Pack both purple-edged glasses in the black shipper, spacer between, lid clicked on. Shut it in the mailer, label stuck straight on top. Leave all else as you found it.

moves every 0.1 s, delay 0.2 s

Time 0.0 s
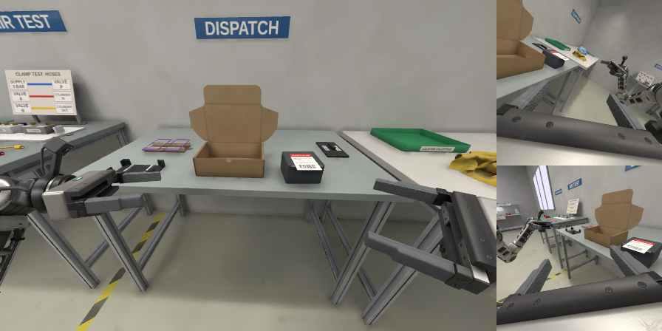C529 R544547299420507559558484580110e593599221 L449551319597507524525479405110e395594251 E520529

hold
R500497500 L500497500
R500491500e500491500 L500491500e500491500
R500485500e499484499 L500485500e501484499
R500484500e499483498 L500484500e501483499
R500491500e499490499 L500491500e501490499
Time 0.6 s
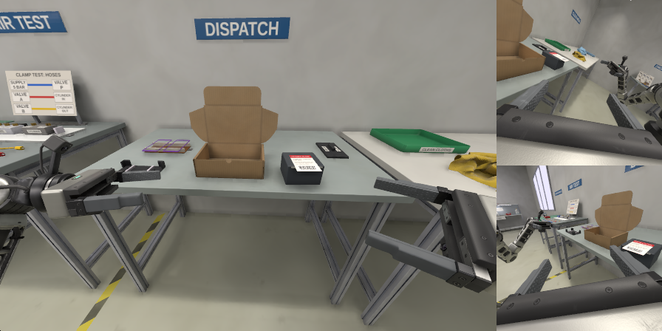C529 R544547299420507559558484580110e594600222 L449551319597507524525479405110e395595251 E520529

hold
hold
hold
hold
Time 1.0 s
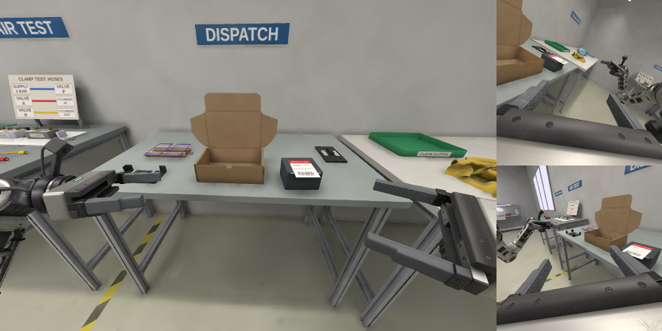C529 R544548299420507559558485580110e593599221 L449552319597507524525479405110e395594250 E520529

hold
B497500503
B488500513
B475499526
R499499499 B462499540
L499499499 B451498550
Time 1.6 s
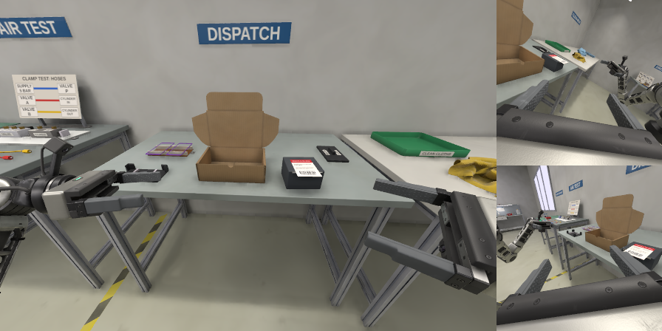C529 R544548299420507559558485580110e593599221 L449552319597507524525479405110e395594250 E520529

R499499500 B444497558
L499499498 B440496563
R500500500 B439496565
L500500500 B440497563
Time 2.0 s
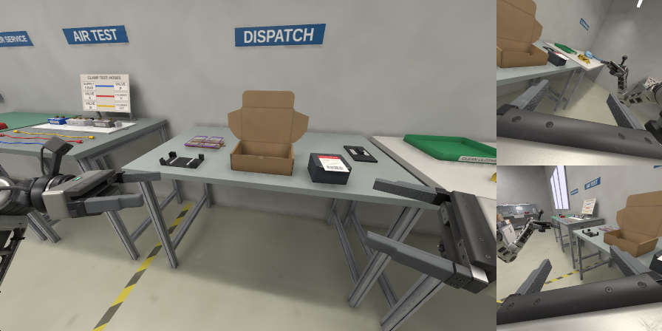C529 R544547300420507559557484580110e593599221 L449551319597507524525479405110e395594251 E520529

B445497558
B452498551
B462498541
B474499528
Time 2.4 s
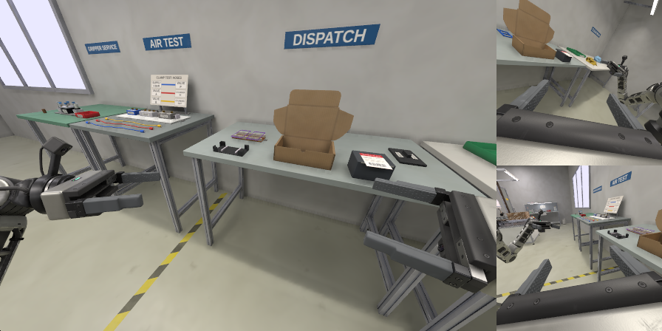C528 R544547300420507559558484580110e593599222 L449551319597507524525479405110e396594251 E521529

L502500501 B487499514
R502501500 B501500507
B514500514
B526501529
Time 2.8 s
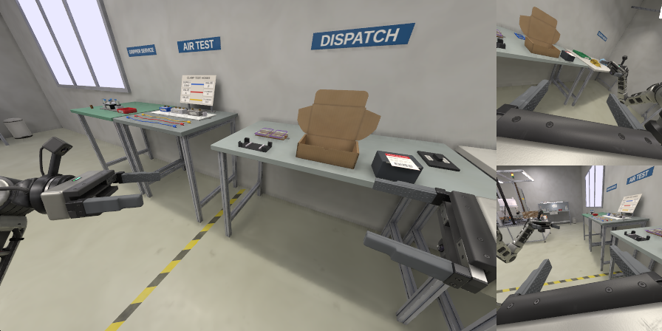C528 R544547300420507559558484580110e593599222 L449551319597507524525479405110e395594251 E521529

R499500502 L500501501 B537502545
B547503556
L499501501 B554503565
B558504570
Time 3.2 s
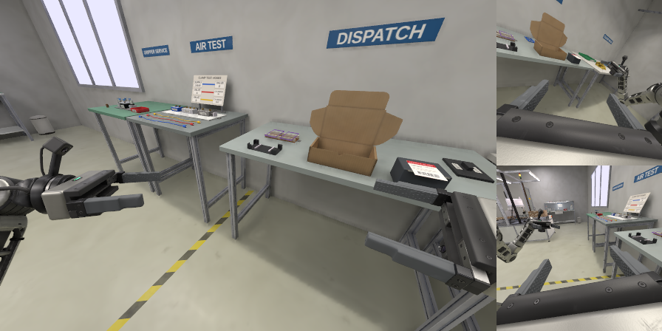C528 R544547300420507559558484580110e593599222 L449551319597507524525479405110e395594251 E520529

B559504571
B558504569
B553503565
B546503557
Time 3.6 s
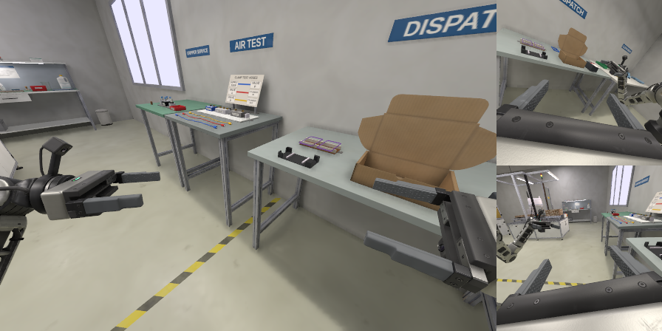C529 R544547300420507559558484580110e593599221 L449552319597507524525479405110e395594250 E520529

B537502545
B526501531
L501499499 B514500517
R501499498 L501499499 B506500502
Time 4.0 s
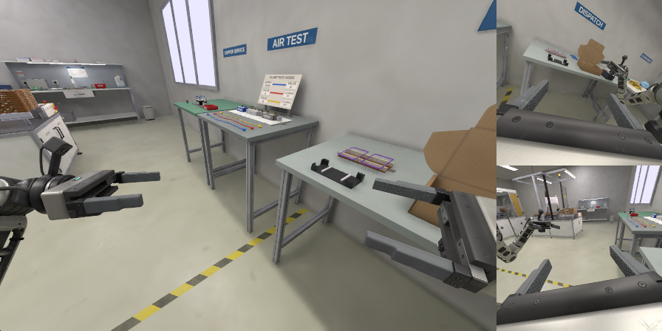C529 R544547300419507559557485580110e593599221 L449552319597507524525479405110e395594250 E520529

B508500487
B517499473
B527499461
L502501501 B536499449
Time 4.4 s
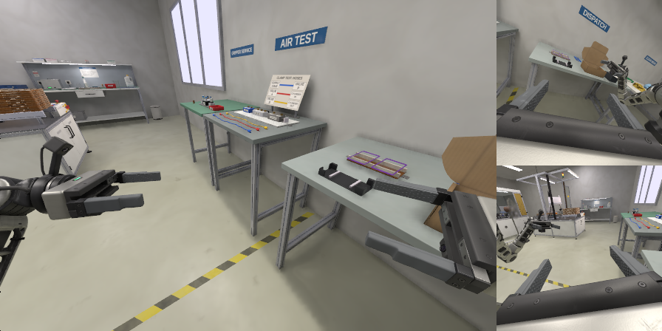C528 R545547299420507559557484580110e593599222 L449551319597507524525479405110e395594251 E521529

B543498440
R501501500 L501500501 B547497433
B550496429
B551496426
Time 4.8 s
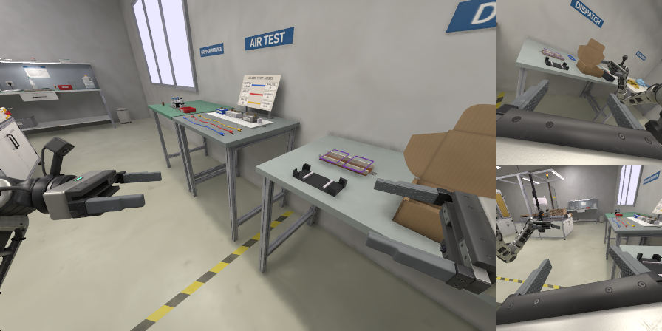C528 R545547299420507559558484580110e593599221 L450552319597507524525479405110e396594251 E521529

B551497427
B548497431
L500500500 B544497437
B538498445
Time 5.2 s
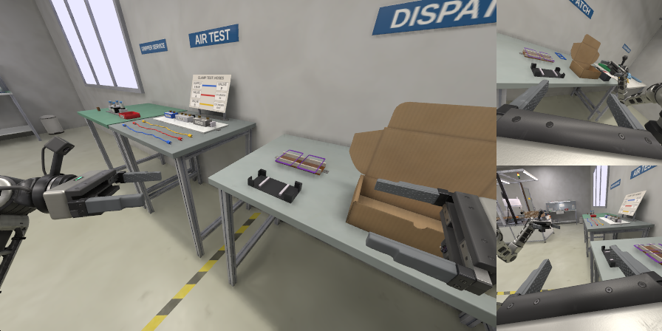C529 R545547299420507559558484580110e593599221 L450551319597507524525479405110e395594251 E520529

B530499455
L499500499 B522499467
B513499481
R499500500 L499500499
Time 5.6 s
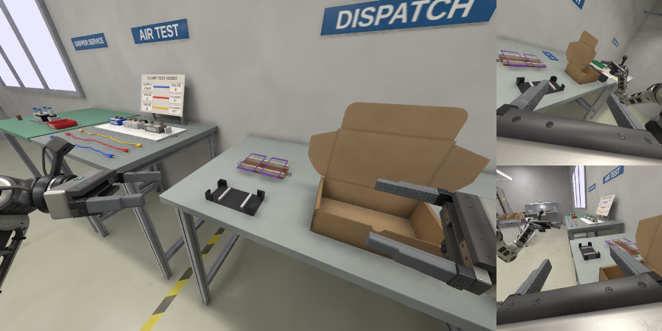C529 R545547299420507559558485580110e593599221 L450552319597507524525479405110e395594251 E520529

R498499500
R499499500
L500500500
hold
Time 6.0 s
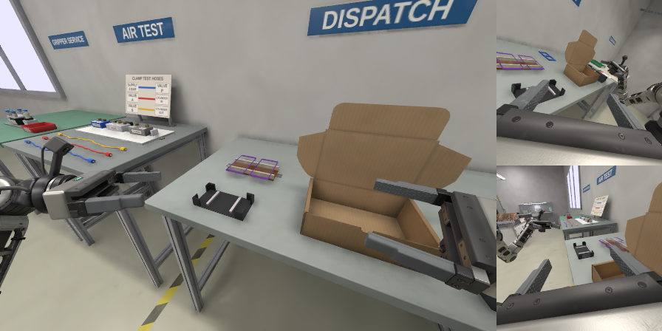C528 R544547299420507559558484580110e593599221 L450552319597507524525479405110e395594251 E520529

hold
R510497503499502500500 L506502508499499501500
R521493507498504499500 L514504517499497503500
R534489511496505499500 L522506528498494505500
R544486514495507499500 L528508535497492506500
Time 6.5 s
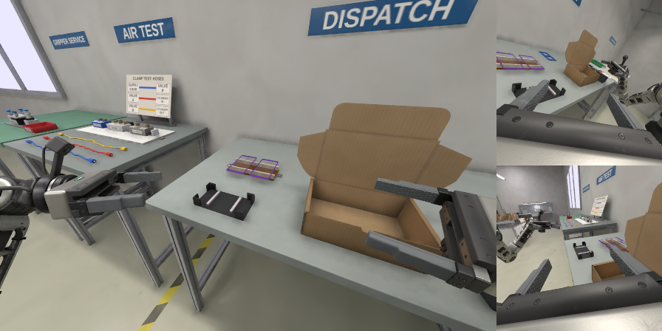C528 R546547300420507560559485580110e594599221 L451552320597508524525479406110e395594251 E520529

R549484517495509499500 L532510540497491507500
R550483519495510499500 L533510541497490508495
R550484520494510498500 L534510542496489509500
R549485521494510498500 L534509540496488509490
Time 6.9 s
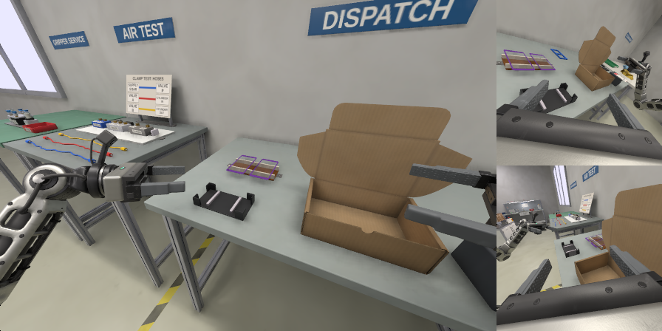C529 R564541306427513567566489574110e603590224 L462555334593517533537478410110e390588261 E520529

R543487521494510499500e513477512 L528507533496488509500
R537489520495510499500 L521505525496489508500e497465533
R536490521494510498500 L517505522496489508495e511488532
R541490526493512498500 L518505521496488510500e526506537
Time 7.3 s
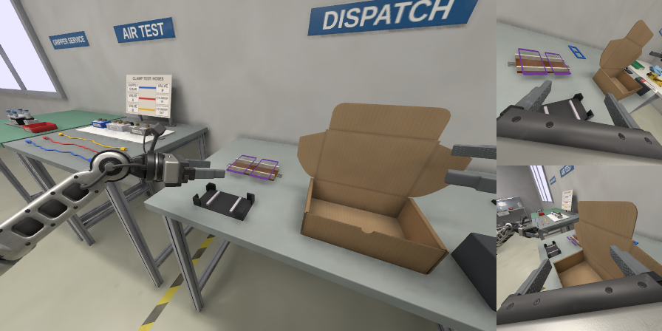C529 R585534315438521575576494565110e610579229 L477559351583532546554479418100e384570278 E520529

R545491530492514498500 L521505522495486511497
R548492530492514498500 L524507524495486511500
R550492528492514498500 L526510527495486511500
R551494527492514498500 L528512529495486511500
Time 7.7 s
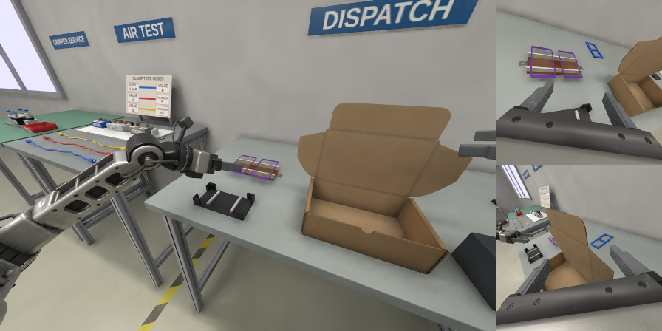C529 R602530326452531582586498551110e615567235 L485562360568546557570483431092e394570294 E520529

R551495526492514497500 L529513530496486511497
R550495524492514497500 L530514531496487511500
R545496521492513498500 L528514529496488510500
R534498516494510498500 L521511522497491507500
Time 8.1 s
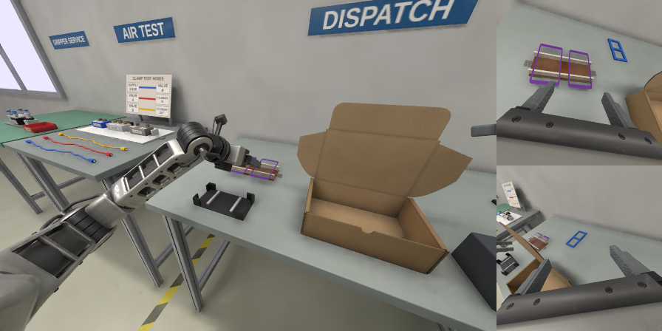C529 R625527337470543585595500533110e615553244 L497567373546560565585492448089e417572311 E520529

R522498511497507498500 L513508514498495505500
R510499506 L506504507499498502500
hold
hold
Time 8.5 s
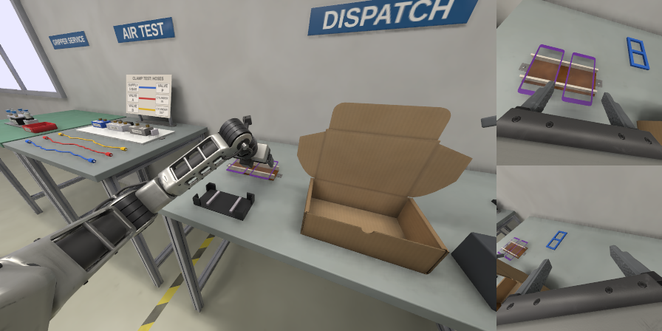C529 R640526344484551585598500518110e613539251 L507571382529568567592500461089e434569318 E520529

R500500500
hold
hold
L502503504
L504507509
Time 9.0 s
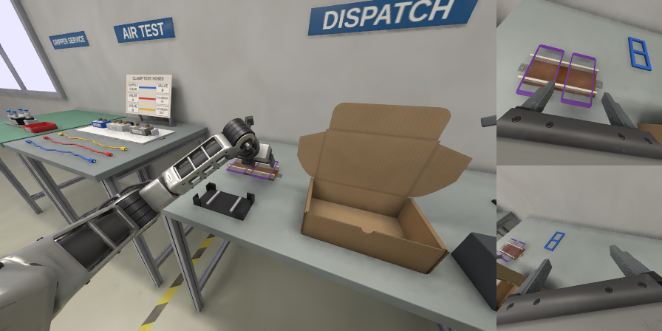C529 R641526345485551585598500517110e613539251 L507572383529568567592500461089e435569318 E520529

L507511513
L509513517
L510515519
L510515518
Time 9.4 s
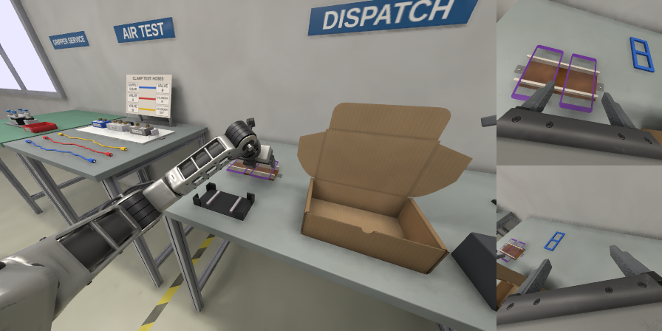C529 R641526345485551585598500517110e613539251 L509575386529568567592500461089e437569318 E520529

L508515517
L507514515
L505512511
L504508508
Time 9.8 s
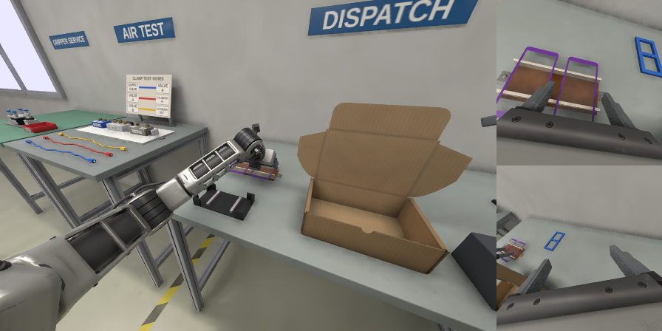C529 R641526345485551585598500517110e613539251 L513581394529568567592500461089e442569318 E520529

L501504504
L500501501
hold
L500500500500500500497
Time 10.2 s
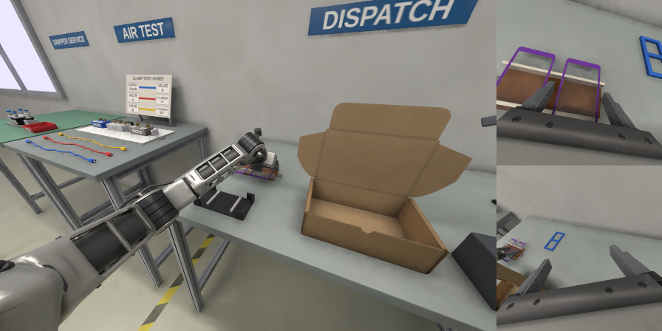C529 R641526345485551585598500517110e613539251 L515585398529568567592500461089e445569318 E520529

L500500500500500500497
hold
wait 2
L500500500500500500497
hold
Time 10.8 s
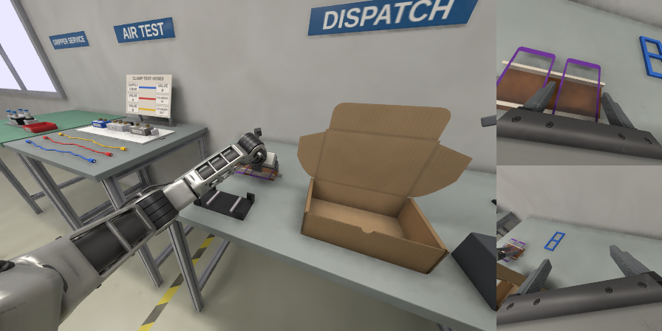C529 R641526345485551585598500517110e613539251 L515585398529568567592500461086e445569318 E520529

L500500500500500500497
hold
L500500500500500500497
hold
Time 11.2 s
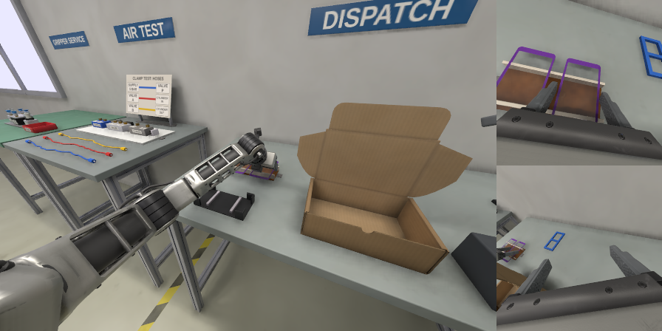C529 R641526345485551585598500517110e613539251 L515585398529568567592500461080e445569318 E520529

L500500500500500500497
hold
L500500500500500500497
hold
L500500500500500500497
L500500500500500500497
L500500500500500500497
L500500500500500500497
L500500500500500500497
L500500500500500500497
L500499500500500500497
L499491498500501500497
L497484494500504500497
L491485485500509500497
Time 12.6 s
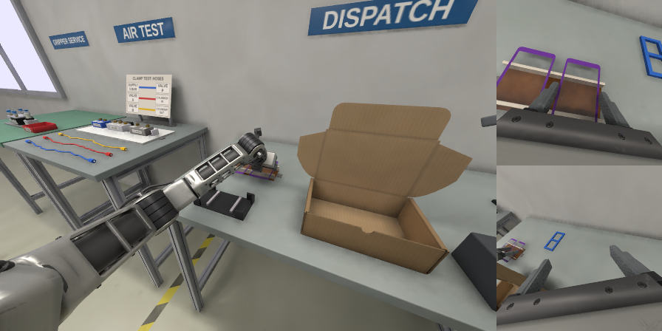C529 R641526345485551585598500517110e613539251 L515585398528568567592500461075e445569319 E520529

L485492477500514500497
L483498474500517500497
L483501473500518500497
L484502473500518500497
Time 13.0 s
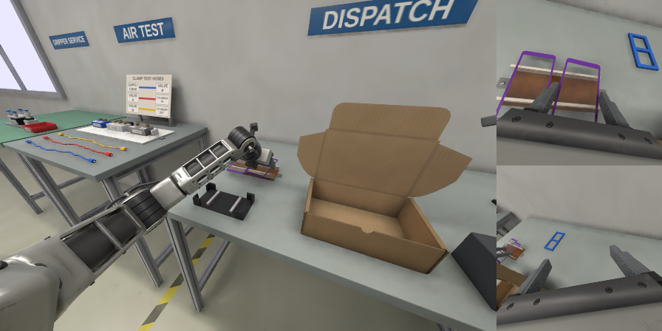C529 R641526345485551585598500517110e613539251 L511580392537568563586500449075e437569318 E520529

L484501475499518500497
L485501476499519500497
L486501478500519500497
L486501479500518500500
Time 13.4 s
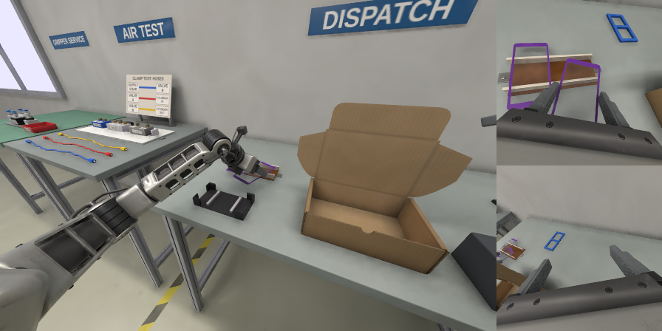C529 R641526345485551585598500517110e613539251 L504580381552568551570500428075e422571313 E520529

L487501480500518500500
L488500482500518500500
L488500483499518500497
L488499484499518500500
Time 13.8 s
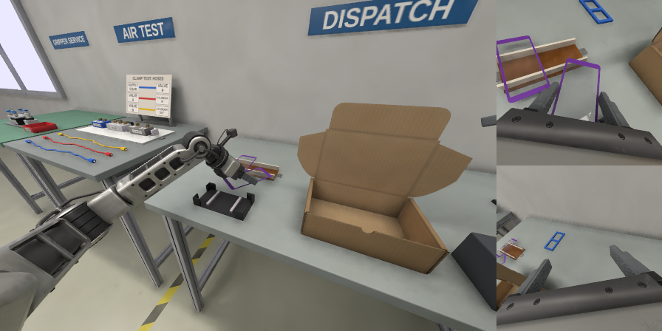C529 R641526345485551585598500517110e613539251 L498580371564568535547500412075e411570309 E520529

L488500484500518500497
L488500484500518500500
L488500484500518500500
L489500485500518500500
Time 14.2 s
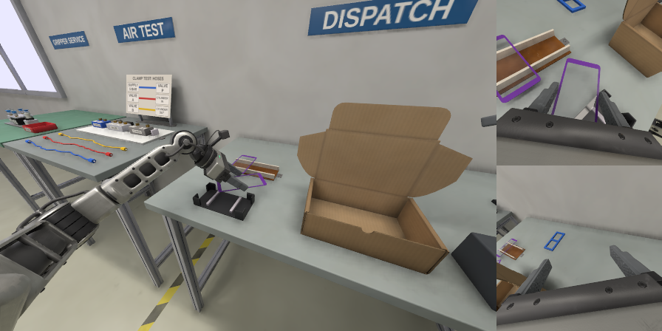C529 R641526345485551585598500517110e613539251 L492580364571568516522500402075e407569307 E520529

L489500485500518500500
L488500486500518500500
L488500486500518500497
L488500486500517500497
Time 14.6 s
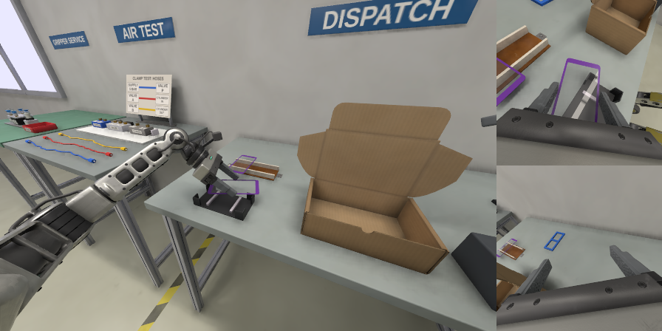C529 R641526345485551585598500517110e613539251 L487580357573568496494500400075e405568306 E520529

L489500487500516501500
L491500491500512501497
L495500494500508500497
L497500497500504500497
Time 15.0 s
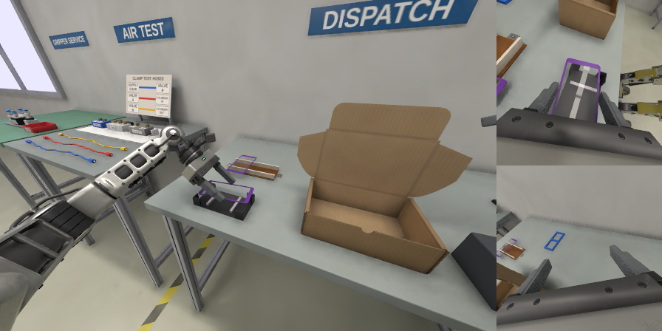C529 R641526345485551585598500517110e613539251 L482580351570568477469500405075e406567307 E520529

L499500499500501500497
L500500500500500500497
L500500500500500500497
L500500500500500500497
L500500500500500500497
L500500500500500500497
L500500500500500500497
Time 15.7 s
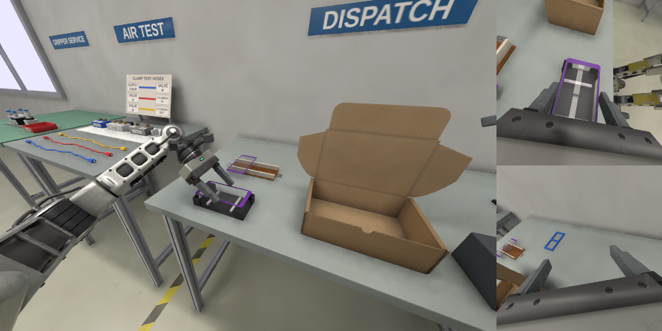C529 R641526345485551585598500517110e613539251 L480580349568568472462500408075e407567307 E520529

L500500500500500500497
L500500500500500500497
L500501500500500500497
L500505501500500500497
L500509502500501501500
L500512502
L500513501
L500513500
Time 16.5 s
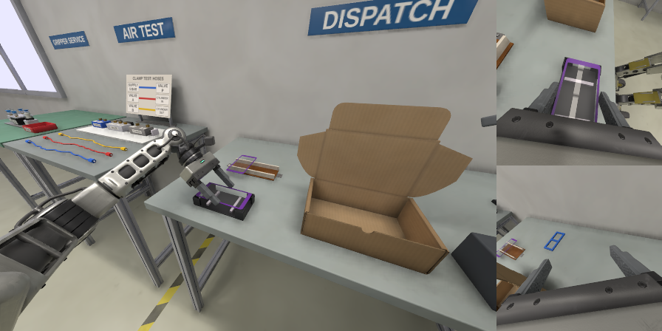C529 R641526345485551585598500517110e613539251 L480582350567569471461500408075e407567307 E520529

L500511500
L500506500
L500501500500500500510
L500500500500500500509
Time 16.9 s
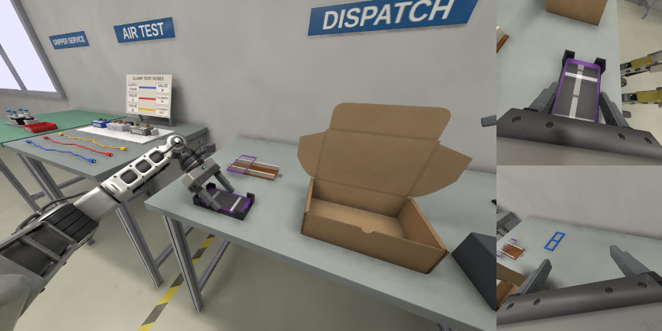C529 R641526345485551585598500517110e613539251 L480588350567569472461500408076e407569307 E520529

hold
hold
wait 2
L496493501
L492484504
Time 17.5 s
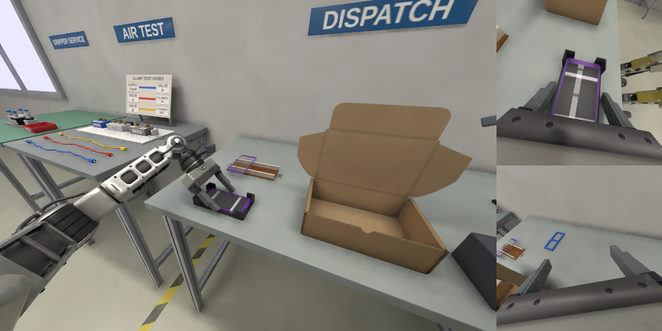C529 R641526345485551585598500517110e613539251 L480588350567569471461500408085e407569307 E520529

L489474511500498500500
L489470519500496501492
L496477532500491501500
L505487544501487502474
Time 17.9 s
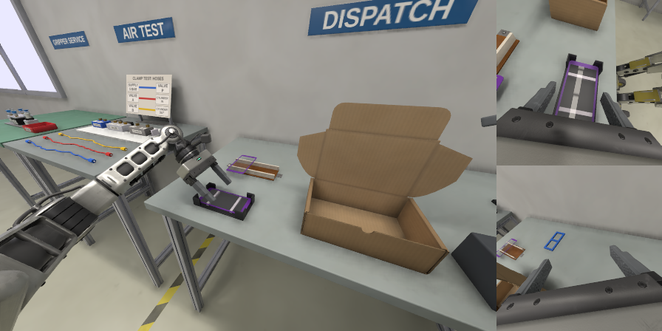C529 R641526345485551585598500517110e613539251 L477579353567569473463500407080e407566308 E520529

L509494549501486503500
R500500500 L509498550501486502490
L507503549501486502500
L505507545501486503500
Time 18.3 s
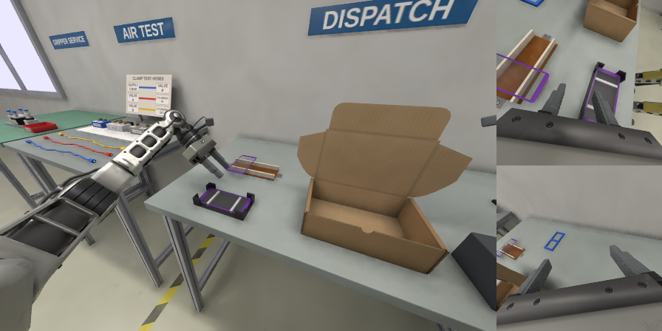C529 R641526345485551585598500517110e613539251 L478574372569571485480500402041e415560315 E520529

L504507534501489502500
L503506522501492501500
L501504511
L501502504
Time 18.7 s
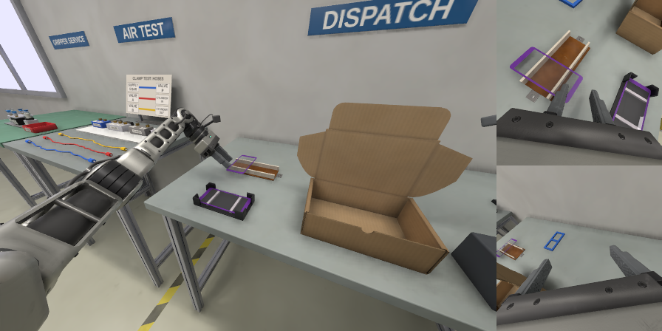C529 R641526345485551585598500517110e613539251 L480576389569573498497500400040e427553321 E520529

L501500501500500501500
L500500500
hold
hold
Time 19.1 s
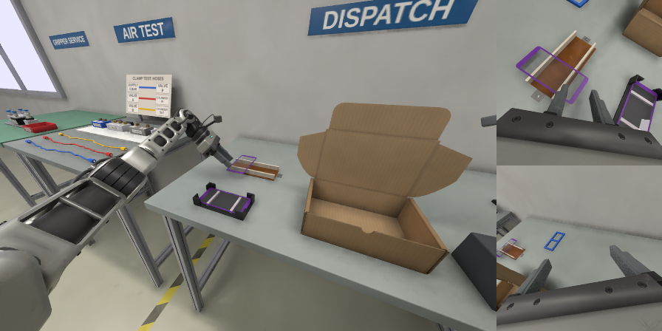C529 R641526345485551585598500517110e613539251 L481576391568573499499500400040e429552322 E520529

hold
B503500496
B513500485
B526499469
R502502501 L503501501 B539498453
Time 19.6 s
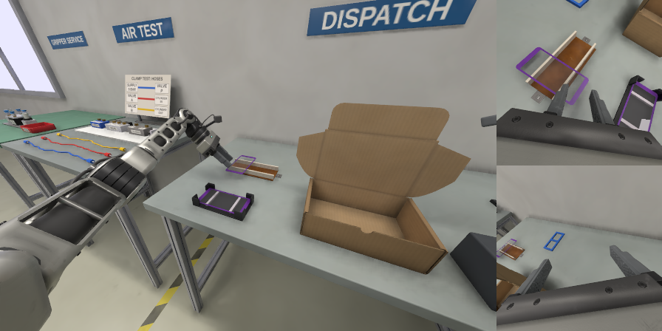C528 R641525345485551585598499517110e613539252 L480576391568573500499500400040e429552321 E521529

R502502499 L503501501 B549497442
R502501499 B555497435
B557497433
L501500500 B555497435
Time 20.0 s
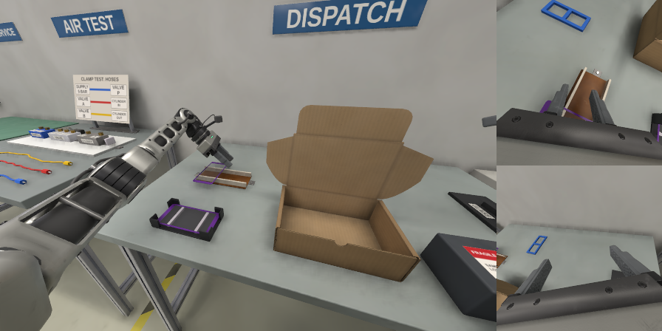C528 R641526344485551585599499517110e613539251 L481576391568573500499500400040e430552322 E521529

B549497442
B539498452
L498499499 B527499466
B514500483
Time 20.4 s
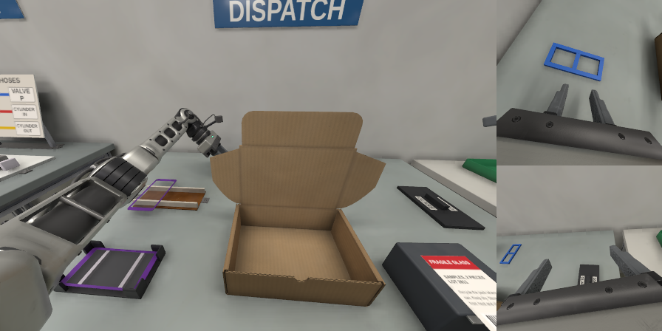C529 R641526344485551585598500517110e611539251 L481577391568574499499500400040e427551318 E520529

R498499500
R497499501 L498499499
hold
hold
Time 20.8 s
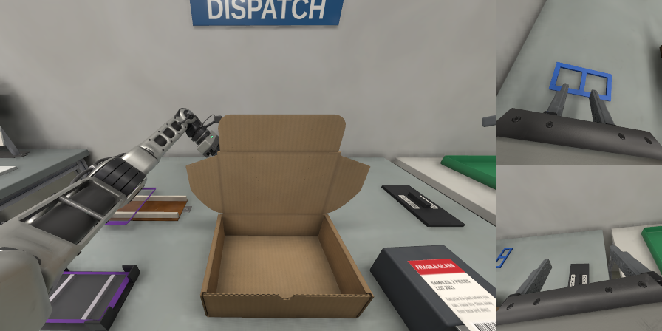C529 R641526345485551585598500517110e613539251 L481577391568574499499500400040e430551322 E520529

hold
hold
L505504499
L510509497
L515515496
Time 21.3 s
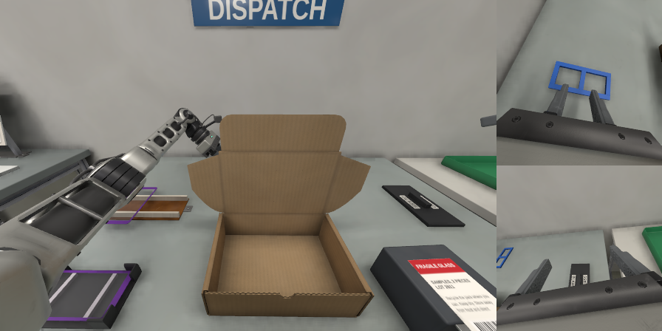C529 R641526345485551585598500517110e613539251 L481576391568573500499500400040e429552322 E520529

L519518496
L520519496
L519518497
L515514498
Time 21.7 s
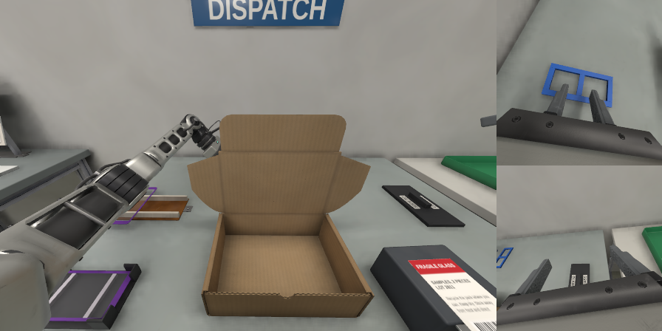C529 R641526345485551585598500517110e613539251 L487582389568574500499500400040e430556321 E520529

L510509500
L505505500
L502502500
hold
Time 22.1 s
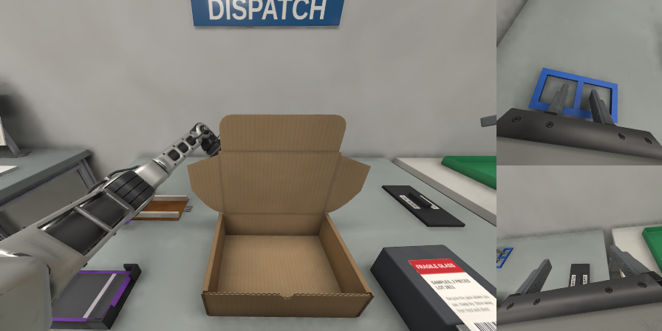C529 R641526345485551585598500517110e613539251 L493588388568574500499500400040e433559321 E520529

L500500500500500500495
hold
L500500500500500500495
hold
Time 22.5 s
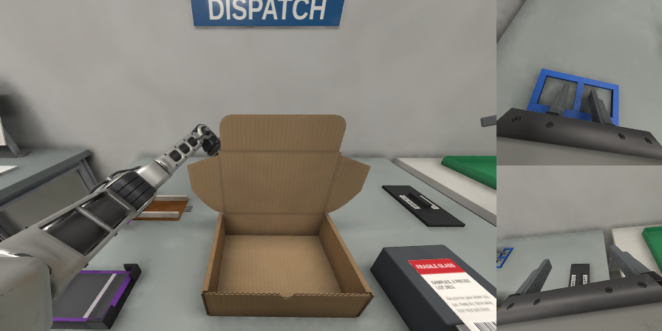C529 R641526345485551585598500517110e613539251 L494589388568573500499500400037e433559321 E520529

L500500500500500500495
hold
L500500500500500500495
hold
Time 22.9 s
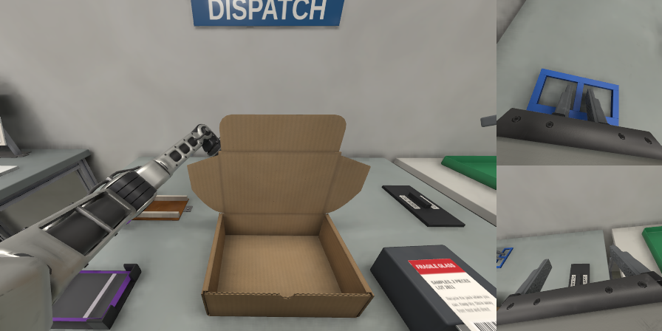C529 R641526345485551585598500517110e613539251 L494589388568574500499500400025e433559321 E520529

L500500500500500500495
hold
L500500500500500500495
hold
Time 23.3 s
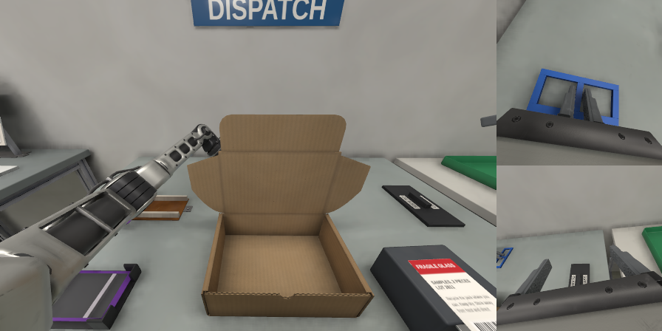C529 R641526345485551585598500517110e613539251 L494589388568574500499500400015e433559321 E520529

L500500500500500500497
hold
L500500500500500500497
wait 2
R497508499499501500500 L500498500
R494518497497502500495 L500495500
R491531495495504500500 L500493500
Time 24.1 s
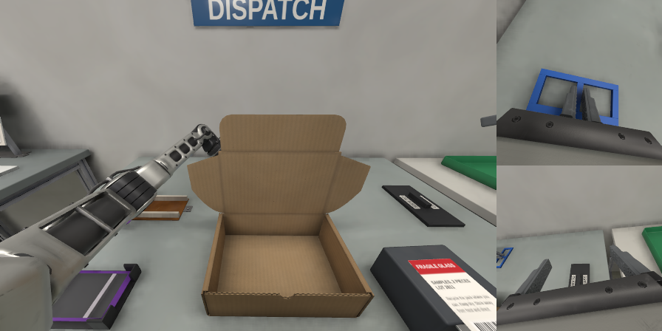C529 R641526345485551585598500517110e613539251 L494589388568573500499500400011e433559321 E520529

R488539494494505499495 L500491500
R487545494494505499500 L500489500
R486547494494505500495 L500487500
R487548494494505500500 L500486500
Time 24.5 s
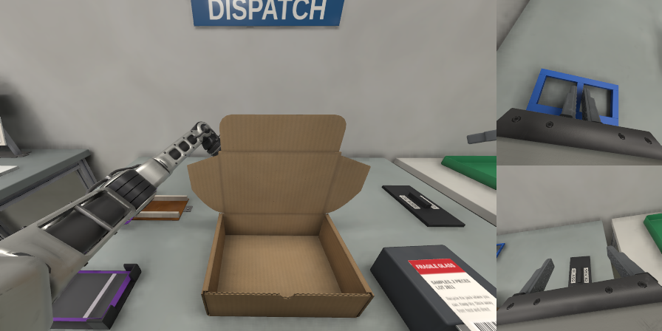C529 R637538343490556582599500512100e615549246 L494586388568574499499500400011e433558321 E520529

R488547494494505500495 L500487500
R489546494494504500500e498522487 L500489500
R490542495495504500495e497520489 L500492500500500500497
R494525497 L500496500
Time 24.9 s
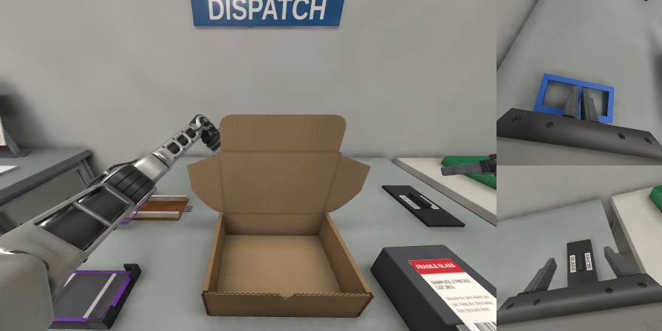C529 R631559340497564577600500504090e616561238 L494580388568573500499500400007e433555322 E520529

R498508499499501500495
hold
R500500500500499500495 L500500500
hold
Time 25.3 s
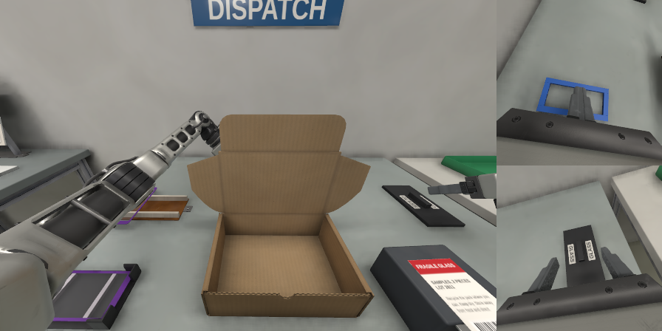C529 R628570339500567574600500500080e615566235 L494578388568574500499500400000e433554322 E520529

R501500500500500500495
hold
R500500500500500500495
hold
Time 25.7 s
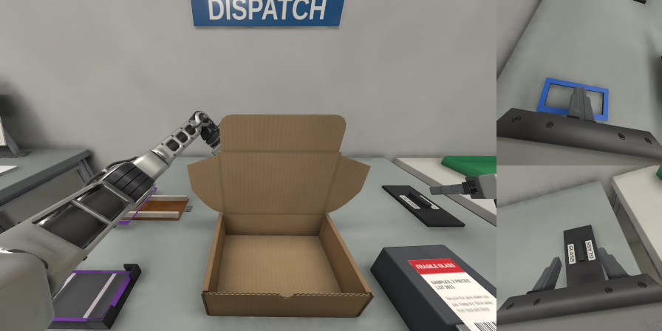C529 R629570339500567574600500500070e615566235 L494578388568573500499500400000e433554322 E520529

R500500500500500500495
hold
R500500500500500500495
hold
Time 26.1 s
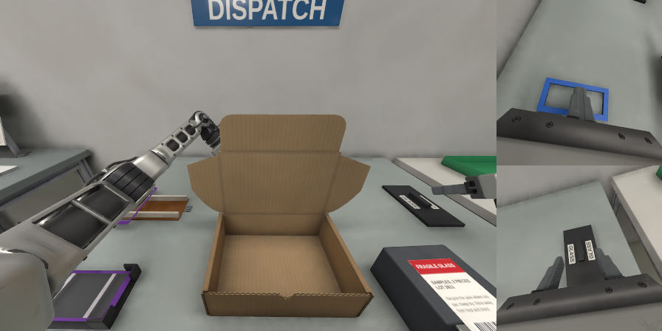C529 R629570339500567574600500500060e615566235 L494578388568573500499500400000e433554322 E520529

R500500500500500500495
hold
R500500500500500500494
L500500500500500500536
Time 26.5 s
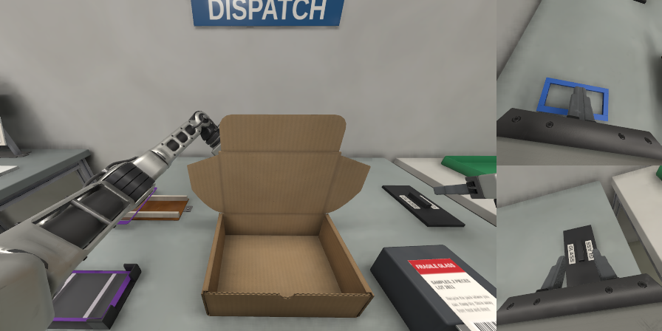C529 R629570339500567574600500500050e615566235 L494578388568573500499500400000e433554322 E520529

hold
hold
hold
L500503500
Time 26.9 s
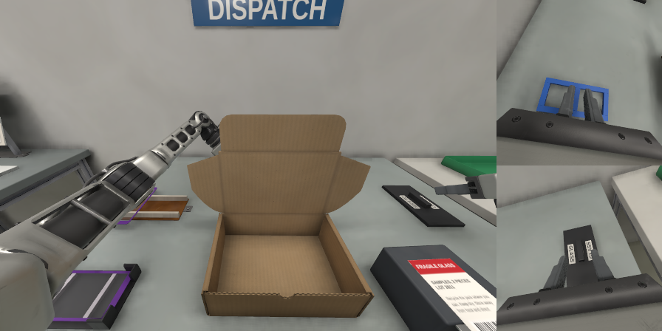C529 R629570339500567574600500500044e615566235 L494578388568573500499500400033e433554322 E520529

L500508500
L500514500500499500500
L500519500500498500500
L500520499
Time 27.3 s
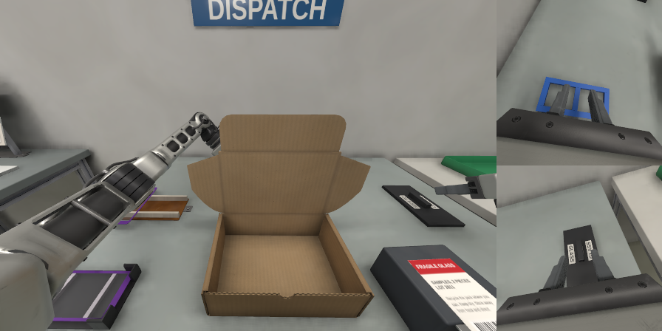C529 R629570339500567574600500500044e615566235 L494580388568573500499500400036e433555322 E520529

L500517499500499500500
L500511500
L500505500
hold
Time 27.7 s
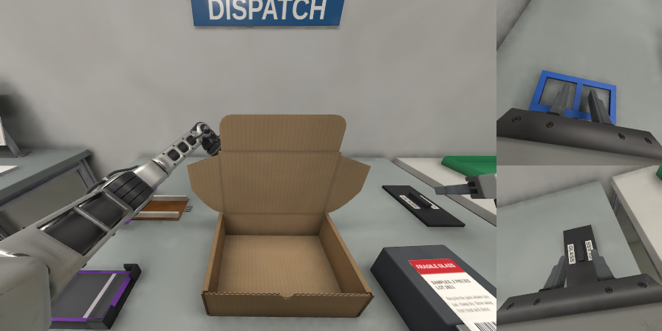C529 R629570339500567574600500500044e615566235 L494587388568574501501500400036e432559321 E520529

hold
L500500500500500500494
hold
L500500500500500500494
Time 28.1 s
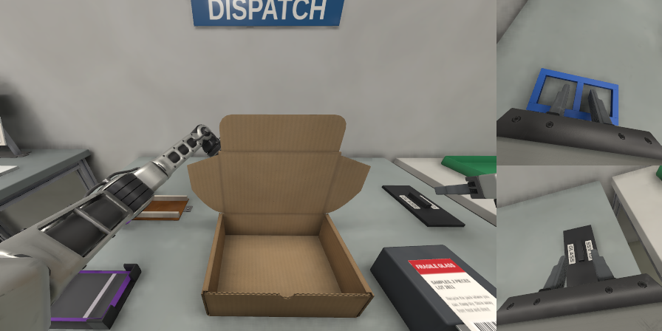C529 R629570339500567574600500500044e615566235 L494589388568573501502500400036e432560320 E520529

hold
L500500500500500500494
hold
L500500500500500500494
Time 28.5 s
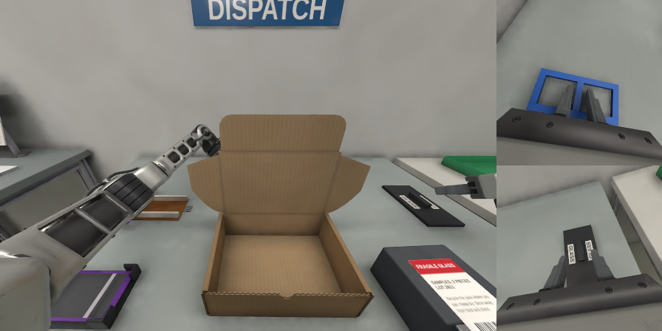C529 R629570339500567574600500500044e615566235 L494589388568573501502500400024e432560320 E520529

hold
L500500500500500500496
hold
hold
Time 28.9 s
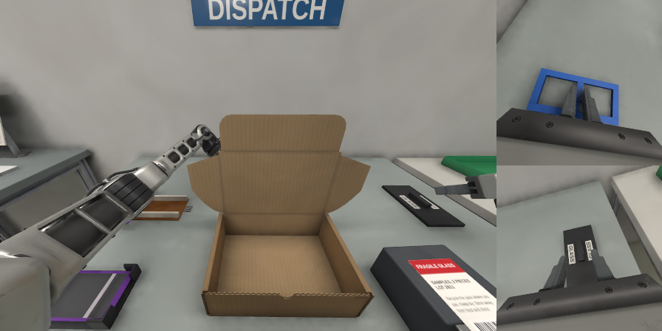C529 R629570339500567574600500500044e615566235 L494589388568573501502500400012e432560320 E520529

hold
R500506504 L500494500500500500504
R499513508499500500500 L500487500
R498521513499501500500 L500480500
R499524516499501500500 L500477500
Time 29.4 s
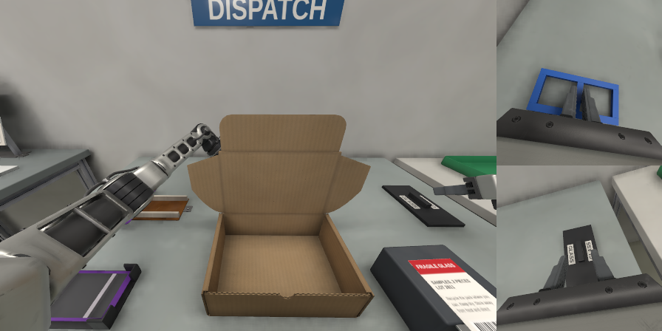C529 R628572340500567574600500500044e615566235 L494587388568573501502500400011e432560321 E520529

R499525518 L500480500
R499522518 L500486500
R499517515 L500492501
R500511511
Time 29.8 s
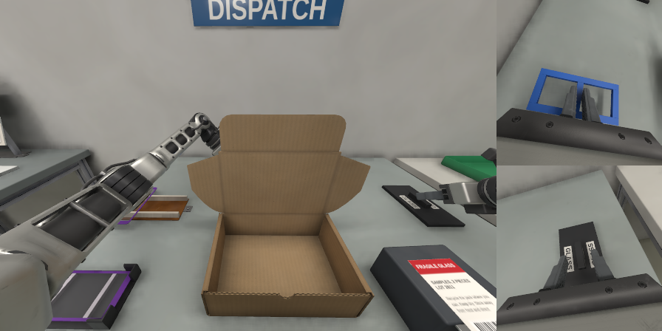C529 R628582347500568573600500500044e612569240 L494579388568574501502500400011e432556322 E520529

R501505506
hold
hold
R500500500500501500494
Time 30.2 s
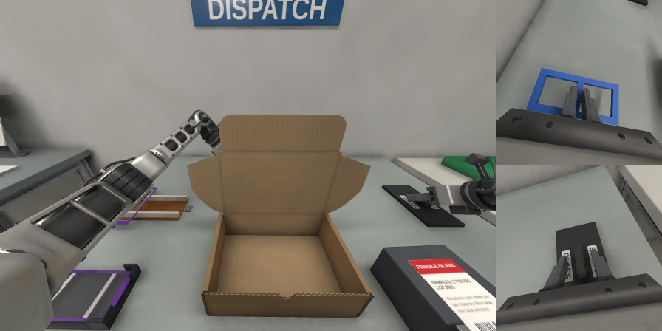C529 R628586351500568573600500500044e609570244 L494577388568573501502500400011e432555322 E520529

hold
R499500500500500500494
hold
R500500499500500500494
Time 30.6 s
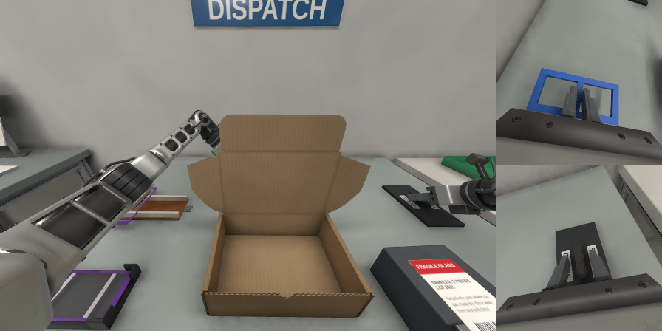C529 R628586351501568573600500499032e609570244 L494577388568573501502500400011e432555322 E520529

hold
R500500500500500500494
hold
R500500500500500500494
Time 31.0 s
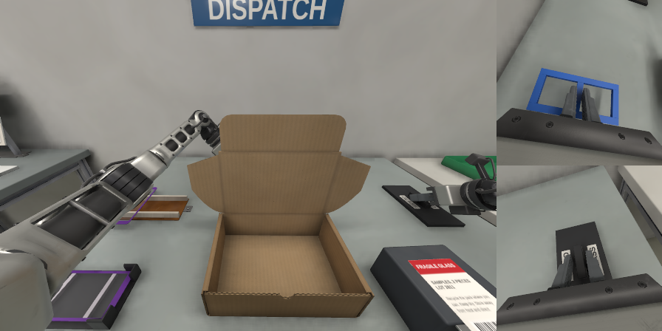C529 R628586351501568573600500499020e609570244 L494577388568573501502500400011e432555322 E520529

hold
R500500500500500500495
hold
R500500500500500500495
R500500500500500500504
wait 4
R500489500
R501477500
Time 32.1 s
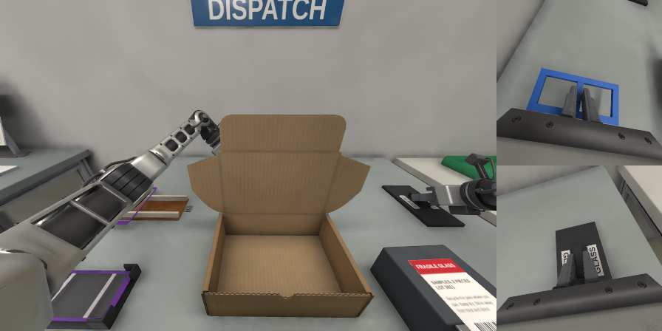C529 R628586351501568573600500499015e609570244 L494577388568573501502500400011e432555322 E520529

R502464501500499500500
R502456502
R504450504500499500500
R506452505500498500500
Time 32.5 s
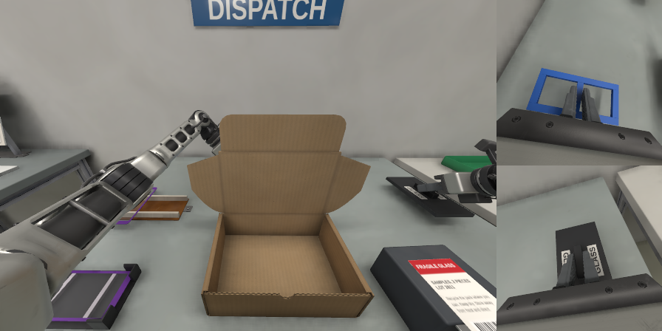C529 R628575351500568573600500500015e610566246 L494577388568573501502500400011e432555322 E520529

R506462504500497500500
R504474503
R503487502
hold
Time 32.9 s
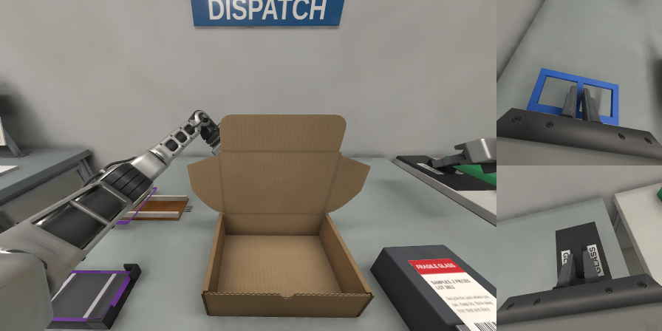C529 R631557353498568573600500503015e610554252 L494578388568573501502500400011e432555322 E520529

hold
hold
B500500501
B497500507
B490500519
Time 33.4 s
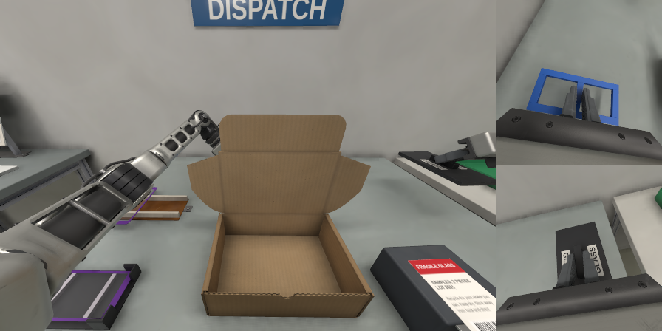C529 R631555353498568573600500503015e610551254 L494577388568573501502500400011e432555322 E520529

R498499500 L498499499 B483500533
L497499499 B477499546
R498499501 B472498557
B468498565
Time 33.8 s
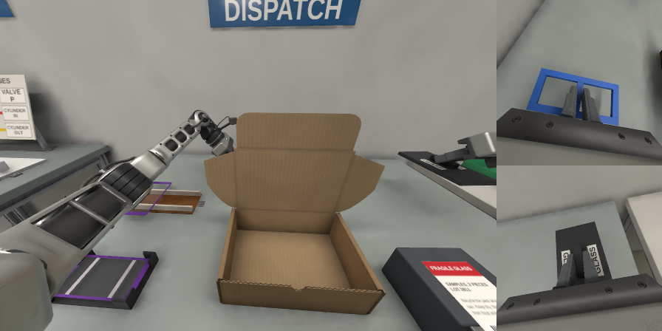C529 R631555354498568573600500503015e611551253 L494577388568574501502500400011e434555324 E520529

B466498570
R500499500 L499500500 B465498573
B464497574
R500499500500499500500 B465497571
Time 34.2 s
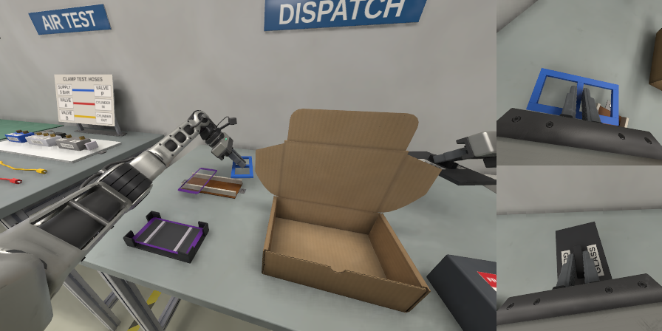C529 R630555354498568573600500503015e610551254 L493578388568573501502500400011e432555322 E520529

B468498566
B472499558
B476499549
R501501499 B482499537
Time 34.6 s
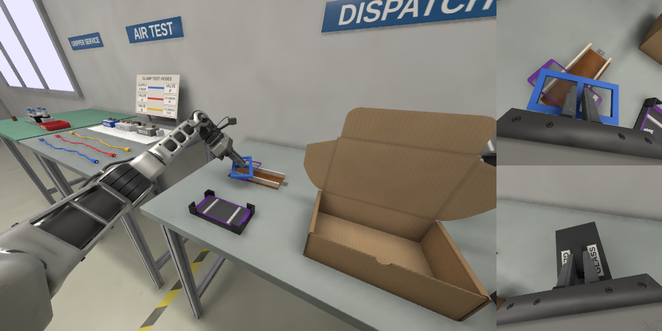C528 R630555354497569573600500504015e611551253 L493578388568573501502500400011e435555325 E520529

L502500500 B489499524
R502501499 B495500510
R502500499 L502500500
hold
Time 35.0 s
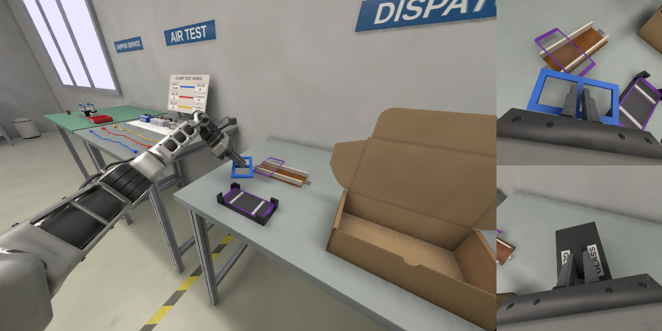C528 R631555354497569573600500504015e610551254 L494578388568573501502500400011e432555322 E521529

hold
hold
hold
R499499501500499500500 L501499498500496500500
R499498501 L502497494500492500500
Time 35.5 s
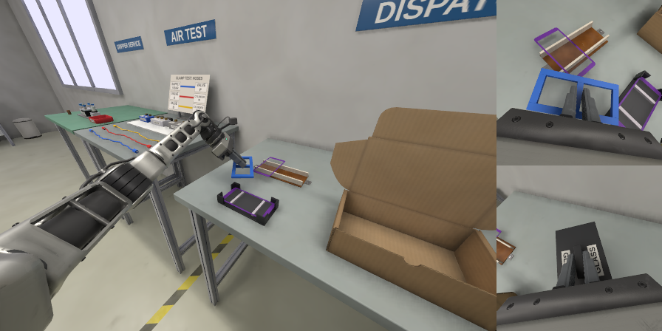C529 R631555354497569573600500504015e610551254 L494578388568574501502500400011e432555322 E520529

R499497502500498500500 L502495490500488500500
R498497502500498500500 L503494487500485500500
R498496503500498500500 L503495484500483500500
R498495504500497500500 L503495481500482500500
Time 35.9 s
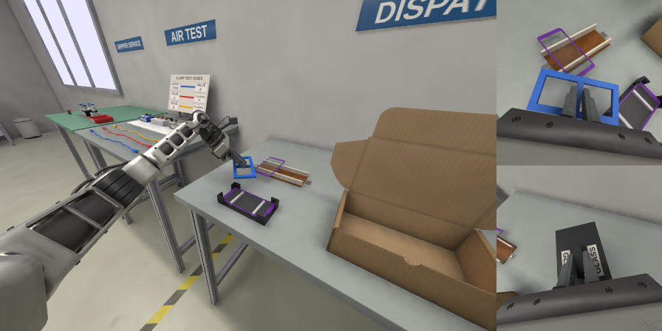C529 R631554354496569573600500506015e609550255 L495576386567574509513500401011e426558320 E520529

R497495505500496500500 L503495479500481499500
R496496505500496500500 L503497477500481499500
R496497505500496500500 L502500473499482500500
R496498505500496500500 L501502470499482500500
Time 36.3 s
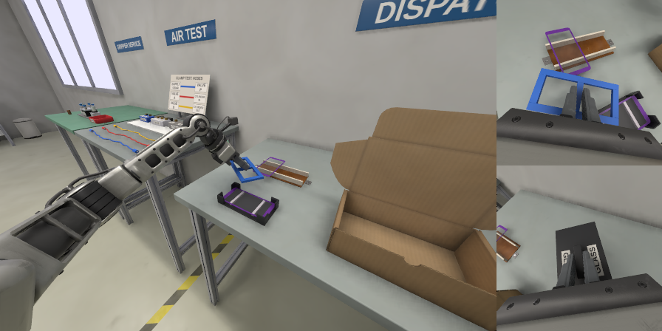C529 R630552356492569572599501510015e608547257 L496574378562574527539501408011e415561315 E520529

R497499504500497500500 L501504468499481500500
R498500503500497500500 L502506467500481500500
R498500503 L503507467500482500500
R498499503501498500500 L502508469499483500500
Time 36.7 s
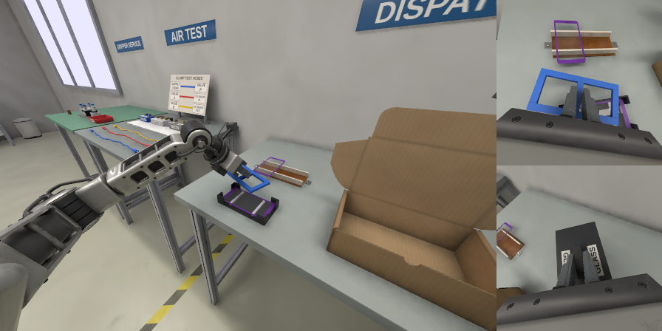C529 R628552358488569572599501516015e606544260 L496575365552574543563501423011e409562311 E520529

R499499502 L502506476499487499500
R499500502500499500500 L502504484500491499500
R499500501 L501502492
hold
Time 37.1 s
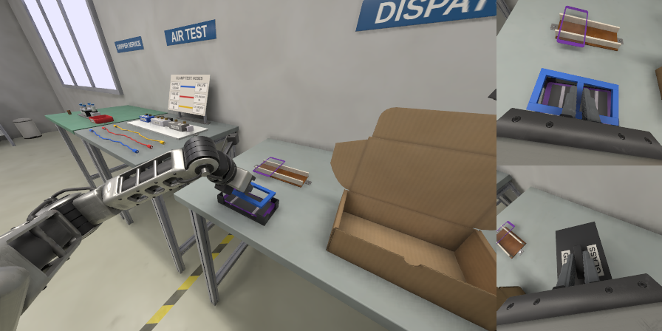C529 R627552359486568572598500519015e605543261 L497578352540573555580500440011e409565310 E520529

L500500500
hold
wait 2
L500505500500499500500
L500509500
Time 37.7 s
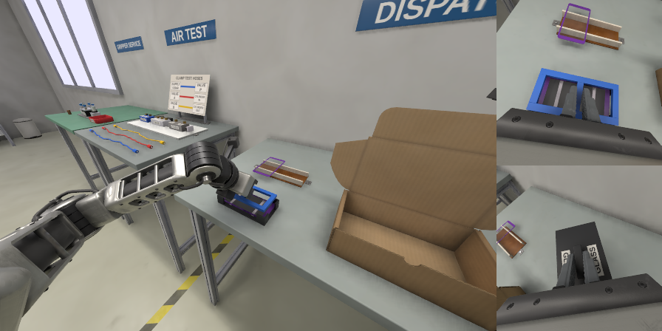C529 R627552359486568571598500519015e605543261 L498579350539573556582500443011e410566310 E520529

L500512500
L500512500
L500511500
L500510500
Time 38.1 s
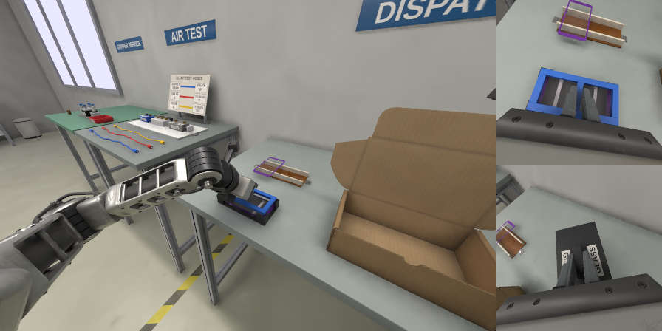C529 R627552359486568571598500519015e605543261 L498581350538573557583500444011e410567309 E520529

L500505500
L500501500500500500510
L500500500500500500509
hold
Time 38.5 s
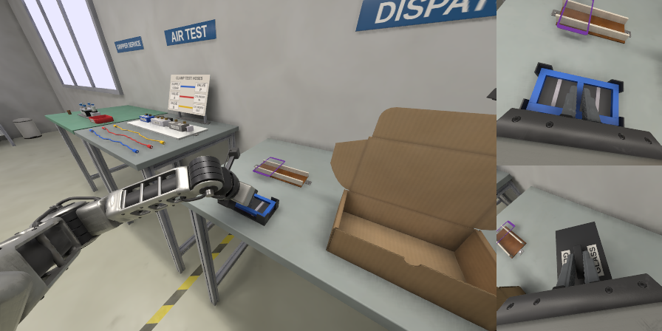C529 R627552359486568571598500519015e605543261 L498586350538573557583500444011e409569308 E520529

hold
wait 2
L497493496
L495484493
L495473496
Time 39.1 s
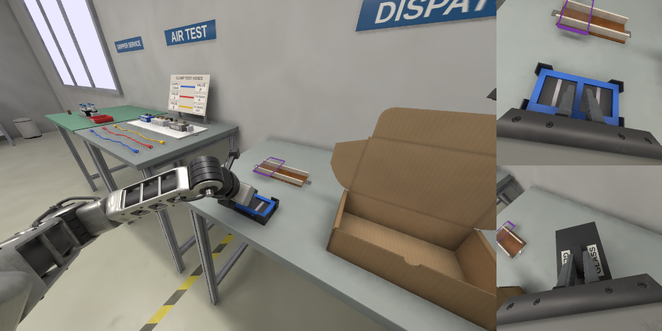C529 R627552359486568571598500519015e605543261 L498586350538573557583500444020e409569308 E520529

L498468503500500500507
R499499500500499500500 L506474520501500499500
R498499500500498500500 L514485537502500499532
R496499500500497500500 L518492545502500499500
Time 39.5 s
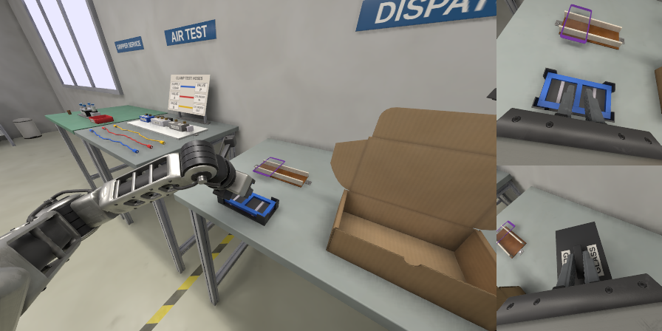C529 R627552359486568571598500519015e605543261 L496575349538573557583500444024e410565310 E520529

R495499500500496500500 L519494546502500498526
R494499500500496500500 L519497546503500498500
R493500500500496500500 L518500546503500499507
R494502500500496500500 L517503544503500499500
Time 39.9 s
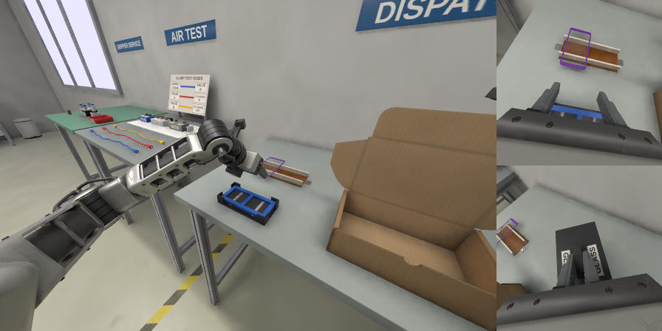C529 R626551359483569571597500523015e604542262 L502571365539571558583500444070e419563316 E520529

R495502499500496500500 L516504540503500498500
R496502499500497500500 L512504531
R498501500500498500500 L508503521
R499501500 L504501511
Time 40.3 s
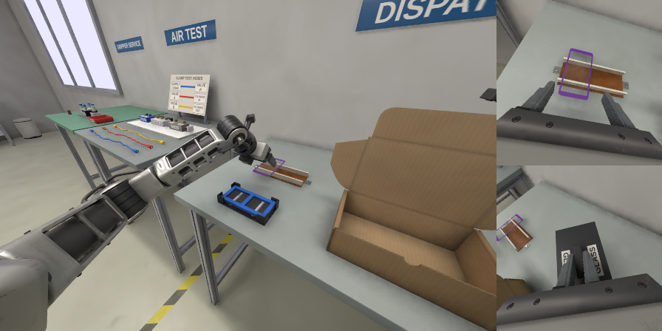C529 R623552359478569569596500529015e604542262 L511571386541568560583500444089e431562319 E520529

hold
L500500500
hold
hold
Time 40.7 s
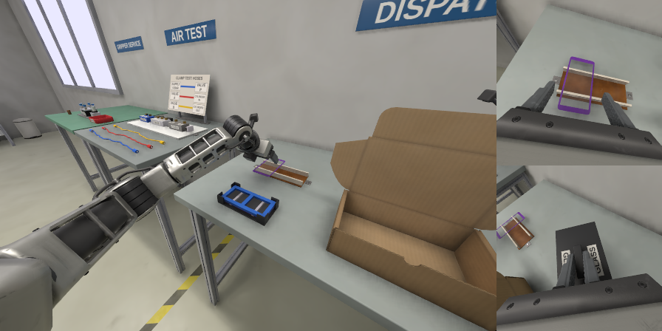C529 R622553359477569569595500531015e604543262 L513572392541567561583500444089e435561321 E520529

L502505504
L506509508
L510515513
L511517516501500500500
L511518516
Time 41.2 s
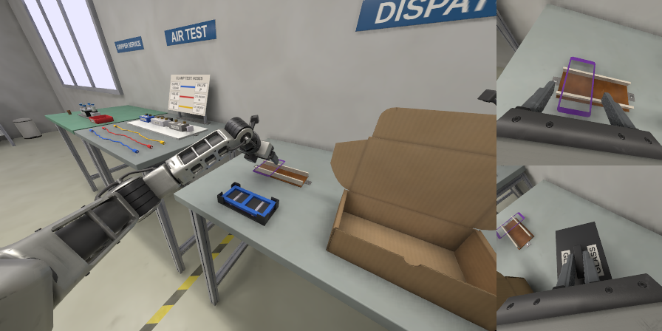C529 R622553359477569569595500531015e604543262 L514574393541567561583500444089e436562321 E520529

L510517515
L508514512
L506510509
hold
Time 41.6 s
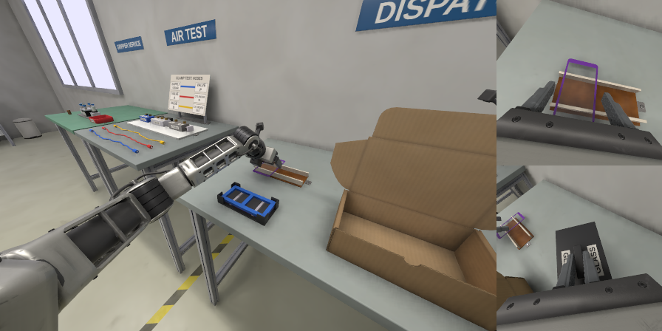C529 R622553359477569569595500531015e604543262 L519582400541567562583500444089e443563321 E520529

L501501501
hold
L500500500500500500497
hold
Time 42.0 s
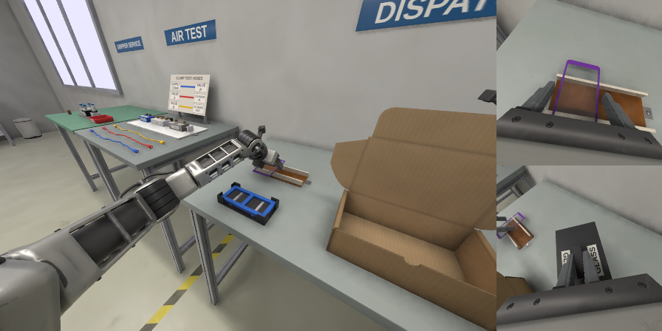C529 R622553359477569569595500531015e604543262 L520584403541567562583500444089e446563321 E520529

L500500500500500500497
hold
L500500500500500500497
hold
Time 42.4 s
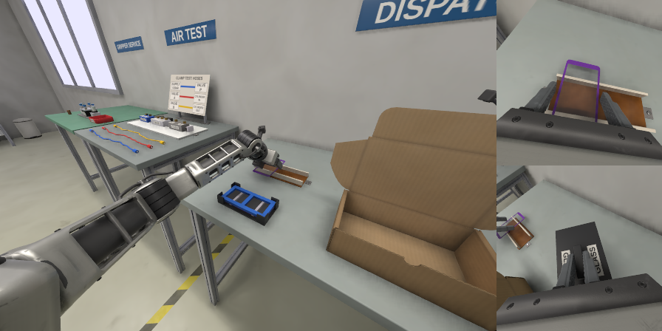C529 R622553359477569569595500531015e604543262 L520584403541567562583500444083e446563321 E520529

L500500500500500500497
hold
L500500500500500500497
hold
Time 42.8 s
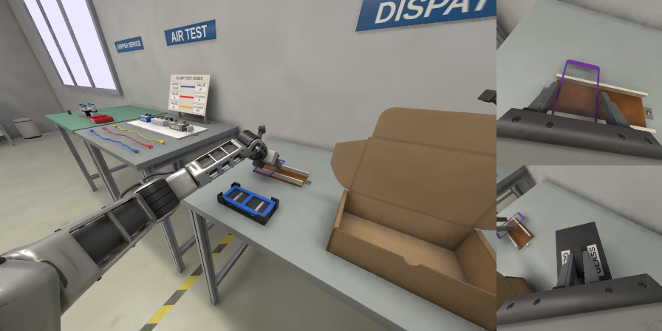C529 R622553359477569569595500531015e604543262 L520585403541567562583500444076e446563321 E520529

L500499500500500500497
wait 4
L499491498500502500500
L498483495500504500500
L496483489500509500500
L495489482500514499500
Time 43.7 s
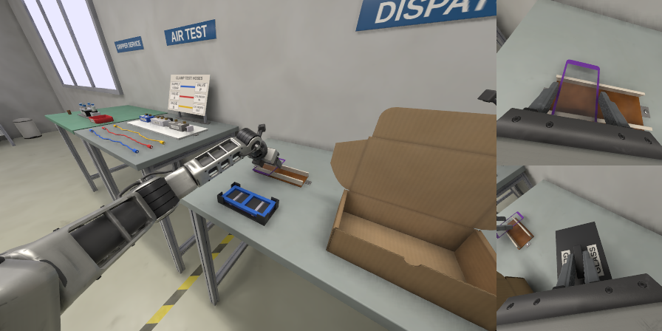C529 R622553359477569569595500531015e604543262 L520583402542567561582500443075e446562321 E520529

L493493480500517500500
L493496479500518500500
L493497479500518500500
L492498478500518500500
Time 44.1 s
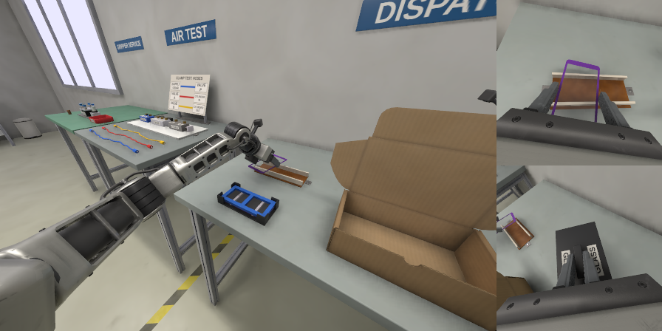C529 R622553359477569569595500531015e604543262 L518577395555567551568501426075e438562321 E520529

L492498478500518500500
L493498478499518500500
L493499478499518500500
L492499478500518500500
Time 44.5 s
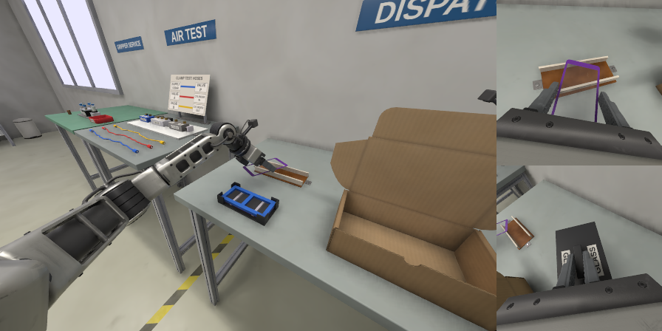C529 R622553359477569569595500531015e604543262 L514576385566567534545501411075e430563319 E520529

L491500478500518500500
L491500478500518500500
L491501478500518500500
L491502478500518500500
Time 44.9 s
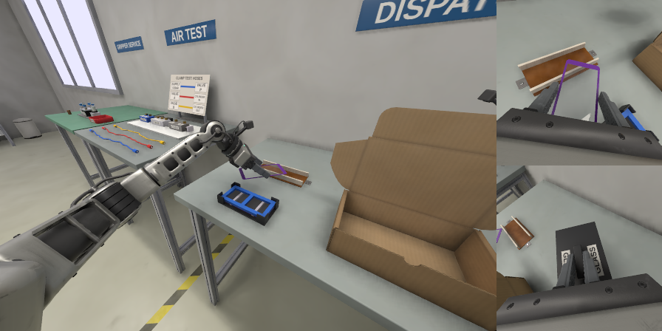C529 R622553359477569569595500531015e604543262 L511576375573567515520500402075e425564318 E520529

L491502479500518500500
L491502478500518500500
L490503477500518500500
L490503478500518500500
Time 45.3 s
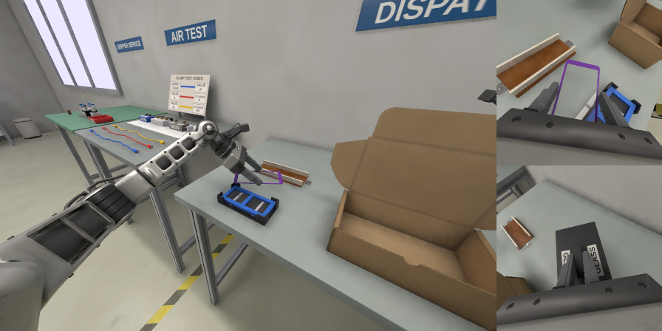C529 R622553359477569569595500531015e604543262 L507576366574567495492501400075e423564317 E520529

L490503478500518500500
L490503478500518501500
L489504479499517501500
L490503481499516500500
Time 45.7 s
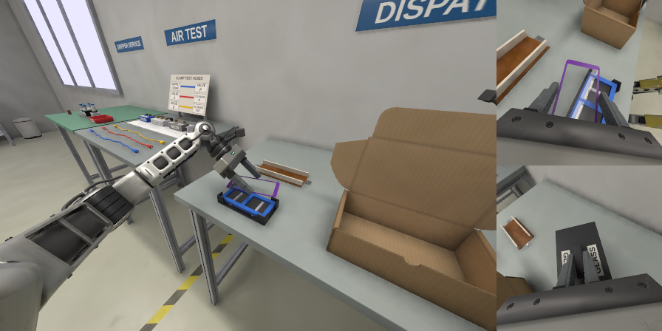C529 R622553359477569569595500531015e604543262 L502578356570567475465501406075e422565316 E520529

L492503485500513500500
L495502490500509500500
L498501495
hold
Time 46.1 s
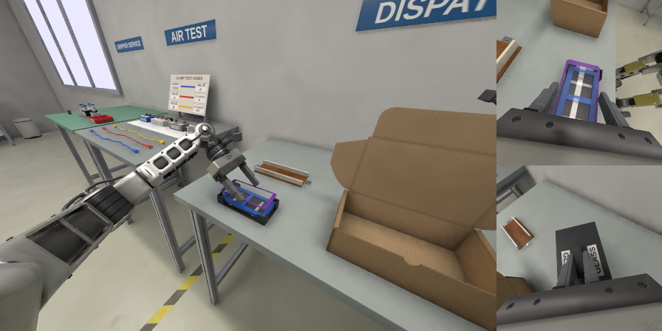C529 R622553359477569569595500531015e604543262 L498579348563567460446501416075e422565316 E520529

hold
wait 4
L500503500
L501507500
L500509500
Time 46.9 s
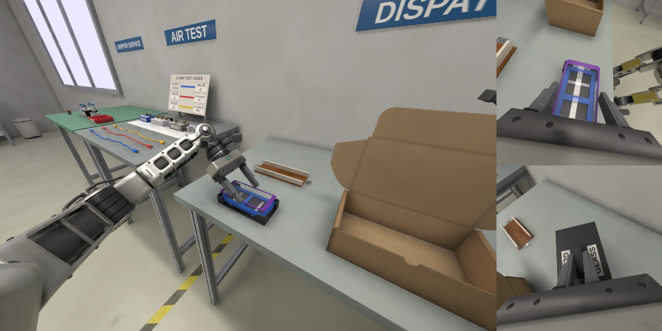C529 R622553359477569569595500531015e604543262 L498579348562567459444500417075e422565316 E520529

L500509500
L500509500501500501500
L500507500
L500504500
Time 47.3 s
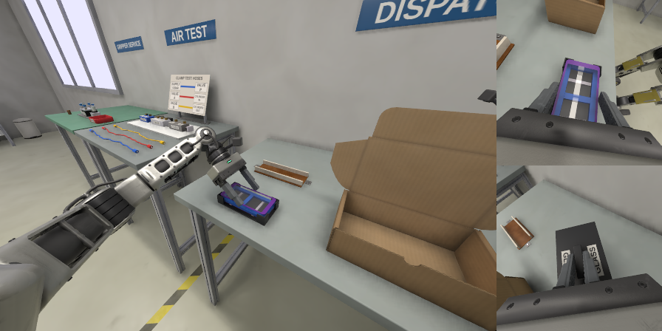C529 R622553359477569569595500531015e604543262 L498582348562567459444500417075e422566316 E520529

L500503500500500500509
hold
L500503500
hold
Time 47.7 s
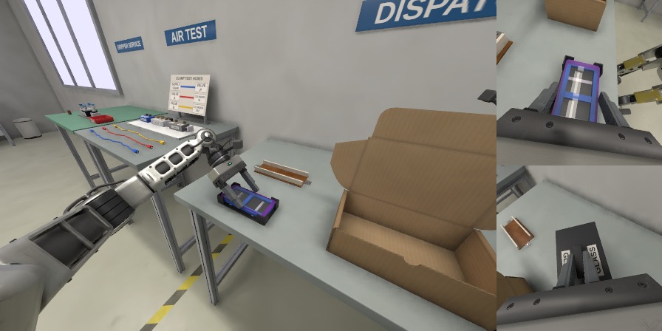C528 R622553359477569569595500531015e604543262 L498584348562567459444500417080e422567315 E520529

hold
hold
R497491499500500500490 L499498501
R492481498 L498496501
R486469497 L497494501
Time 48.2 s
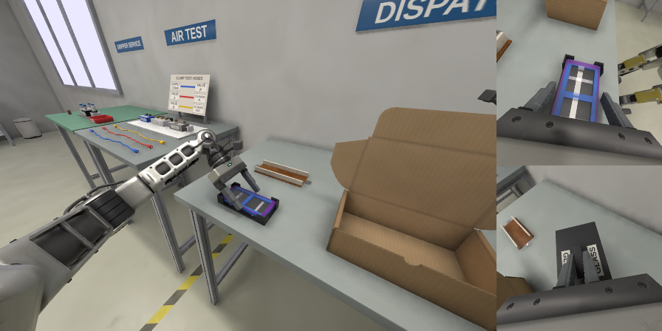C529 R622553359477569569595500531015e604543262 L498585348561567459444501417084e422567315 E520529

R481462496 L497493502
R474459497 L496492503
R469461499 L495491503
R462471505 L495490503
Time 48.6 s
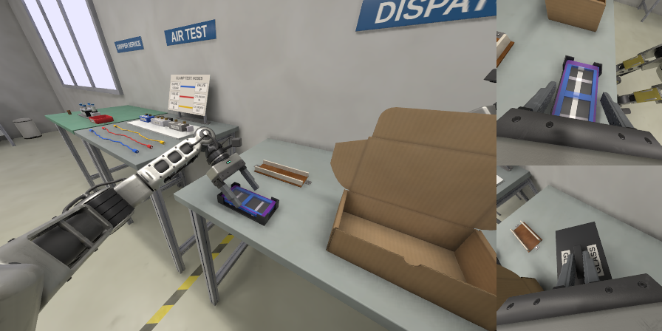C529 R617540358477569569595500531015e604538263 L497583348562567459444501417084e422566316 E520529

R456482511 L495488503
R454489517 L495489504
R455491521 L495490503
R458492524500499500500e471489520 L496492502
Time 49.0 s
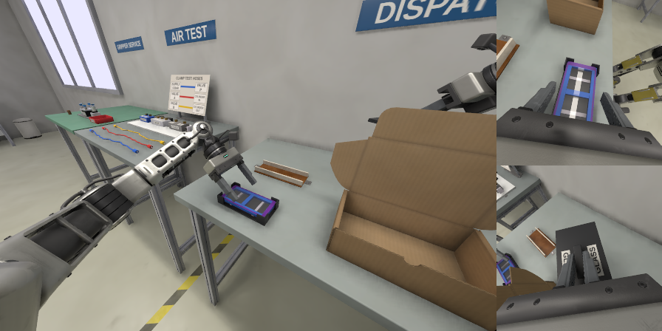C529 R601528360478569569595500531015e600533266 L495578350562567459444501417084e421563316 E520529

R462492524 L497494502
R470495519 L498496502
R481496512 L499496501
R492498506
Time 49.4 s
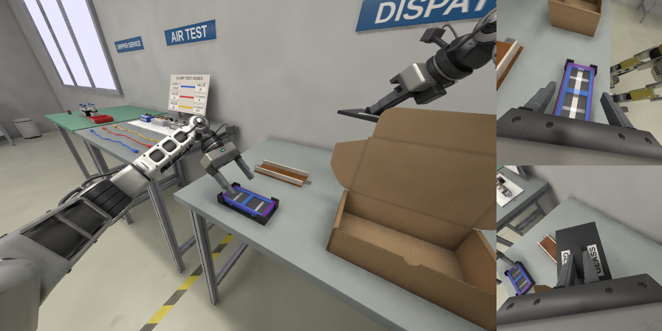C529 R582524370477569568595501532015e588528274 L493574351562567459444501417084e421561317 E520529

hold
R500500500
hold
hold
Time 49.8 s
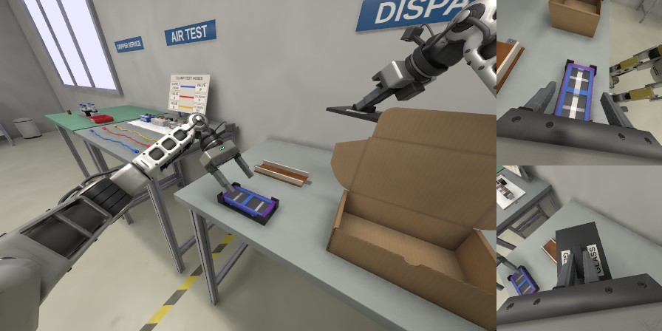C529 R577523373477569569595500532015e584526276 L493573351562567459444501417084e421561317 E520529

B496500507
B488500520
L498500500 B480499535
R498498499 B473499548
B466498559
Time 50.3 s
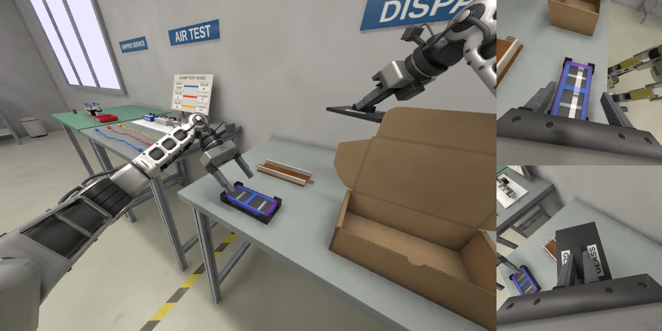C529 R577523373477569569595501532015e584526276 L493574351561567459444500417084e421561317 E520529

R498500500 L499499499 B462498566
B459497570
L499500500 B459497572
R500499500 B460497571
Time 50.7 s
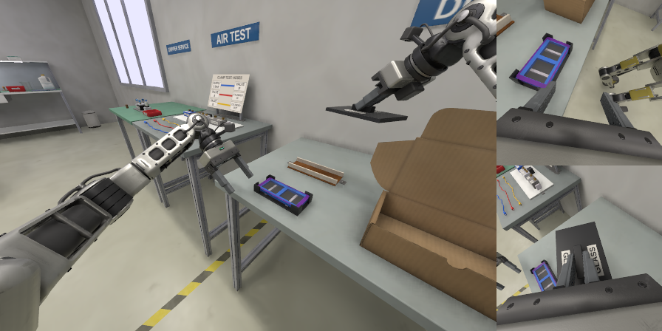C529 R577523373477569569595500532015e581526276 L493574351561567459444500417084e418561313 E520529

R500499500 B462498566
L501500500 B466498558
B473499548
R502500500 L502500500 B480499536
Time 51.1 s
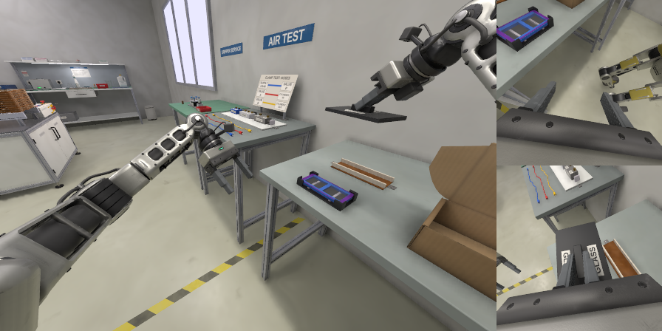C529 R576523374477569569595500532015e584526276 L493574351562567459444501417084e421561317 E520529

R502501500 B488500522
B495500509
R502501500 L502500500
R502501500
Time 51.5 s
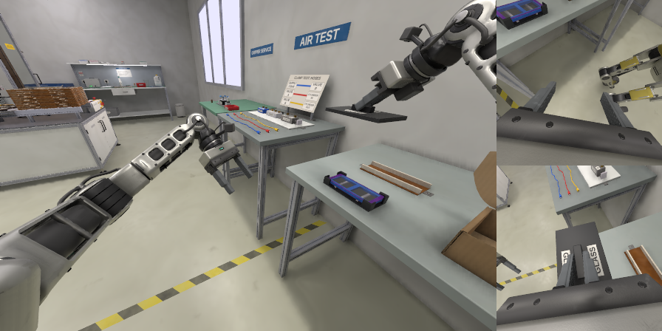C528 R577523374477569569595500532015e584526276 L493573351562567459444501417084e421561317 E521529

L500500500
hold
hold
R500501500 L500500500
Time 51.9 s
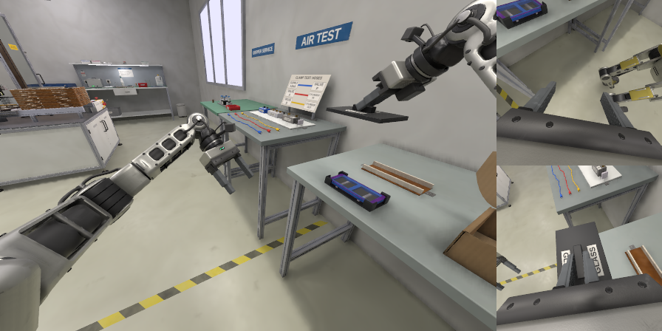C529 R577523373477569569595500532015e584526276 L493573351562567459444501417084e421561317 E520529

R501509498500499500500
R502520496
R504534495500498500500
R504544493500496500500
R505550492500496500500
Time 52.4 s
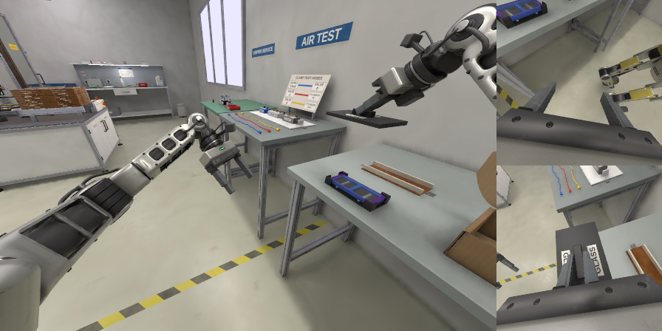C529 R577528372476569569595500532015e587531275 L493573351562567459444501417084e421561317 E520529

R506551492501496501500
R508551493501496501500
R511550493500496500500
R512548494500497500500e505530487
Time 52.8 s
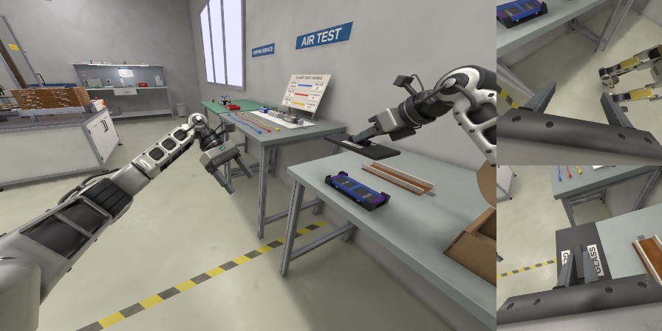C529 R580548369473568568593500538015e595548270 L493573351562567459444501417084e421561317 E520529

R512545495500497500500
R510535496
R507523497500499500500
R503510498500499500500
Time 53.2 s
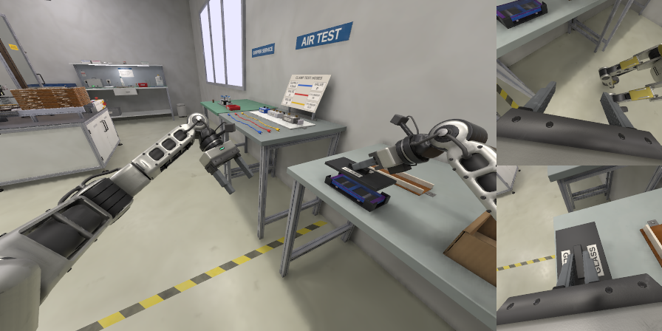C529 R584570367469568566591500542015e597561264 L493574351562567459444501417084e421561317 E520529

hold
R501499500
hold
hold
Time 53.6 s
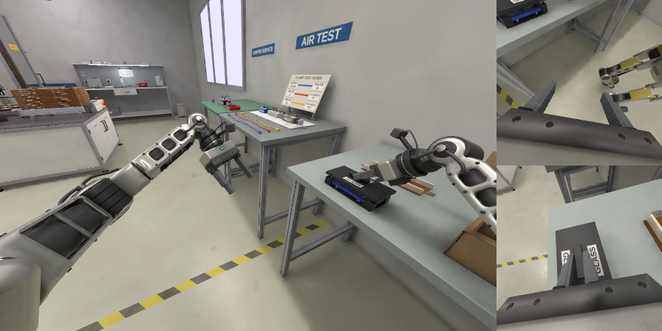C529 R586576366468568566590500544015e598564262 L493574351562567459444501417084e421561317 E520529

hold
R498504500
R498509500
R498511501
R499509500
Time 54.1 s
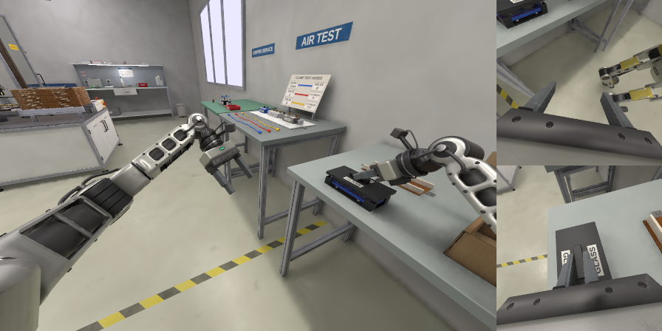C529 R586576366468568566590500544015e598564262 L493574351562567459444501417084e421561317 E520529

R500506500
hold
hold
R501507500
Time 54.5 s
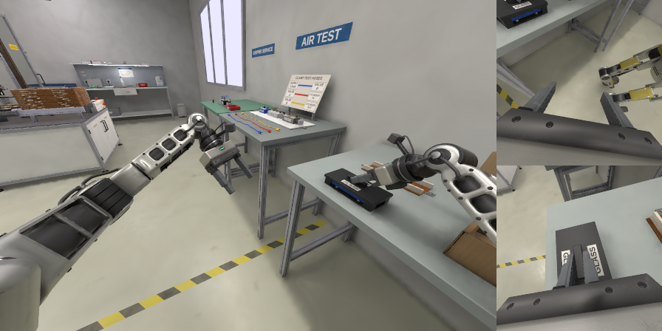C528 R586579366468567567590499544015e598566262 L493574351562567459444501417084e422561317 E520529

R501509500
R501511500
R499510500
R500511500
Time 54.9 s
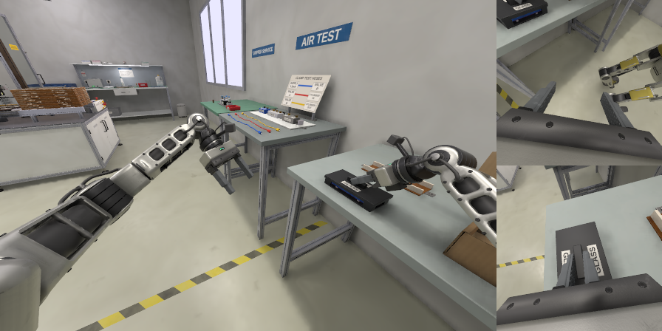C528 R586581366468568566590500543015e598567261 L493574351562567459444501417084e422561317 E520529

R500513500
hold
hold
R500516499
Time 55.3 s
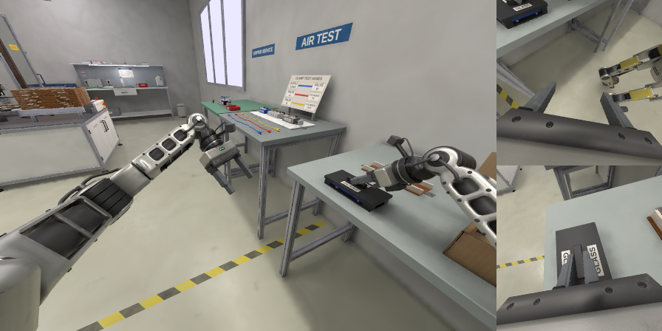C528 R586581367468567567590500543015e598567262 L493574351562567459444501417084e422561318 E520529

R500518499
R500520499
R500522499
hold
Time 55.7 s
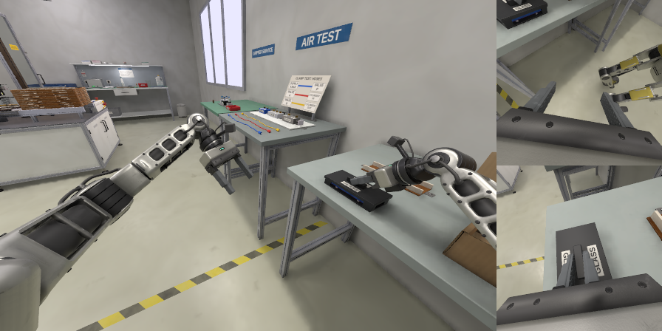C528 R586581367468566568590499543015e598567261 L493573351562567459444501417084e422561318 E520529

hold
hold
E492502
E468506
E435513
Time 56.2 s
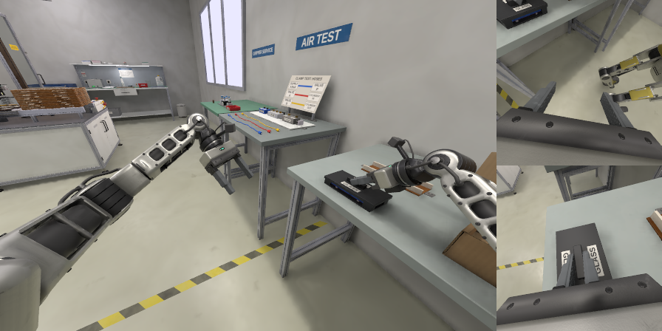C528 R586581367467565569590499543015e598568261 L493573351562567459444501417084e422561318 E520529

E403519
E383523
E381523
R500521499 E397520
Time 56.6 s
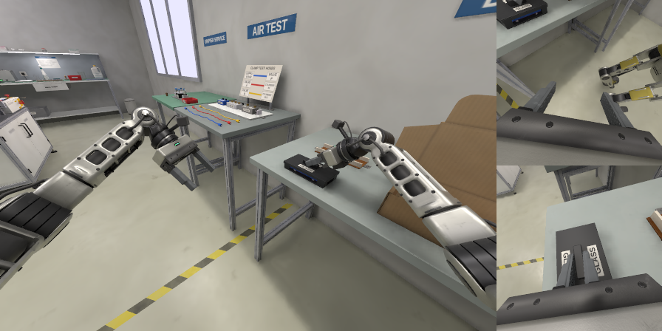C532 R543580387449565557574499567015e585567289 L458572345571567479470501405084e399560293 E504532

E429513
hold
hold
hold
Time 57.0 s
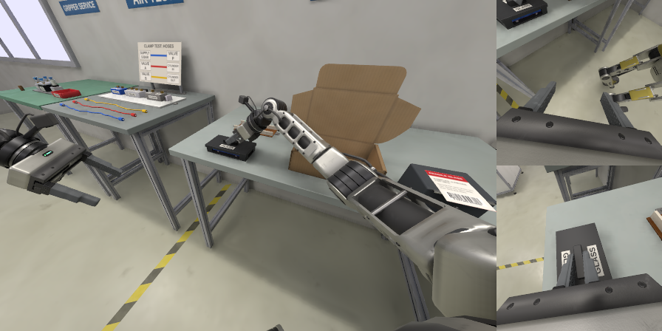C536 R475578392431565531540499592015e553565320 L414570320573567509512501401084e382558248 E480537

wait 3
R500520499
R500513499498500497500
R500504499
R500492499499499498500
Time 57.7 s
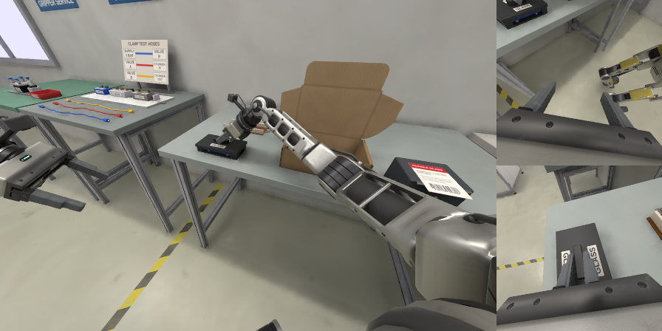C537 R470578391430565529537499593015e550565321 L411570317573567512515501401084e381558244 E478537

R498479496500498500500
R493468485501494501500 L501496499500499500500
R490468473501489501500 L503493499500497500500
R487471464501485501500 L504489500500495500500
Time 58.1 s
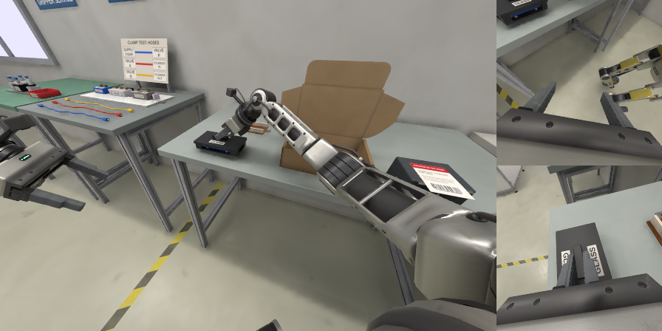C537 R469572389430566527535500594015e550563322 L411570317573567511515500401084e381558244 E478537

R485474460500483501500e495497501 L504485500500493500500
R484478458500483501500e492498501 L503478500501492500500
R484481458500483500500e491497501 L501474501501491500500
R484484458500482500500 L498473503500491499500
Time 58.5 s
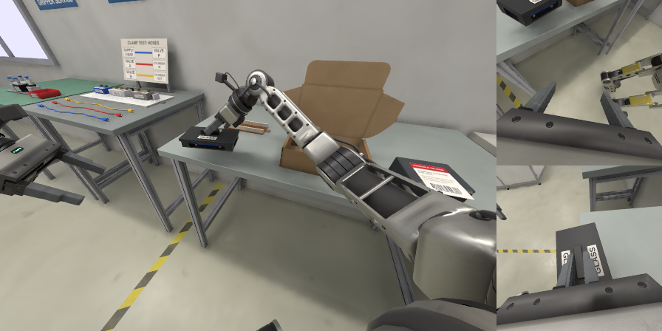C537 R463561373425565510513499599015e549560323 L413564317572568518523501403084e380557242 E478537

R484486458500482500500 L495474504500491499500
R485488459500483501500 L495479504500492500500
R487490462500485501500 L498485502500493500500
R491494472500488500500 L500491502500495500500
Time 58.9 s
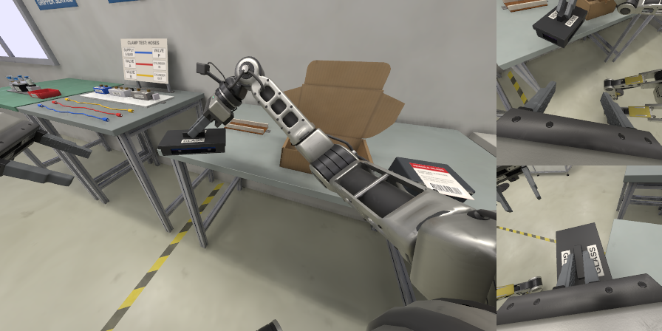C537 R456554355425565490486499599015e545559323 L412553318569567528536501407084e378553241 E478537

R494496481500492500500 L500494501501497500500
R497497491
hold
hold
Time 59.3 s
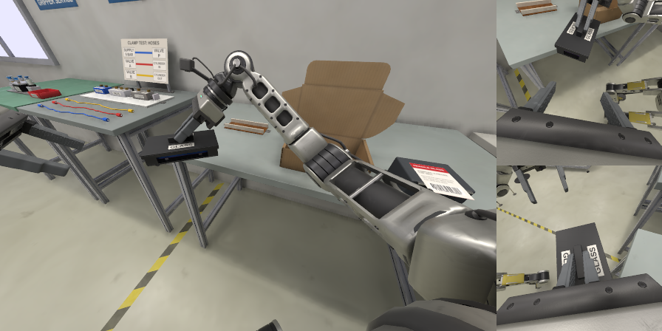C537 R452552344427565479471499596015e541558323 L412549319567567533542502409084e378551241 E478537

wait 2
B501500499
R500500500500499500500 B502500491
B505500476
R501499501 L501500501 B508500460
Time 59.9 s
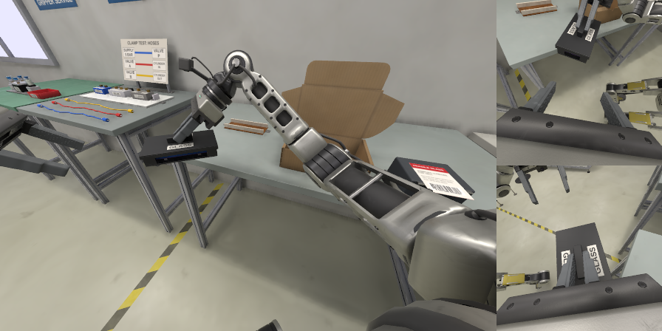C537 R452552344427565479471499596015e541558323 L412549319567567533542502409084e378551240 E478537

R502499502 B511499447
L501500501 B512499438
B513499433
B513499434
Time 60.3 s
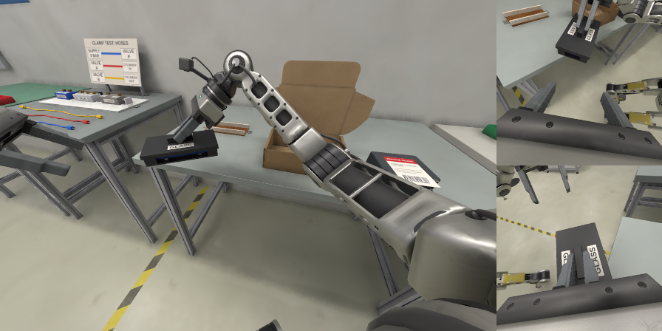C537 R452552344427565478471499596015e539558323 L412549319567567532542502409084e378551237 E478537

B512500440
B510500449
B508500463
R500499499 B504500479
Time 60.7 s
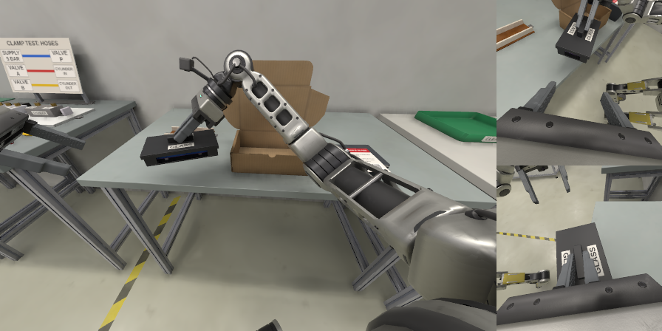C537 R452552344427565478471499596015e539558323 L412549319567567532542501409084e378551238 E478537

L499500499
R499499498 B500500499
L499500499 B501500498
B501500495
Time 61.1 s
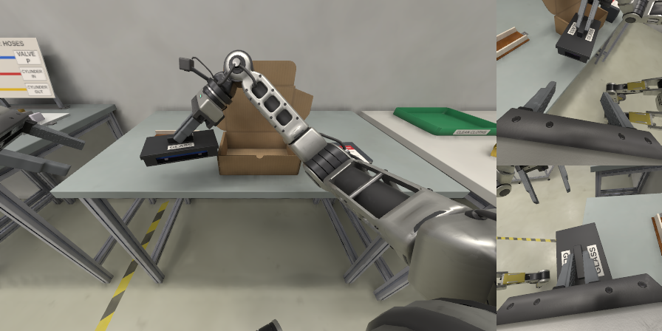C537 R452552344427565478471499596015e541558323 L412549319567567532542502409084e378551241 E478537

B501500494
B502500492
B502500490
B502500489
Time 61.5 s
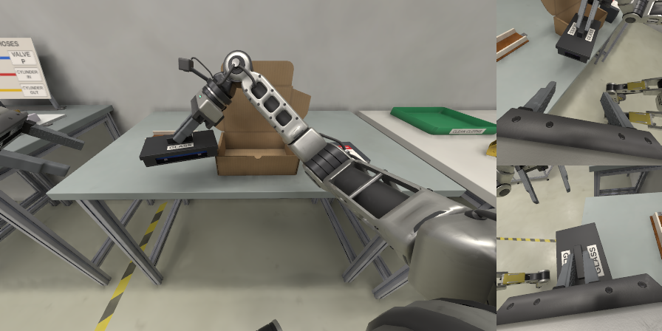C537 R452552344427565478471499596015e541558323 L411549319567567532542502409084e378551240 E478537

B502500488
B503500487
B503500486
B503499485
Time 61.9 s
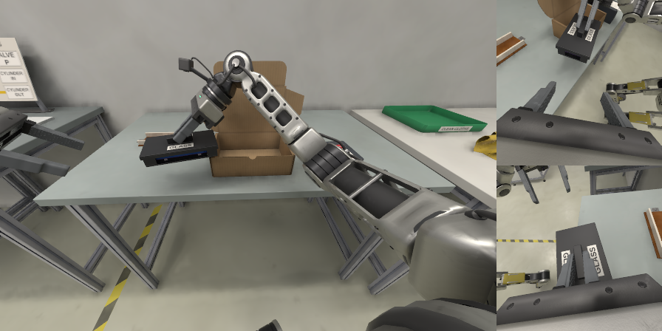C537 R452552344427565478471499596015e540558323 L411549319567567532542502409084e378551240 E478537

B503499484
B504500483
B504501483
B503500483
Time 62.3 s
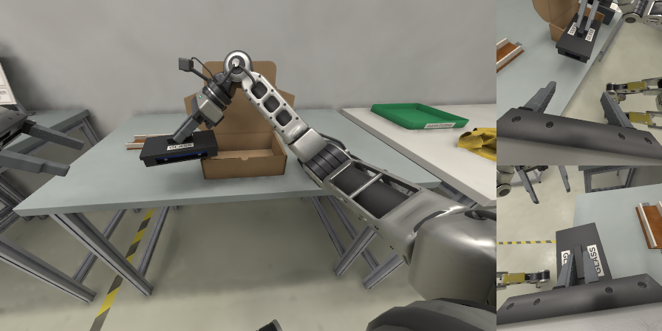C537 R452552344427565478471499596015e541558323 L411549319567567532542502409084e378551240 E478537

B503500482
B504500482
B504500483
B503500484
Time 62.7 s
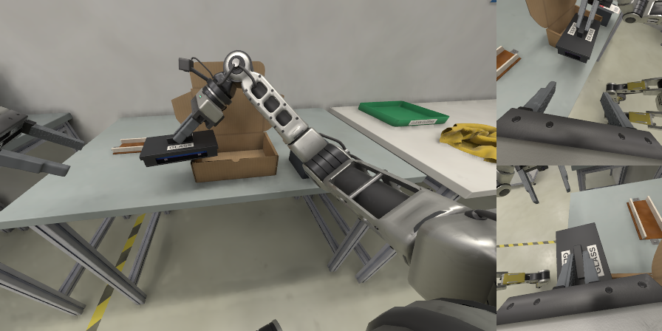C537 R452552344427565478471499596015e540558323 L411549319567567532542502409084e378551239 E478537

B503500484
B503500485
B503500485
R500499500 B503500486
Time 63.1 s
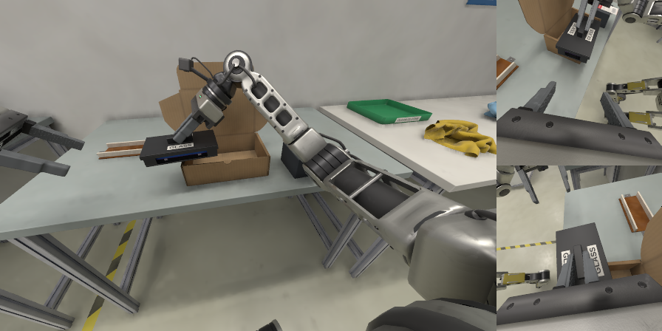C537 R452552344427565478471499596015e540558323 L411549319567567532542502409084e378551240 E478537

B502500488
B502500489
B502500490
B502500492
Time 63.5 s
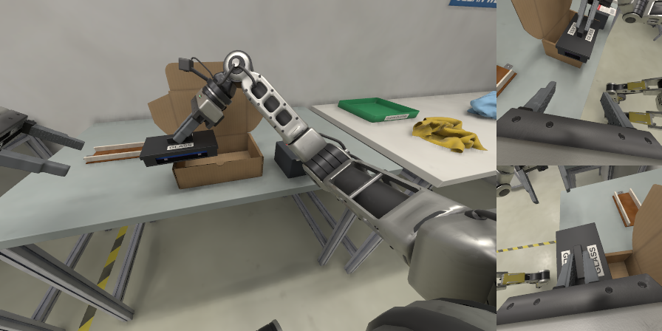C537 R452552344427565478471499596015e540558323 L411549319567567532542502409084e378551240 E478537

B501500494
B501500495
B501500496
hold
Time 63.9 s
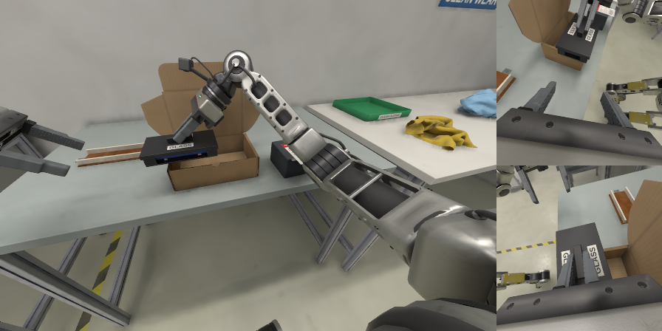C537 R452552344427565478471499596015e541558323 L411549319567567532542502409084e378551240 E478537

hold
hold
B500500499
B500500498
B501500497
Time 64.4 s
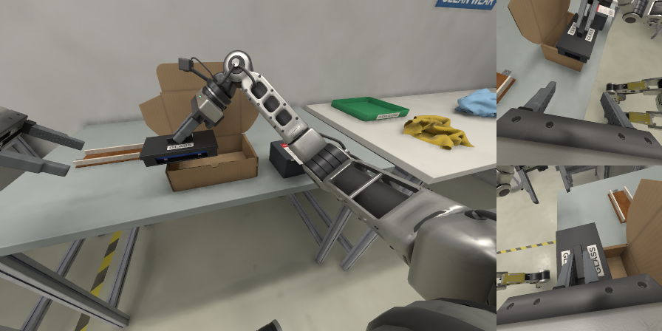C537 R452552344427565478471499596015e541558323 L411549319567567532542502409084e378551240 E478537

B501500497
B501500496
B501500496
B501500496
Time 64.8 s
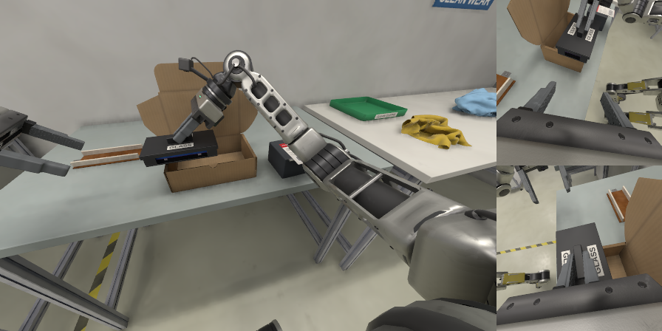C537 R452552344427565478471499596015e541558323 L411549319567567532542502409084e378551240 E478537

B501500495
B501500494
B501500494
B501500494
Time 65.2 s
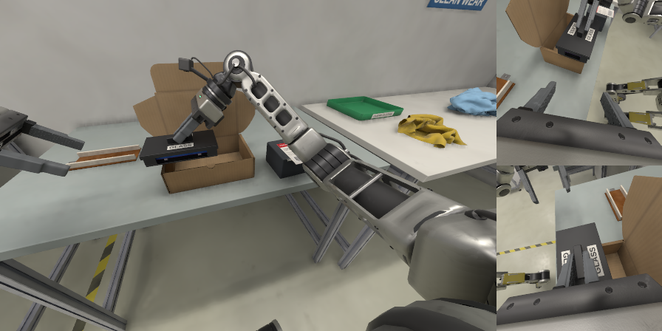C537 R452552344427565478471499596015e540558323 L411549319567567532542502409084e378551240 E478537

B501500493
B501500492
B502500492
B502500492
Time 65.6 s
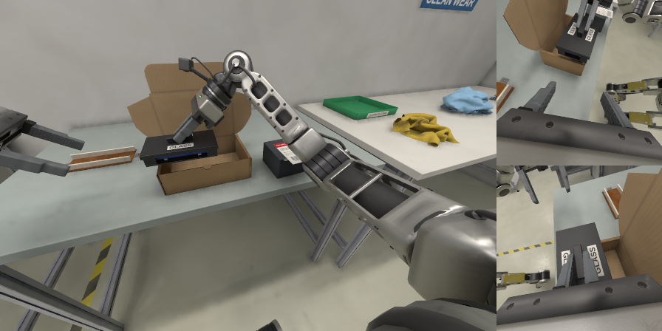C537 R452552344427565478471499596015e540558323 L411549319567567532542502409084e378551240 E478537

B502500492
B501500492
B501500492
B502500491
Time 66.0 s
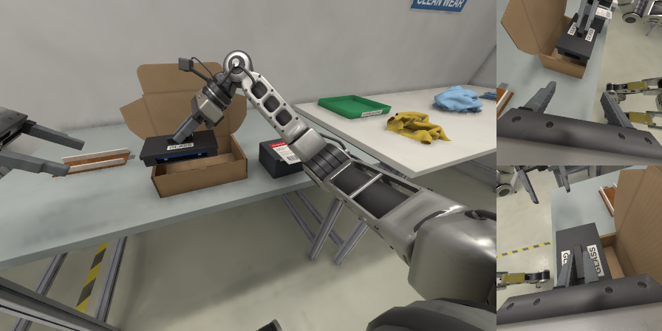C537 R452552344427565478471499596015e541558323 L411549319567567532542502409084e378551240 E478537

B502500491
B502500491
B502500491
B502500491
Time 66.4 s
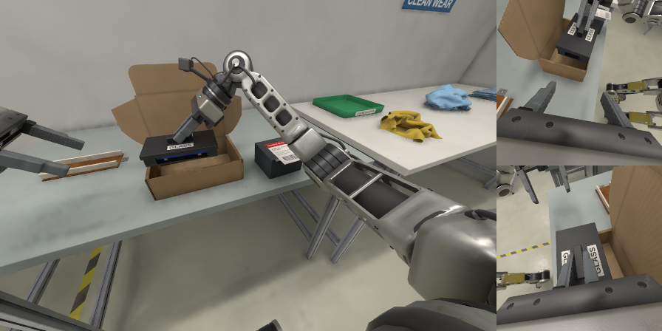C537 R452552344427565478471499596015e540558323 L411549319567567532542502409084e378551240 E478537

B502500492
B502500492
B501500491
B501500491
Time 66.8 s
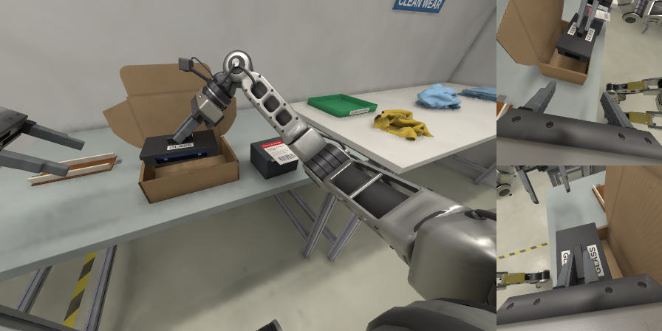C537 R452552344427565478471499596015e541558323 L411549319567567532542502409084e378551240 E478537

B502500492
B502500493
B502500493
B501499492
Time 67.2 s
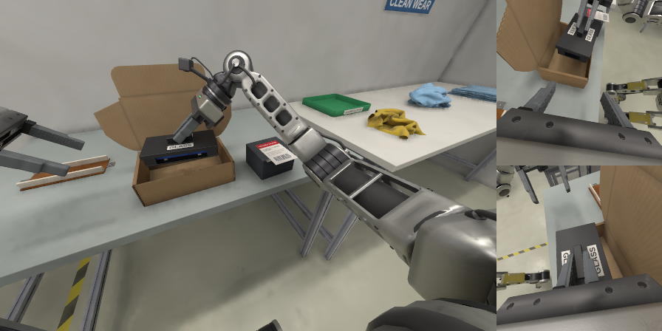C537 R452552344427565478471499596015e540558323 L411549319567567532542502409084e378551240 E478537

B501499493
B501500494
B501501494
B501500494
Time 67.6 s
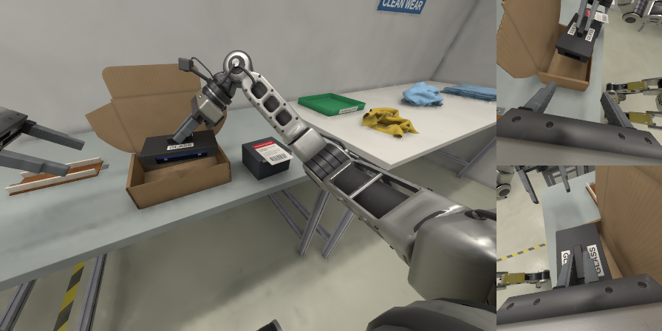C537 R452552344427565478471499596015e540558323 L411549319567567532542502409084e378551240 E478537

B501500495
B501500495
B501500496
B501500497
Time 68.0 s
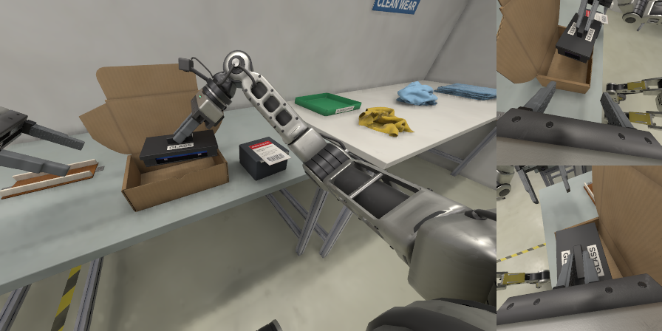C537 R452552344427565478471499596015e540558323 L411549319567567532542502409084e378551240 E478537

B501500497
hold
B500500498
hold
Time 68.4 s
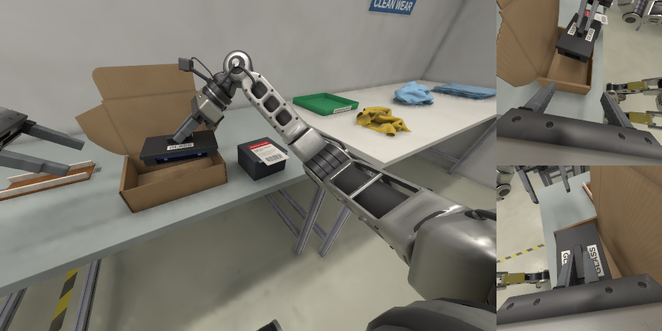C537 R452552344427565478471499596015e541558323 L411549319567567532542502409084e378551240 E478537

hold
B501500498
B501500495
B501500494
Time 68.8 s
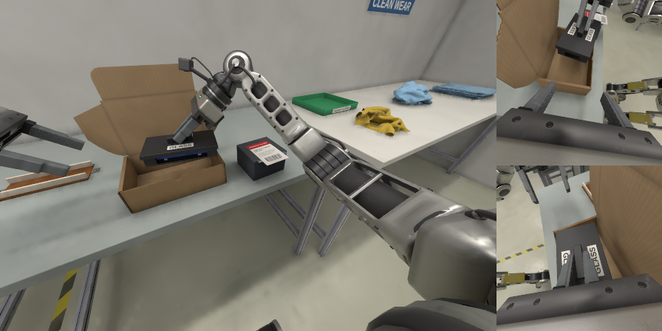C537 R452552344427565478471499596015e541558323 L411549319567567532542502409084e378551240 E478537

hold
hold
hold
hold
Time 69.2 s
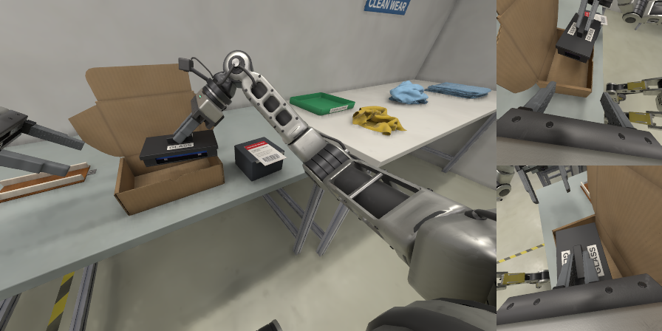C537 R452552344427565478471499596015e541558323 L411549319567567532542502409084e378551240 E478537

R494498499500497500500
R488497497500494500500
R480500494500491500500
R476504493500489500500
R479506499500491501500
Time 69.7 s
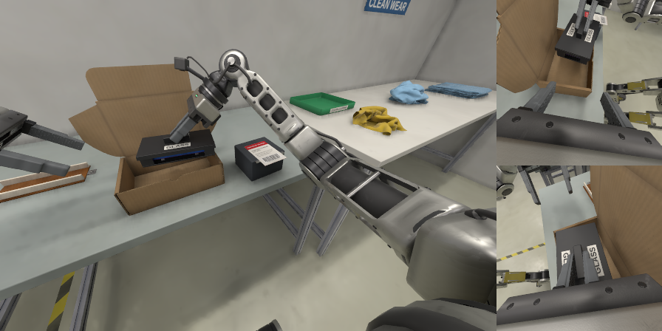C537 R450551343429565475466499594015e538556323 L411549319567567532542502409084e378551240 E478537

R487505505500494501500
R494503505
R498500502
hold
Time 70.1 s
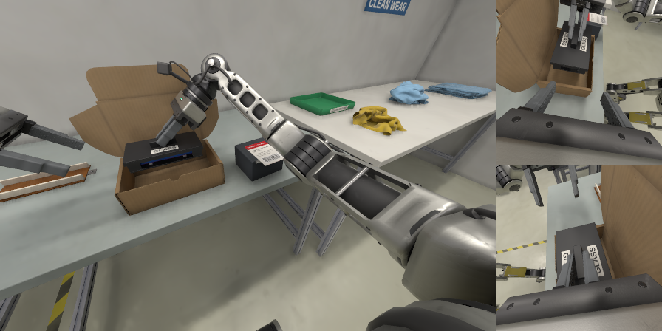C537 R441554343432565465454499589015e528552322 L411549319567567532542502409084e378551240 E478537

R501499500500500500500
hold
hold
R500505501
R500512501500499499500
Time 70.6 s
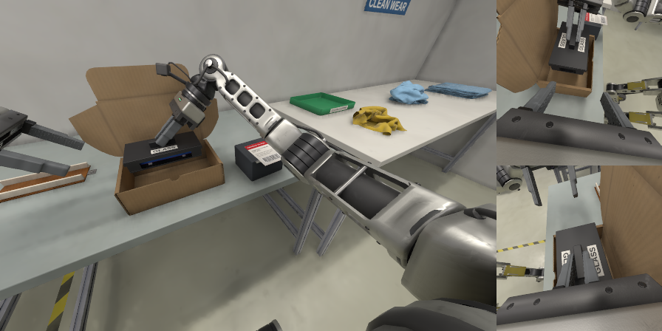C537 R441554343433565465453499588015e527552322 L411549319567567532542502409084e378551240 E478537

R500520501
R500526500
R501531501499500500500
R501530501
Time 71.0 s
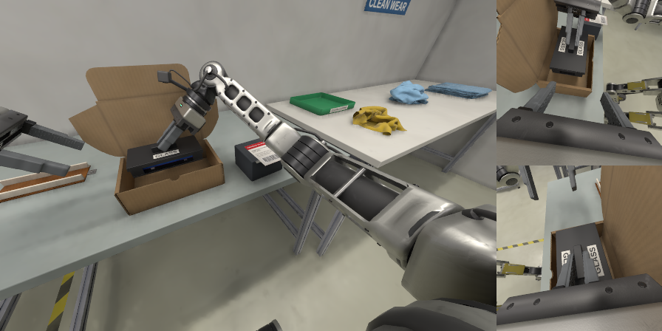C537 R440558343433566465452499588015e528554322 L411549319567567532542502409084e378551240 E478537

R500525500
R500518499
R500513499
R500510500
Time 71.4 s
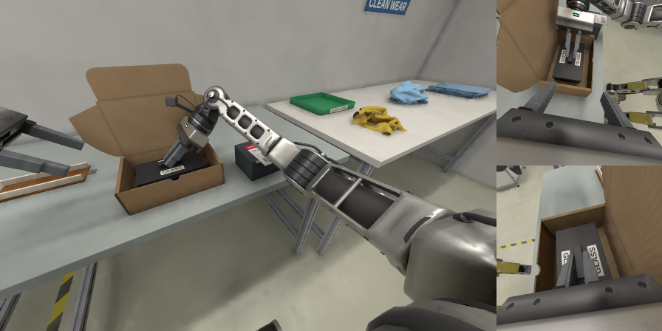C537 R441571344434566464452500588015e529560320 L411549319567567532542502409084e378551240 E478537

R500506500
R500502500500500500516
hold
hold
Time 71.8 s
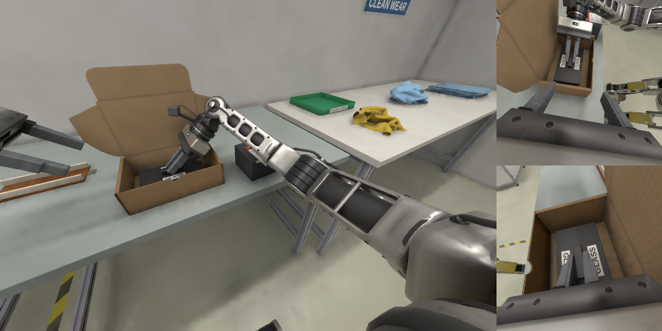C537 R440577344434566464452500588015e530563319 L411549319567567532542502409084e378551240 E478537

hold
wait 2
R504492502
R509482504
R515471508
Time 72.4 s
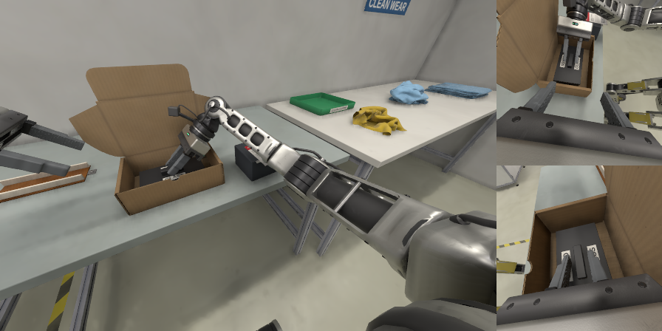C537 R440577344434566464452500588031e530563319 L411549319567567532542502409084e378551241 E478537

R520463510
R526461509500501500500e511485507
R532464507500502500500 L500498501
R539473506500504500500 L499491505501500497500
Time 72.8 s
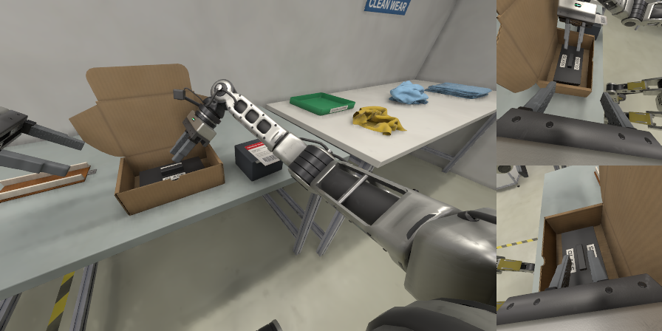C537 R447565347434566464452500588031e533557322 L411549319567567532542502409084e378551240 E478537

R543481508500506500495 L497482510503499493487
R537487520500507500500 L496470517505499489500
R529488532500506500500 L494461523507499486463
R530485535500504500500 L494461528508499484500
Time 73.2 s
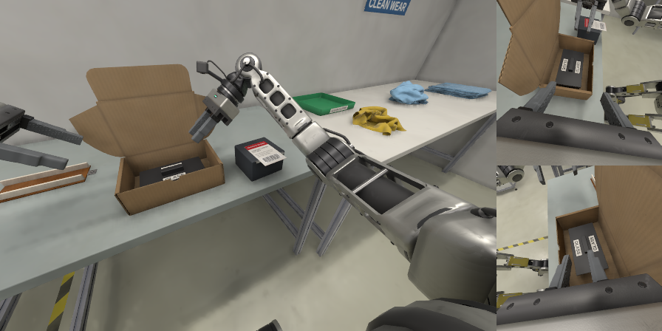C537 R463553350431566469458500591030e544555324 L411545321570563534543501410074e378550242 E478537

R534482530500503500500 L494463531508498484486
R534481525 L491468533507498485500
R532483522500501500500 L487472533507498486500
R526487517 L487479528506499488500
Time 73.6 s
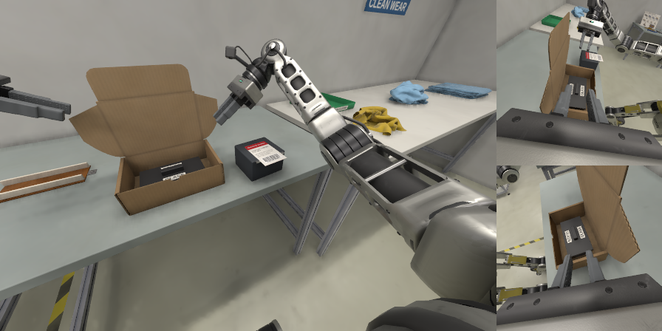C537 R477546363429565473465500594026e549547326 L408529333581541541545501410028e383544253 E478537

R520490512500501500500 L489485521504499491500
R511494507 L493492513502499495500
hold
L499500501
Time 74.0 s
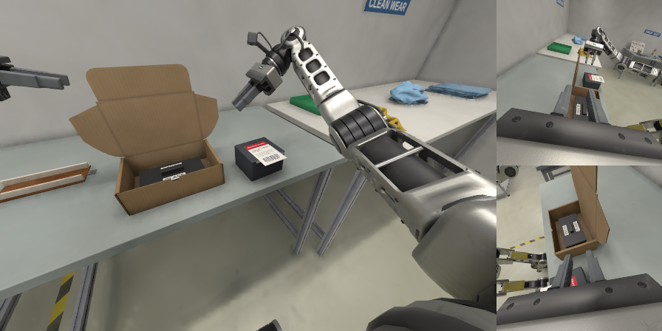C537 R489540371429565474466500594026e551539326 L403519345587522545546500411028e392532264 E478537

hold
hold
L504502503
R500500500 L509503506500500500496
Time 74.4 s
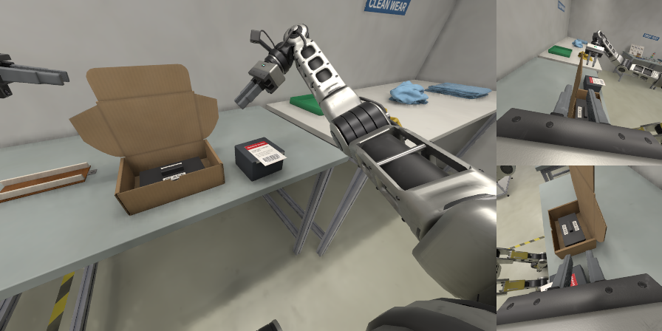C537 R490540372429565475466500594026e551538326 L403518346587521545546500411028e394529265 E478537

L515504509
L519504510500500500496
L520505511
L519505510499500500496
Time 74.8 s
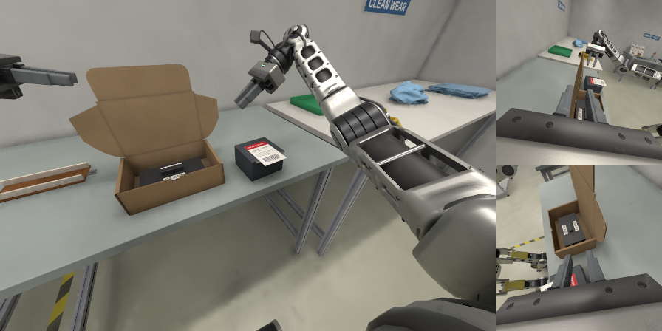C537 R490540372429565474466500594026e551538326 L406519348587521545546500411024e394532266 E478537

L516504508
L511502506
L505501503
hold
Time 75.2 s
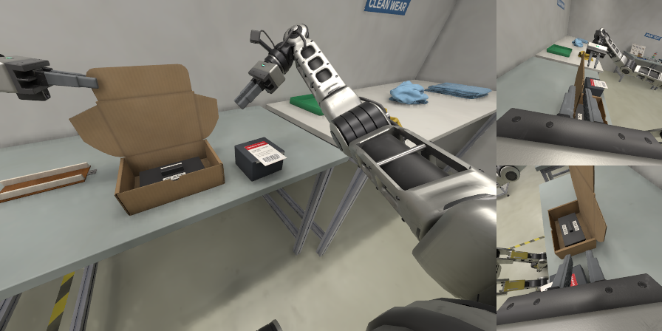C537 R490540372429565475466500594026e551538326 L414521353587521545546499411016e396535267 E478537

hold
L500500500501500500496
hold
L499500500500500499497
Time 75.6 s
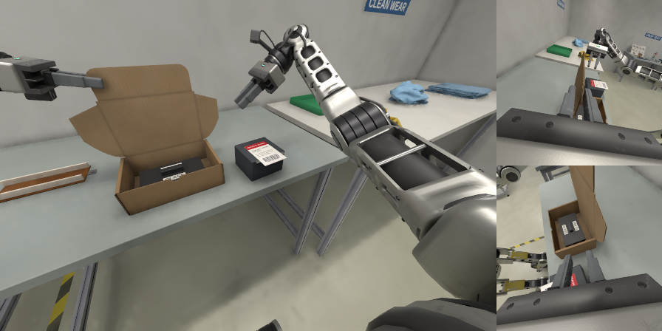C537 R490540372429565475466500594026e551538326 L416522354587521545546499411016e396536268 E478537

hold
L500500500500500500497
hold
L500500500500500500497
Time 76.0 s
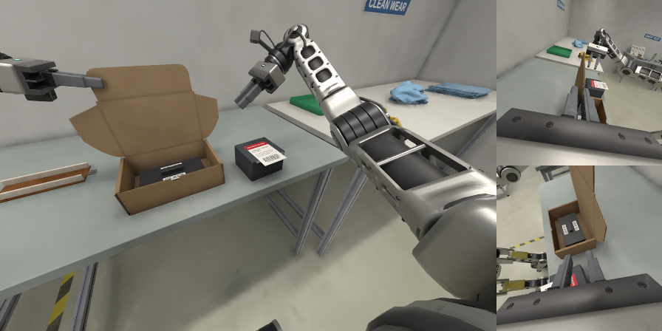C537 R490540372429565475466500594026e551538326 L416522354587520545546499411002e396536268 E478537

hold
hold
L502500497504500503506
L504501493509500505500
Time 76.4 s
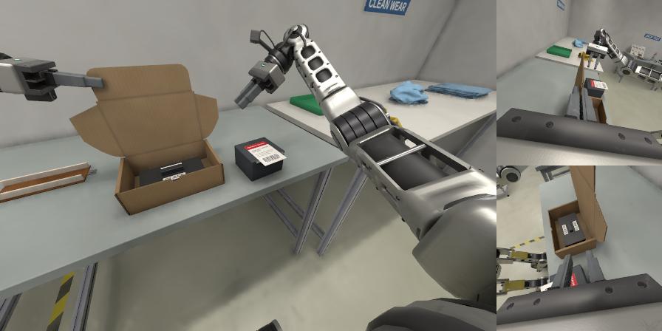C537 R490540372429565475466500594026e551538326 L416522354587521545546500411002e396536268 E478537

L505502490513500507500
L505502489515500508500
L505503489516500509500
L505503489517500509500
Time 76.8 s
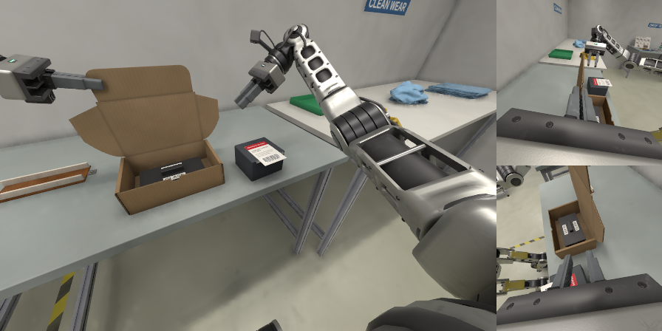C537 R490540372429565475466500594026e551538326 L417522350585521548545516412003e393542264 E478537

L505504489517500509500
L505504490517500509500
L505505491517500509500
L504505492517500509500
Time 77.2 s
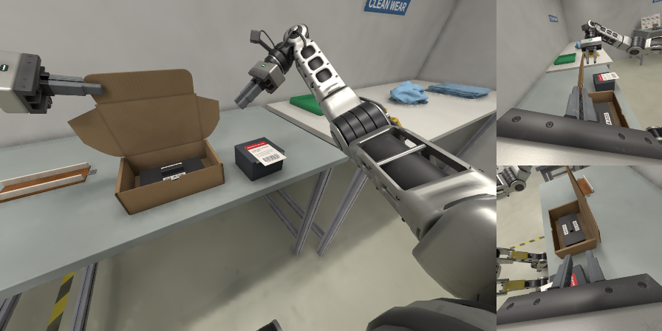C537 R490540372429565474466500594026e551538326 L420523346583519552542539418003e389551258 E478537

L504506492518500509500
L504507492518500509500
L504507493517500509500
L503507493517500509500
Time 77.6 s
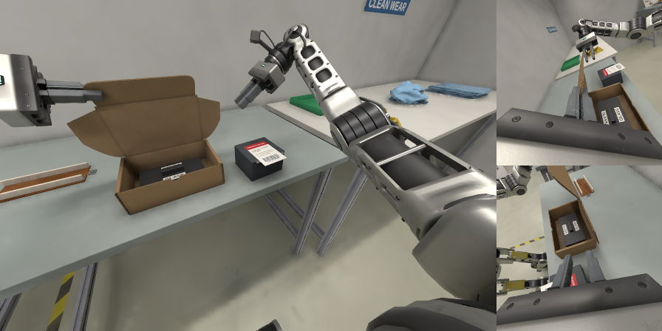C537 R490540372429565475466500594026e551538326 L422524342581516557536564431003e387558253 E478537

L503508494517500509500
L503508494517500509500
L503508495517500509500
L503509495517500509500
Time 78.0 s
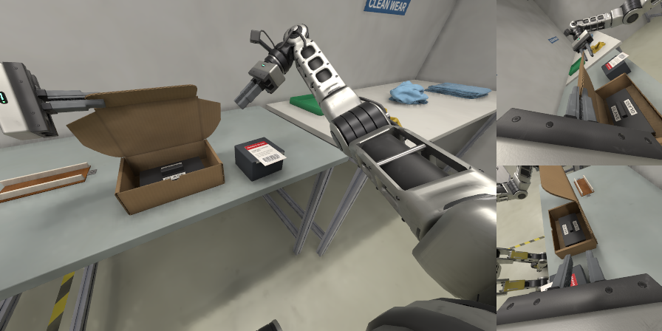C537 R490540372429565475466500594026e551538326 L424527338579511561525585453003e386564248 E478537

L502509495517500509500e506517494
L502509496517500509500
L502509496517500509500
L502509496516500509500
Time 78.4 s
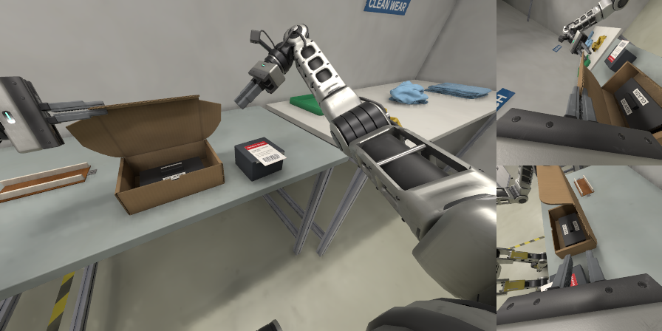C537 R490540372429565475466500594026e551538326 L425530335577506563513596476003e388571244 E478537

L502509497516500509500
L501509498517501509500
L501509498517501509500
L501509498516500509500
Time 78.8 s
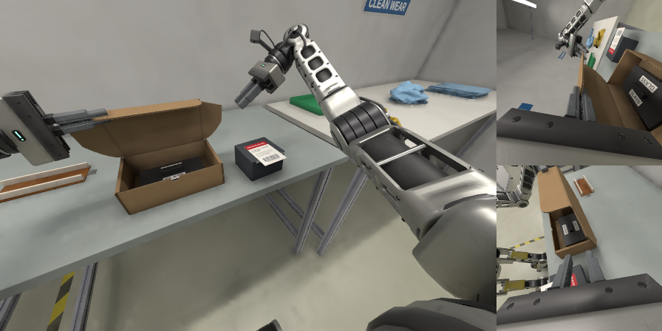C537 R490539372429565475466500594026e551538326 L426533333577500564499600501003e390577242 E478537

L501509499516500509500
L501509499516500508500
L501508499514500507500
L500506500510500505500
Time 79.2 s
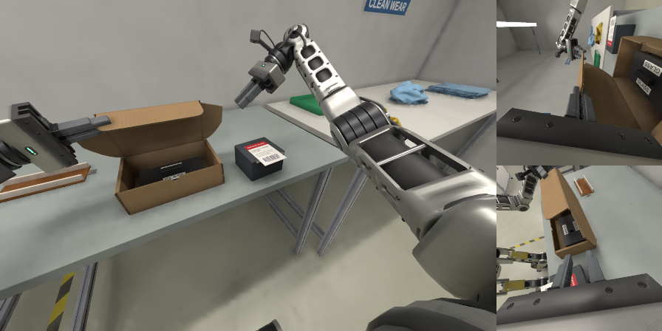C537 R490539372429565475466500594026e551538326 L427536332577495563488597522003e394582241 E478537

L499502502501500501500
L499498503493500497500
L498495504487500494500
L498494505485500492500
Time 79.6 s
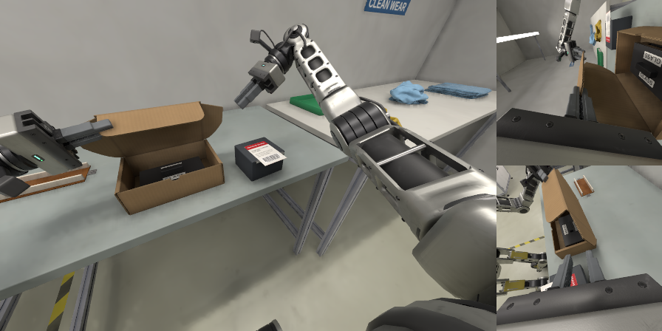C537 R490539372429565475466500594026e551538326 L427538332578492562483593534003e396585240 E478537

L497494505484500492500
L497493506483500491500
L497493506483500491500
L497493506483500492500
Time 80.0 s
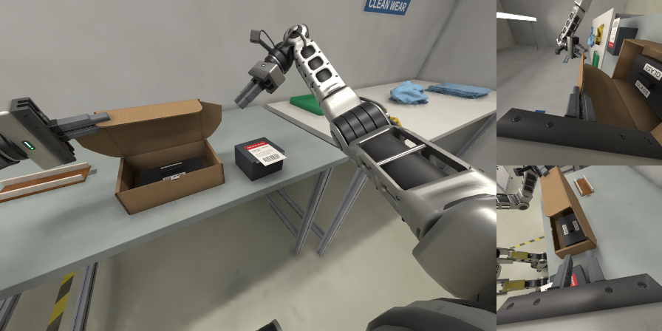C537 R490539372429565475466500594026e551538326 L426534334577497564494599512003e392580242 E478537

L497493507484500492500
L496493507484500491510
L496493507484500491504
L495493507484500491509
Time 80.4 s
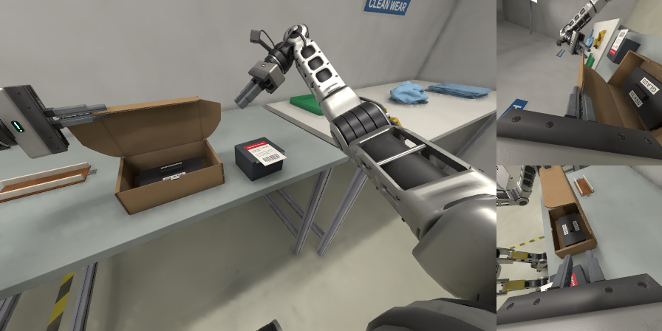C537 R490539372429565475466500594026e551538326 L424531336577503564507599487003e389574244 E478537

L493492506484500492500
L491492504484500492514
L483491497486500492500
L474491490488500493500
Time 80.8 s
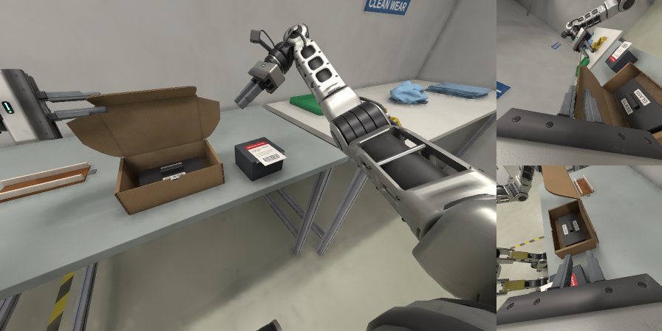C537 R490540372429565475466500594026e551538326 L422528339578509562519591463029e388567248 E478537

L471492485492500496500
L476495485495500498500
L486497491
hold
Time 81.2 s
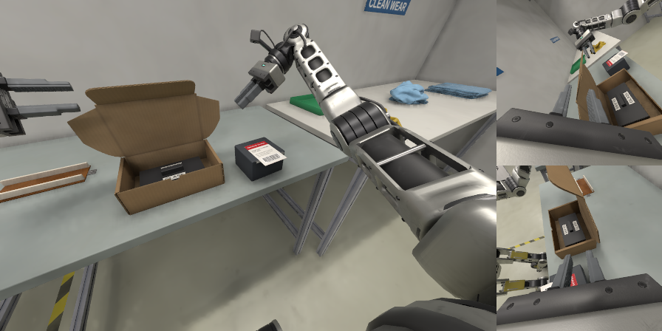C537 R490539372429565475466500594026e551538326 L411524335579512560526582449030e384561246 E478537

L500500500
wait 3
Re506493499
Re511490499 Le500500500
Re516485498
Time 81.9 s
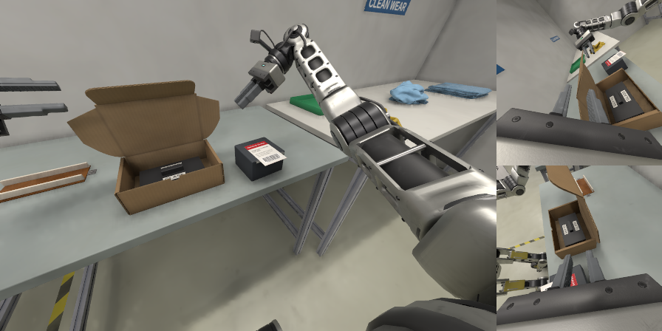C537 R490540372429565475466500594026e551538326 L409524333579512560527581449030e383560245 E478537

Re513486499
Re509489499
Re507490499
Re507490498
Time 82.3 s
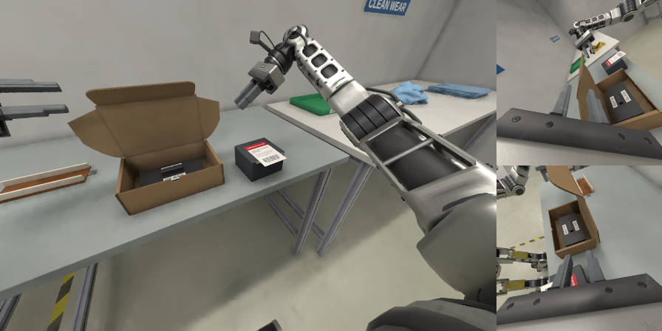C537 R490540372429565475466500594026e556534326 L409524333579512560527581449030e383561245 E478537

Re506490498
Re506487498
hold
hold
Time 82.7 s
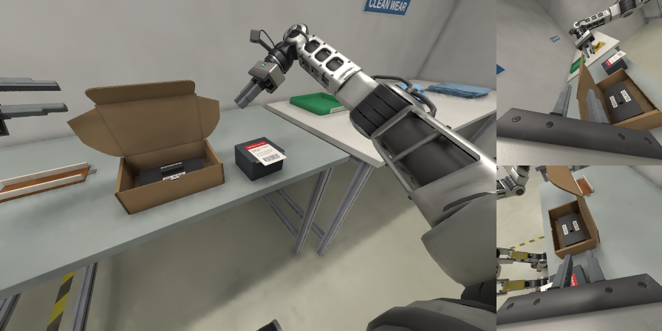C537 R490539372429565475466500594026e559529325 L409524333579512560527582449030e383560245 E478537

hold
hold
hold
R499499501 L498500501497499500500
R497498502501500500500 L496501501494497500500
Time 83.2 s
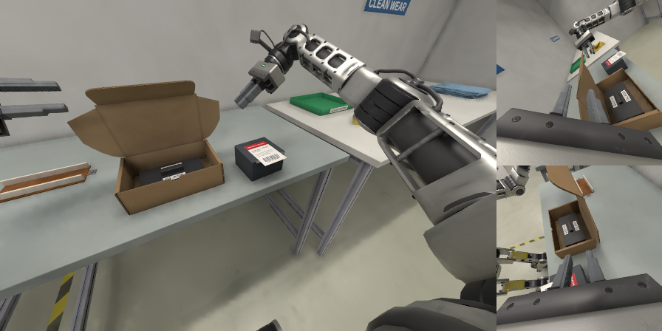C537 R490540372429565475466500594026e560527325 L409524333579512560527581449030e383560245 E478537

R496498502 L494501501490495500500
R495498502502500500500 L492502502487494500500
R494497502502500500500 L491503503485493500500
R493496502503500500500 L491503503484493499500
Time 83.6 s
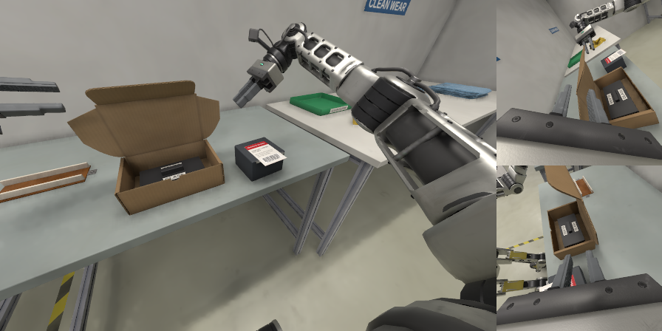C537 R488539373429566475466499594026e558526325 L407524334576519563530575441030e382558244 E478537

R492495501504501501500 L491503502484493499500
R492496500504501501500 L491505502484493500497
R491497503503500500500 L491506501484493500500
R489498506503500500500 L491507501484493500500
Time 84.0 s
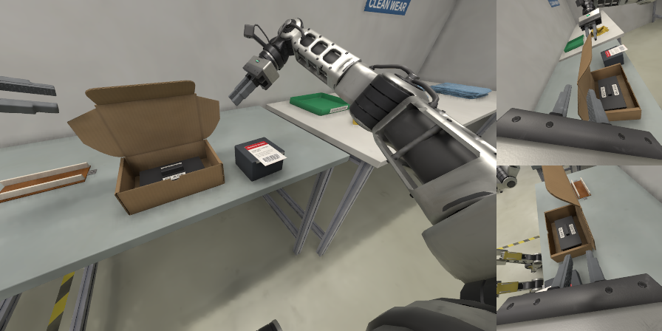C537 R485537373428566479467494594026e557525325 L403526335569534564537559428029e380552244 E478537

R489499507503500501500 L490509502484493500500
R492500507503500501500 L491510502484493500500
R493499507 L492510501484493500500
R493499506501500500500 L492510501485493499500
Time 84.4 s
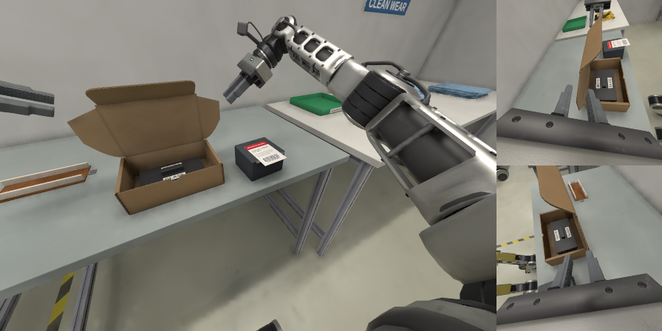C537 R481536376428566482467489594026e553524325 L399529335563549561545540421027e379546246 E478537

R495500505 L491511501485493499500
R496500505501500500500 L492511501486494500500
R497499504 L494508500489495500500
R498499503 L496505500493497500500
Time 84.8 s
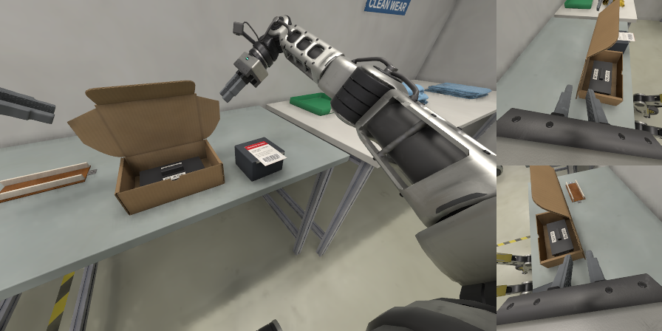C537 R479536378427567483467488594026e547522325 L395534336557562554554521419027e380541248 E478537

R498500501
hold
L500500500
hold
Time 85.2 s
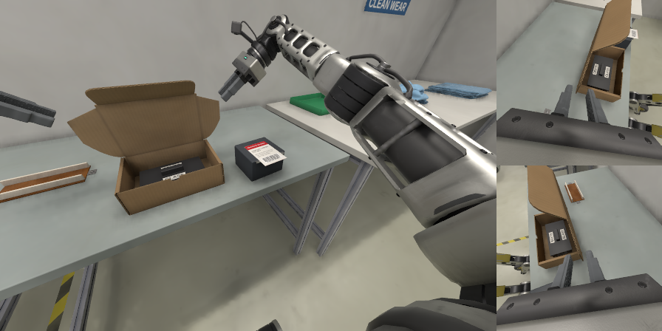C537 R477536379427567483467487593026e544521325 L394536336555566550557514419027e381538250 E478537

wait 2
Re500499500 Le497494495
Re500498500 Le495488491
Le495487491
Le496488492
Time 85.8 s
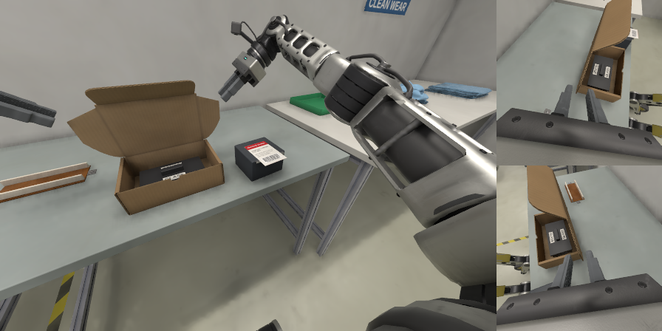C537 R477536379427567483467487593026e544521325 L394536336555566550557514419027e381537249 E478537

Le496485492
L500500500e496484492
Le497485493
Le498486494
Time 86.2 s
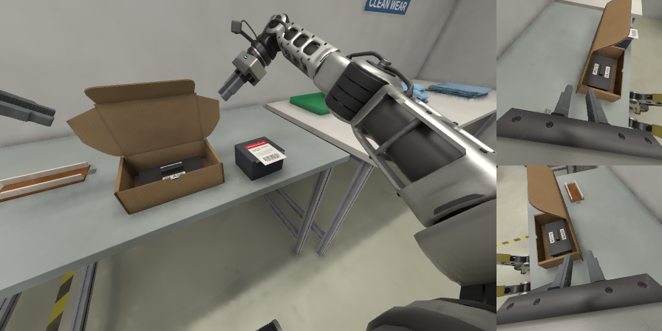C537 R477536379427567483467487593026e544521325 L394536336555566550557514419027e379531245 E478537

hold
R500500500 Le500493497
hold
hold
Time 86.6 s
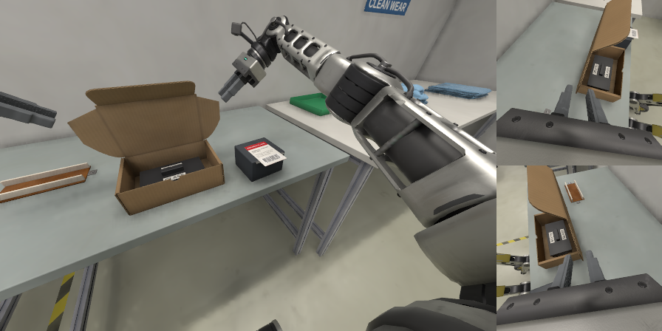C537 R477536379427567483467487593026e544521325 L394536336555566550557514419027e378526243 E478537

L500500500499500500500
hold
R499501500 L501501501
R496504500 L503504503
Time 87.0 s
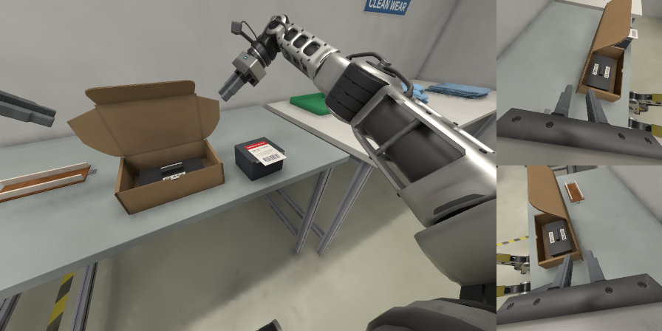C537 R478536379427567483467487593026e544521325 L394536336555567550557513419027e378525242 E478537

R492507499 L506508506500500500497
R488512498 L510512509500499500497
R485515497500500500496 L513514511500499500497
R484515496 L514516512
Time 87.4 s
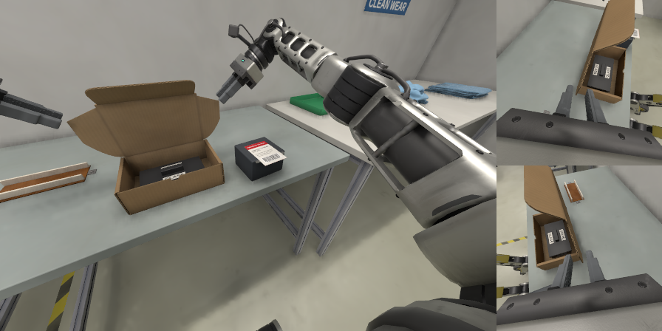C537 R475538379427567483467487593026e544522325 L396538338555567550558513419024e378525243 E478537

R485514495500501500496 L513515510500500500496
R490511494500501500496 L511511504
R496507494500500500496 L508507500500500500496
R499503497500500500496 L504503499
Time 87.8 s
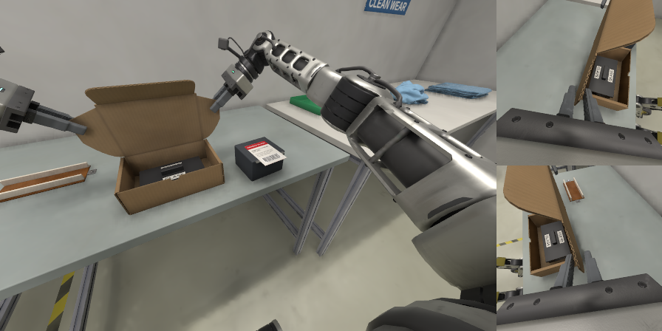C537 R468544377427567484467487594018e544526326 L402545342555567550558513420017e379528246 E478537

R500501499500500500496 L501501499500500500497
R501500500500500500496
R500500500500500500497 L500500500500500500497
R500499500500500500497
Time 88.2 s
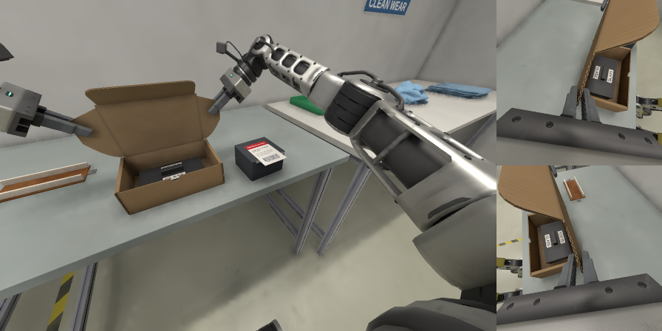C537 R468546376427567484467487594010e546527326 L403546342555567550558513420010e379529245 E478537

L500500500500500500497
R500499500500500500497
R500500500
hold
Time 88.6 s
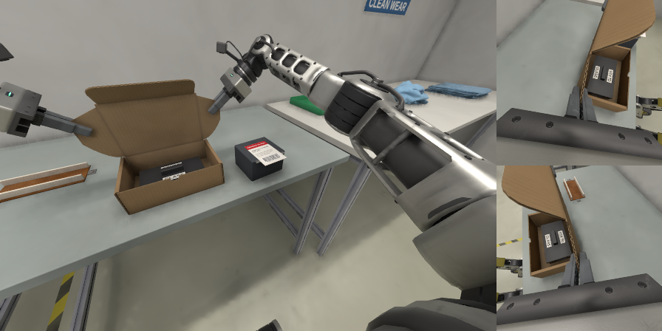C537 R468546376427567484467487594002e546527326 L403546342555567550558513419002e379529245 E478537

hold
L499500500500500500506
R500500500500500500506
hold
hold
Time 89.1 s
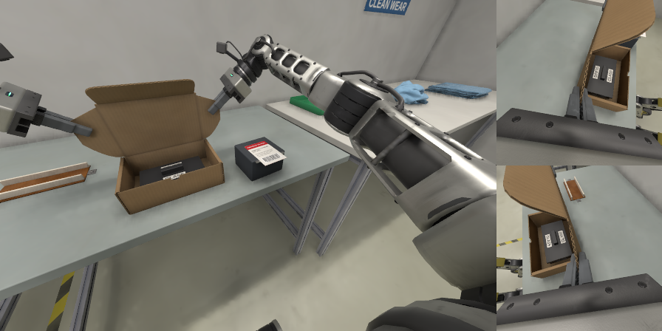C537 R468546376427567484467487594002e546527326 L403546342555567550558513419002e379529245 E478537

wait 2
R500500499500504500500 L500500500500496500500
R500500498499508500500 L501500499499492499500
R500500497499512500500 L502500498499488499500
R500500497498516499500 L503500498498484499500
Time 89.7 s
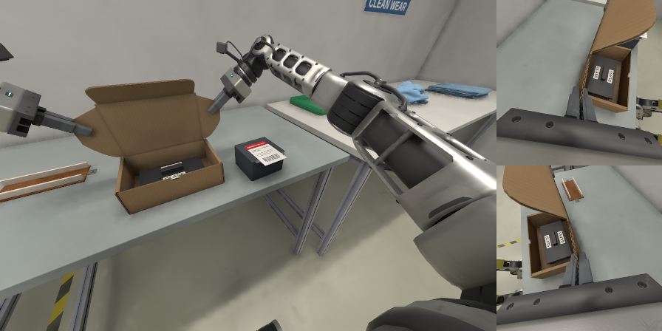C537 R468546375427567486471487595003e547528326 L403546342553567552561513422003e378529244 E478537

R500500495498518499500 L504500497498482499500
R500500495498518500500 L504500497498481498500
R500500495498518500500 L504500497498481498500
R500500495498519499500 L504500498498481499500
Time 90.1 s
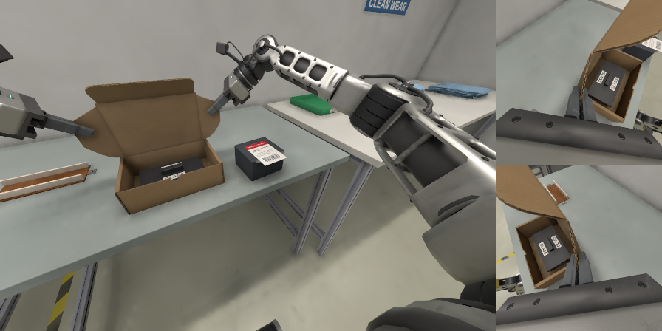C537 R468546374425567502494490599003e559529325 L404546341541567562578510438003e376528238 E478537

R499501495498519499500 L505500498498481499500
R499501494498519499500 L505500498498481499500
R499501494498519499500 L505501498498482499500
R498501494498518499500 L505501498498482499500
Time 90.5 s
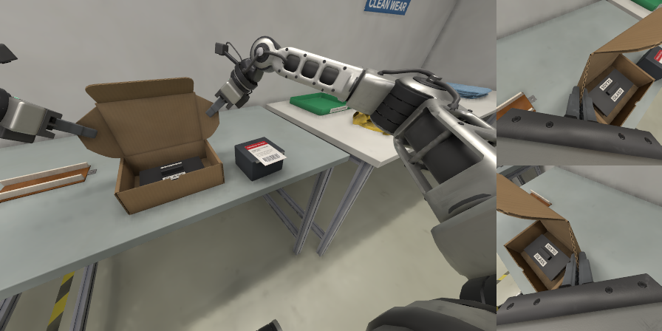C537 R468546372429567521523493597003e566526323 L406546340523567570593507463003e374525234 E478537

R498501495498518499500 L505501499498481499500e504487504
R498501495498519499500 L506501499498481499500
R497502495497519499500 L506501500498481499500
R497502495497519499500 L506501500498481499500
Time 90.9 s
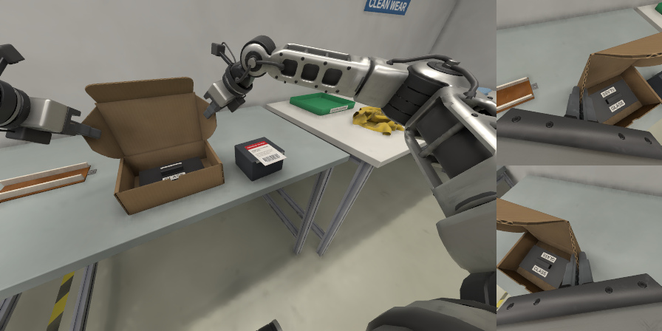C537 R467546370438568539549495587003e568521322 L409546339504568573599505490003e375520234 E478537

R496502495497518499500 L506502500498481498500
R496502495497518499500 L505502501498481498500
R496502496497519499500 L505502501498482498500
R495502496497519500500 L505502501498482498500
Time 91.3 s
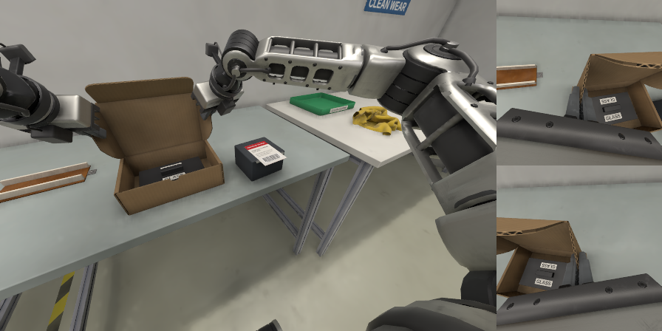C537 R466546368451569553571497570003e563516322 L411547339485570570598502519003e379516240 E478537

R495502496497518500500 L506502501498481498500
R496504495498517501500 L506503500499482498500e516490519
R500508490502514503500 L507507495504486500500e510494511
R504513486507509506500 L509512489510491503500e502500503
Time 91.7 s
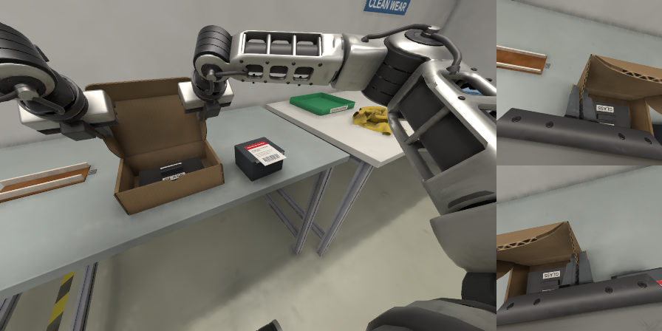C537 R464546366465571562587499550003e555512322 L413547340470571564591500542003e385513248 E478537

R507518484511504508500 L509517485513495505500
R508521484514501508500 L508521484514499507500
R507524486514500508500 L506523486515500507500
R506524489513500508500 L505523489514500507500
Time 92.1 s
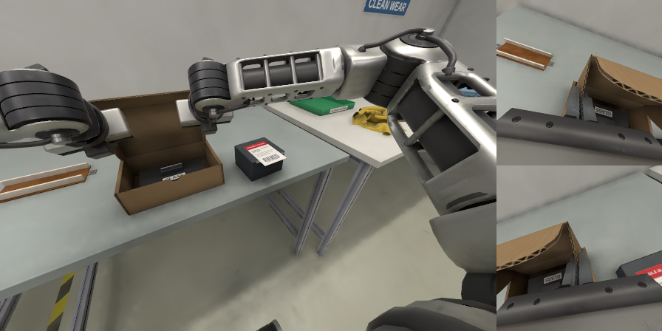C537 R466551360468556576593503537003e554512322 L418551335457557570584496555003e386512251 E478537

R504521493509499506500 L504520492510500505500
R502516496505499504500 L502515496506500503500
R501510498502500502500 L501509498502500501500
hold
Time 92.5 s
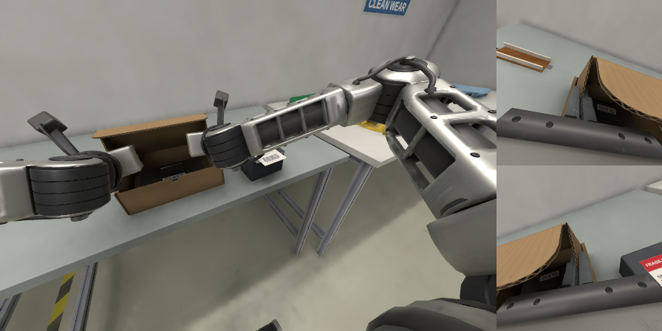C537 R468558355462537585592506539003e557520324 L420558330453537580585493553003e385518252 E478537

hold
hold
L499502501499500500521
hold
hold
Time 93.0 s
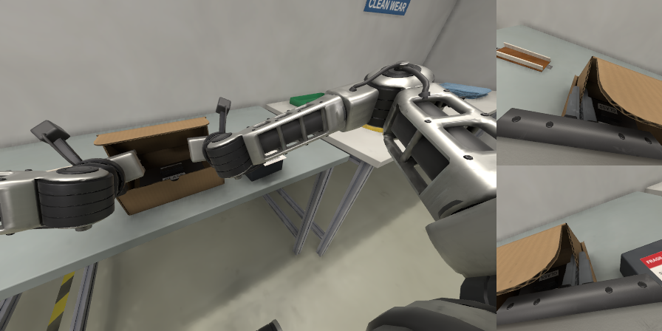C537 R468559355461534586592507539003e557522325 L420560330453535581585493553003e385520253 E478537

hold
L502501495
L506502486
L506503475499501498500e495497492
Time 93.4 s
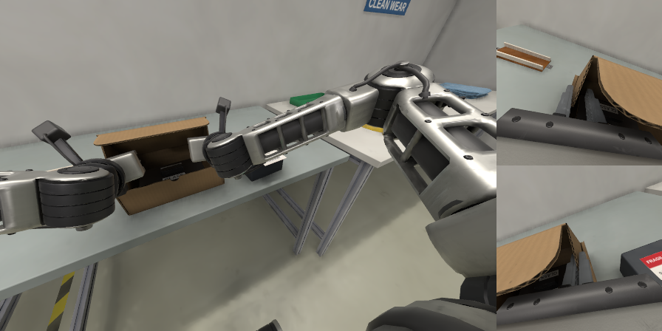C537 R468559355461534586592507539003e557522325 L420560330453536580585493553024e385520253 E478537

L501502466497504496500e487497477
L489500467495507494500e476499455
L473498476492510492500e468505429
L465496485491512490503e472509417
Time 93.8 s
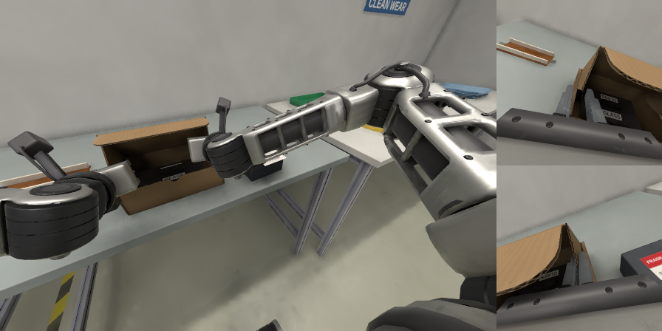C537 R468559355461534586592507539003e557522324 L422561320456539581586492551024e382519248 E478537

L465494491491513489500
L470491499491513489507
L475489509491513489500
L481486522492513489514
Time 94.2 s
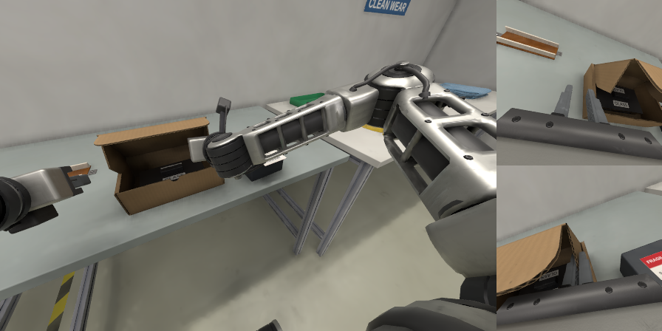C537 R468559355461534586592507539003e557522325 L409559312476554581592485537027e371523217 E478537

L487483534492513489500
L494483542491513489514
L498484546491513489500
L504489545491513489512
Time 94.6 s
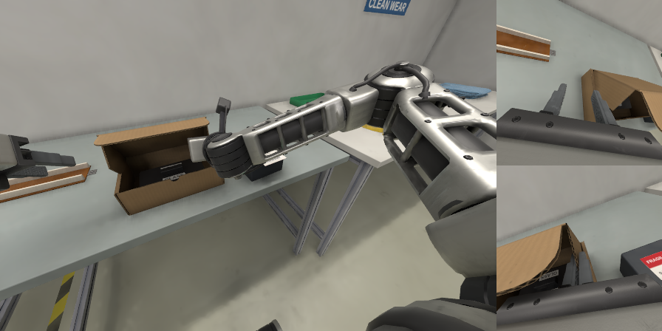C537 R468559355461534586592507539003e557522325 L400554318498564577594474524048e371522213 E478537

L512496542491513489500
L522505538492513489509
L531514534492513489500
L536520531492513489508
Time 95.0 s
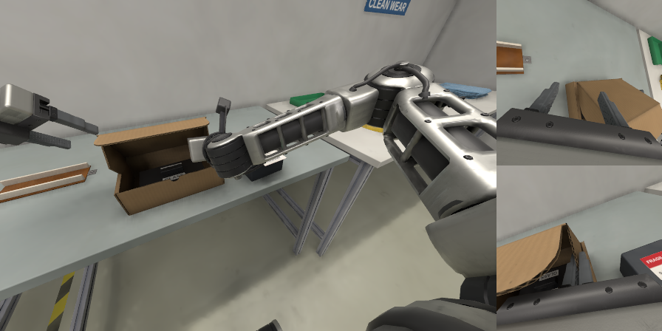C537 R468559355461534586592507539003e557522325 L402548340527573563591459508074e376518235 E478537

L539523529492512489500
L538523525492511490505
L533521519494509492500
L525518511496505495500
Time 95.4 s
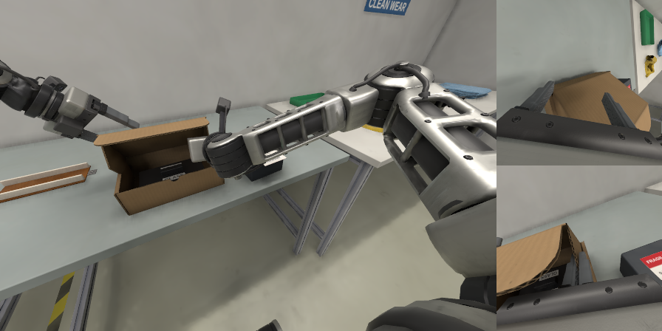C537 R468559355461534586592507539003e557522324 L417556354551573546583444497091e387524257 E478537

L516515502499502498500
L508510499
L502505499
hold
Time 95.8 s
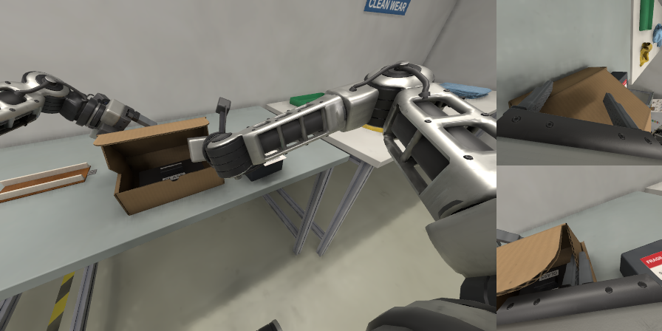C537 R468559355461534586592507539003e557522324 L429564359561571536578437493096e396529267 E478537

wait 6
R500500500500500500500
hold
L500500501
hold
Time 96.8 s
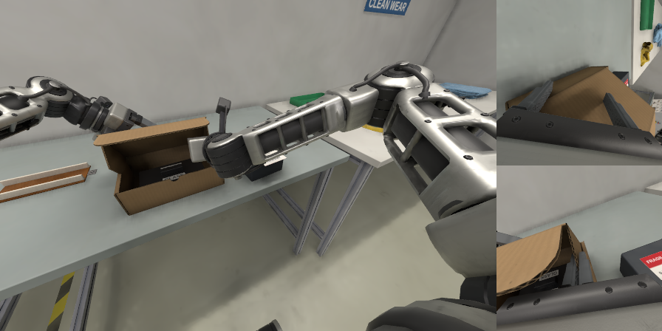C537 R468559354461534586592507539003e557522324 L430565358560571536578438493096e395530266 E478537

R500500500500500500521
L500501499501500501500
R502502497 L500501499502500501500
R507504489499500499500 L501501499503500502500
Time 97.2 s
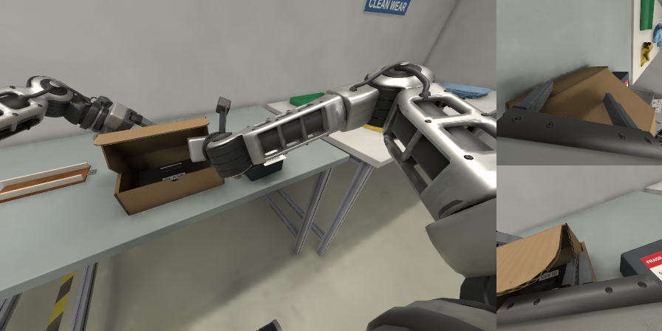C537 R468559355462535586592507539017e557522324 L430565359560571536578438492096e396530267 E478537

R515504482498498499500 L501502499503500502500
R523501476498495498500e524496494 L501502499503501502500
R528497479498492496496e536491489 L501502499503501501500
R527491491496488494500
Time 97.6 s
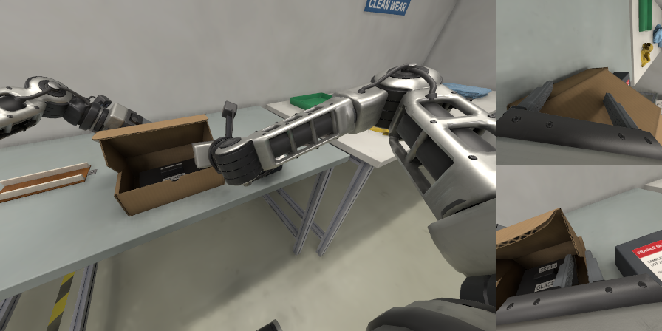C537 R473560349460537584591507541024e560522324 L430565358559571539579440490096e394530265 E478537

R524485500495485493496
R520481502495483492500 L500502500500500501500
R514476499495483492496
R507470496495483493500
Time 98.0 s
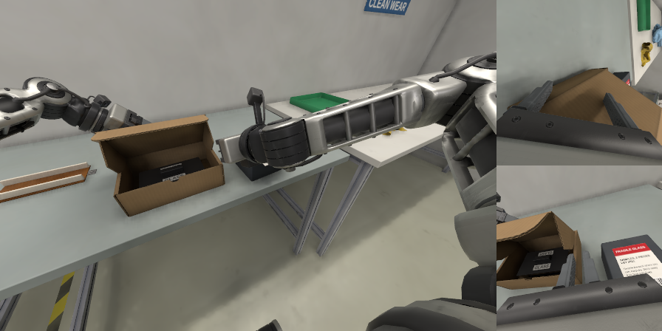C537 R484556345449546573582501557015e580518317 L430564358558570540580441489096e393530264 E478537

R498465491495483493497
R486460487495484493500e495474493
R473461483495484493497e479469501
R461470480495485493500e466471508
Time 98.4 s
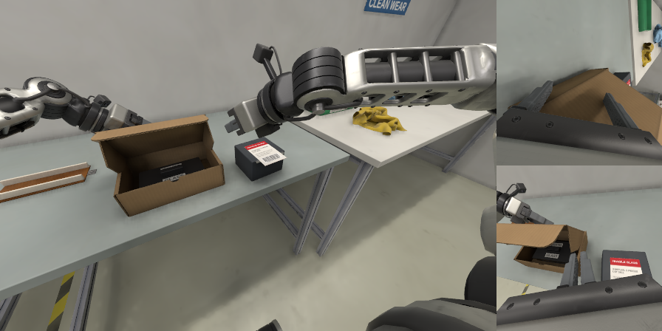C537 R486542343438556555565498576007e592514307 L430565358558571540580441489096e393530264 E478537

R453483480496487494500e457476512
R448494481497489495500e452481513
R448501483497491496500e450486512
R449504484497492497500e450490510
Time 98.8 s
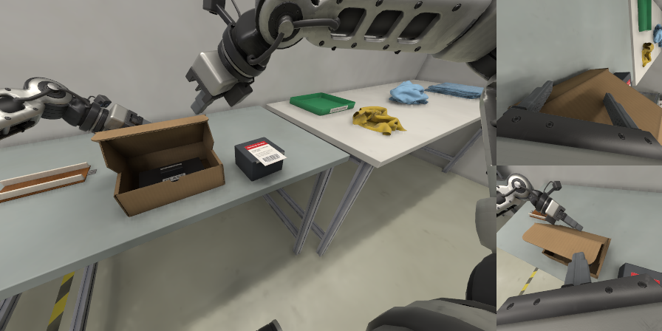C537 R468530334434566537548498588000e579501310 L430565358558571540580441489096e393530264 E478537

R454504486498493498500
R466503490499495498500
R479502494499497499500
R491500497
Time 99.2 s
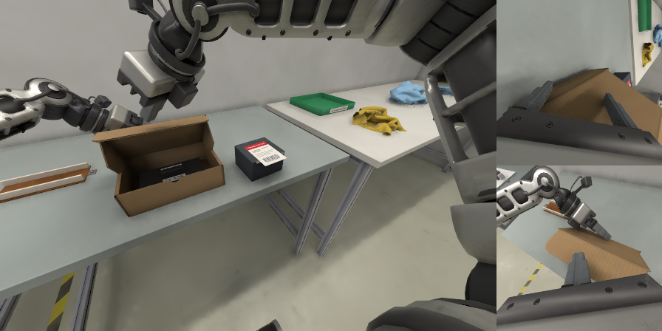C537 R449532328434570528538499593000e557496314 L430565358558571541580441489096e393530264 E478537

hold
hold
hold
R501509499501502501500 L500500500501500500500
R502518497501504503500 L501501500502500501500
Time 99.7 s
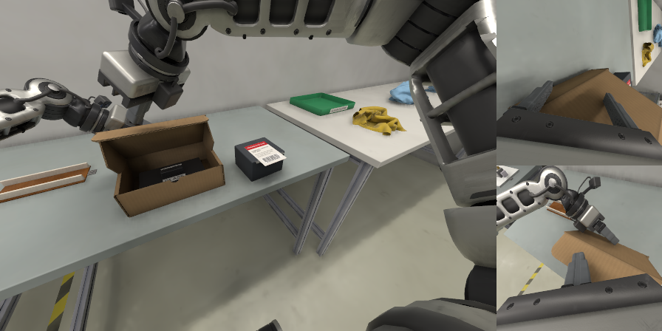C537 R443532327434571525535500594000e551496315 L430565358558571540580441489096e393530264 E478537

R502524497502506504500
R502527499502508504500 L500501499502500501500
R500528502502507504500 L499500500503500501500
R498527505501506503500e493505503 L500500500502500501500
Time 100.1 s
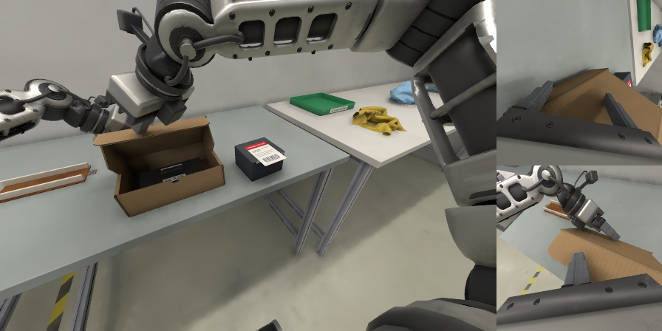C537 R444538326433568530541499591000e552497315 L430565358557571541580442488096e392530264 E478537

R496524508501506503500 L501500501502500501500
R495521510502506503500 L500499500502500501500
R495519512501505502500 L499500500502500501500
R495517511501504501500 L500500500502500501500
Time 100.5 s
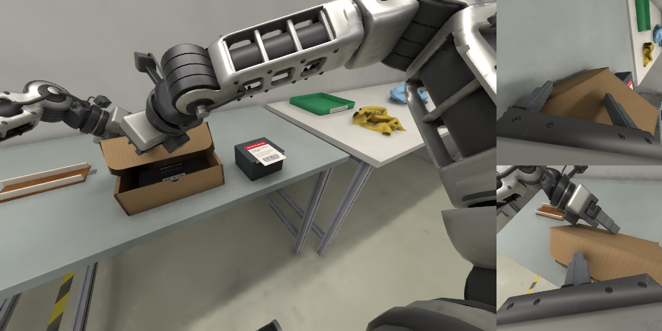C537 R443549327432563538549500587000e550498316 L430565358556570544581443486096e391530262 E478537

R497514508 L501501499502500501500
R499511504 L501501499503500502500
R500510502 L501502498505500503500
R500511501 L501502498506500503500
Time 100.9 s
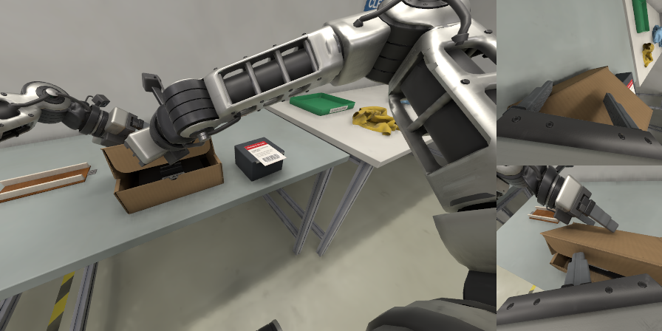C537 R441554330432560543553499585000e547502318 L430565358555569547582446484096e390530261 E478537

R501512501 L502502498506500503500
R501512501 L502503498506500503500
R501513501e497505502 L502503498507500503500
R501513501e497505502 L502503498507500504500
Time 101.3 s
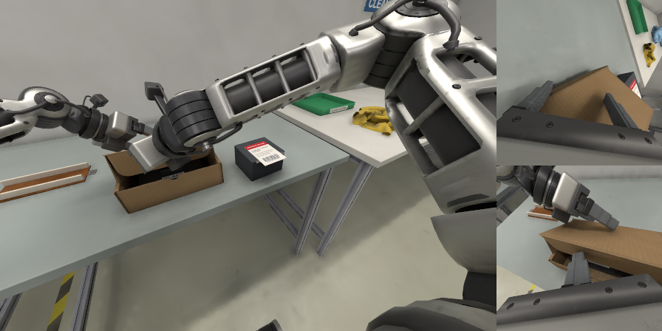C537 R442558329432560543553499585000e547504319 L430565358551567553585452478096e387530258 E478537

R500512502e497506503 L502503498507500504500
R500512502e499507504 L502503498507500504500
R500511502500501500500e498507503 L501503498506500503500
R500510503e498506502 L502503498505500503500
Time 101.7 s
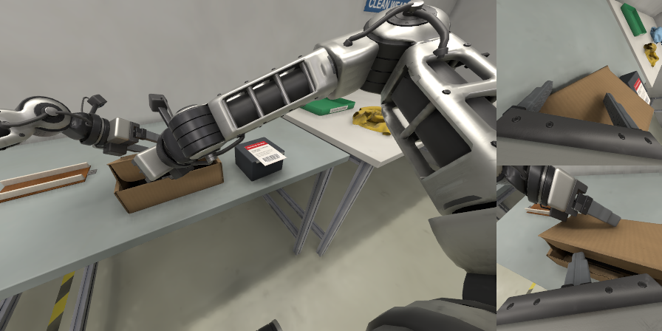C537 R443562327432560543553500585000e546506320 L430566357547563561588461473096e384530254 E478537

R500509503 L502503498505500502500
R500507502 L502502498504500501500
R505502499
R511495494
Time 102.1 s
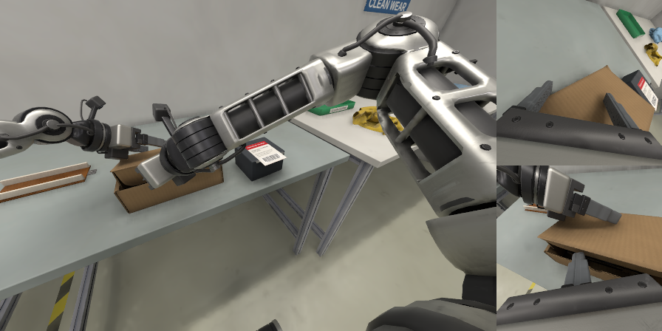C537 R443565327432560543553500585000e546508321 L431566357544560567590468469096e382530252 E478537

R521486491 L501502499500500501500
R529481489e528485492 L501503499503500502500
R535477494e538484489 L500505498507499504500
R537475503e546487486 L499507498510499507500
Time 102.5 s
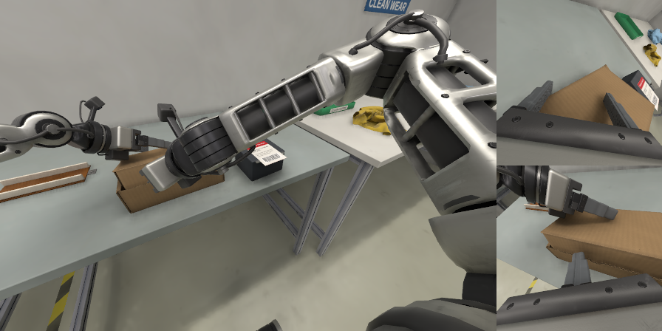C537 R448563324433560543554500584000e550507321 L431566357544557569590470468096e382530251 E478537

R537476508e548492483 L500507499512500508500
R534478509e544496482 L501507499513500508500
R525483507 L501506498512501508500
R516489505 L501506498510501507500
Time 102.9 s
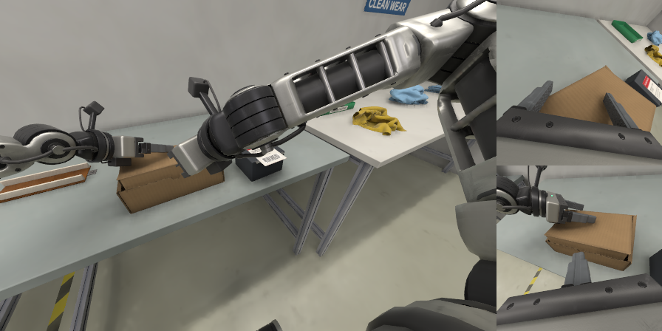C537 R464553323433560543554500584000e569502315 L431567356539549578592482466096e381528249 E478537

R508496503 L500506499508500505500
R502499501 L499505500506500504500
R500500500
hold
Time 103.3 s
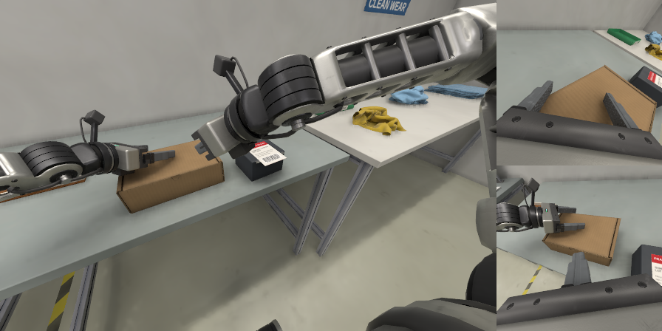C537 R472548326433560543554500584000e580502310 L432568356536539585593496463096e379534246 E478537

hold
hold
R500499507502498500500 L499503500
R502499513505495499500 L499502500
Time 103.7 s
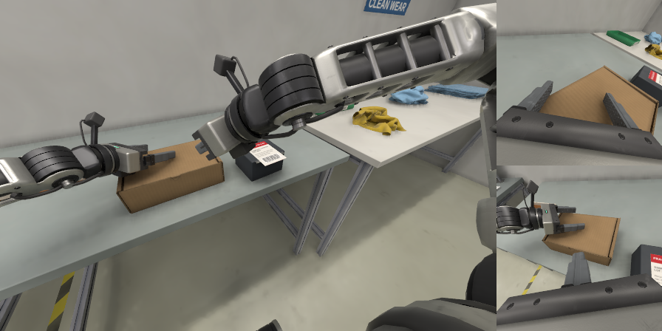C537 R472548326433560543554500584000e580502310 L432568356535537586593498463096e379536246 E478537

R504499520508492498500 L498500500
R504498525510490498508 L498498499
R505499527511489498500e512507497 L499496499e500495499
R506500525512488498509e511506496 L500494499e500494499
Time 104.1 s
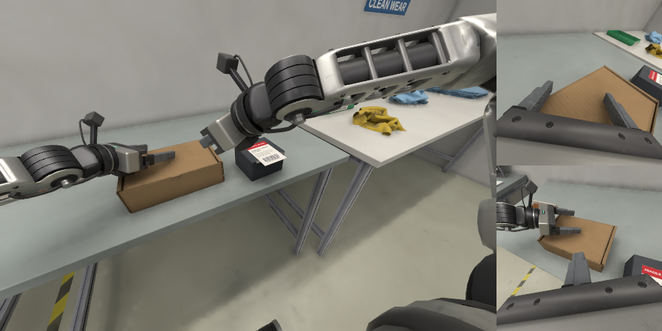C537 R473547332430558542546491588000e582504310 L431568355535538586593498463096e379535246 E478537

R506500522513488498500e510506496 L499493499e499493499
R505501518513488498512e508506497 L499492498e498493498
R506503514512488498500e508506498 L499491498e499493498
R506505511512488498509e509509499 L499490498e499493498
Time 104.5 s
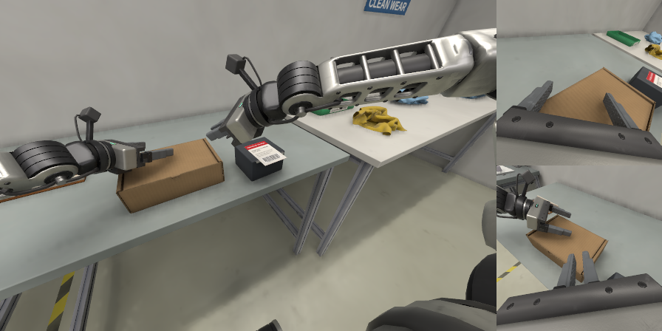C537 R475547342424552539529473592025e587507308 L431565355535538586593498463096e378533245 E478537

R506507509512487498500e509514500 L499490498e499492498
R506508509512487498505e508517500 L499491498e499492498
R506507511512487498500 L500492498e500493498
R507508512513488498503 L500492498e500493498
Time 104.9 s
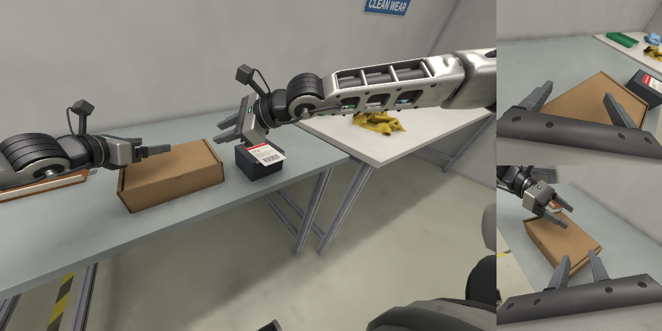C537 R478550347419548533511457589040e590512308 L430561354535538586593499463096e378530244 E478537

R507508513513488498500 L499493499
R506509514513488498500 L499494499
R506509515512488498500 L500495499
R506508514511488498500 L500496499
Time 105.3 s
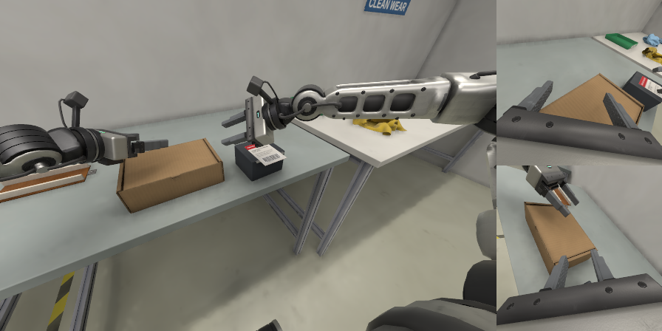C537 R481553353415545527494441580043e593519308 L430557353535538586593499463096e378526243 E478537

R504507511509491498500 L500497499
R502505507507494499500 L499498499
R501502503
hold
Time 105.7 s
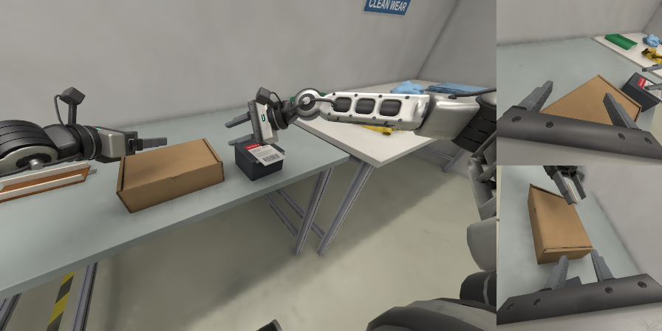C537 R483556358412544520481430569043e593528310 L430556353535538586593499463096e378525242 E478537

hold
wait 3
L501500500
hold
hold
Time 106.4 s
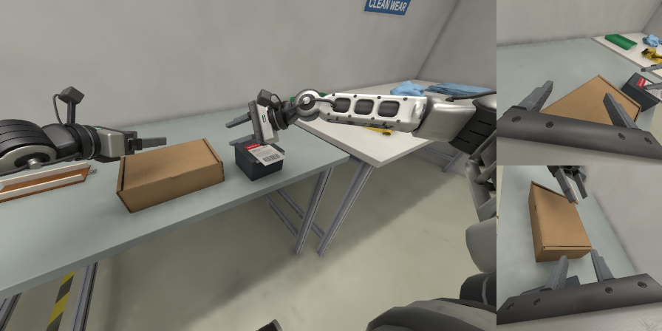C537 R483557359412543520480429567043e593529310 L430555353535538586593499463096e378525242 E478537

hold
B496500495
B484500481
L501499499 B469501463
R503498498 B458502449
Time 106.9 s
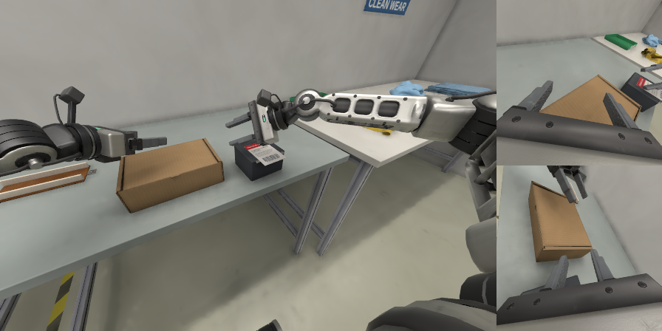C537 R483557359412543520480429568043e594529310 L430555353535538586593498463096e378525242 E478537

R502499499 L502499499 B455502446
B460502452
B473501466
L498501501 B489500485
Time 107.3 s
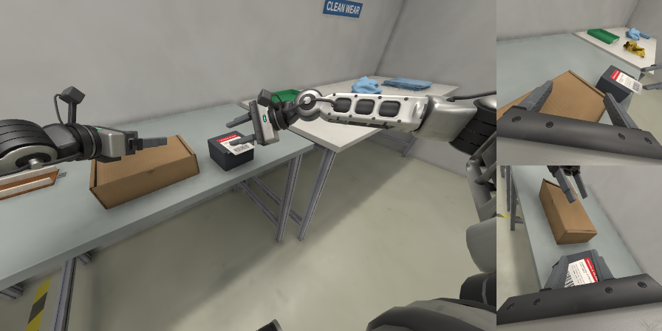C537 R484556359412543520480429567043e593529310 L431555353535538586593499463096e378525242 E478537

R497502501 L497502501
R498501501
hold
hold
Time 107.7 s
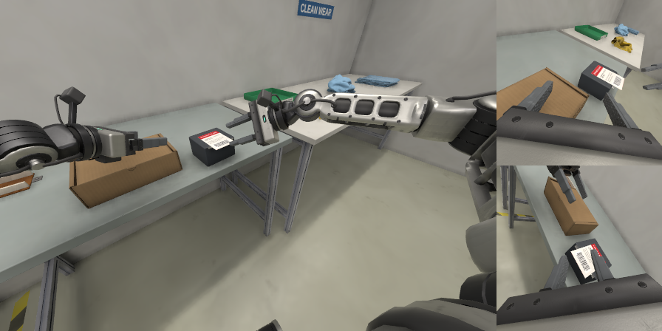C537 R483557358412543520480429568043e593529310 L430556353535538586593499463096e378525242 E478537

hold
hold
R502499503502498500500
R503499506505495500500
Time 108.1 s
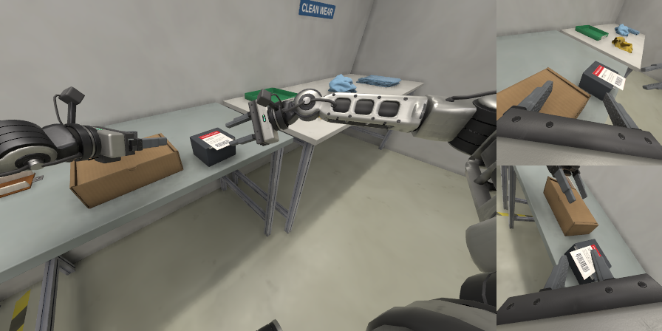C537 R483557358412543520480429567043e593529310 L430556353535538586593499463096e378525242 E478537

R505500509509492500500
R506503512512489500500
R507508513512489499500
R507513512512489499500
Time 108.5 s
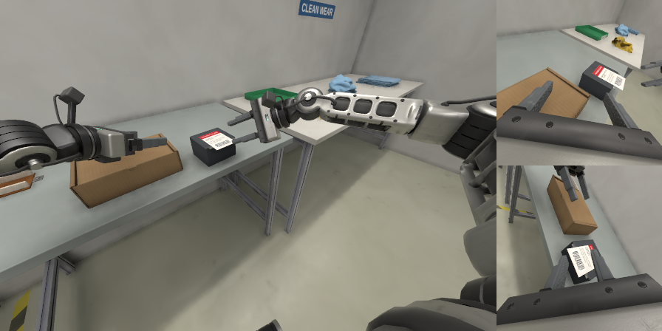C537 R485556362411542516474423558043e593532311 L430556353535538586593499463096e378525242 E478537

R505512510510491500500
R504510507506494500500
R502505503503497499500
hold
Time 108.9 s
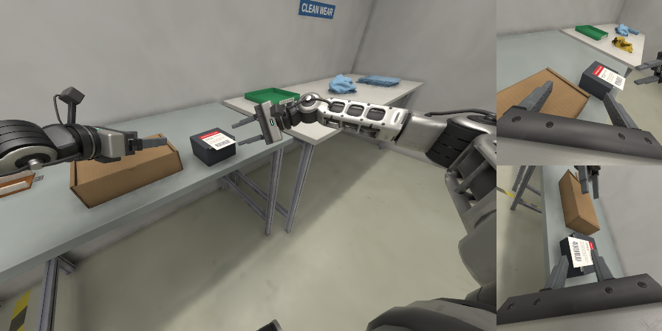C537 R488561366409540509466415541043e591538312 L430556353535538586593499463096e378525242 E478537

hold
hold
hold
R494503501
R488506502500499500500
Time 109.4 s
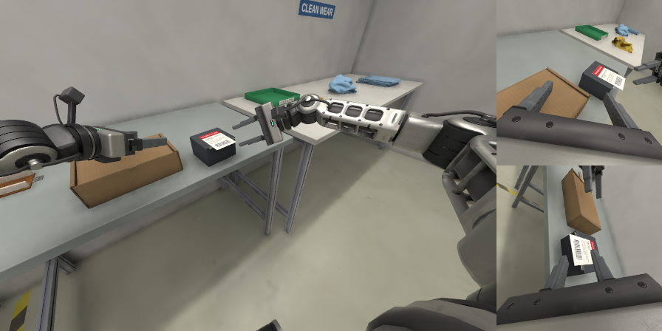C537 R488562367409541508465415539043e591539313 L430556353535538586593499463096e378525242 E478537

R482509502
R480508502
R483508501
R488506501
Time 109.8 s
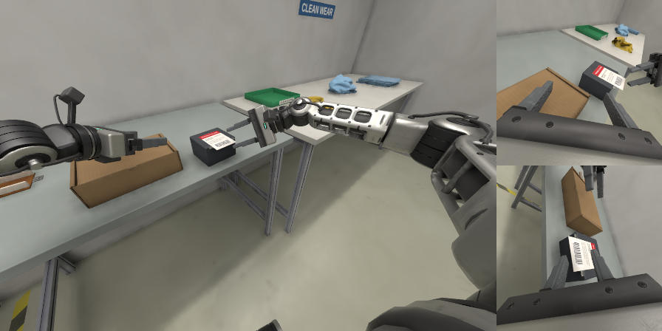C537 R483564367409541507465415539043e587540315 L430556353535538586593499463096e378525242 E478537

R493503500
R498501500
R500500500
R500500500500500500460
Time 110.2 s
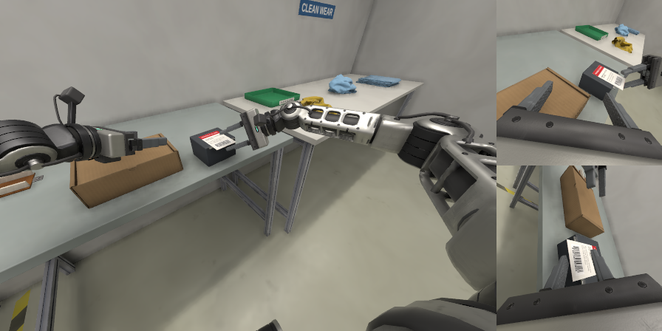C537 R478567368409541507465415539043e583541317 L430556353535538586593499463096e378525242 E478537

R500500500500500500460
R500500500500500500474
hold
R501503499
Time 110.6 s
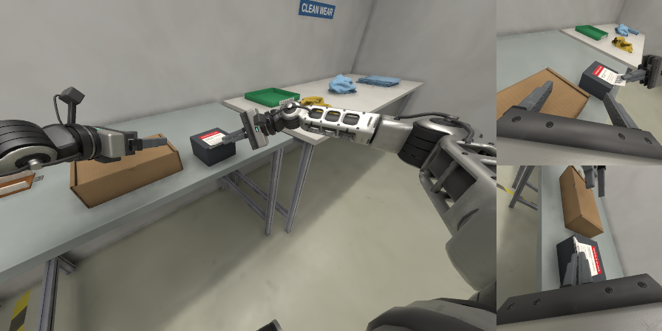C537 R477566368409541508465414538000e583541317 L430556353535538586593499463096e378525242 E478537

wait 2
R505500495
R510497490
R515492484500500500500
R516487483502500501500
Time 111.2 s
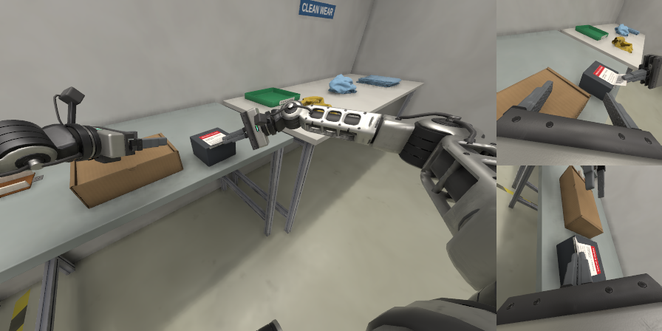C537 R478566367409541507465415538000e584541317 L430556353535538586593498463096e378525242 E478537

R517480482504500503500
R516471481505500505500e525491482
R510461483506500506500e518490485
R500457487507499506500e509491492 L499500500
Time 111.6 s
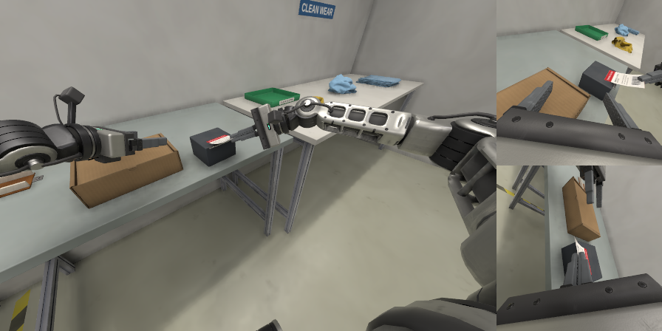C537 R485560360408538509467413536000e593539311 L430556353535538586593498463096e378525242 E478537

R478469490505500504500e492490506 L494499500499499500500
R457486493502501502500e477488518 L486497499498499501494
R446495493e466486524 L477495499496498502500
R446498494500501501500e462483523 L469493499494497502475
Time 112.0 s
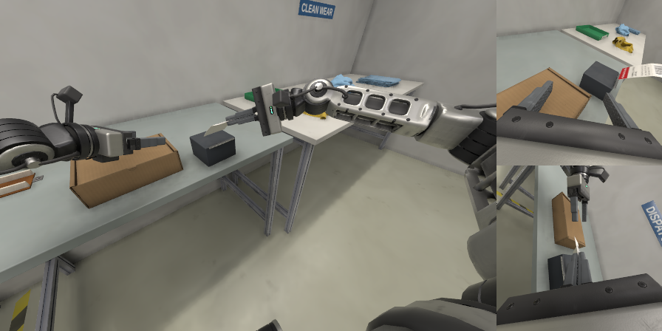C537 R481544354405530512474407528000e596534309 L429555352534539586593498464096e378525242 E478537

R447500494 L464493498493497502500
R446501494501501501500 L461493498493497502460
R446503494501501501500 L460495497493497503460
R447504495 L460496497493496503468
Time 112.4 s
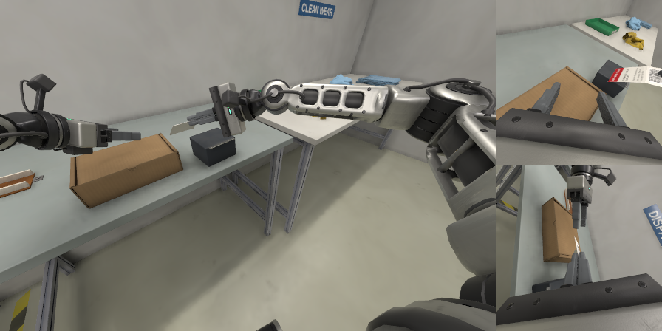C537 R457543351405529513476407527000e580527319 L414552352529547583595498468055e377520238 E478537

R447506495501502501500 L459499498493496503500
R447507495 L459501498493496503471
R449507495 L461503498493497502500
R452508496500501500500 L467502499494497502500
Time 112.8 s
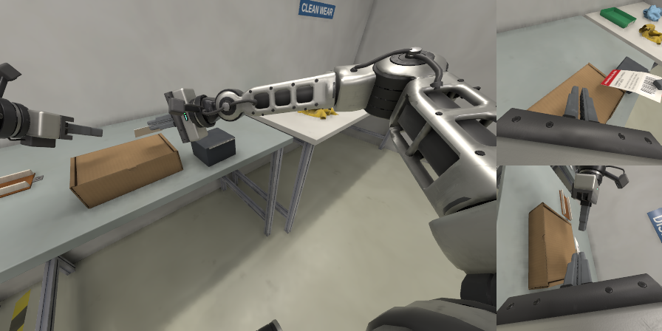C537 R433545348405527515477406526000e558517323 L397551351523557579596499473000e376522236 E478537

R462506497 L476502499496498502500
R475504498 L484501499497498501500e502495501
R488503499500501501500 L492501499e501496501
hold
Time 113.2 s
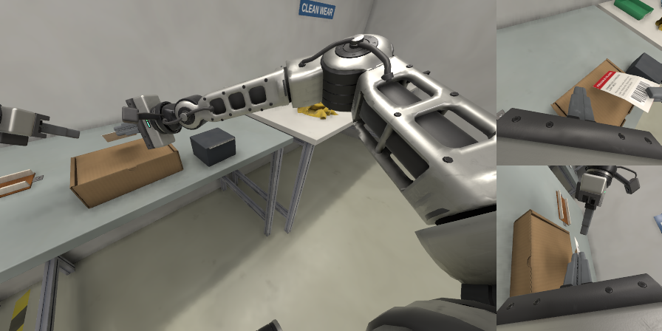C537 R415548346405527516478406526000e536513322 L384552350519564575597499476000e376522237 E478537

hold
hold
hold
hold
hold
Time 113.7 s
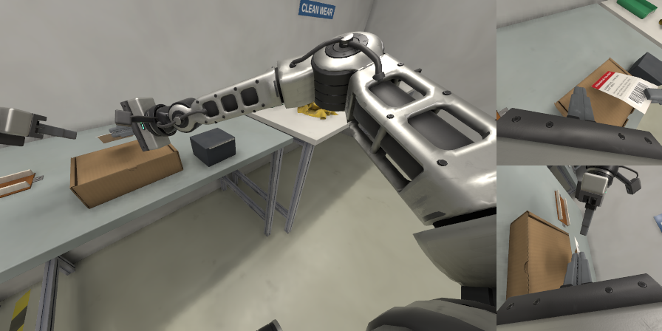C537 R413549346405526517478406526000e533513321 L383552350518564574597499477000e376522237 E478537

L500499501
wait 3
R500505500
R500511500
R500518499 L504502504
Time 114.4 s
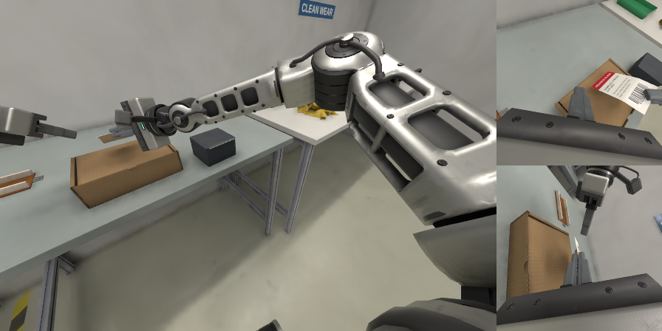C537 R413549346405526517478406526000e533513321 L383552350518564574597499477000e376522237 E478537

R500521499 L510504508
R500521499 L516506513
R501520500 L521507517
R501518499 L526511521
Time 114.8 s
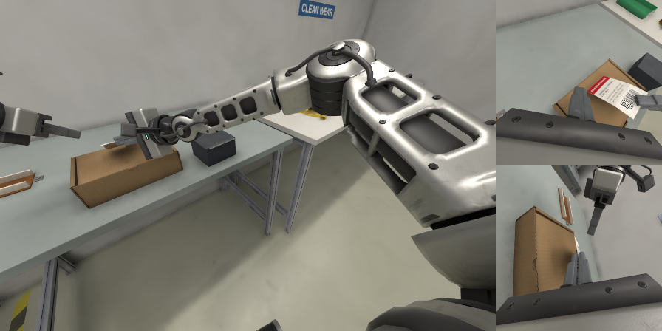C537 R413555346405526516478406526000e531515322 L385553352518564574597499477000e377521239 E478537

R502515498 L527516522
R502513498500500499500 L523520518
R501511498 L516521513
L510519508
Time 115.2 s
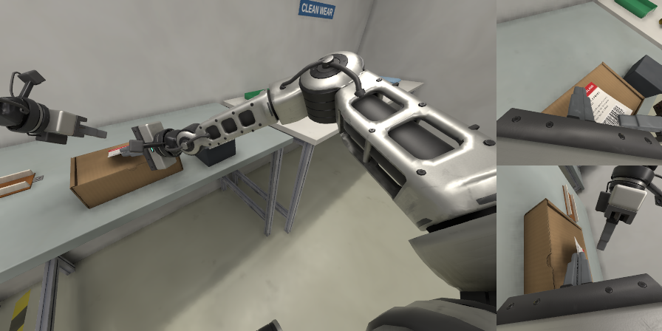C537 R414563345405526517479406526000e530519322 L395558360518565574597499477000e381522247 E478537

L505516504
L502512501
L500509500
hold
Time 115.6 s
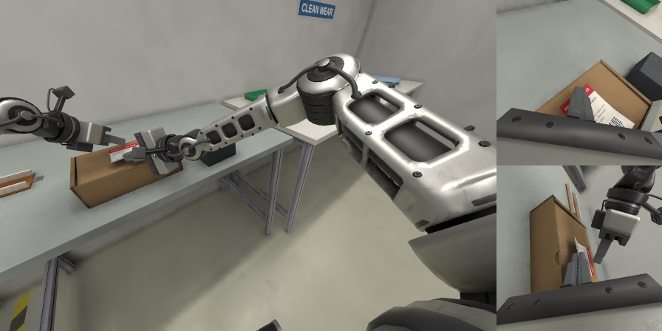C537 R414566345405527517478406526000e529519322 L400566364518564574597499477000e383525252 E478537

L500504500500500501500
hold
hold
R500501500500500500511
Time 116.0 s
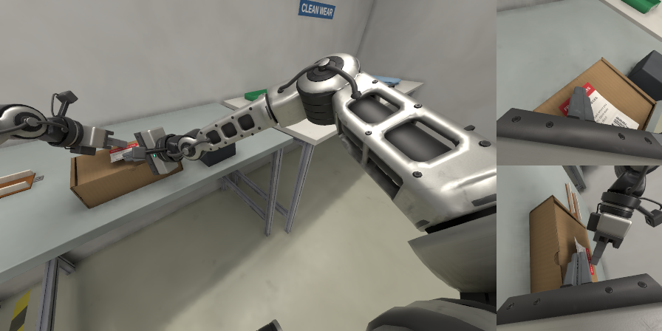C537 R414566345405527517478406526000e529519322 L400567365517564575597500477000e383525252 E478537

hold
R501501499 L500504499
R507498498 L503504495
R514495498500500500504 L507504490
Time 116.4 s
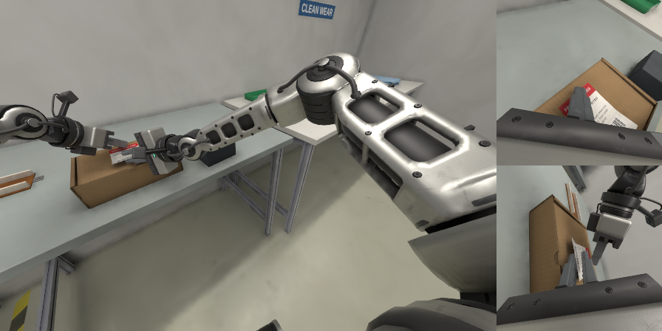C537 R414566345405527517478406526011e529519322 L400567365517563575597501477000e383525252 E478537

R520492498 L510504487
R525490496500500500521 L510504486e497490492
R530490495 L510504486
R532491495500500500509 L511504486
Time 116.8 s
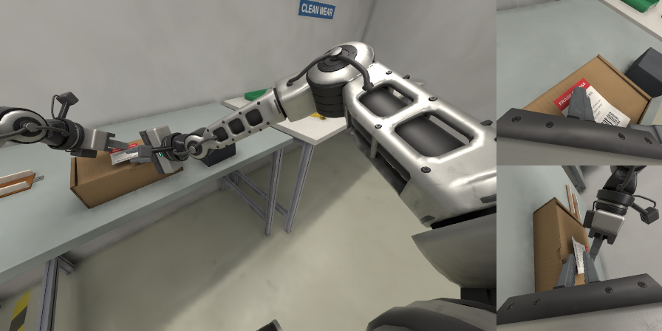C537 R418565344405527517478406526015e534515322 L403568362517563575597501477000e382523249 E478537

R525493496 L512505486
R516496497 L511505485
R508498498 L511505485
L511504486
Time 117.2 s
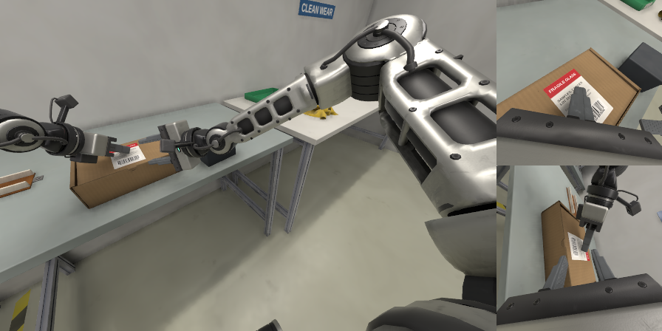C537 R432560342405527517478406526045e545509321 L408568356517563575597501477000e381519245 E478537

L511504486
L511504486
L510504487
L508503489e500495496
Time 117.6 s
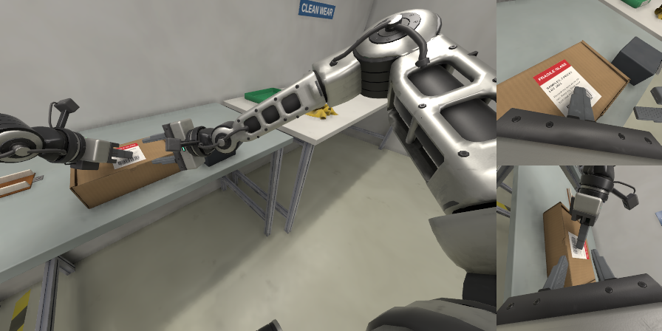C537 R434559341405527517478406526045e548508321 L413568350517563575597501477000e380517242 E478537

L504496494
L500487496499500500517
L493476492
L485470485500500500520
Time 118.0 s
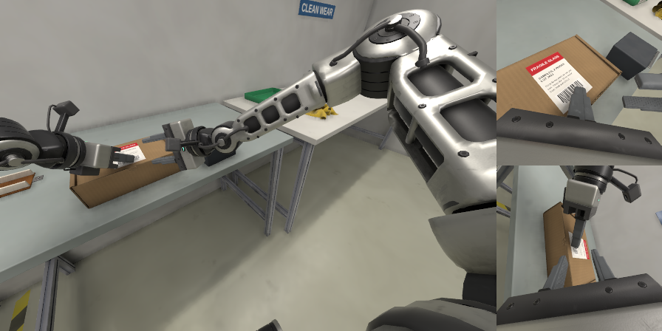C537 R434559341405527517478406526045e548508321 L416567345517564575597500477000e379515240 E478537

L481470481
L480473480500500500508
L484480484
L490487489
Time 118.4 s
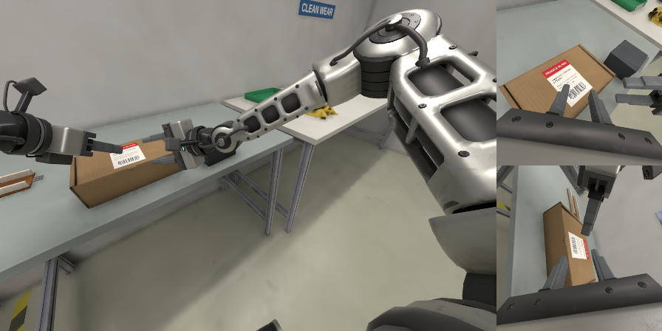C537 R434559341405527517478406526045e548508321 L411556339517564575597500477037e377513231 E478537

L495494495
hold
hold
hold
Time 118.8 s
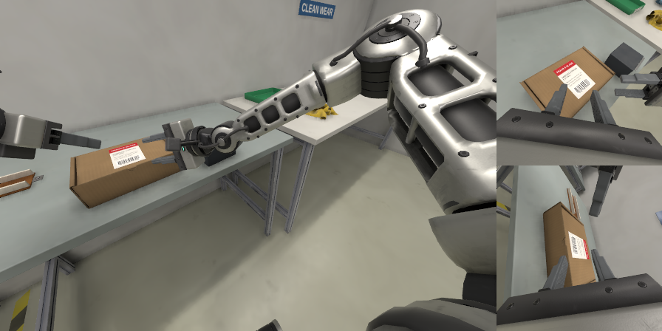C537 R434559341405527517478406526045e548508321 L406549334517564575597500477045e375514224 E478537

hold
hold
hold
hold
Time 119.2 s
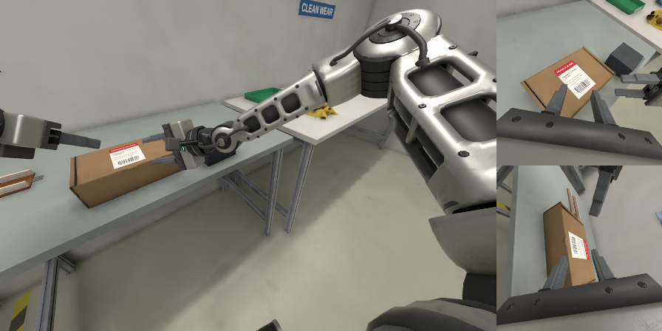C537 R434559341405527517478406526045e548508321 L406549334517564575597500477045e375514224 E478537

hold
hold
hold
hold
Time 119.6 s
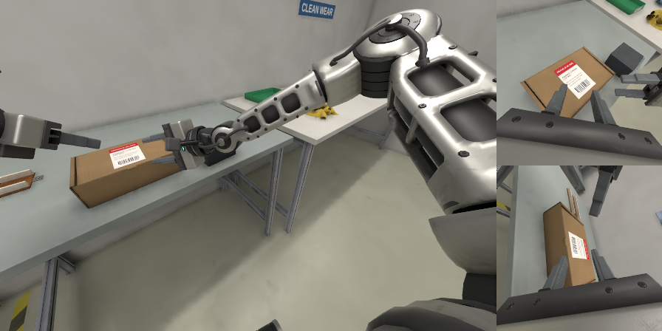C537 R434559341405527517478406526045e548508321 L406549334517564575597500477045e375514224 E478537

done
